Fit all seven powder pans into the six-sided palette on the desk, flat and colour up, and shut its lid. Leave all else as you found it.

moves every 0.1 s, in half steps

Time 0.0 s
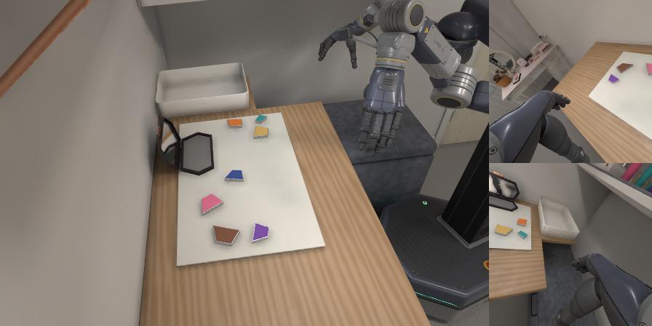C543 R570650532491599491414497550096t515488623i521606624m504606625r487607622l472604602e630626590 L561628413493599511524491597096t515512623i521394624m504394625r487393622l472396602e626627450

R502498499 L504498499
Re489512499
Re475528494
Re471540495 L502500499
Re477528493
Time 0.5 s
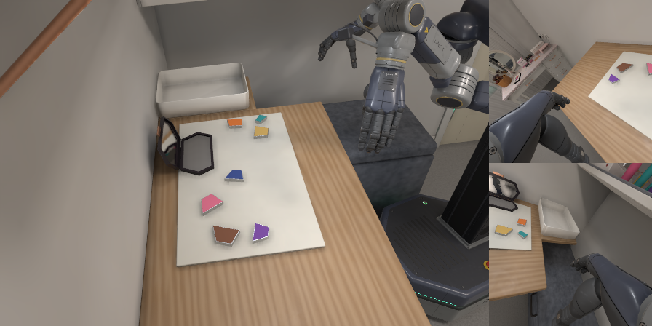C543 R570650532491599490414497550096t515488623i521606624m504606625r487607622l472604602e626632589 L561628413494599511524491597096t515512623i521394624m504394625r487393622l472396602e626627450

R504498499
hold
hold
hold
hold
B502501499
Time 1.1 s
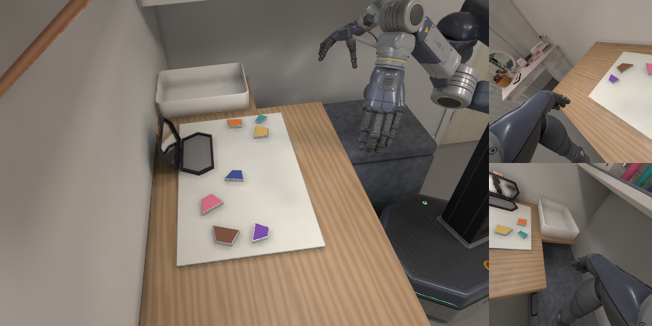C543 R570650532491599490414497550096t515488623i521606624m504606625r487607622l472604602e625633589 L561628413494599511524491597096t515512623i521394624m504394625r487393622l472396602e626627450

B507504497
B515508493
B525513489
B534517486
B541521483
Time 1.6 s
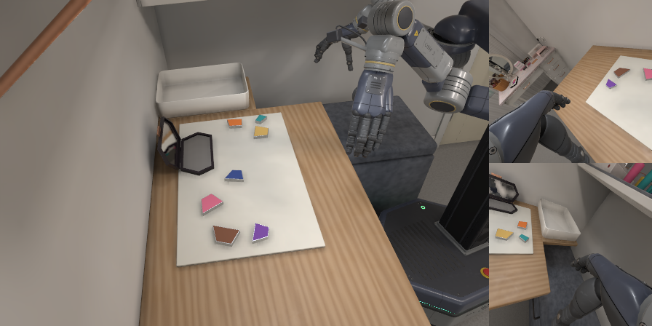C543 R565650527491599491415497553096t515488623i521606624m504606625r487607622l472604602e621633582 L552627408494599511527491596096t515512623i521394624m504394625r487393622l472396602e617627443

B546524481
B551526478
B555527476
B558529475
B560530475
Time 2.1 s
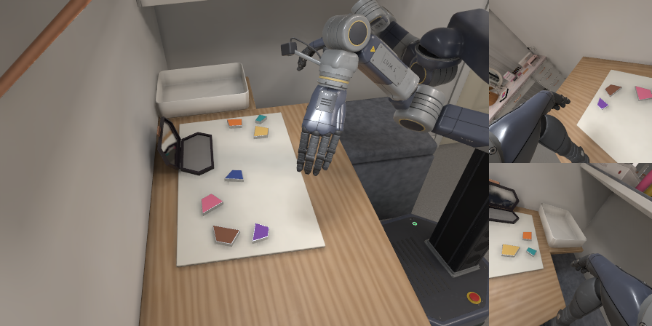C543 R547650514490599492420497560096t515488623i521606624m504606625r487607622l472604602e609633564 L525628397495599511535491593096t515512623i521394624m504394625r487393622l472396602e593627426

B560530475
B558529475
B555527476
B551525478
B546523480
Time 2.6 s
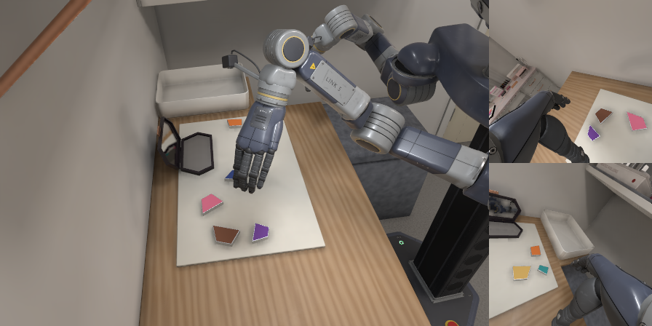C543 R528650502489599493426497567096t515488623i521606624m504606625r487607622l472604602e594633546 L494628387496599512543491590096t515512623i521394624m504394625r487393622l472396602e565627410

B539521483
B532517486
B524513490
B516508493
B507504497
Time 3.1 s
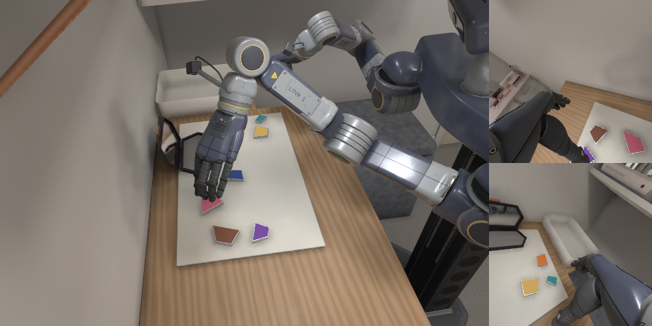C543 R517650496489599493429497570096t515488623i521606624m504606625r487607622l472604602e585633537 L478628383497599512548491588096t515512623i521394624m504394625r487393622l472396602e550627403

hold
hold
hold
hold
L499500496
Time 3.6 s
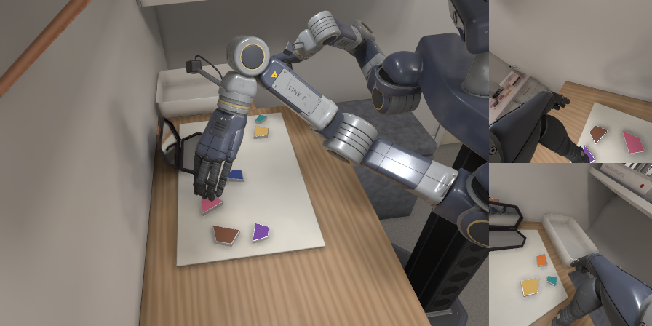C543 R517650496489599493429497571096t515488623i521606624m504606625r487607622l472604602e585633537 L478628383496599512548491587096t515512623i521394624m504394625r487393622l472396602e550627402

R502492499 L502494499
R504480499e500484500 L504480499e500482500
R504466499e500468500 L504466499e500468500
R503456498e500458500 L504454499e499456498
R503448498e497454500 L503448498e499450496
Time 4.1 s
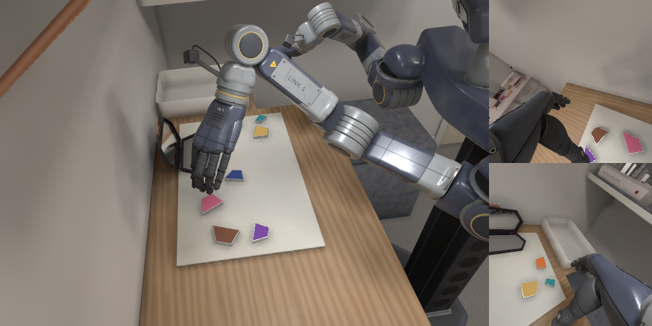C543 R517644496489599493429497571096t515488623i521606624m504606625r487607622l472604602e585627537 L478622383496599512548491587096t515512623i521394624m504394625r487393622l472396602e550621402

R503448498e497454500 L502448496e499448496
R503452498e497456500 L503452498e500454497
R502456499e500458500 L504458499e499458498
R502460499e500462500 L503462498e500462500
R503462498e500464500 L502464499e500464500
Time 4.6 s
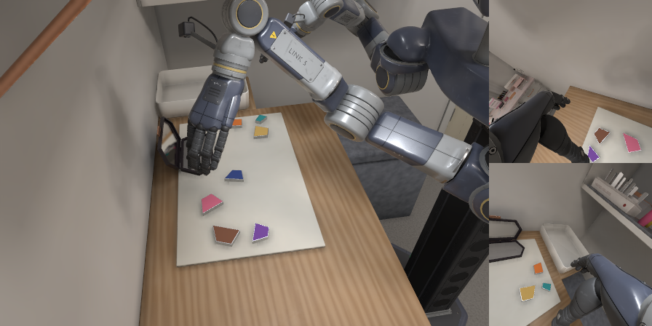C543 R517630496489599493429497571096t515488623i521606624m504606625r487607622l472604602e584614536 L478608383497599512548491587096t515512623i521394624m504394625r487393622l472396602e550608402

R503460498e498462501 L502460499e499460498
R503456498e500460500 L503456498e499458498
R502456499e500458500 L503456498e499456498
R502460499e500460500 L503460498e500460500
R503468498e501466502 L503468498e501468504
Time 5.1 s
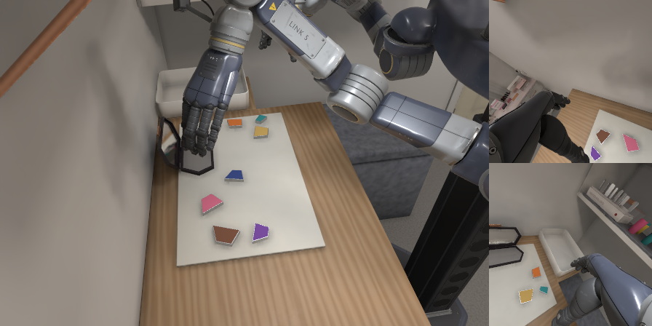C543 R517619496489599493429497571096t515488623i521606624m504606625r487607622l472604602e584603536 L478597383496599512548491587096t515512623i521394624m504394625r487393622l472396602e550597402

R503482498e501480502 L504482499e501482504
hold
hold
hold
L502498496
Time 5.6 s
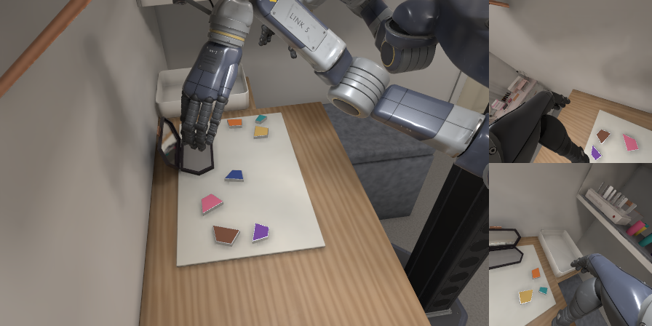C543 R517617496489599493429497571096t515488623i521606624m504606625r487607622l472604602e585601537 L478595383497599512548491587096t515512623i521394624m504394625r487393622l472396602e550595402

R503496498
Rm500499500
Ri498500500m500485500r500492501l500499501
Ri496500500m500453485r500462496l502480507
Ri495500500m501446465r502438471l505448498
Rm502461454r503449450l507439471
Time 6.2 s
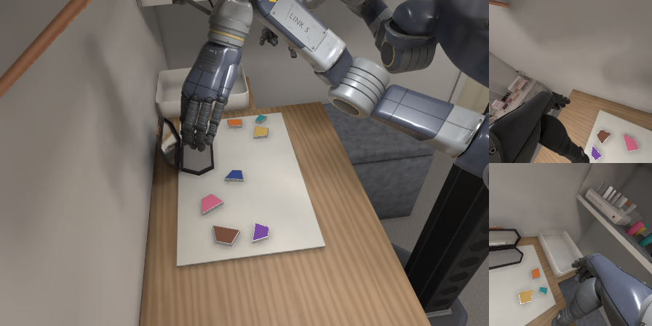C543 R517617496489599493429497571085t515488623i518605624m504570617r487578620l473590608e585600537 L478595383497599512548491587096t515512623i521394624m504394625r487393622l472396602e550595402

Ri498500500m502484466r503477452l505461452
Rl502488465
Rr500500492l500501484
Rr500500498l501500497
R501498494500498500500t500508501i500492501l500501497 L496498485495498509500
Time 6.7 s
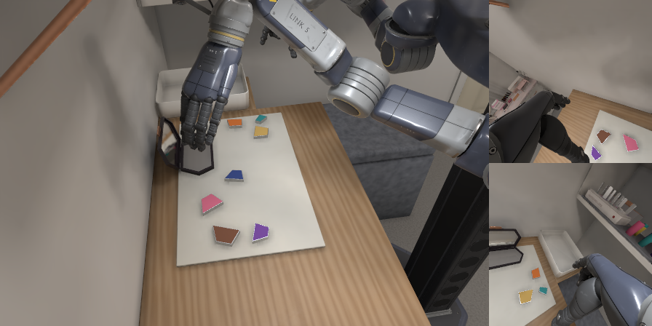C543 R517617496489599493429497571072t515488623i515605624m506543575r490540567l479538562e585600537 L478595383497599512548491587096t515512623i521394624m504394625r487393622l472396602e550595402

R500498487500494500500t500512501i500489501e502490499 L482496464485494527500
R491498466502482499500t500513501i500487501e503468498 L470488442478494546500
R480498436502468499500t500513500i500486500e494450492 L465480423473496559500
R472496410502454499500t500505500i500498500e454474488 L465474410468500569500
R466498392503442498500t500510500i500490500m500500498r500500499l501500499e422500482 L466474402464506574500
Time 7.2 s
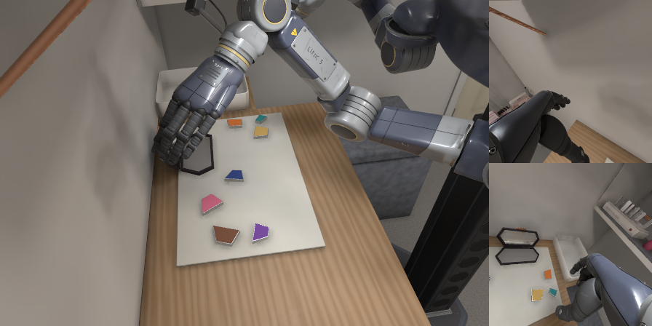C543 R513617483492599492415497553045t515506624i515587625m506543575r490540566l478539560e581593535 L468591366454588491540530587096t515512623i521394624m504394625r487393622l472396602e550615404

R458502383503436498500t500504500i500496500m500500499r499500500l501500500 L472474400460512572500
R459506380502436499500t500508500i500491500e402522466 L480474401456516567500
R461520380503438500500t501521498i501481498m500500497r500500497l500500498 L489476402451518561500
R463544382503438500500t499500500i500501500m500500501r501500500l500499500 L495480407447520555500
R463566382503436500500t500494500r500500501l500500501e418564455 L500486413446520548500
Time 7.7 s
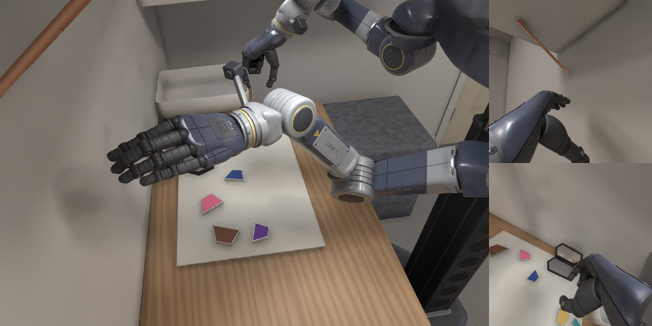C543 R501622451499600493400499495021t515522624i516572625m506543572r490540564l479539558e555599525 L460582340411538475519581556096t515512623i521394624m504394625r487393622l472396602e553648386

R463582382503436500500e424570448 L504490421447518537500
R460590381503438500500e433562444 L508496433450516524500
R460592381502438503500t500498500e438558434 L512502444456516512500
R463592382502436503500e443556428 L523508459462516500500e543528341
R464592383502436503500e447554420 L536516472466518489500e553514354
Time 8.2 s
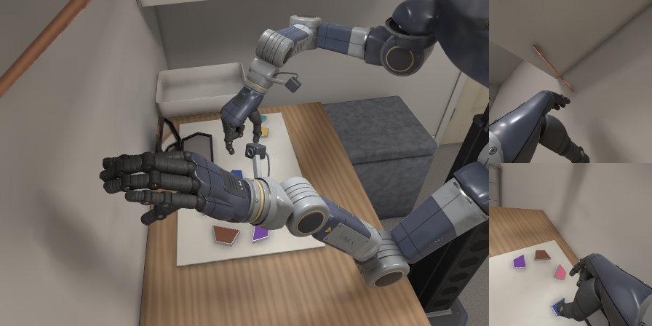C543 R490646419502600497421500439037t515511624i515582625m506543574r490540566l479539560e537615508 L463580324403510479508599514096t515512623i521394624m504394625r487393622l472396602e561663347

R462590384502438503500e449550410 L552528485467520480500e571506360
R462588387501440504500e455546401 L569540494469520474500e588502372
R465586395501442504500e464544396 L587554497467518465500
R468580405501448504500e474538396 L604564502464518454500
R476566427500460503500 L616568505461518444500
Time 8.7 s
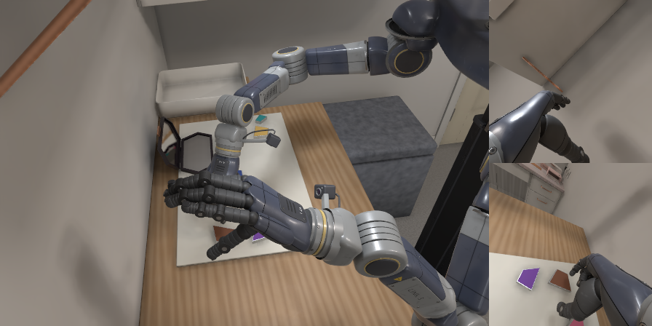C543 R481668391501600500461501408037t515511624i515582625m506543575r490540566l479539560e525626481 L480591322405528489530594484096t515512623i521394624m504394625r487393622l472396602e584664316

R485542458500476503500 L621568509459520435500
R492520483497490502500 L621568509461524429500
L621564509465524423500
R500500503500500500500 L619560508469522422500e539406423
R501498504 L611554504476520427500e540406435
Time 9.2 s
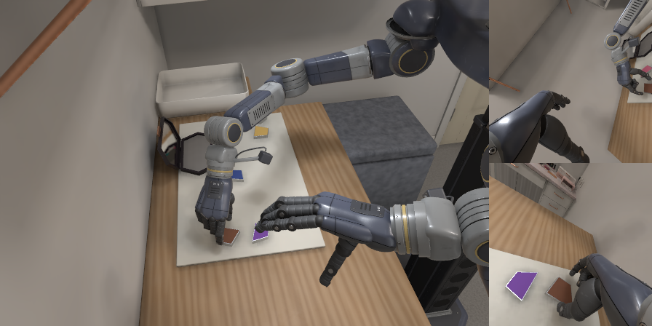C543 R478676383500600500476500403037t515511624i515582625m506543575r490540566l479539560e524629473 L516613325440579487570544444096t515512623i521394624m504394625r487393622l472396602e601648296

L585538502484514444500e529426456
L546516500492506471500
hold
hold
L501498502
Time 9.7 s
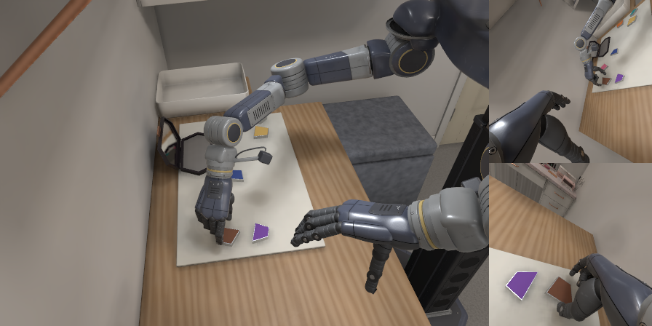C543 R478676383500600500476501403037t515511624i515582625m506543575r490540566l479539560e524629473 L528619325460590484575522437096t515512623i521394624m504394625r487393622l472396602e605638290

hold
hold
R502496503 L504498505
R504496505 L504498505
hold
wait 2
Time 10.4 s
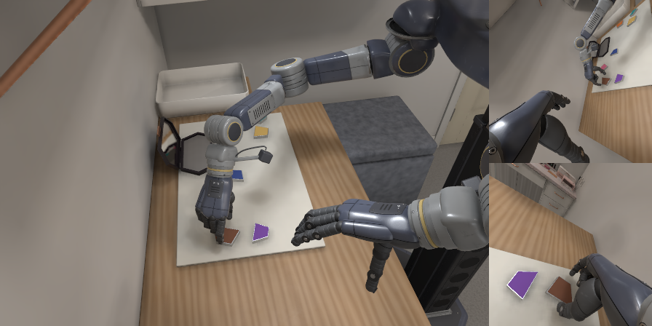C543 R478676383500600500476501403037t515511624i515582625m506543575r490540566l479539560e524629473 L528619325461590484575521437096t515512623i521394624m504394625r487393622l472396602e605638290

R500504500i500501500
R500512500498500501500
R500520500 L502498503
R501524502
R501520502
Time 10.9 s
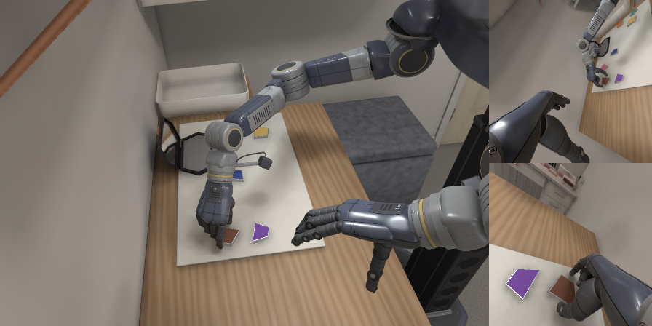C543 R478681383500600500476500403038t515510624i515583625m506543575r490540566l479539560e525631473 L529619325461590484575521437096t515512623i521394624m504394625r487393622l472396602e605638290

R501514502
R501508502
hold
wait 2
Rt500505500i500495500
hold
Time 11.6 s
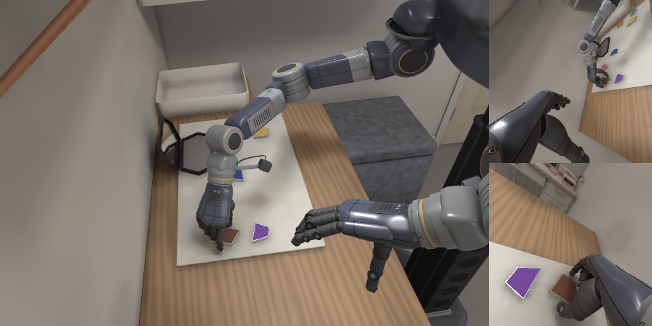C543 R478682383500600500476500403036t515511624i515582625m506543575r490540566l479539560e526632472 L529619325461590484575521437096t515512623i521394624m504394625r487393622l472396602e605638290

Rt500505500i500495500
Rt500504500i500495500
Rt500503500i500495500
Rt500504500i500495500
Rt499500500i500499500
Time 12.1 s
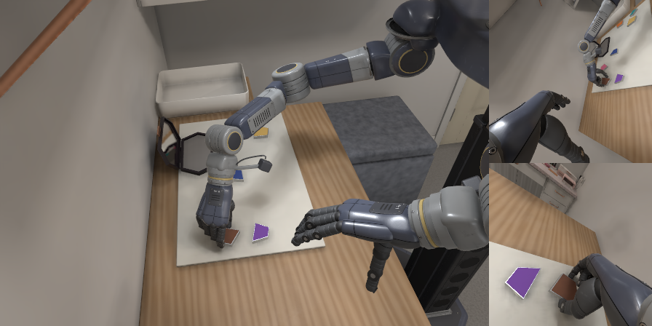C543 R478682383500600500476500403028t515517624i515575625m506543575r490540566l479539560e525632473 L529619325461590484575521437096t515512623i521394624m504394625r487393622l472396602e605638290

Rt500506499i500495499m500500499r500500499l500500499
Rt501511498i501489498m500500497r500500497l501500497
Rt501514497i501486497
Rt501513498m500500497r500500497l501501497
Rt501514498i502485497m500500497r500500497l501500497
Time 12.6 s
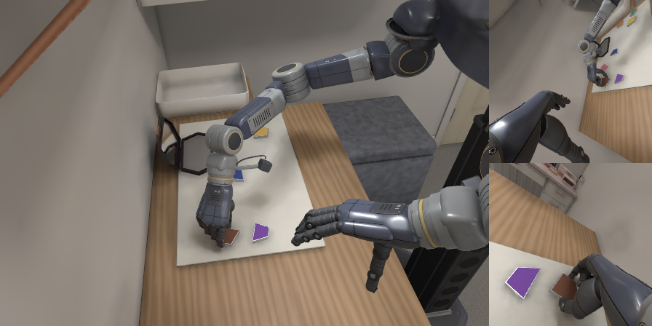C543 R478682383500600500476500403025t515519624i515574625m506543571r490540563l479539557e525632473 L529619325461590484575521437096t515512623i521394624m504394625r487393622l472396602e605638290

R501492504m500500497l500500498
R499482511500502500500m500500497r500500497l500500498
R494470531498510501500e499484528
R485460555497520502500m500500497r500501497l500501498
R475464581496530501500
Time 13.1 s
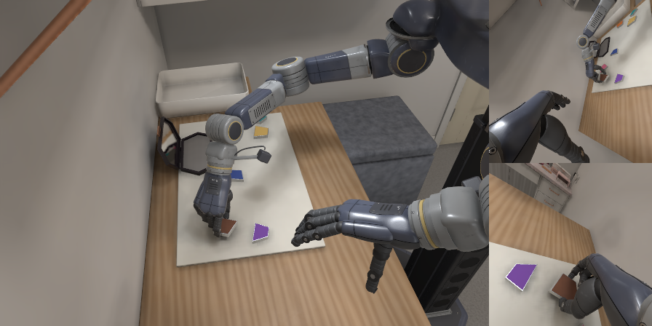C543 R476678387499600499471499404025t515518624i515573625m506544567r490540559l479540554e526630479 L528619325461590484575521437096t515512623i521394624m504394625r487393622l472396602e605638290

R471480599494538502500m500500497r500501498l500501498
R469494609494542502500e533506581
R467500613494542502500e537504576
R466498611495540504500m500501499r500501499l500501499e539504569
R467498610495540504500e540508560
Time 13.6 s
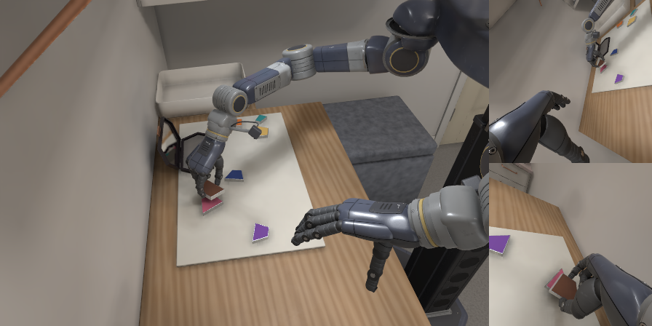C543 R466674418495600495436493424025t515518624i515573625m507544564r490541557l478541551e535631500 L528619325461590484575521437096t515512623i521394624m504394625r487393622l472396602e605638290

R467498610497542505500e541510552
R467500610497542505500e539506546
R467500610497542505500e537506540
R464498610497542505500e533508532
R466498608498542507500e531508526
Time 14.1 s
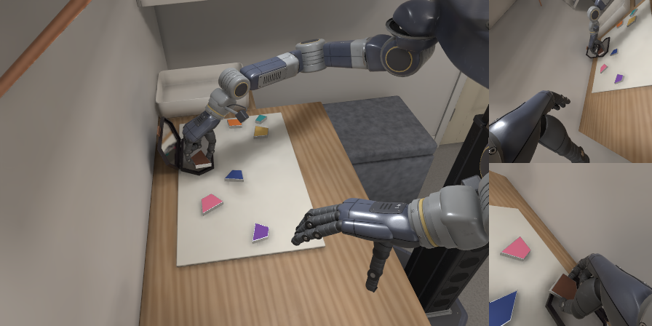C543 R456674448488599494412486455026t515518624i515573625m506545563r490542556l478542551e546633513 L529619325461590484575521437096t515512623i521394624m504394625r487393622l472396602e605638290

R469500609498542507500e527506522
R470506600499538506500e522508515
R474516587499534506500e515512506
R483518562501524504500e510512503
R490514536500514503500e504508499
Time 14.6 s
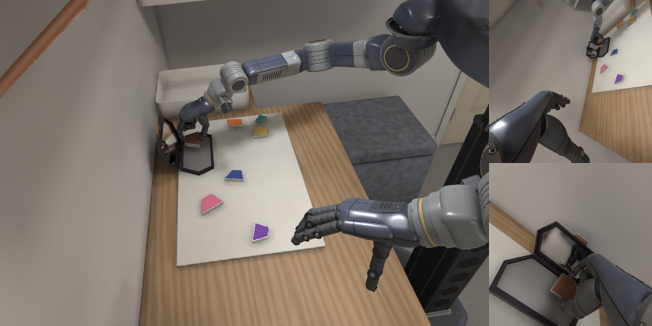C543 R449677471482598497403482485026t515518624i515573625m506545563r490542556l478542551e552636516 L528619325461590484575521437096t515512623i521394624m504394625r487393622l472396602e605638290

R496508514
R501502504501502502500
hold
hold
hold
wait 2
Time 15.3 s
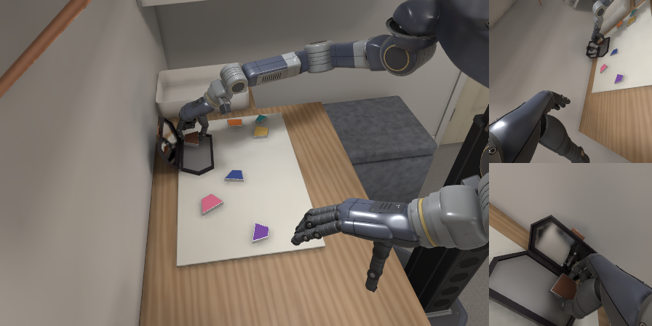C543 R447678474481598498403481489026t515518624i515573625m506545563r490542556l478542551e552637516 L528619325461590484575521437096t515512623i521394624m504394625r487393622l472396602e605638290

R500498497
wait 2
R503498500
hold
R503498500
hold
R503500500
R503502500
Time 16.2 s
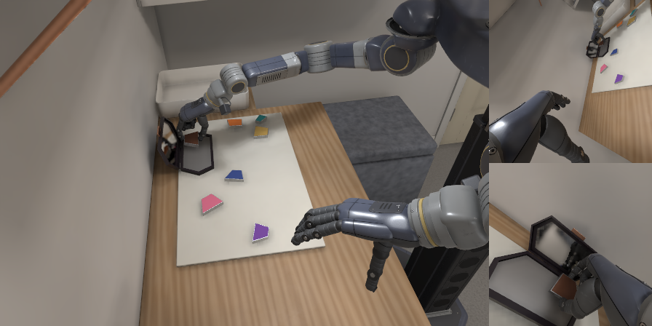C543 R447679474481598498403481489026t515518624i515573625m506545563r490542556l478542551e552637516 L528619325461590484575521437096t515512623i521394624m504394625r487393622l472396602e605638290

R503506500502502499500
R502506499
R502504499500500500500
R501500502
R502500506
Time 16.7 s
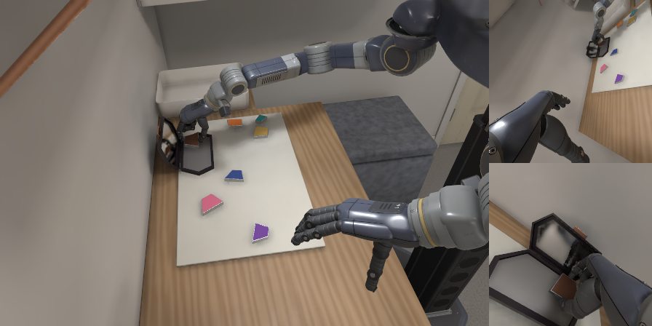C543 R447680474481598499402481489026t515518624i515573625m506545563r490542556l478542551e552637516 L528619325461590484575521437096t515512623i521394624m504394625r487393622l472396602e605638290

Rt502515497m500501499r499501499
hold
hold
Rt500507499i500493499
Rt499500500i500499500m500499501
Rt499498500i500501500
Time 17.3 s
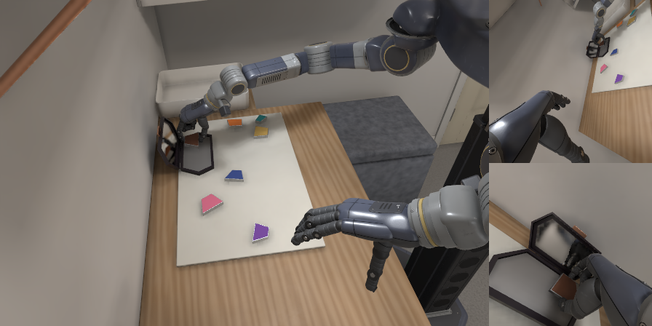C543 R447680475481598499402481489027t516518624i515574625m506545563r489543556l478542551e552638516 L528619325461590484575521437096t515512623i521394624m504394625r487393622l472396602e605638290

Rt500497500i501503500r501500500
Ri500503500
Ri500502500r500499501
Rm500499505r500498504l500499501
Ri500501500m500499507l501498505
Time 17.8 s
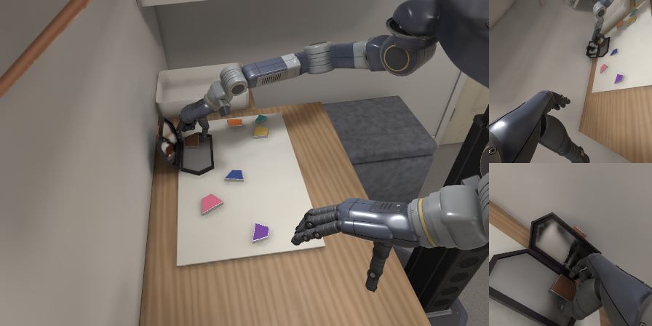C543 R447680474481598499402481489031t515515624i515577625m506544565r490541557l478542551e552638516 L528619325461590484575521437096t515512623i521394624m504394625r487393622l472396602e605638290

R503498500499500506500m500499507r500499507l500499504
R504496499498500514500m500500506l501499505
R504494499498500520500r500500504l501499504
R501494502499500518500r500500502 L503498500
R498496501499500511500r500500502l500500502
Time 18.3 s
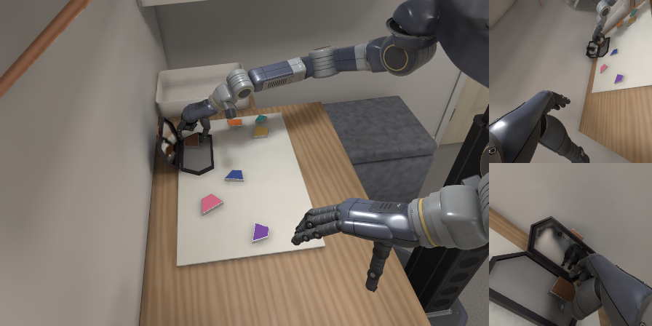C543 R447679474470595498405470490031t515515624i515578625m506543574r490540565l479539558e557642516 L529619325461590484575521437096t515512623i521394624m504394625r487393622l472396602e605638290

R497498500499500506500l500500501
hold
hold
hold
R504496502
R508490501
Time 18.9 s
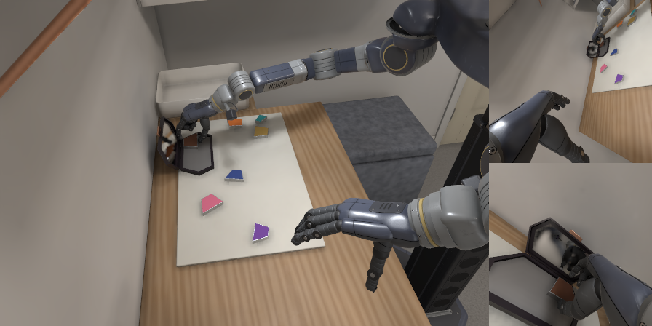C543 R447679474467594497406467490031t515515624i515578625m506543574r490540566l479539559e557643516 L528619325461590484575521437096t515512623i521394624m504394625r487393622l472396602e605638290

R514484502499500498500
R529480505501504494500
R553478509501506492500m500500501e523490523
R580482514500508487500e541494529
R599490519499512483500e552500528
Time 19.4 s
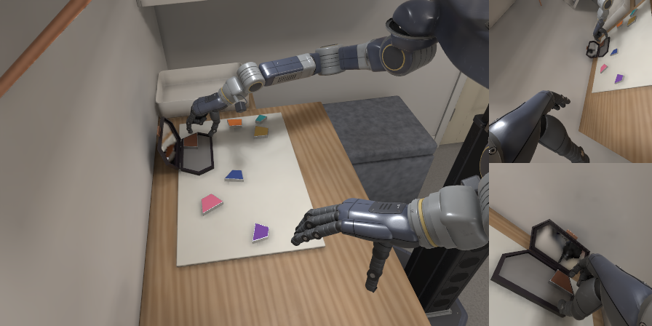C543 R458674476473596499404473494031t515515624i515578625m506543574r490540566l479539559e563642521 L528619325461590484575521437096t515512623i521394624m504394625r487393622l472396602e605638290

R609498519500514480500e555502525
R612500519501512479500e559504523
R612500519500512480500e563502522
R612500519500512480500e560498519
R605504517500512480500e557498514
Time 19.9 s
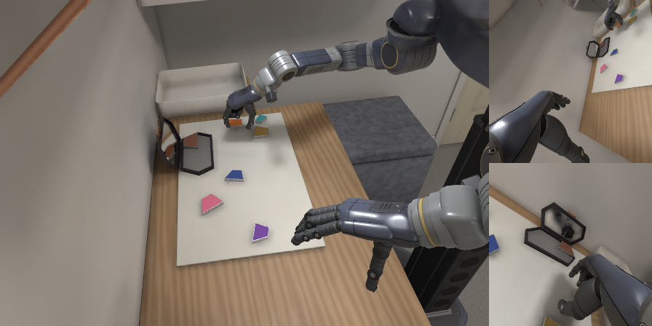C543 R488674482490599501401490506031t515515624i515578625m506543575r490540566l479539559e581643527 L528619325461590484575521437096t515512623i521394624m504394625r487393622l472396602e605638290

R591508515498510481500e553500509
R566510512499508486500e539502505
R538510506e522502503
R517506502499502496500
hold
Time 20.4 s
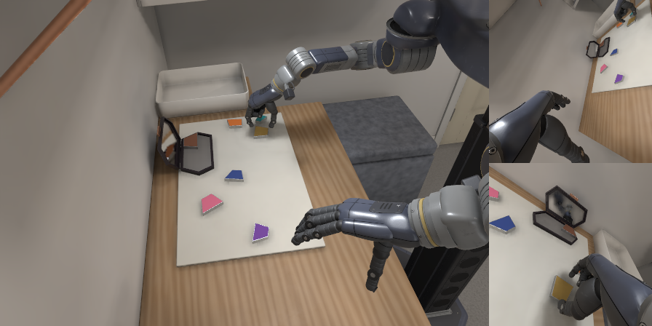C543 R503676484499600500401499512031t515515624i515578625m506543575r490540566l479539559e590644528 L529619325461590484575521437096t515512623i521394624m504394625r487393622l472396602e604638290

hold
hold
R503506500t500496500i500505500
R503512500
R501520502
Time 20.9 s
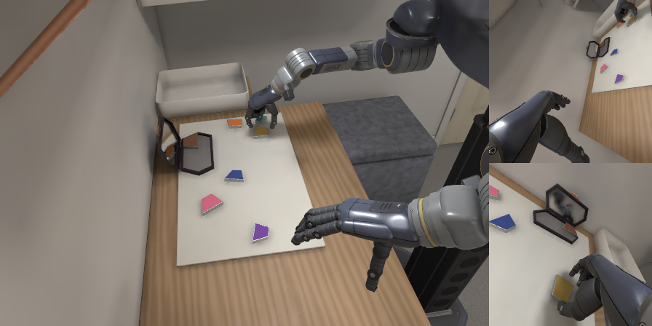C543 R504677484500600500401500512036t515512624i515582625m506543575r490540566l479539559e591644528 L529618325461590484575521437096t515512623i521394624m504394625r487393622l472396602e605638290

R500524500
R500522500
R503516500
hold
hold
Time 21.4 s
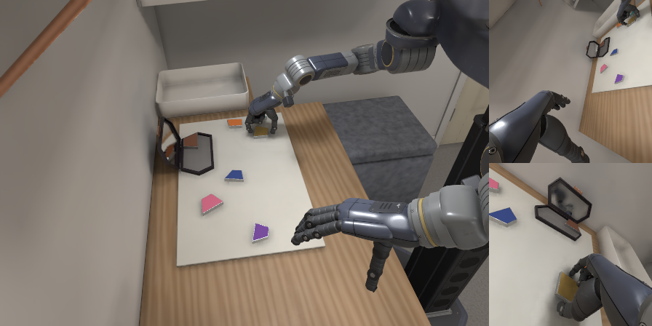C543 R503682484500600500401500512037t515511624i515583625m506543575r490540566l479539559e592647527 L528619325461590484575521437096t515512623i521394624m504394625r487393622l472396602e605638290

hold
Rt500506500i500495500
R500500500
Rt500506500i500495500
Rt500504500i500495500
R503500500t500503500i500495500
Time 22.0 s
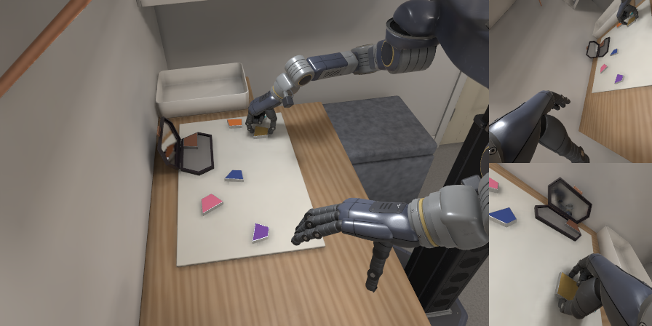C543 R503682484500600500401500512028t515517624i515576625m506543575r490540566l479539559e592647527 L528619325461590484575521437096t515512623i521394624m504394625r487393622l472396602e605638290

Rt500503500i500495500
Ri500497500m500500499
Rt500508499i500492499m500500497r500500498l500500498
Rt500514497i501486497r500500497
Rm500500497r500500497l501500497
Rt501515497i502484497m500500497r500500497
Ri502485497m500500497r500500497l501501498
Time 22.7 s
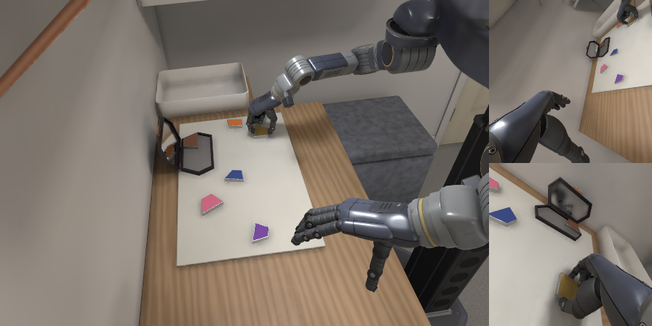C543 R503683484500600500401500512025t515519624i515574625m507543570r490540562l479539556e592647527 L528619325461590484575521437096t515512623i521394624m504394625r487393622l472396602e605638290

R499492498m500500497r500500497l500500498
R492482496501498502500m500500497r500500497l500500498
R474472490501496504500
R450464478499494506500m500500497r500501497l500501498e440480501
R426468467501490507500e419478498
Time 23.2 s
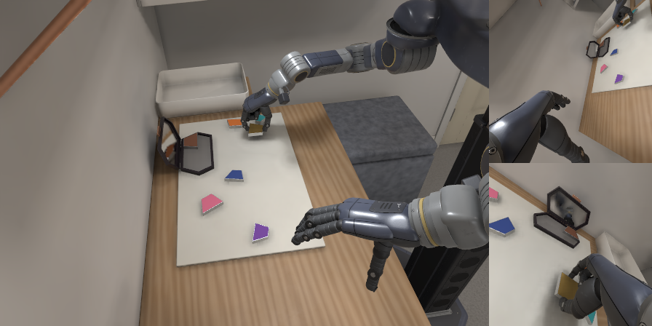C543 R497677481498600500400498509025t515519624i515574625m507544566r490540558l479540553e585644527 L529618325461590484575521437096t515512623i521394624m504394625r487393622l472396602e605638290

R408484461500488510500e412486485
R400496454499488511500m500501498r499501499l500501499e413492474
R397498454500488513500e417492469
R396498455500486513500e419490465
R397498457500486513500r500501499e423488461
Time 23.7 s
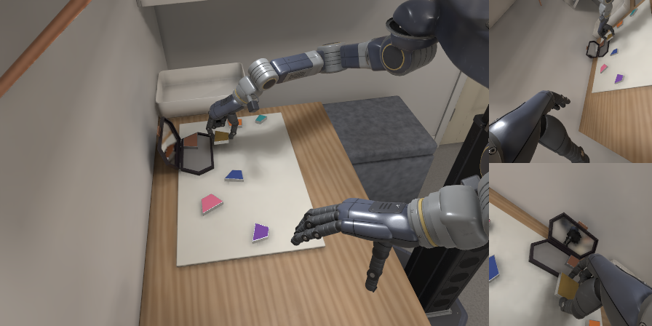C543 R469675469489599500401489497025t515519624i515574625m507545563r490542557l478541552e561641521 L528619325461590484575521437096t515512623i521394624m504394625r487393622l472396602e605638290

R404500459500488513500e432488459
R419506465499490511500e445494459
R440508476499494508500e462498469
R467508488499496506500e480500480
R486506496
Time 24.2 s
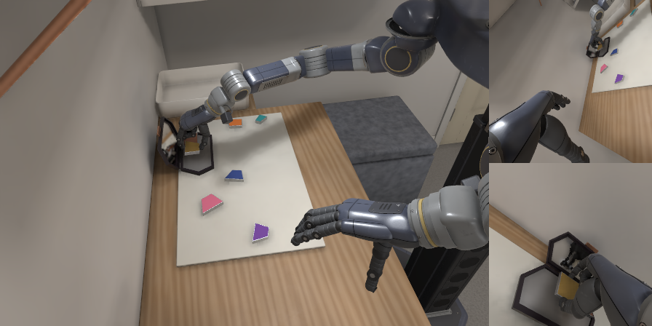C543 R450677461482598498402482490025t515519624i515574625m507545563r490542556l478541551e548638512 L528619325461590484575521437096t515512623i521394624m504394625r487393622l472396602e605638290

hold
hold
R503498500501500502500
hold
hold
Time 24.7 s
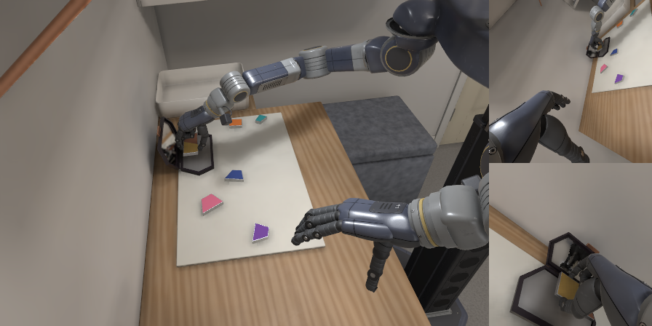C543 R449677461481598498402481489025t515519624i515574625m507545563r490542556l478541551e548639511 L528619325461590484575521437096t515512623i521394624m504394625r487393622l472396602e605638290

R503500500
R502502503497500500500
R501506502
R501510502498498501500
R503512500
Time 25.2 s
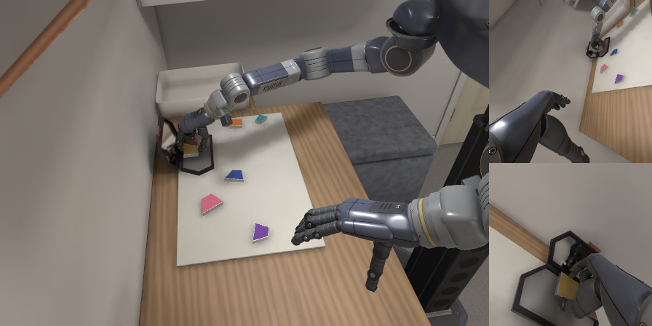C543 R449679461481598497403481488025t515519624i515574625m507545563r490542556l478541551e548640511 L528619325461590484575521437096t515512623i521394624m504394625r487393622l472396602e605638290

R502510503500500500500
hold
R501500504
hold
hold
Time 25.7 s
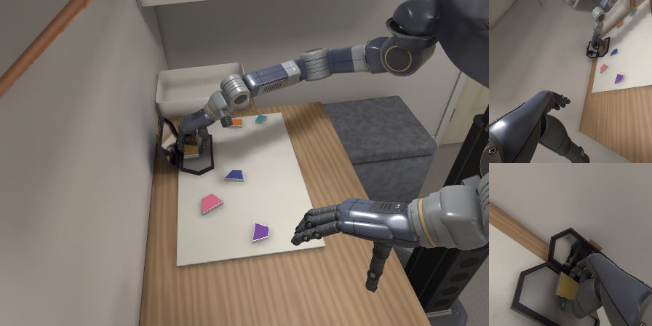C543 R449680461481598497403481489026t515519624i515574625m507545563r490542556l478541551e549641511 L528619325461590484575521437096t515512623i521394624m504394625r487393622l472396602e605638290

hold
Rt501508499i501492499
Rt499500500i500499500
Rt500499500i500501500
Rt500497500i500503500
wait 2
Ri500501500m500499505r500500503l500499502
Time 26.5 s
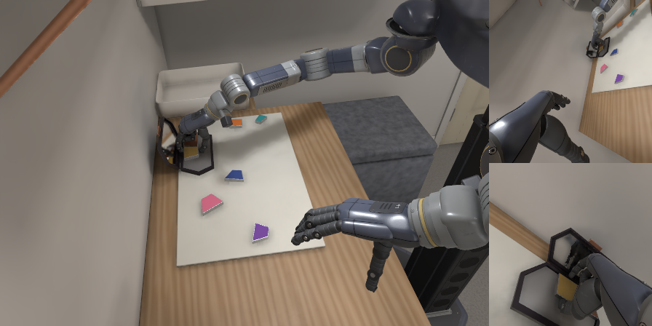C543 R449680461481598497403481489030t515516624i515577625m507545563r490542556l478541551e549641511 L528619325461590484575521437096t515512623i521394624m504394625r487393622l472396602e605638290

Ri500501500m500498507r500499504l501498506
R503498500499500506500m500499507r500500505
R506496501498500514500m500500506r500500504l500499502
R506494501498500517500r500500503l500500502
R503494500498500517500m500501503
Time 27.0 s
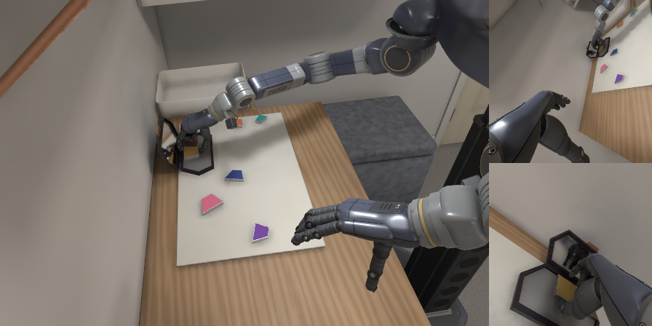C543 R449679461472596496405471489030t515515624i515578625m507543573r490542563l478539557e552644512 L529618325461590484575521437096t515512623i521394624m504394625r487393622l472396602e605638290

R498496501498500514500r500500502
R497498500l500500502
R497498500
Rr500499501
hold
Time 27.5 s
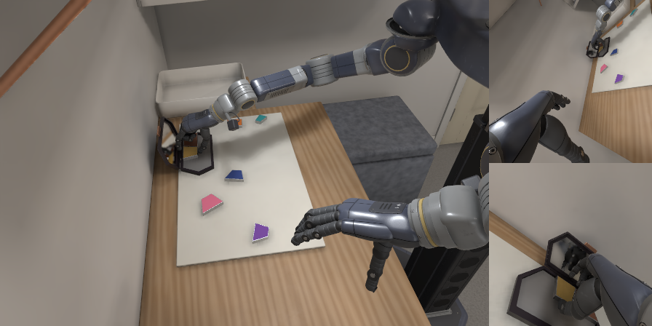C543 R448679461467594495406467489031t515515624i515578625m507544574r490541565l478539560e554646512 L528619325461590484575521437096t515512623i521394624m504394625r487393622l472396602e605638290

R504496502r500499501l501500500
R506492498500502500500
R507486492500506497500e492492499
R510480474501514494500e476492486
R517478451501526492500e459498464
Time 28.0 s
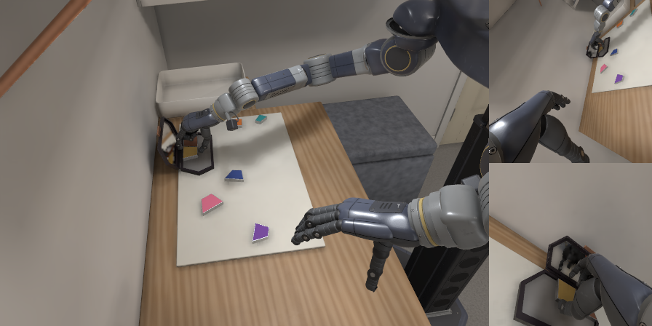C543 R450676458470595498405470496031t515515624i515578625m507544574r490541566l479539560e552645511 L529618325461590484575521437096t515512623i521394624m504394625r487393622l472396602e605638290

R524482427500540487500e440500437
R529490408499554483500e425494409
R533494397496560482500e418486384
R535498396495562481500e426480370
R535498396494562482500e437474362
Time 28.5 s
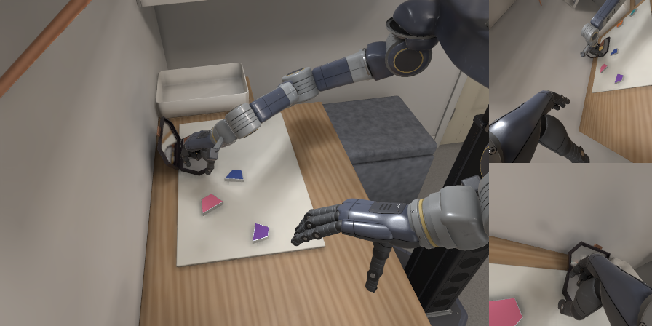C543 R458674432487599506412486546031t515515624i515578625m507544574r490541566l479539560e534643486 L528619325461590484575521437096t515512623i521394624m504394625r487393622l472396602e605638290

R535498396492562483500
R535502406490556485500
R532506421490546487500
R523508446492534493500
R513506472495520497500
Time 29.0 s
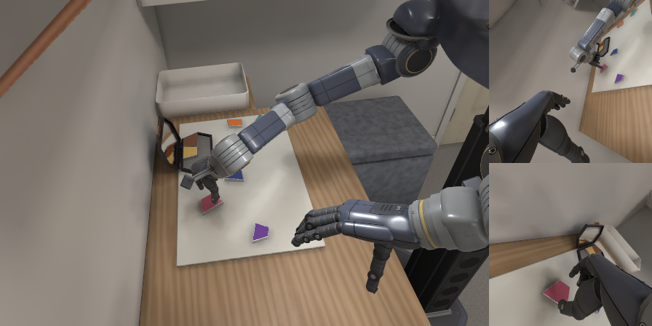C543 R466676412499600501438498578031t515515624i515578625m507544574r490541566l479539560e527637454 L529619325461590484575521437096t515512623i521394624m504394625r487393622l472396602e605638290

R505504491
R502502499
R501500502500500500500
hold
hold
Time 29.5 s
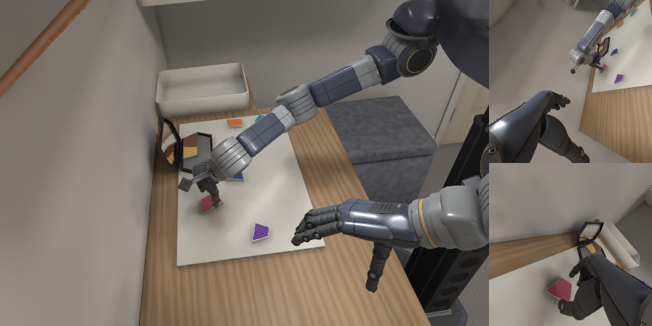C543 R466676410500600500441500580031t515515624i515578625m507544574r490541566l479539560e527637452 L529619325461590484575521437096t515512623i521394624m504394625r487393622l472396602e605638290

hold
hold
R501498504
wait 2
R502500503
hold
Rt500496500i500504500
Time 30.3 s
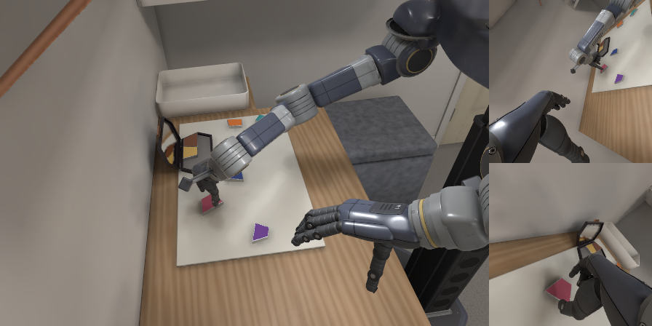C543 R466676410500600500440500580031t515515624i515578625m507544574r490541566l479539560e527637452 L529619325461590484575521437096t515512623i521394624m504394625r487393622l472396602e605638290

R502504503t500495500i500505500
R501510502t500496500
R501518502
R502524503
R502522503
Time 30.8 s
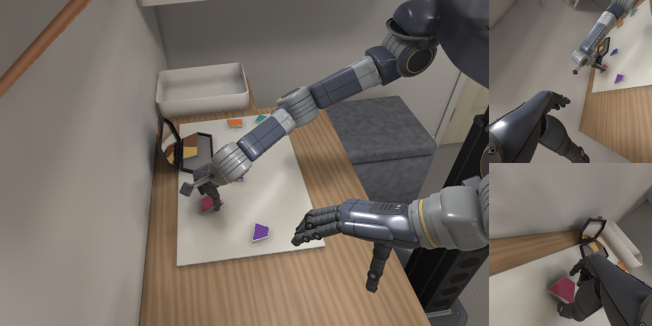C543 R466681410500600500440500580038t515511624i515583625m507544574r490541566l479539560e528639452 L528619325461590484575521437096t515512623i521394624m504394625r487393622l472396602e605638290

R501514502
R501506502
hold
hold
Rt500505500i500496500
Rt500506500i500495500
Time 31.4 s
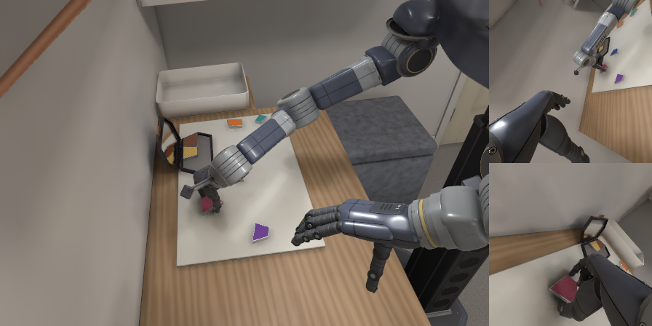C543 R466682410500600500440500580034t515513624i515581625m507544574r490541566l479539560e529640452 L529619325461590484575521437096t515512623i521394624m504394625r487393622l472396602e605638290

Ri500495500
Rt500504500i500495500
Rt500503500i500495500
Rt500503500i500495500
Rt501500500i500499500
Rt501506499i501494499m500500499r500500499l500500499
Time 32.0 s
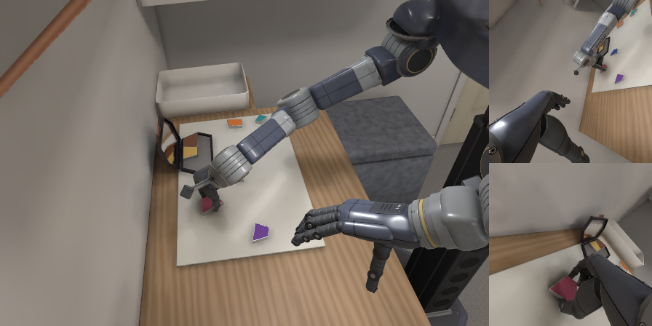C543 R466682410500600500440500580028t515517624i515575626m507544574r490541566l479539560e529640452 L529619325461590484575521437096t515512623i521394624m504394625r487393622l472396602e605638290

Rt501512498i501489498m500500497r500500497l500500497
Rt501515497i502486497
Rt500513498m500500497r500500497l501500497
Rt500514498i501485497m500500497r500500497
R502498503m500500497l501501498
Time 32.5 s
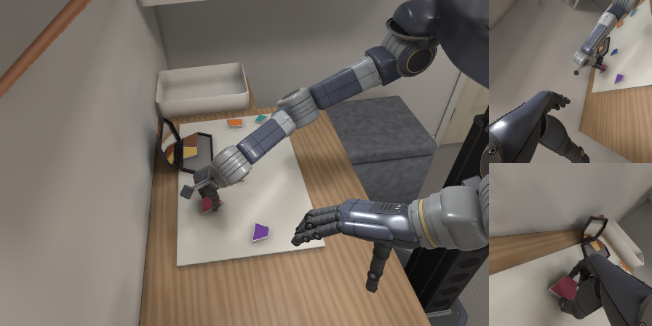C543 R466682410500600500440500580025t515519624i516574625m507544570r490540562l479539556e529640452 L528619325461590484575521437096t515512623i521394624m504394625r487393622l472396602e605638290

R501488507500496500500m500500497r500500497l500500498
R495476517501488502500e493492523
R487462538501472502500t501515497m500500497r500501497l500500498e491492556
R479456560501456502500
R469468580502440503500m500500497l500501498
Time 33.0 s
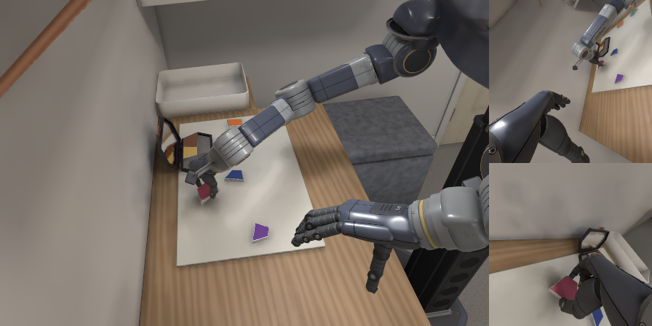C543 R463675418499600501426498567025t515519624i514573625m507544565r490541557l479540553e528639463 L528619325461590484575522437096t515512623i521394624m504394625r487393622l472396602e605638290

R463486595502430503500r499501499
R461498599501424504500e539518627
R462502597501424504500m500501499r500501499l500501499e546512617
R469510586501434504500e545510589
R473516569501448504500
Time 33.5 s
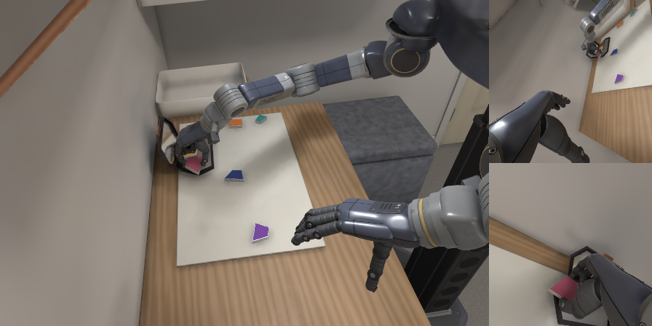C543 R452675443495600501400495506026t515519624i514573625m507545563r490542556l478541551e537643494 L529619325460590484575521437096t515512623i521394624m504394625r487393622l472396602e605638290

R483516544500466503500
R493510523500482503500
R499504508
hold
hold
hold
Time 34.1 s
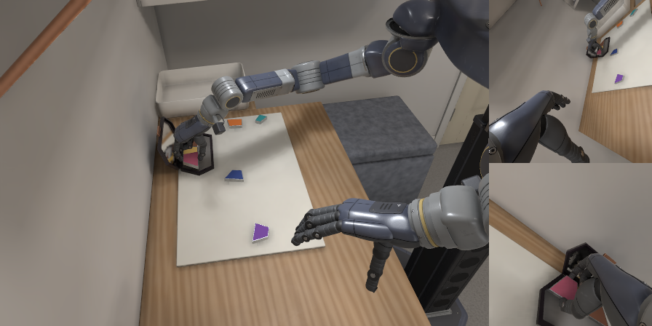C543 R450678449493600500401493489026t515519624i514573625m507545563r490542556l478541551e541644499 L528619325461590484575521437096t515512623i521394624m504394625r487393622l472396602e605638290

hold
hold
R503500500
hold
hold
R502498499
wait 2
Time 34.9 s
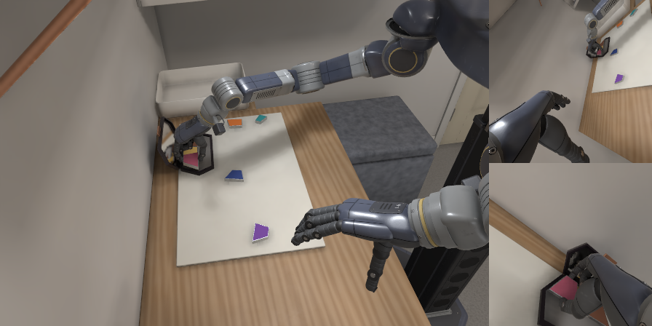C543 R450678448493600500401493490026t515519624i514573625m507545563r490542556l478541551e541645499 L528619325461590484575521437096t515512623i521394624m504394625r487393622l472396602e605638290

R502498503497500500500
R502500503494498499500
R501504502494498499500
R501506502
R501504502
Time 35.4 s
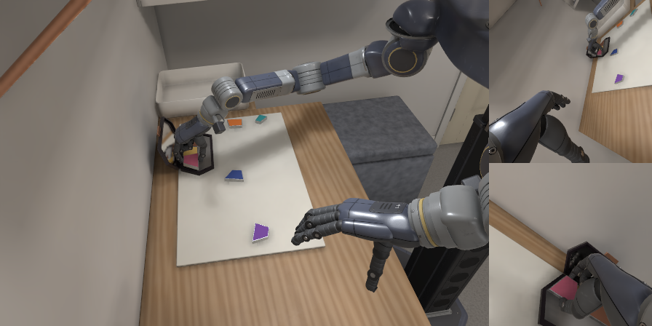C543 R450679449493600497401493489026t515519624i514573625m507545563r490542556l478541551e542645499 L528619325461590484575521437096t515512623i521394624m504394625r487393622l472396602e605638290

R501504502
hold
R502500503
hold
R502498503
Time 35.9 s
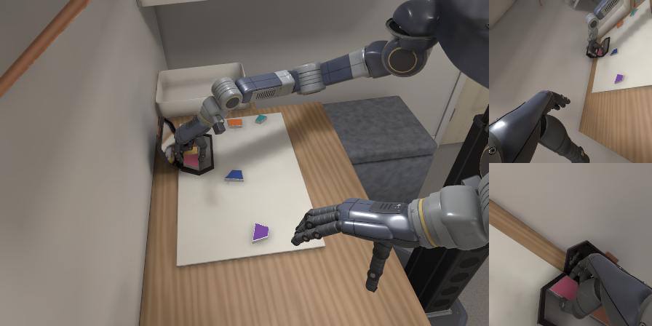C543 R450679449493600497401493489026t515519624i514573625m507545563r490542556l478541551e542646499 L528619325461590484575521437096t515512623i521394624m504394625r487393622l472396602e605638290

R502500503498500507500t500515497r499501500
R505502503497500512500
R507504502500500516500
R506504501500500516500
R504502502497500510500
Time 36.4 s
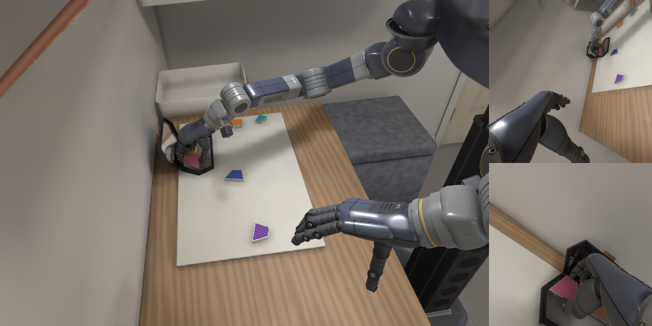C543 R450680449482598495402482489026t514519624i514573625m507545563r490543556l478541551e547650501 L529619325461590484575521437096t515512623i521394624m504394625r487393622l472396602e605638290

R503500500
hold
hold
Rt500511498i502489498
Rt500504500i501496500
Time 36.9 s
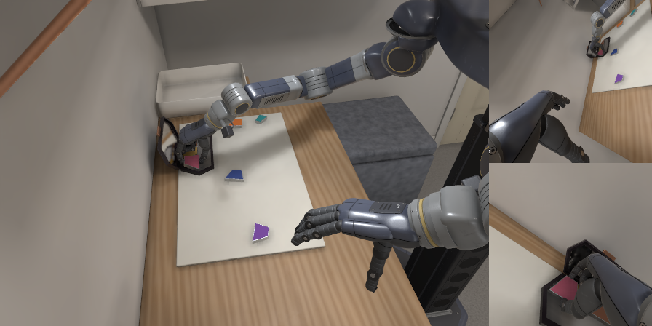C543 R450680449482598495402481489026t514519624i515573625m507545563r490543556l478541551e548651501 L528619325461590484575521437096t515512623i521394624m504394625r487393622l472396602e605638290

Rt500499500i500501500
Rt500498500i499502500
Rt500497500i499503500
hold
Ri500502500m500499502r500499502l500499501
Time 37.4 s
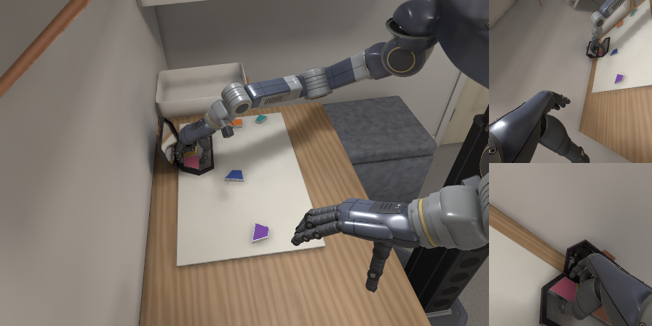C543 R450680449482598495402481489031t513515624i514577625m507545563r490543556l478541551e548651501 L528619325461590484575521437096t515512623i521394624m504394625r487393622l472396602e605638290

Rt501500500i501501500m500499505r500498503l500499503
R501498502501500502500t501500500m500499505r500498503
R504496502500500510500m500500506r501498503e511506507
R506496501498500517500m500500505r501498503l501498503
R504496502496500518500i500501500m500500505r500498503l501498503
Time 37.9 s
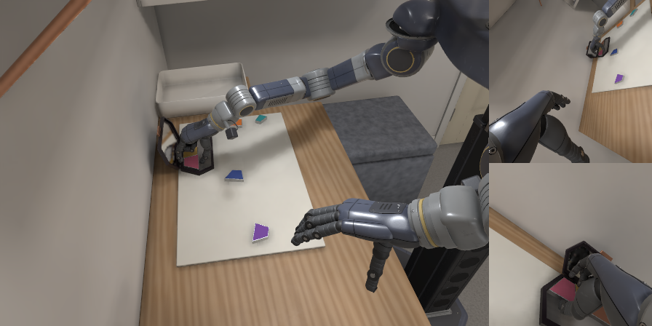C543 R450680449474596494404473489031t514515624i515578625m507544572r491539561l478539555e550653502 L528619325461590484575521437096t515512623i521394624m504394625r487393622l472396602e605638290

R501496502498500517500t501500500r500500502l501498503
R498496501r500500502l501500502
R497498500500500503500
R497500500r500500502
Rr500501501l500500501
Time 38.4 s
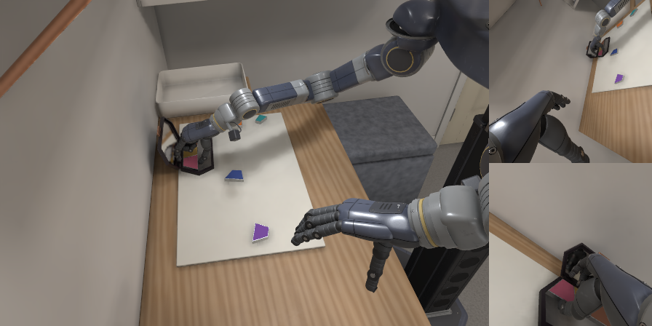C543 R449679449468595494406467490032t515515624i515579625m507544574r491539564l479539558e553656501 L528619325461590484575521437096t515512623i521394624m504394625r487393622l472396602e605638290

R503496500
R506494501r500501501l500501501
R508488501500496500500
R513484497500488497500
R525482493502472493500
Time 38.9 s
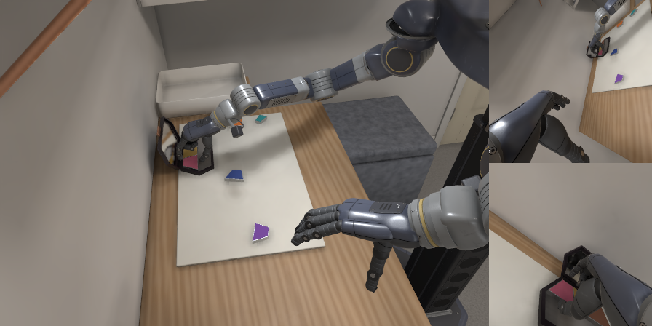C543 R451677448470595492406469483032t515515624i515579625m507544574r491540565l479539559e553655503 L528619325461590484575521437096t515512623i521394624m504394625r487393622l472396602e605638290

R539484487504454489500
R551488480507438487500e499450544
R560494476509428485500l500500501
R565498472512424486500
R566498471514422486500
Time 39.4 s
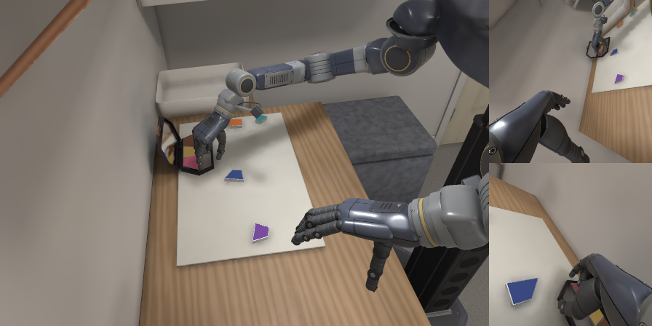C543 R467675442489599488431484429032t515515624i515579625m507544574r491540566l479539560e552644512 L529619325461590484575521437096t515512623i521394624m504394625r487393622l472396602e605638290

R568498470516420488500
R566498471515422490500
R557498473513432494500e465474482
R548498477512444496500
R533498487509464498500
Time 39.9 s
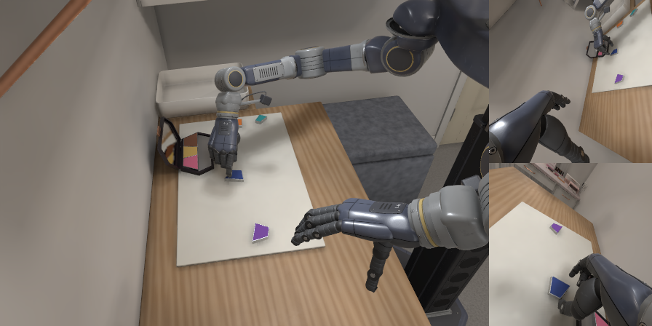C543 R482675436499600498485498401032t515515624i515579625m507544574r491540566l479539560e544637508 L528619325461590484575521437096t515512623i521394624m504394625r487393622l472396602e605638290

R516498495504482499500
R509500498
hold
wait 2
Rt500499500i500501500
Rt500494501i500508501
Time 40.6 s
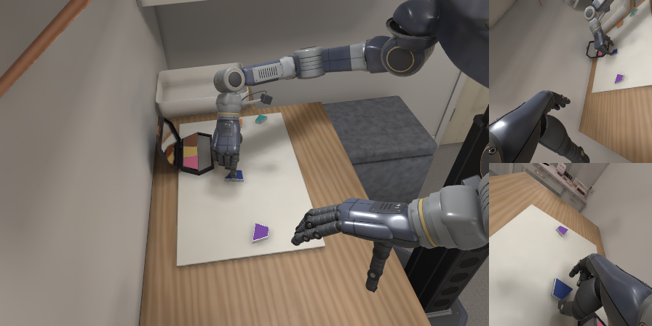C543 R483675435500600500490500401032t515515624i515579625m507544574r491540566l479539560e543637508 L528619325461590484575521437096t515512623i521394624m504394625r487393622l472396602e605638290

Rt500484501i500517501
Rt500479500i500522499
Rt500480498i500517497
hold
hold
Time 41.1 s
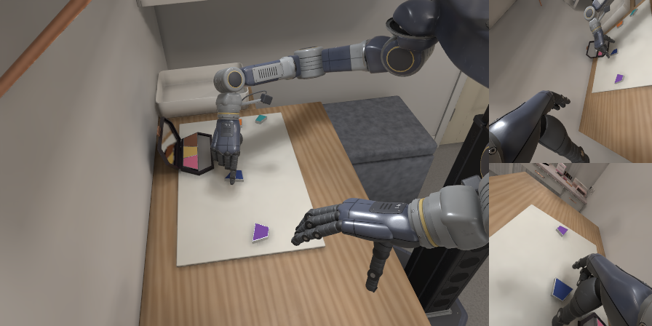C543 R483675435500600500490500401070t515489623i515605624m507544574r491540566l479539560e543637508 L528619325461590484575521437096t515512623i521394624m504394625r487393622l472396602e605638290

hold
hold
Rt500513502i500492502
R501500502t500517500i500489501
R501502502t500514498i500488501
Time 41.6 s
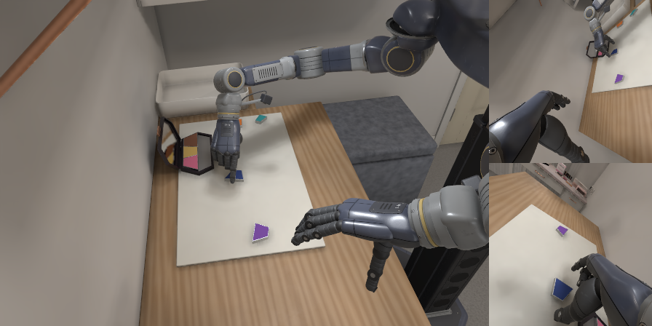C543 R483675435500600500490500401053t515502624i515595625m507544574r491540566l479539560e543637508 L528619325461590484575521437096t515512623i521394624m504394625r487393622l472396602e605638290

R501504502t500509492i500489493
R501508502t500511485i500488487
R503510500t501510486i501489484
R503512500t500503500i500497498l500500499
R501514502t500501497i500499497
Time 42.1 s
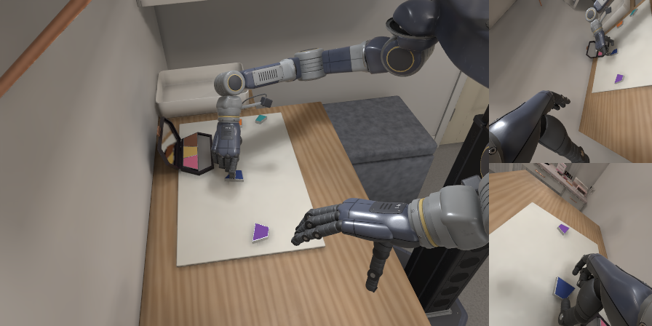C543 R483678435500600500490500401032t516515611i515580612m507544574r491540566l479539560e544638507 L528619325461590484575521437096t515512623i521394624m504394625r487393622l472396602e605638290

R501514502t500504496i500501504
R501514502t501507494i501497502m500500498r499500498l500500499
R501514502t501509496i501493501m500500497r500500497l500500497
R501514502t500497500i501499493m500500501r500500501l500500501
R502514499
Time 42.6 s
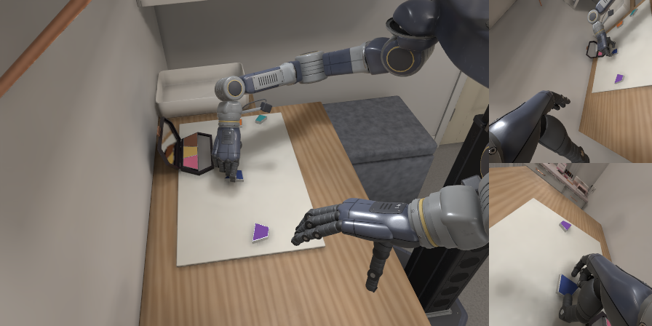C543 R483682436500600500490500401025t516520606i516576610m507544573r490540565l479539558e544640507 L528619325461590484575521437096t515512623i521394624m504394625r487393622l472396602e605638290

R502514499t499496501i499505501
R503512500t500498500i500500499
R501510502i500499498
R501508502t500499500
R501506502
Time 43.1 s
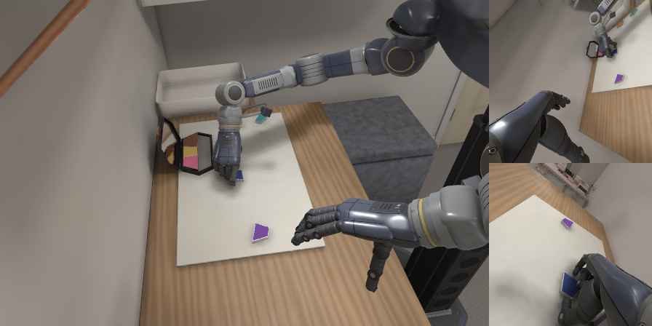C543 R483686435500600500490500401030t516516607i516578608m507544574r490540566l478539560e545642506 L528619325461590484575521437096t515512623i521394624m504394625r487393622l472396602e605638290

hold
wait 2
Rt501505500i501495500
hold
Ri500495500
R503500500t500503500i500495500
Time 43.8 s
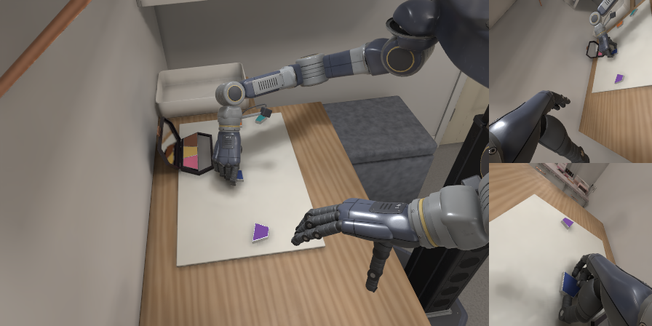C543 R483686435500600500490500401023t517521607i517573608m507544574r490540566l478539560e545642506 L528619325461590484575521437096t515512623i521394624m504394625r487393622l472396602e605638290

Ri500495500
Rt500500499i500497500
Ri500498499m500500499l500500499
Rt500504498i501495497m500500497r500500497l500500497
Rt500507498i501493497l501500497
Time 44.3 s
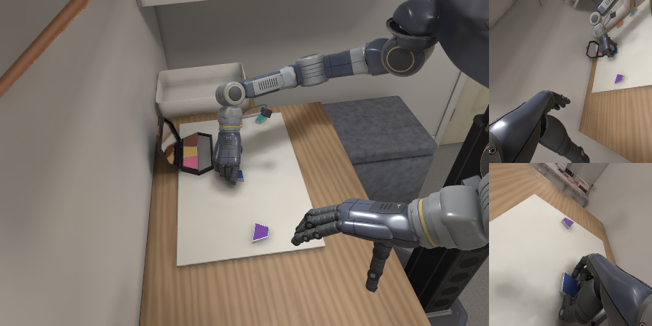C543 R483686435500600500490500401020t517522606i517569607m507544572r490540564l478539558e545642506 L528619325461590484575521437096t515512623i521394624m504394625r487393622l472396602e605638290

Ri501494498m500500497r500500497
Rt500508498i501492497m500500497r500500497l501501498
Rm500500497l501500498
R500494503500502500500t501507498m500500497r500500497l500500498
R498484507500506500500m500500497r500500497l500500498e496486508
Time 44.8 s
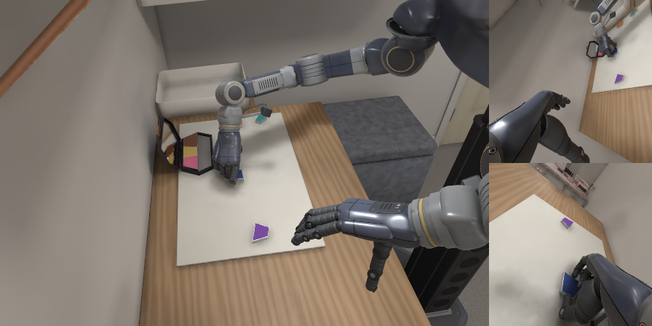C543 R483685436500600500489500401020t517522607i517570607m507544568r490540560l479540554e545642506 L528619325461590484575521437096t515512623i521394624m504394625r487393622l472396602e605638290

R489472521500518500500
R477464541500536500500i501491497m500500497r500501497l500501498
R466470560497554500500
R455484576497568500500
R452494584497576500500m500501498r499501499l500501499e534498530
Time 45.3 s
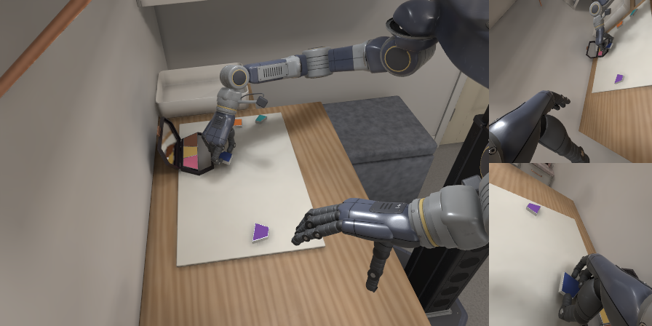C543 R474679450500600498445499416020t517522607i517569608m507544564r491541557l479541552e550640513 L529618325461590484575521437096t515512623i521394624m504394625r487393622l472396602e605638290

R450498585498578501500e529494528
R450500585498578501500e522494521
R450500585497578502500r500502499
R454500577497572502500
R461506567498562501500
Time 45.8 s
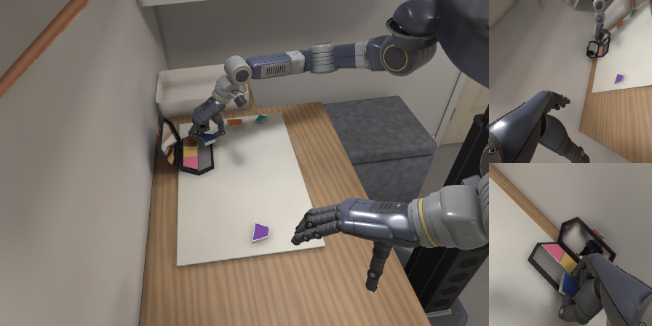C543 R460679473497600496404497472020t517522607i517569608m507545563r490543556l478542551e556639518 L529618325461590484575521437096t515512623i521394624m504394625r487393622l472396602e605638290

R472508548501546502500
R485508527501526502500
R496504511501510502500
hold
R503500500500500500500
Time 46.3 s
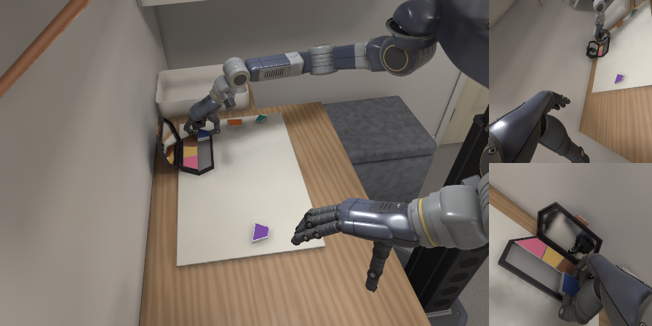C543 R457681478496600498401496489020t517522607i517569608m507545563r490543556l478542551e555640517 L528618325461590484575521437096t515512623i521394624m504394625r487393622l472396602e605638290

hold
hold
R500498500503500500500
R500500500e494490502
R503504500503500500500e496494501
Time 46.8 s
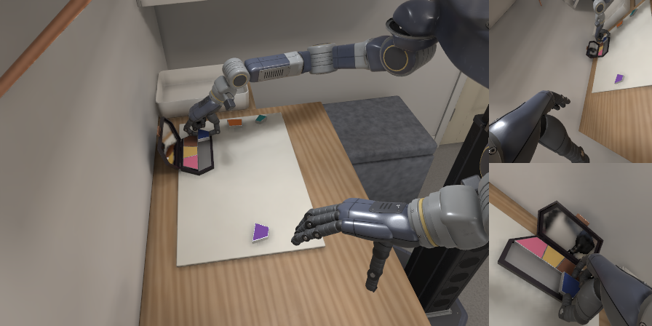C543 R456681478496600499401496489020t517522607i517569608m507545563r490543556l478542551e555639517 L528619325461590484575521437096t515512623i521394624m504394625r487393622l472396602e605638290

R503506500
R503506500
R500504500
R500502500
R500500500
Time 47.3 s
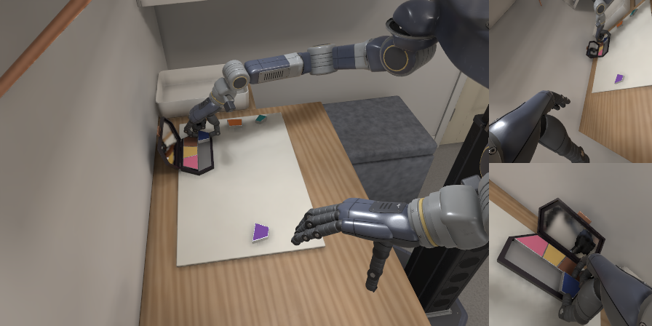C543 R456683478496600499401496489020t517522607i517569608m507545563r490543556l478542551e555640517 L528619325461590484575521437096t515512623i521394624m504394625r487393622l472396602e605638290

R500500500501500504500
R502502499499500508500
R506504501499500511500
R504504502499500511500
hold
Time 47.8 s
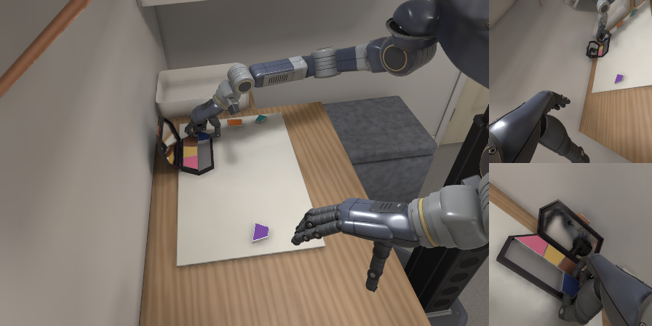C543 R456684478488599499401488489020t517522607i517569608m507545563r490543556l478542551e558643517 L529618325461590484575521437096t515512623i521394624m504394625r487393622l472396602e605638290

hold
hold
Rt500504499i501496499
Rt501500500i500499500
R503498500t500498500i500501500
Rt499497500i499503500
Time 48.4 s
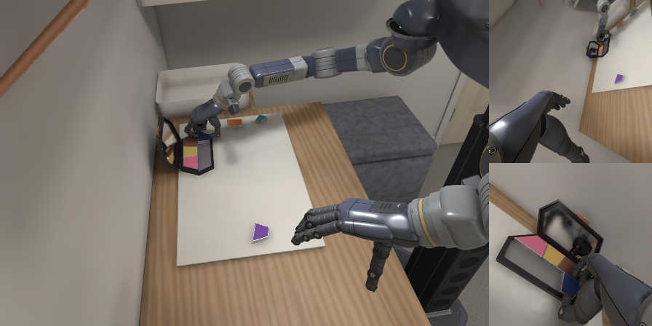C543 R456684478488599499401488489022t518521607i517570608m507545563r490543556l478542551e558643517 L529618325461590484575521437096t515512623i521394624m504394625r487393622l472396602e605638290

Rt499496500i500504500
Rt499494501i499507500m500499503r500499502l500499501
Rt499496500m500499507r500496503l500500503
Rm500498507r500499505l500498505
Rm500500506r500499503l500499503
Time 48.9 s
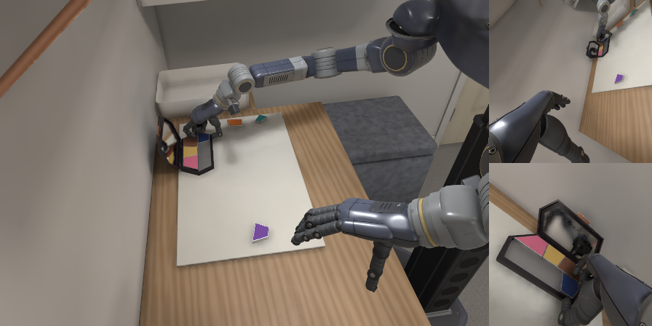C543 R456684478488599499401488489030t516515607i516578608m507543570r490541560l478540555e558643517 L528619325461590484575521437096t515512623i521394624m504394625r487393622l472396602e605638290

Rm500500505r500501505l501498504
R504494502500498500500
R505486503500494500500l501499503
R513480510502480499500r500500502
R526480520502458496500
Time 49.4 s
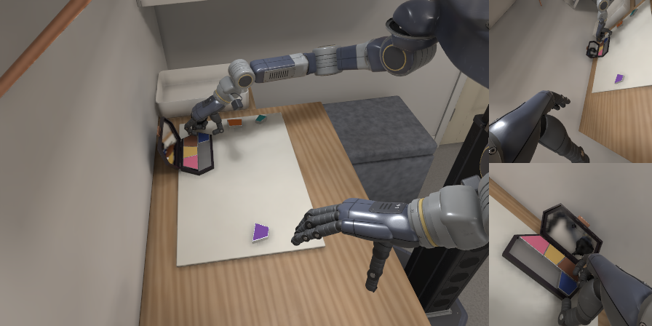C543 R458681480490599498403490477031t516515607i516578608m507543574r490541565l479539559e559642519 L528619325461590484575521437096t515512623i521394624m504394625r487393622l472396602e605638290

R536486530501442494500r500499501
R542494533501432494500r500499501
R546496535502424496500
R548496536505420496500
R548498536505418496500e476476499
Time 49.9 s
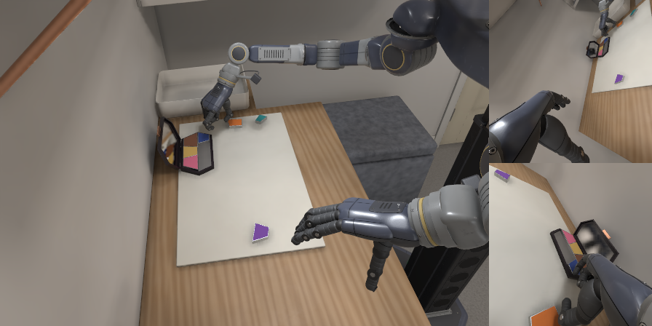C543 R469680488496600496432494427031t516515607i516578608m507543574r490540566l479539559e562639522 L528618325461590484575521437096t515512623i521394624m504394625r487393622l472396602e605638290

R550500534505416496500e465468494
R547498534505420496500e461466490
R542498531506430498500
R534500524506444498500
R524500514504466499500
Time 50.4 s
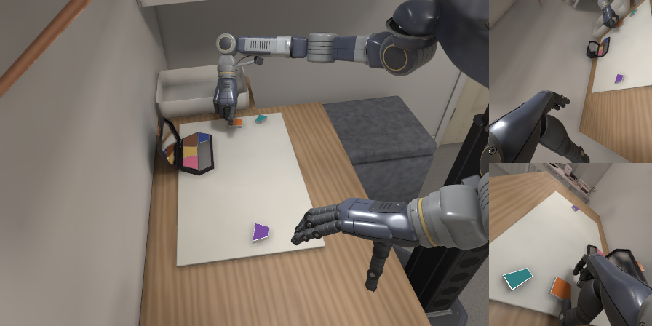C543 R481680497499600499496499400031t516515607i516578608m507543574r490540566l479539559e554632520 L528619325461590484575521437096t515512623i521394624m504394625r487393622l472396602e605638290

R512498506502484499500
R505498503502494499500
hold
hold
R502500499
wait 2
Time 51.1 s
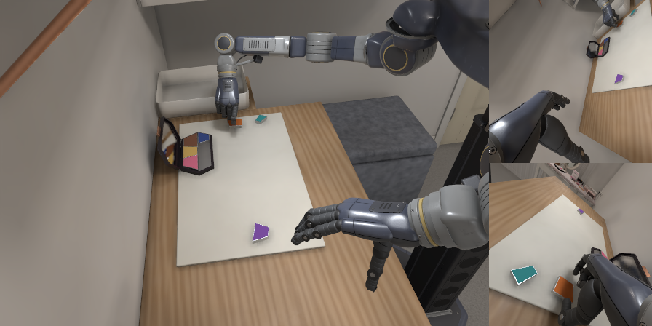C543 R481680498500600500500500400031t516515607i516578608m507543574r490540566l479539559e553631520 L528618325461590484575521437096t515512623i521394624m504394625r487393622l472396602e605638290

R503504500
R503510500
R503518500
R502522499
R502520499
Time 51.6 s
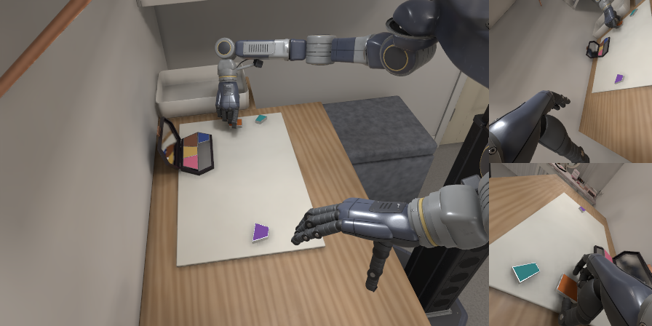C543 R481684498500600500500500400031t516515607i516578608m507543574r490540566l479539559e553632519 L528618325461590484575521437096t515512623i521394624m504394625r487393622l472396602e605638290

R502516499
R503508500
R503502500
hold
hold
Rt500502500i500497500
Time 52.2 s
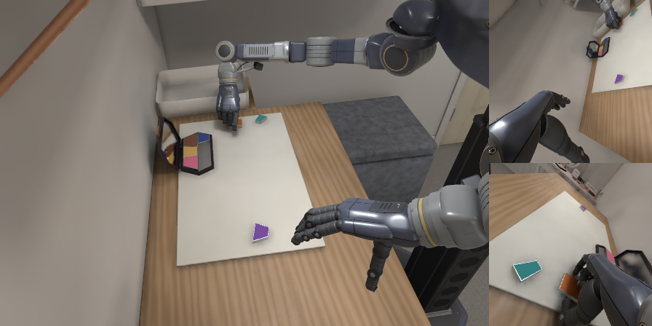C543 R481686498500600500500500400030t516515607i516578608m507543574r490540566l479539559e553634519 L528618325461590484575521437096t515512623i521394624m504394625r487393622l472396602e605638290

Rt501505499i501495500
R502496499i501495500
Rt501505500i501495500
Ri500495500
Rt500503500i500495500
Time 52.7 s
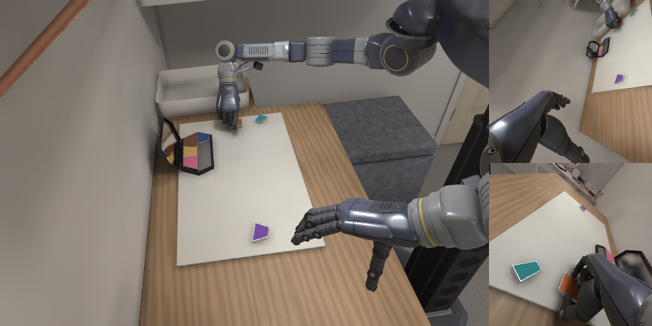C543 R481686498500600500500500400020t517521607i517570608m507543574r490540566l479539559e553633519 L528618325461590484575521437096t515512623i521394624m504394625r487393622l472396602e605638290

Rt499498499i500499499
Rt500501499i501497498m500500499r500500499l500501499
Rt500505498i501494497m500500497r500500497l501500498
Rt500502499i500497499l501500497
Rm500500497r500500497
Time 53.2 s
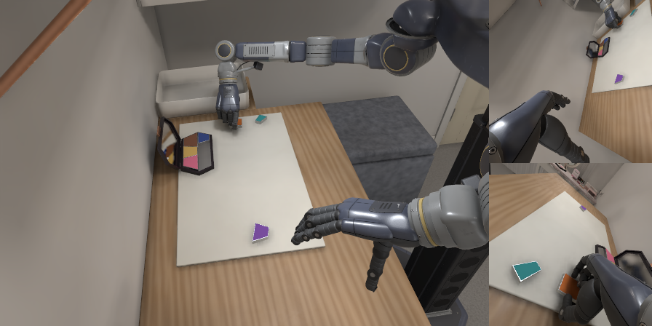C543 R481686498500600500500500400020t517521606i517569607m507543571r490540563l479539557e553633519 L528618325461590484575521437096t515512623i521394624m504394625r487393622l472396602e605638290

Rt500502499i501496499m500500497r500500497l500500498
Rt500505499i501493498m500500497l500501498
R500490497500504500500m500500497r500501497
R497478492500510500500
R487464480500528500500t500507498i502491497m500500497r500501498l500501498e511492511
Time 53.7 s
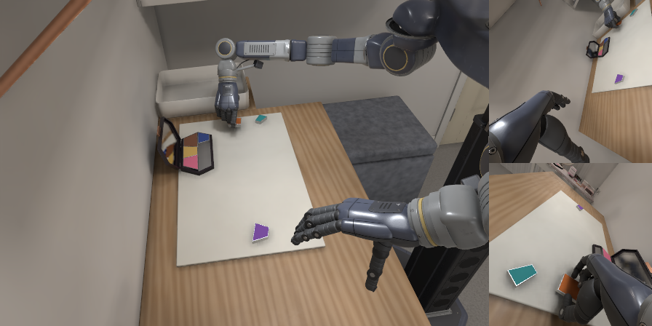C543 R480683496500600500494500400020t517522607i517569608m507543567r491541559l479540554e554633519 L528619325461590484575521437096t515512623i521394624m504394625r487393622l472396602e605638290

R476454466499548498500e517492515
R467464452497564500500t500507497i501491497m500501498r499501498l500501498
R460484443498574501500
R457496439497580502500
R456498438497584502500m500501499r500501498l500501499e510508503
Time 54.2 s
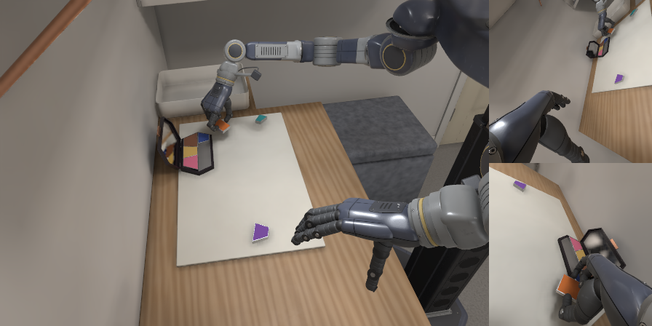C543 R470677482500600499434499425020t517522607i517569608m507544564r490542557l478541552e559636522 L528619325461590484575521437096t515512623i521394624m504394625r487393622l472396602e605638290

R458500437497584502500e494508492
R458500437497580502500e478534469
R463508443497574502500e468542456
R466516453500566503500
R477518467500544503500
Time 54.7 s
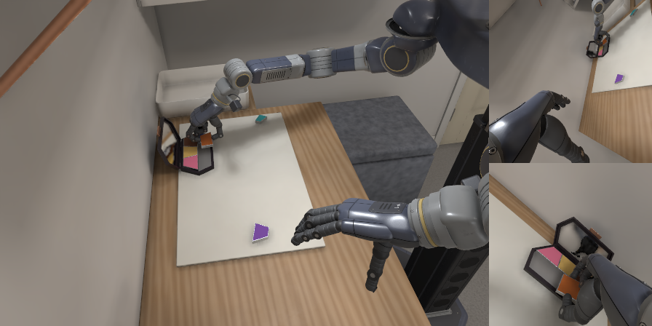C543 R459679467497600498402496482020t517522607i517569608m507545563r490543556l478542551e554641515 L528619325461590484575521437096t515512623i521394624m504394625r487393622l472396602e605638290

R491514482498524501500
R498508497500510500500
R500502500
hold
hold
R501498502492500499500
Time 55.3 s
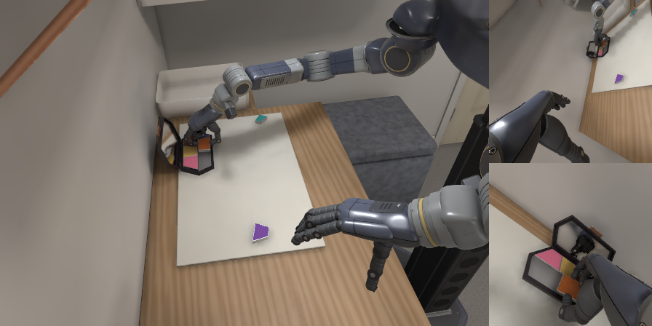C543 R458681466497600498401496488020t517522607i517569608m507545563r490543556l478542551e552643512 L528619325461590484575521437096t515512623i521394624m504394625r487393622l472396602e605638290

R502500503482500496500
R502502506473500495500
R501504504469500496500
R501504504475500497500
R502504503483500498500
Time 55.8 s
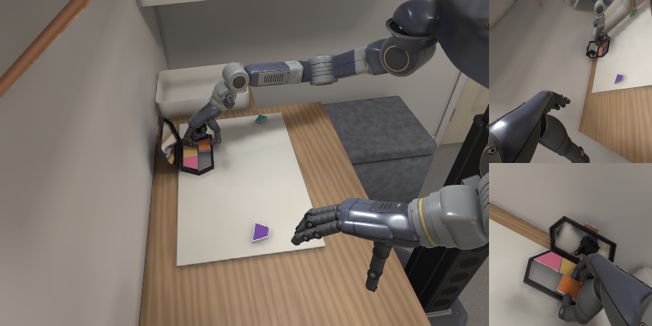C543 R458682466500597476401497489020t517522607i517569608m507545563r490543556l478542551e555647512 L528618325461590484575521437096t515512623i521394624m504394625r487393622l472396602e605638290

R501502502492500499500
hold
R500500500
R498500501
R498498501
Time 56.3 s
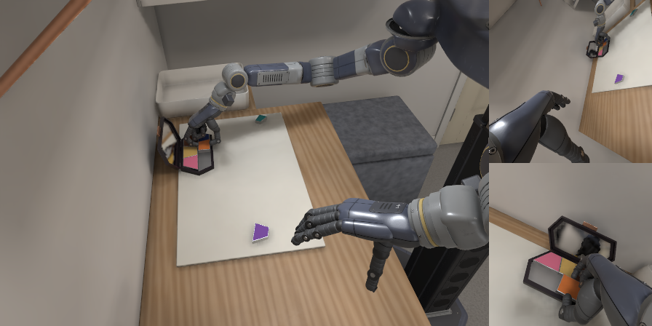C543 R458682466501596472401498489020t517522607i517569608m507545563r490543556l478542551e555648512 L528619325461590484575521437096t515512623i521394624m504394625r487393622l472396602e605638290

R500498503
R500500503499500506500e505500503
R501504502497500510500
R506506501497498510500
R504504502500500510500t499507497
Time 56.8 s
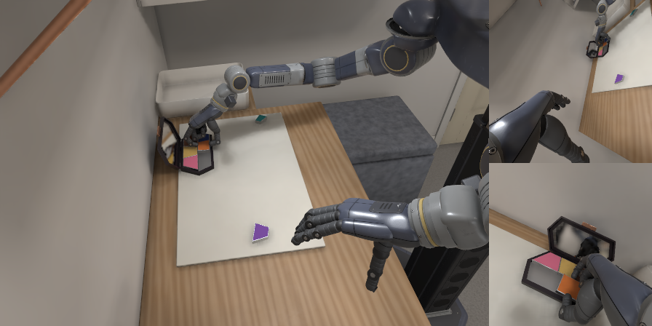C543 R457683467496596471401492489020t517522607i517569608m507545563r490543556l478542551e558649512 L529619325461590484575521437096t515512623i521394624m504394625r487393622l472396602e605638290

hold
R503500500500500503500
hold
hold
Rt499505498i501493497
Rt500502499i501498499
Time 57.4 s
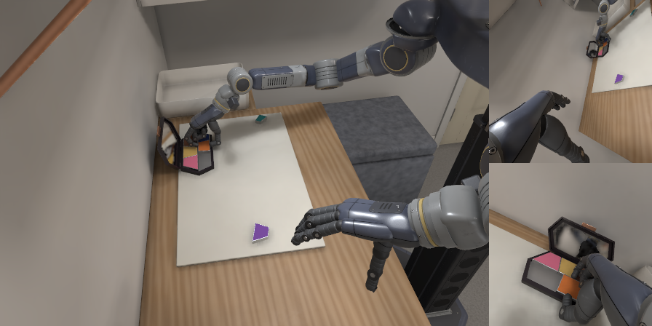C543 R457684467493595471401489489020t517522607i517569608m507545563r490543556l478542551e559651512 L528619325461590484575521437096t515512623i521394624m504394625r487393622l472396602e605638290

Rt500499500i500501500
Rt500497500i500502500
Rt499496500i499504500
Rt499494500i499508499m500499504r500498502l500499501
Rt499497500m500498507r500498506l501498505
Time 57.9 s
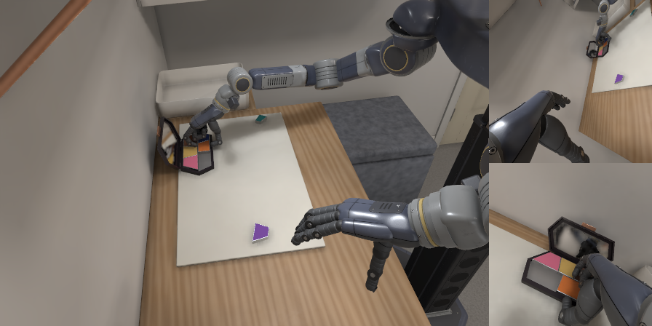C543 R457684467493595471401489489028t516517607i516576608m507544566r490541557l478541552e559651512 L528619325461590484575521437096t515512623i521394624m504394625r487393622l472396602e605638290

Rm500498507r500500505l500499503
Ri500501500m500500506r500500503l501499505
R505492503502496499500r500500502l500499504
R515484509502492499500m500501503r500500502l501499503
R534480527506480501500r500500502l500500502
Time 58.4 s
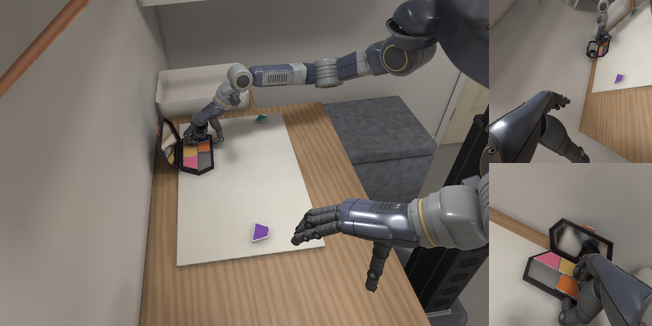C543 R459682468495596472402490484030t516516607i516578607m507544574r490541563l479539558e560650513 L528619325461590484575521437096t515512623i521394624m504394625r487393622l472396602e605638290

R555482541510466500500r500500502
R573490557514454499500r500500502l500500501
R584496564517446499500e546488532
R589498567517444502500r500499501e548488531
R592498568515442503500r500499501e549490527
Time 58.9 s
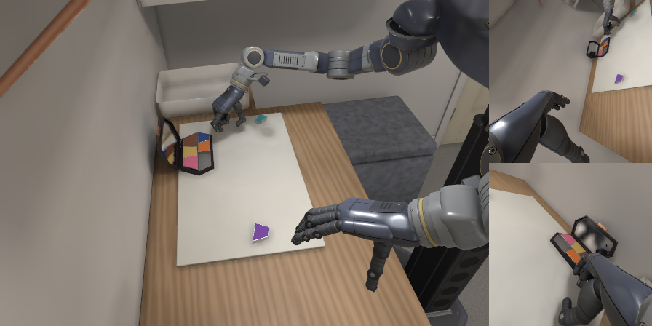C543 R478680483503599485416494446030t516516607i516578607m507544574r490541565l478539560e571648521 L529618325461590484575521437096t515512623i521394624m504394625r487393622l472396602e605638290

R595500568517442505500e549490523
R592500568515444506500e546490520
R581500558512450506500e541492516
R568500548511458504500
R543500532508472504500
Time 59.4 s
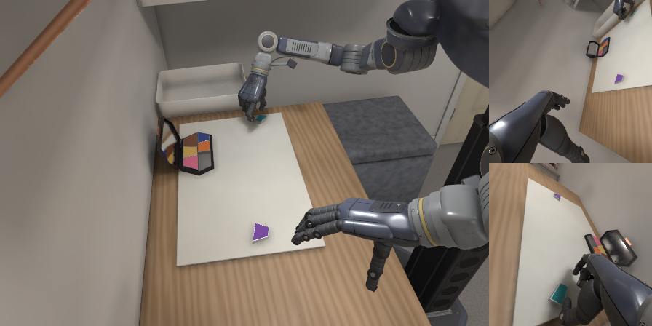C543 R500680500500600498451499413030t516516607i516578607m507544574r490540566l478539560e584646526 L529618325461590484575521437096t515512623i521394624m504394625r487393622l472396602e605638290

R522500515504486502500
R509500505
hold
hold
hold
R502504499
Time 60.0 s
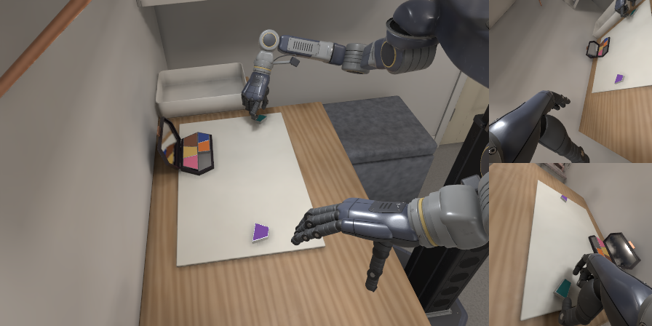C543 R503680502500600500457500410030t516516607i516578607m507544574r490540566l478539560e585646527 L528618325461590484575521437096t515512623i521394624m504394625r487393622l472396602e605638290

R502512499
R503520500
R503522500
R503520500
R502514499
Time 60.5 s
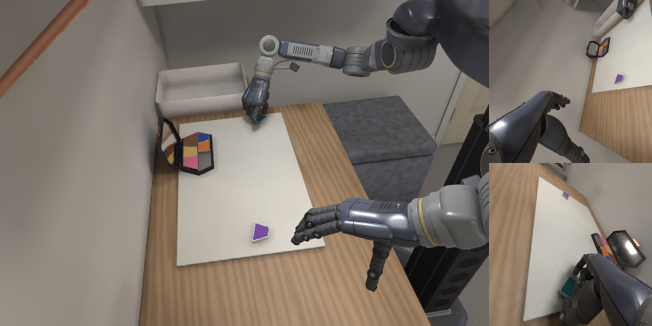C543 R503685502500600500457500410030t516516607i516578607m507544574r490540566l478539560e586648525 L528618325461590484575521437096t515512623i521394624m504394625r487393622l472396602e605638290

R500506500
hold
R503500500
hold
Rt501505499i500496500
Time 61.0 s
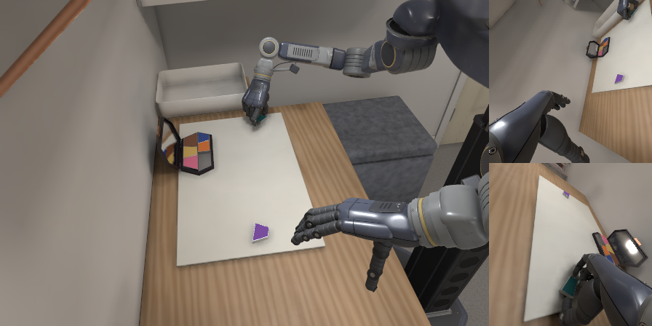C543 R503686502500600500456500410030t516516607i516578607m507544574r490540566l478539560e586649525 L528618325461590484575521437096t515512623i521394624m504394625r487393622l472396602e605638290

Rt501506499i500495500
Ri501495500
Ri501495500
Rt500501500i500495500
Rt500497500i499500500
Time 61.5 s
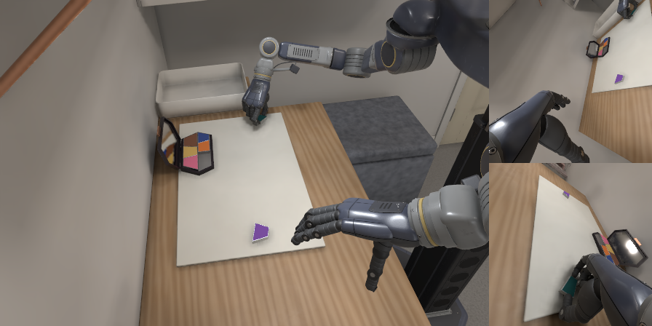C543 R503686502500600500456500410021t516521606i517571608m507544574r490540566l478539560e586649525 L528618325461590484575521437096t515512623i521394624m504394625r487393622l472396602e605638290

Rt500500499i500498499m500500499r500500499l500500499
Rt500504499i501496498m500500497r500500497l501500497
Rt500508498i501492497
Rm500500497r500500497l501501497
R502496499t501507499i501492498m500500497r500500497
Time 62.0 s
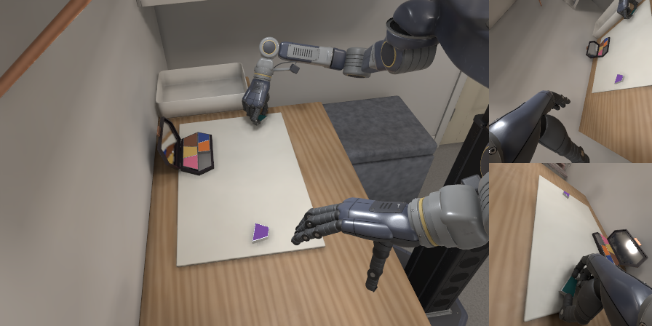C543 R503686502500600500456500410020t516522606i517570607m507544571r490540562l479540556e586649525 L528618325461590484575521437096t515512623i521394624m504394625r487393622l472396602e605638290

R495486494500502500500m500500497r500500497l500500498
R487474487500508500500m500500497r500500497l500500498
R468460466498522501500t500508497m500500497l500500498e482486506
R449454446498536501500m500500497r500501497l500501498
R433470428497546500500
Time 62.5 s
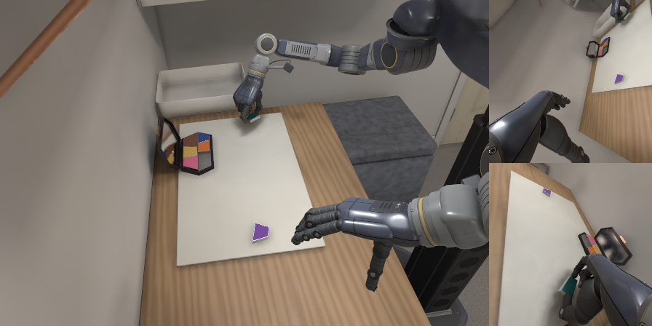C543 R494678493500600500439500421020t517522607i517570608m507544566r490540558l479541553e582646526 L529618325461590484575521437096t515512623i521394624m504394625r487393622l472396602e604638290

R421488420497554500500m500500497l500501498
R416498413498556501500r499501499
R416498413498558504500e432494475
R416498413498558504500
R419502416498556504500m500501499r500502499
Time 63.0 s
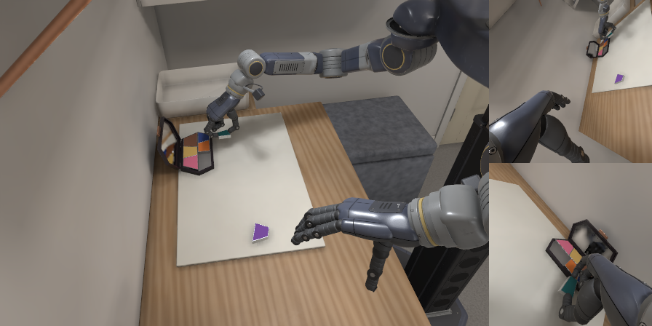C543 R471677470499600498408498462020t517522607i517570608m507544563r490541556l478541551e564645520 L528618325461590484575521437096t515512623i521394624m504394625r487393622l472396602e605638290

R426512423500550503500
R438518437500542503500
R461518460500528503500
R482514481498516501500
hold
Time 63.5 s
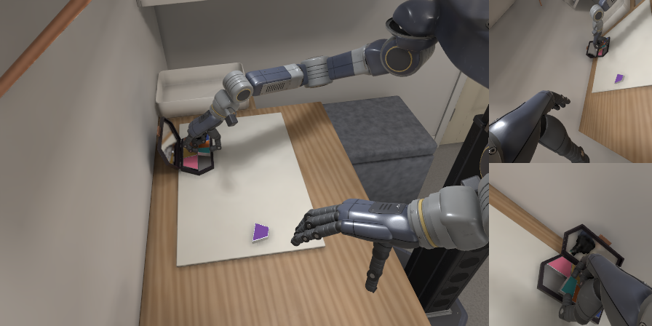C543 R459681458497600497401497489020t517522607i517570608m507545562r490543556l478541551e549645508 L528619325461590484575521437096t515512623i521394624m504394625r487393622l472396602e605638290

R501502502501502502500
hold
hold
hold
R501502502499500498500
R501504502
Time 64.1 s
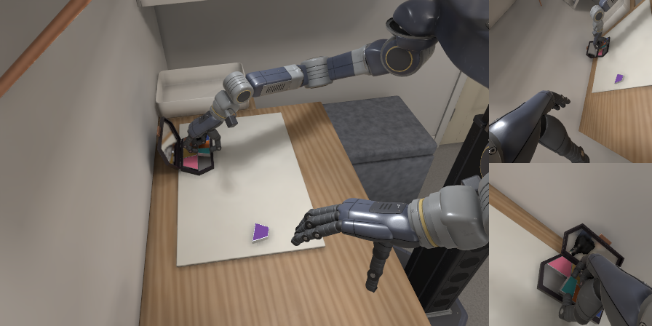C543 R459681458497600498401497489020t517522607i517570608m507545562r490543556l478541551e549646508 L528619325461590484575521437096t515512623i521394624m504394625r487393622l472396602e605638290

R502506499
R502506499e496496501
R501506502
R501502504
R501500504
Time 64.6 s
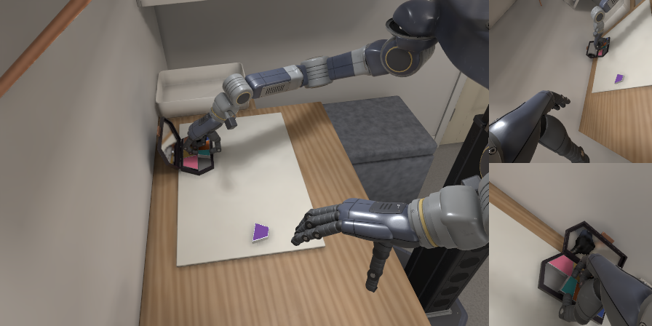C543 R458683458497600498401497489020t517522607i517570608m507545562r490543556l478541551e549646508 L528619325461590484575521437096t515512623i521394624m504394625r487393622l472396602e605638290

R500500503500500503500
R501502502499500508500
R504502502499500511500
R504502502500500510500
R503502500499500506500
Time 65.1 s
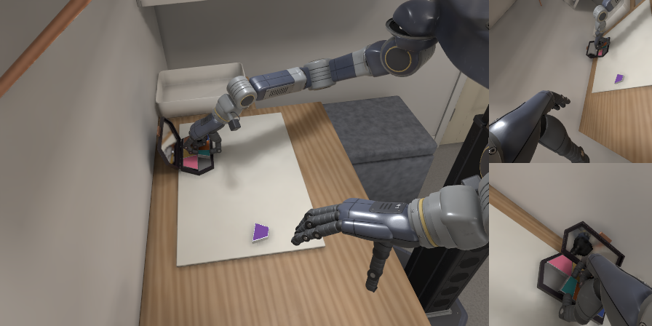C543 R458684458491600497401490489020t517522607i517570608m507545562r490543556l478541551e552648509 L529618325461590484575521437096t515512623i521394624m504394625r487393622l472396602e605638290

hold
hold
hold
Rt500504499i501496499
Rt499500500i500499500
Rt500498500i500501500
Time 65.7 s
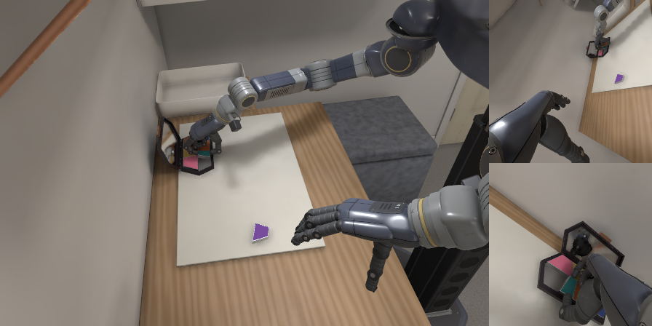C543 R458684458490599497401490489020t517522607i517570608m507545562r490543556l478541551e553649509 L528619325461590484575521437096t515512623i521394624m504394625r487393622l472396602e605638290

Rt500497500i500503500
Rt498496500i499504500
Rt499495500i499507499m500499503r500499502l500499501
Ri499505500m500499506r500497503l501497503
Rr500498506l501498505
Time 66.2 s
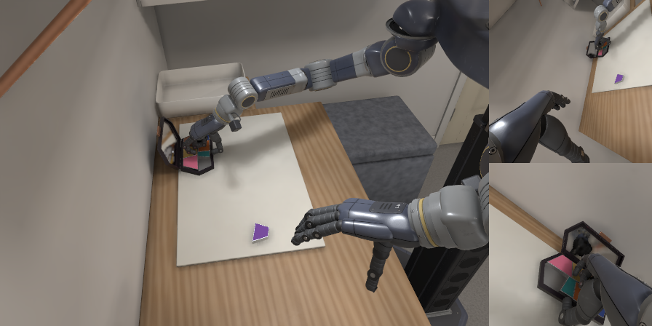C543 R458684458490599497401490489029t516516607i516577607m507544565r490541558l478540552e553649509 L528619325461590484575521437096t515512623i521394624m504394625r487393622l472396602e605638290

Ri500501500m500500506r500499504l500499503
Rm500500506l500500502
R503494498r500500502l500500502
R507486492
R517480474500502500500t500501500m500500501r500500502l501500502
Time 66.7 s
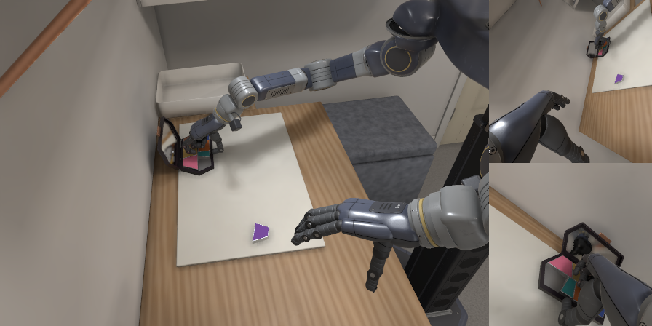C543 R458683458490599497401490489030t516516607i516578608m507544573r490540563l478539557e552648509 L528619325461590484575521437096t515512623i521394624m504394625r487393622l472396602e605638290

R530480451502506499500r500500502l501500502
R541486427502508496500r500500502e477500475
R552494408502508496500r500500502l500500501e473502465
R559498400502510496500e470508455
R560500399499510496500e465508446
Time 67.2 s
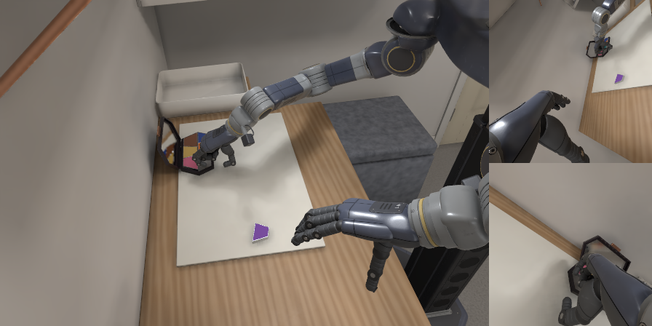C543 R470680437492600499400492497029t516517607i516578608m507544574r490540566l479539559e547650501 L528619325461590484575521437096t515512623i521394624m504394625r487393622l472396602e605638290

R558500399499510496500e462504439
R558498399502510496500e460500430
R559498400502510496500e461498421
R559498400501510494500e464498416
R559500400501510494500e469496410
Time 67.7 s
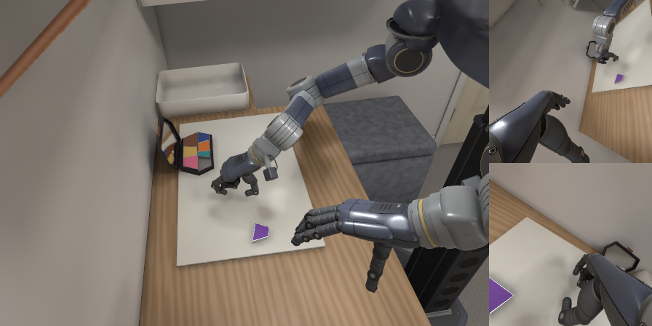C543 R486680409496600500400496506029t516517607i516578608m507544574r490540566l479539559e537650481 L528619325461590484575521437096t515512623i521394624m504394625r487393622l472396602e605638290

R558500399499510496500e476494405
R554498407499508496500e481490408
R548498422500508497500e490490419
R535498444500506497500e496492440
R521500468
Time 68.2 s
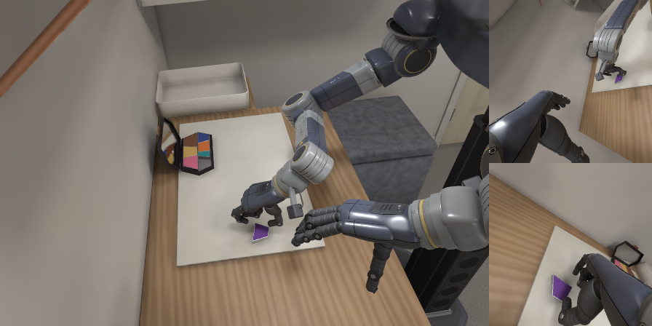C543 R499680386500600500401499514029t516517607i516578608m507544574r490540566l479539559e532648458 L529619325461590484575521437096t515512623i521394624m504394625r487393622l472396602e605638290

R510500487
hold
hold
hold
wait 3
R501498504
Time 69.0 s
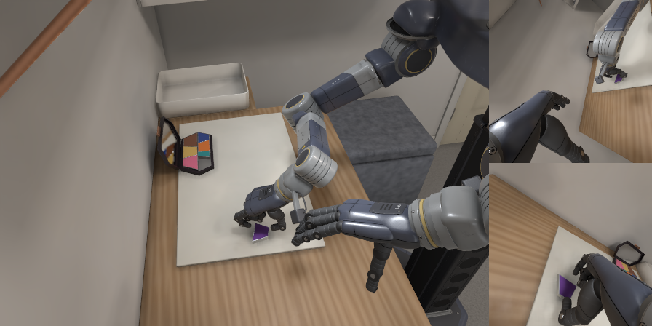C543 R500680384500600500401500514029t516517607i516578608m507544574r490540566l479539559e532648457 L529619325461590484575521437096t515512623i521394624m504394625r487393622l472396602e605638290

hold
hold
hold
R501506502
R501512502
R501518502
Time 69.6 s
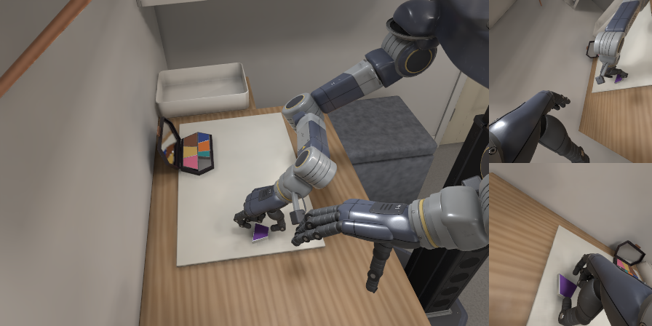C543 R500681384500600500401500514029t516517607i516578608m507544574r490540566l479539559e533648457 L529619325461590484575521437096t515512623i521394624m504394625r487393622l472396602e605638290

R501522502
R501520502
R502514503
R502506503
R501502502
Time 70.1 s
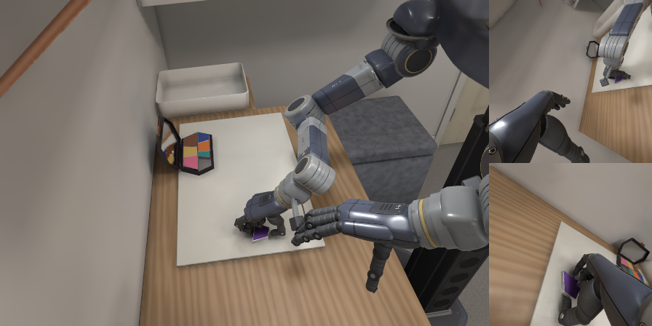C543 R500686384500600500401500514029t516517607i516578608m507544574r490540566l479539559e534650458 L529619325461590484575521437096t515512623i521394624m504394625r487393622l472396602e605638290

hold
hold
Rt501505499i501496500
Rt501506499i501495500
Ri501495500
Ri500495500
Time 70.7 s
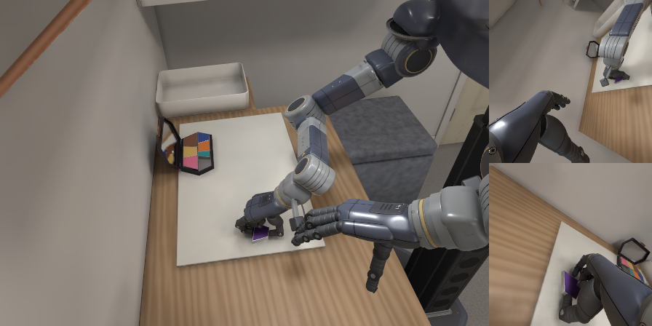C543 R500686384500600500401500514022t517522606i517573608m507544574r490540566l479539559e534650457 L529619325461590484575521437096t515512623i521394624m504394625r487393622l472396602e605638290

Ri500495500
Rt500497501i500499500
Rt500501500i501498499m500500499r500500499
Rt500505499i501495498m500500497r500500497l501501498
Rt500506498i501493497
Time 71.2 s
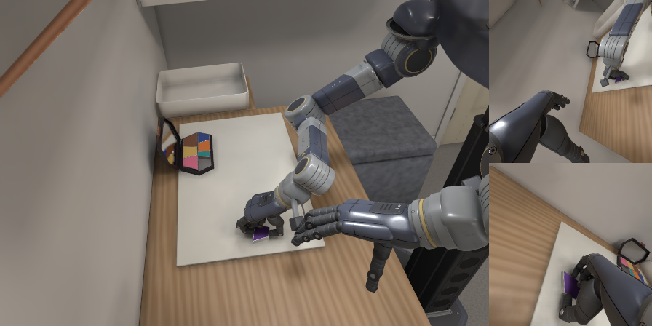C543 R500686384500600500401500514020t517522606i517570607m507544572r490540564l479539558e534650457 L529619325461590484575521437096t515512623i521394624m504394625r487393622l472396602e605638290

Rm500500497r500500497l501500497
R501496504t501508498i501492498m500500497r500500497l500500498
R499488508m500500497r500500497l500500498
R491476517m500500497r500500497l500500498
R477468541498496501500m500500497l501501498e490488539
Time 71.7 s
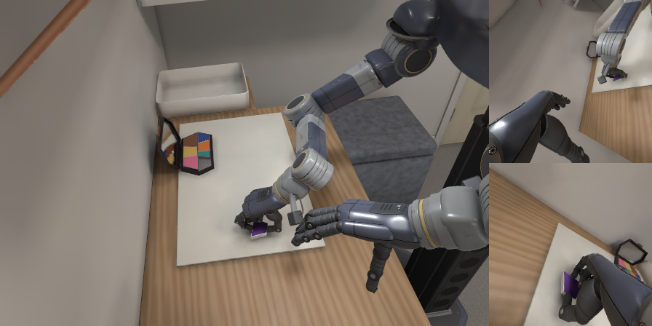C543 R499683387500600500401500514020t517522607i517570608m507544567r490540560l479539554e534650459 L529619325461590484575521437096t515512623i521394624m504394625r487393622l472396602e605638290

R459466568498492501500m500500497r500501497l500501498e492488565
R448478589498490501500e504496583
R441490600500488503500m500501497l500501498e516502592
R439498604500488503500r499501498e523504591
R438500605498488501500e528502585
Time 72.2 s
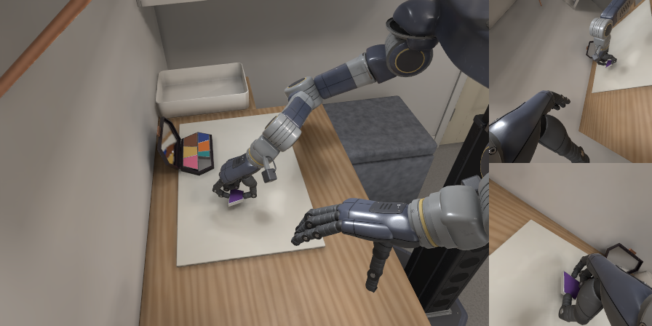C543 R483679412498600499400498503020t517522607i517570608m507545563r490542556l479541552e536649481 L528619325461590484575521437096t515512623i521394624m504394625r487393622l472396602e605638290

R438500605498488501500e531500578
R438498605500488503500r500502499l500501499e530496568
R438498605500488503500e529494559
R438498602498488501500e525492551
R445502592498490501500e521492539
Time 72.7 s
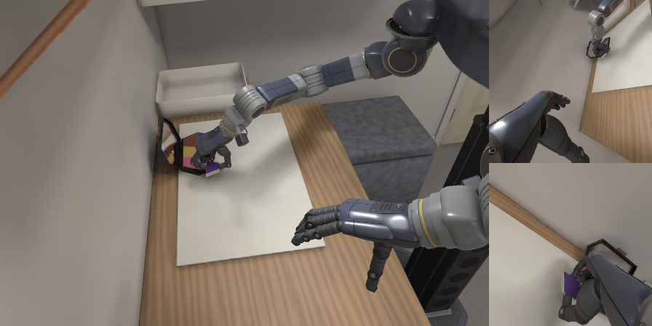C543 R467679437498600498400498493020t517522607i517570608m507545563r490543555l478542551e544648499 L529619325460590484575521437096t515512623i521394624m504394625r487393622l472396602e605638290

R455506576500492503500e515492529
R471508551
R487506526500498500500
R496502508500498500500
hold
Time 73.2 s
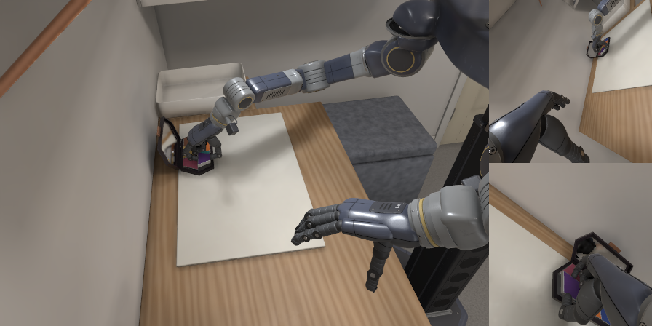C543 R459681449497600498401497488020t517522607i517570608m507545563r490543555l478542551e546647504 L528619325461590484575521437096t515512623i521394624m504394625r487393622l472396602e605638290

R503500500
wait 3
R502498499
R503498498
hold
hold
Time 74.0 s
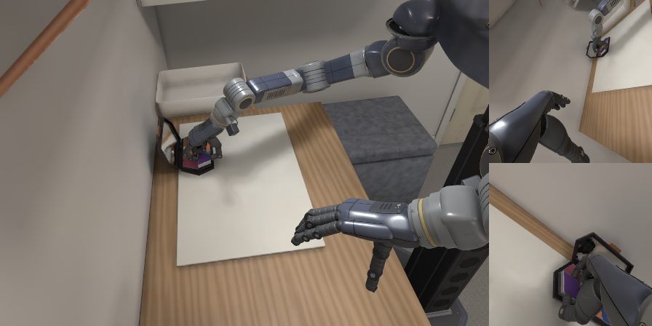C543 R460681449497600498401497488020t517522607i517570608m507545563r490543555l478542551e546647503 L528619325461590484575521437096t515512623i521394624m504394625r487393622l472396602e605638290

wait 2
R501500502501500502500
R501504502
R501508502t499507497
R501506502
R501504502
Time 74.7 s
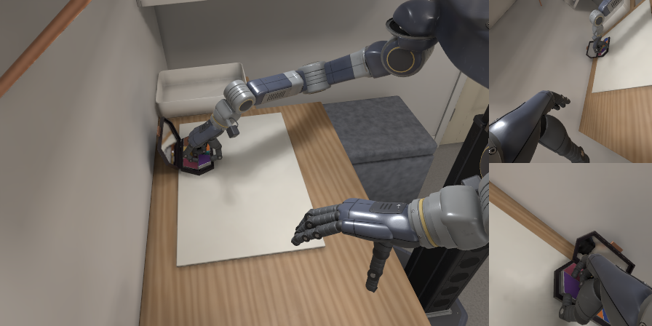C543 R460683449496600498401496488020t517523607i517570608m507545563r490543555l478542551e547648503 L528619325461590484575521437096t515512623i521394624m504394625r487393622l472396602e605638290

hold
R498500501
R500500500501498504500
R503502500499498508500
R504504502499500511500
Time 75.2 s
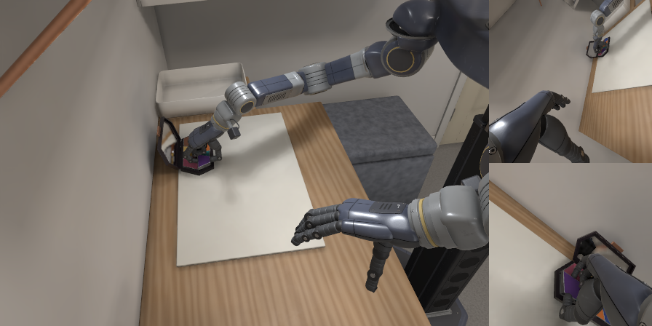C543 R459683449494600499401494487020t516523607i517570608m507545563r490543555l478542551e548649503 L528619325461590484575521437096t515512623i521394624m504394625r487393622l472396602e605638290

R504502502499502511500
hold
hold
hold
Rt500504499i501495499
Rt499500500i500499500
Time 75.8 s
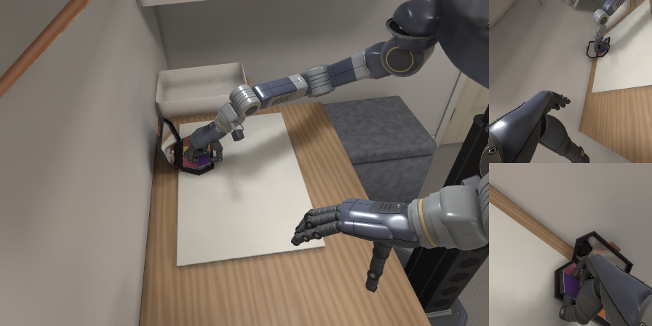C543 R459684449489599498401489488020t516523607i517570608m507545563r490543555l478542551e550651504 L528619325461590484575521437096t515512623i521394624m504394625r487393622l472396602e605638290

Rt500498500i500501500
Rt500497500i500503500
R501500502t500496500i500505500
Ri499505500m500499504r500498504l500498503
Rm500499506l500499503
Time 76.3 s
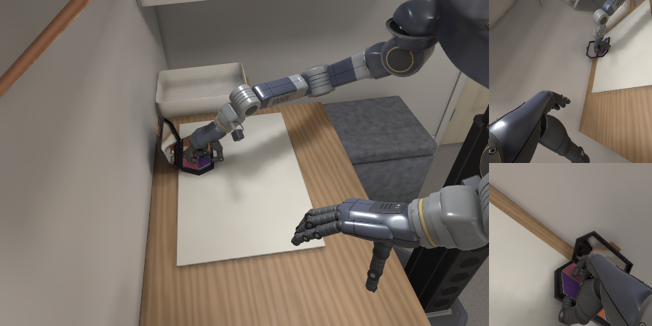C543 R459684449489599498401489488027t516518607i517575608m507545564r490543556l478542551e550651504 L528619325461590484575521437096t515512623i521394624m504394625r487393622l472396602e605638290

Ri499501499m500500506r500498507l501498506
R498492501m500500506r500500504l500499503
R495478504498504501500m499500505r500500504l500500503
R485454510495512507500m499499504l500500502
R470426516491522512500r500500502e479474499
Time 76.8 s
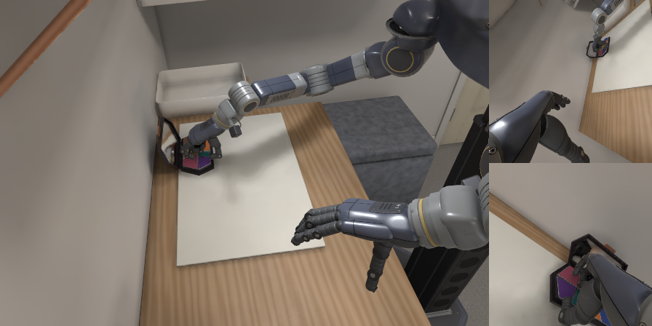C543 R457679450487599497401486493027t516518607i516576607m506544573r490541564l478540557e549650504 L528619325461590484575521437096t515512623i521394624m504394625r487393622l472396602e605638290

R453406522490532516500m500500501r500500502l501500501e468464495
R443398527488540520500l501500501e460464485
R438402528487544523500r500499501e460468478
R438412528489544524500l500499501e461468473
R443438525490542523500
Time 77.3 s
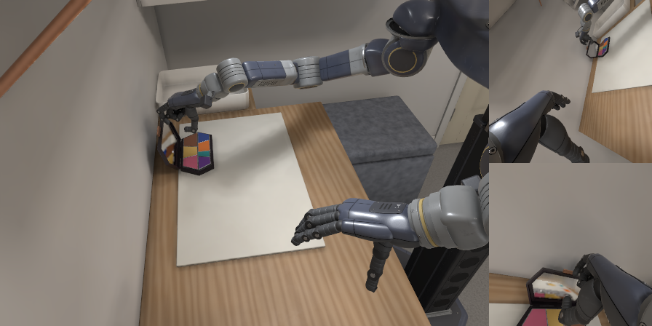C543 R443656456469595494408472526027t516518607i516576607m506544574r490541566l479540559e539640500 L528619325461590484575521437096t515512623i521394624m504394625r487393622l472396602e605638290

R449474522495536522500
R462500517498528517500
R479506512499516511500
R492504506499508506500
R500502503
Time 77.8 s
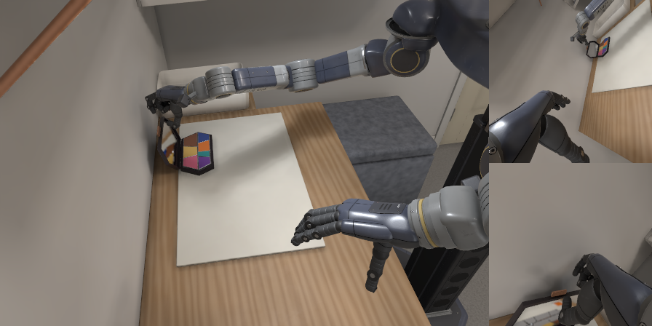C543 R431651461454589500423461550027t516518607i516576607m506544574r490540566l478539559e535640494 L528619325461590484575521437096t515512623i521394624m504394625r487393622l472396602e605638290

hold
hold
R503500500t500501500
Rt513507503i500508504m500500505r500500501
Rt538525501i501530508m499511532r500500517l501498505
Rt549545490i503553498m497553551r496527548l497507528
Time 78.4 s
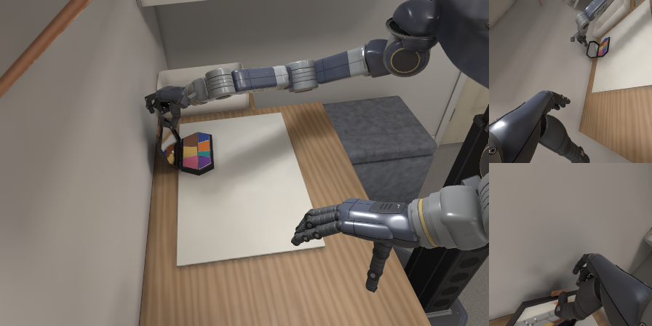C543 R431651461454589500423460550025t533526611i516588613m506544586r490539571l479538561e535640494 L528619325461590484575521437096t515512623i521394624m504394625r487393622l472396602e605638290

Rt537559475i507553486m498597527r493579545l487543544
Rt507560466i508531485m500594491r493597513l476575523
Rt489542474i506521486r497573482l485570498
Rt490519486i506509494m502511493r500521488l497540482
Rt495501501i503499502m503499501r500502498l502509493
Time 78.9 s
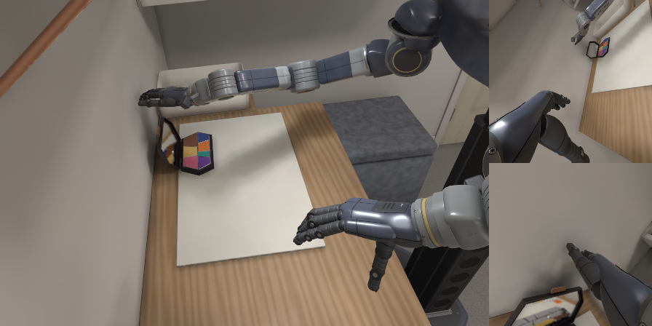C543 R433651461454589500424460552021t562601573i517632607m500642612r483639604l459617592e536641493 L529618325460590484575522437096t515512623i521394624m504394625r487393622l472396602e605638290

Rt495485511i500473517m503459514r501480511l501497502
Rt487471515i499442520m505416495r504432510l506461515
Rt475461508i501427512m504416465r506409475l514428496
Rt467458498i502446500m503450453r506432451l516433467
Rt476474493i502472495r503475456l504464461
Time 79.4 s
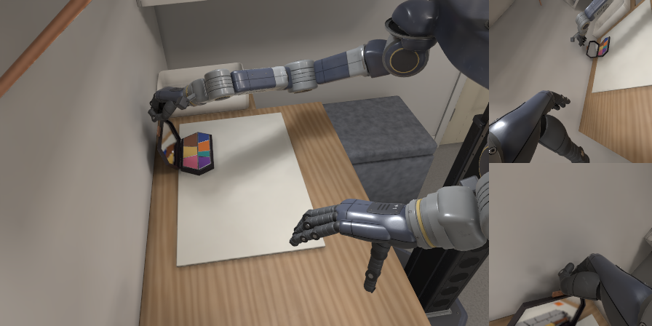C543 R431652460454589500423460550000t536560587i517557627m506547588r489543586l472545587e535640493 L528619325461591484575521437096t515512623i521394624m504394625r487393622l472396602e605638290

Rt488486495i500492498l505493474
Rt496496497i500497499m500500494r500500494l503500491
Rm500500496l501500496
R494494499t497497498i500497499
R489488499
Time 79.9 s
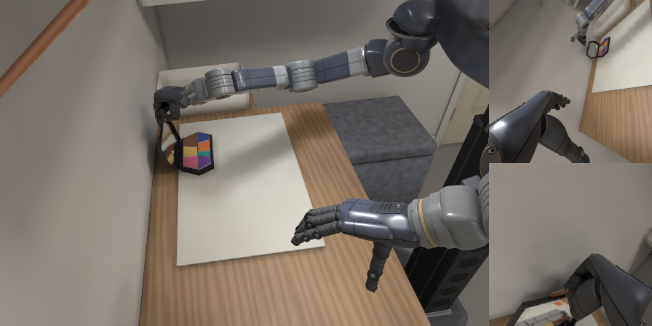C543 R431651461454589500423460550000t522546581i517547624m506544574r490540567l477538560e535640493 L528619325461590484575521437096t515512623i521394624m504394625r487393622l472396602e605638290

R478494497i500498500
R469504496i500500501
R473508498i500501501
R484510500
R494514499
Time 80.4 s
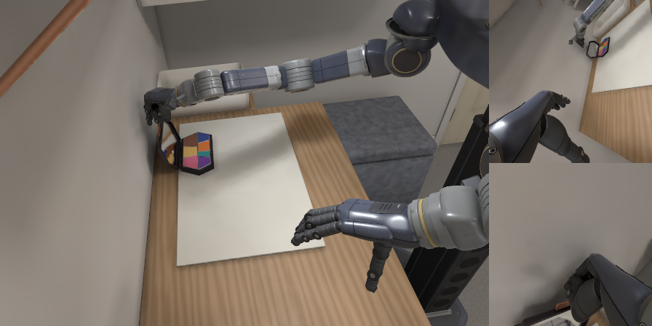C543 R424651460455589500423461550000t521544580i517548624m506543574r490540566l477538560e532637489 L528619325461590484575521437096t515512623i521394624m504394625r487393622l472396602e605638290

R501520502e500502500
R502536503
R502548503
R503542500
R507522499
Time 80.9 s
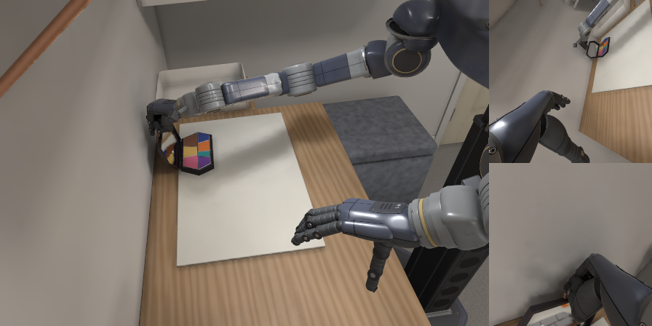C543 R424661460454589500423460550000t521544580i518546624m506543574r490540566l477538560e534641489 L528619325461590484575521437096t515512623i521394624m504394625r487393622l472396602e605638290

R522500503
R538482506
R557476508
R571478510i499502501e531518536
R576490509e536522536
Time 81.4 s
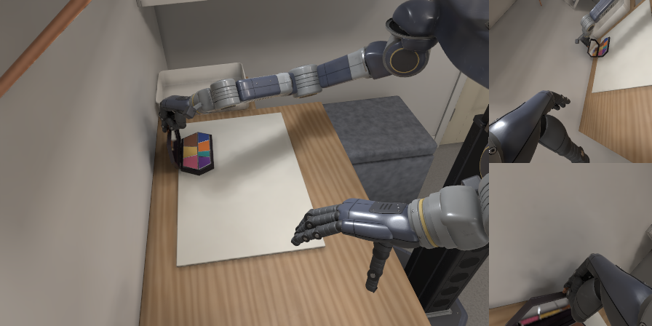C543 R435658461454589500423460550000t521544580i517547624m506543574r490540566l477538560e539645495 L528619325461590484575521437096t515512623i521394624m504394625r487393622l472396602e605638290

R574504510e539530527
R570518508e543536522
R565526508e545536518
R559534507i500499500e546536512
R552542508
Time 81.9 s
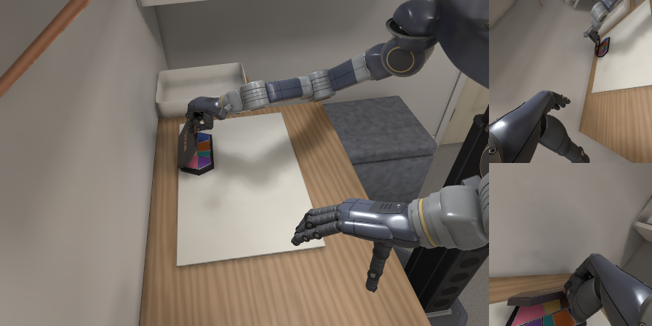C543 R453663463454589500423460550000t521544580i517549625m506543574r490540566l477538560e552655501 L528619325461590484575521437096t515512623i521394624m504394625r487393622l472396602e605638290

R542548505
R534552504
R525548503
R520540502e527516499
R511524501
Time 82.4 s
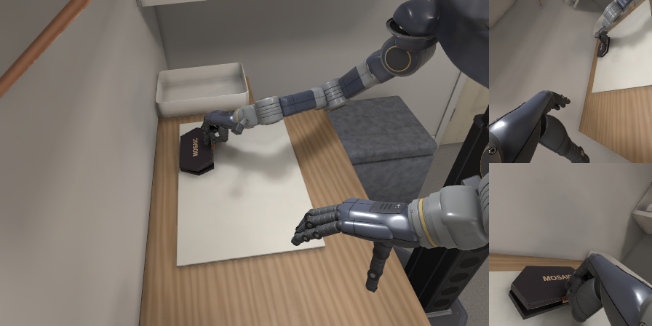C543 R462676464454589500423460550000t521544580i517547624m506543574r490540566l477538560e563663501 L528619325461590484575521437096t515512623i521394624m504394625r487393622l472396602e605638290

R505512503
R504510502
R503514500
R501518502
R501522502
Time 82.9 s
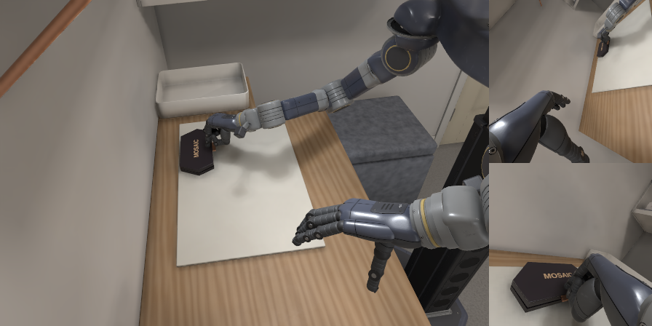C543 R463678464453588500423459550000t521544580i517548625m506543574r490540566l477538560e565664501 L529618325460590484575522437096t515512623i521394624m504394625r487393622l472396602e605638290

R501522502
R500522503
hold
hold
R500504503
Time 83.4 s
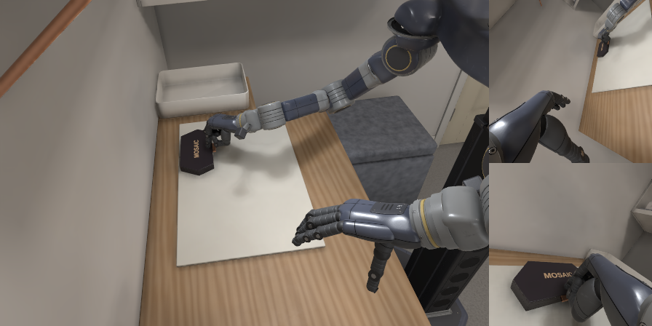C543 R463679464453588500424459550000t521544580i517548625m506543574r490540566l477538560e565665501 L529619325460590484575522437096t515512623i521394624m504394625r487393622l472396602e605638290

R500488503
R504452505
R512414506e471470518
R526400510e473464524
R537406514e483470524
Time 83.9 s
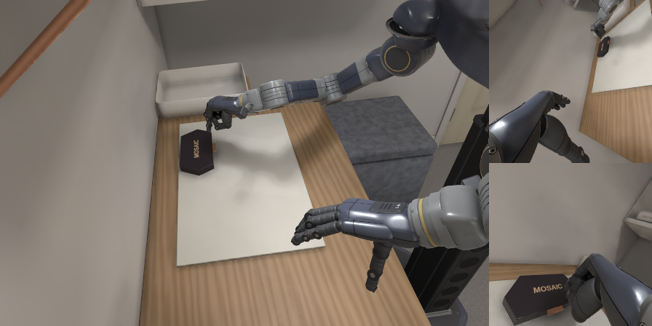C543 R466661465454589500423460550000t521544580i517547624m506543574r490540566l477538560e560660504 L529618325460590484575521437096t515512623i521394624m504394625r487393622l472396602e605638290

R545432521
R550460524
R547480524
R540494519
R527500512
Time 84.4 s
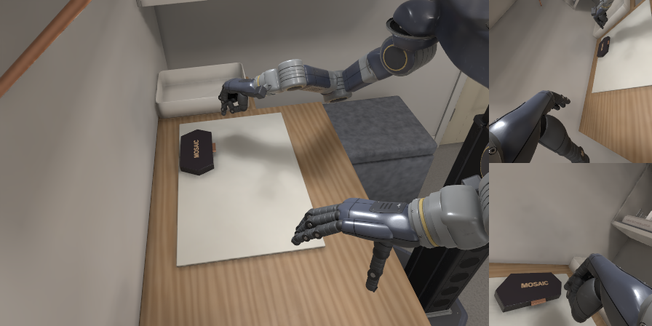C543 R477653470454589500423460550000t521544580i517547624m506543574r490540566l477538560e566660508 L529618325461590484575521437096t515512623i521394624m504394625r487393622l472396602e605638290

R515500506
hold
hold
R501500502
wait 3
Rt500501502i500504501m500500501
Rt500499515i499518504m499501511r500499504l500500501
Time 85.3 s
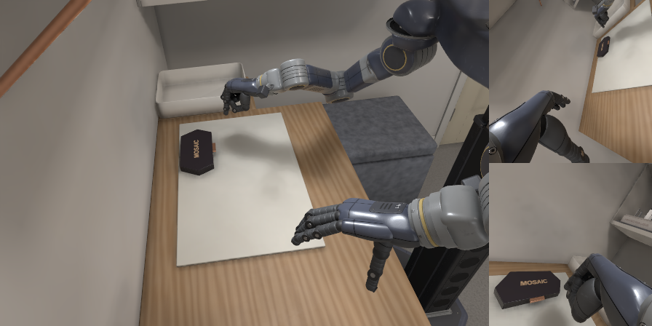C543 R478653471454589500423460550000t521544581i517547624m506543574r490540566l477538560e567660508 L528619325461590484575521437096t515512623i521394624m504394625r487393622l472396602e605638290

Rt497483537i499537504m498511532r499501524l501498514
Rt495455540i502550500m498539546r498527550l499510538
Rt495450525i504537498m499559536r498555549l494543545
Rt498463506i504522497m500549516r498562525l494564525
Rt499483498i502512497m500522501l496551502
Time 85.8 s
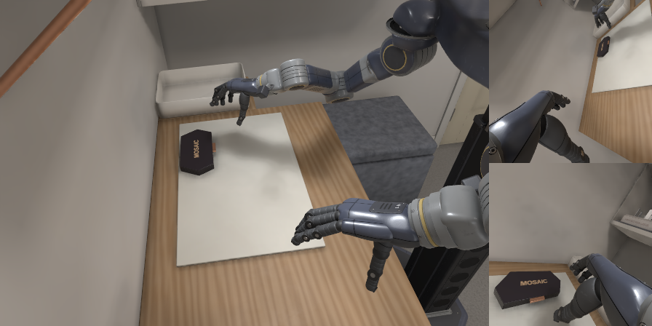C543 R478654471454589500423460550089t515494625i520599626m504598626r488589624l473579610e567660508 L528619325461590484575521437096t515512623i521394624m504394625r487393622l472396602e605638290

Rm500508499r500518498l500521495
Rt500497499r500506499l500507497
Rl500504498
hold
Rl500502499
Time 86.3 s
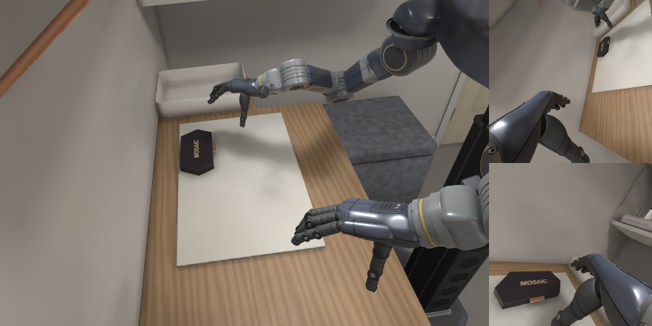C543 R478653471454589500423460550096t515488623i521606624m504606625r487607622l472604603e567660508 L528619325461590484575521437096t515512623i521394624m504394625r487393622l472396602e605638290

hold
hold
hold
hold
hold
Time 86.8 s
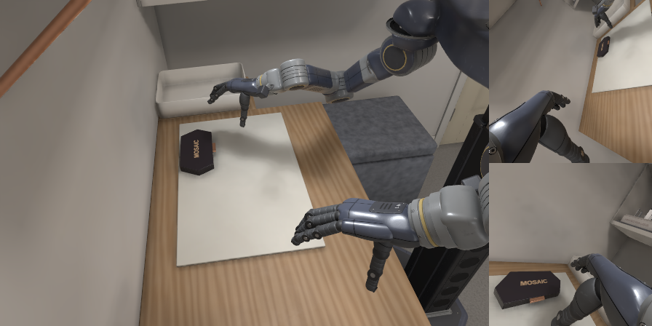C543 R478654471454589500423460550096t515488623i521606624m504606625r487607622l472604602e567660508 L528619325461590484575521437096t515512623i521394624m504394625r487393622l472396602e605638290

done
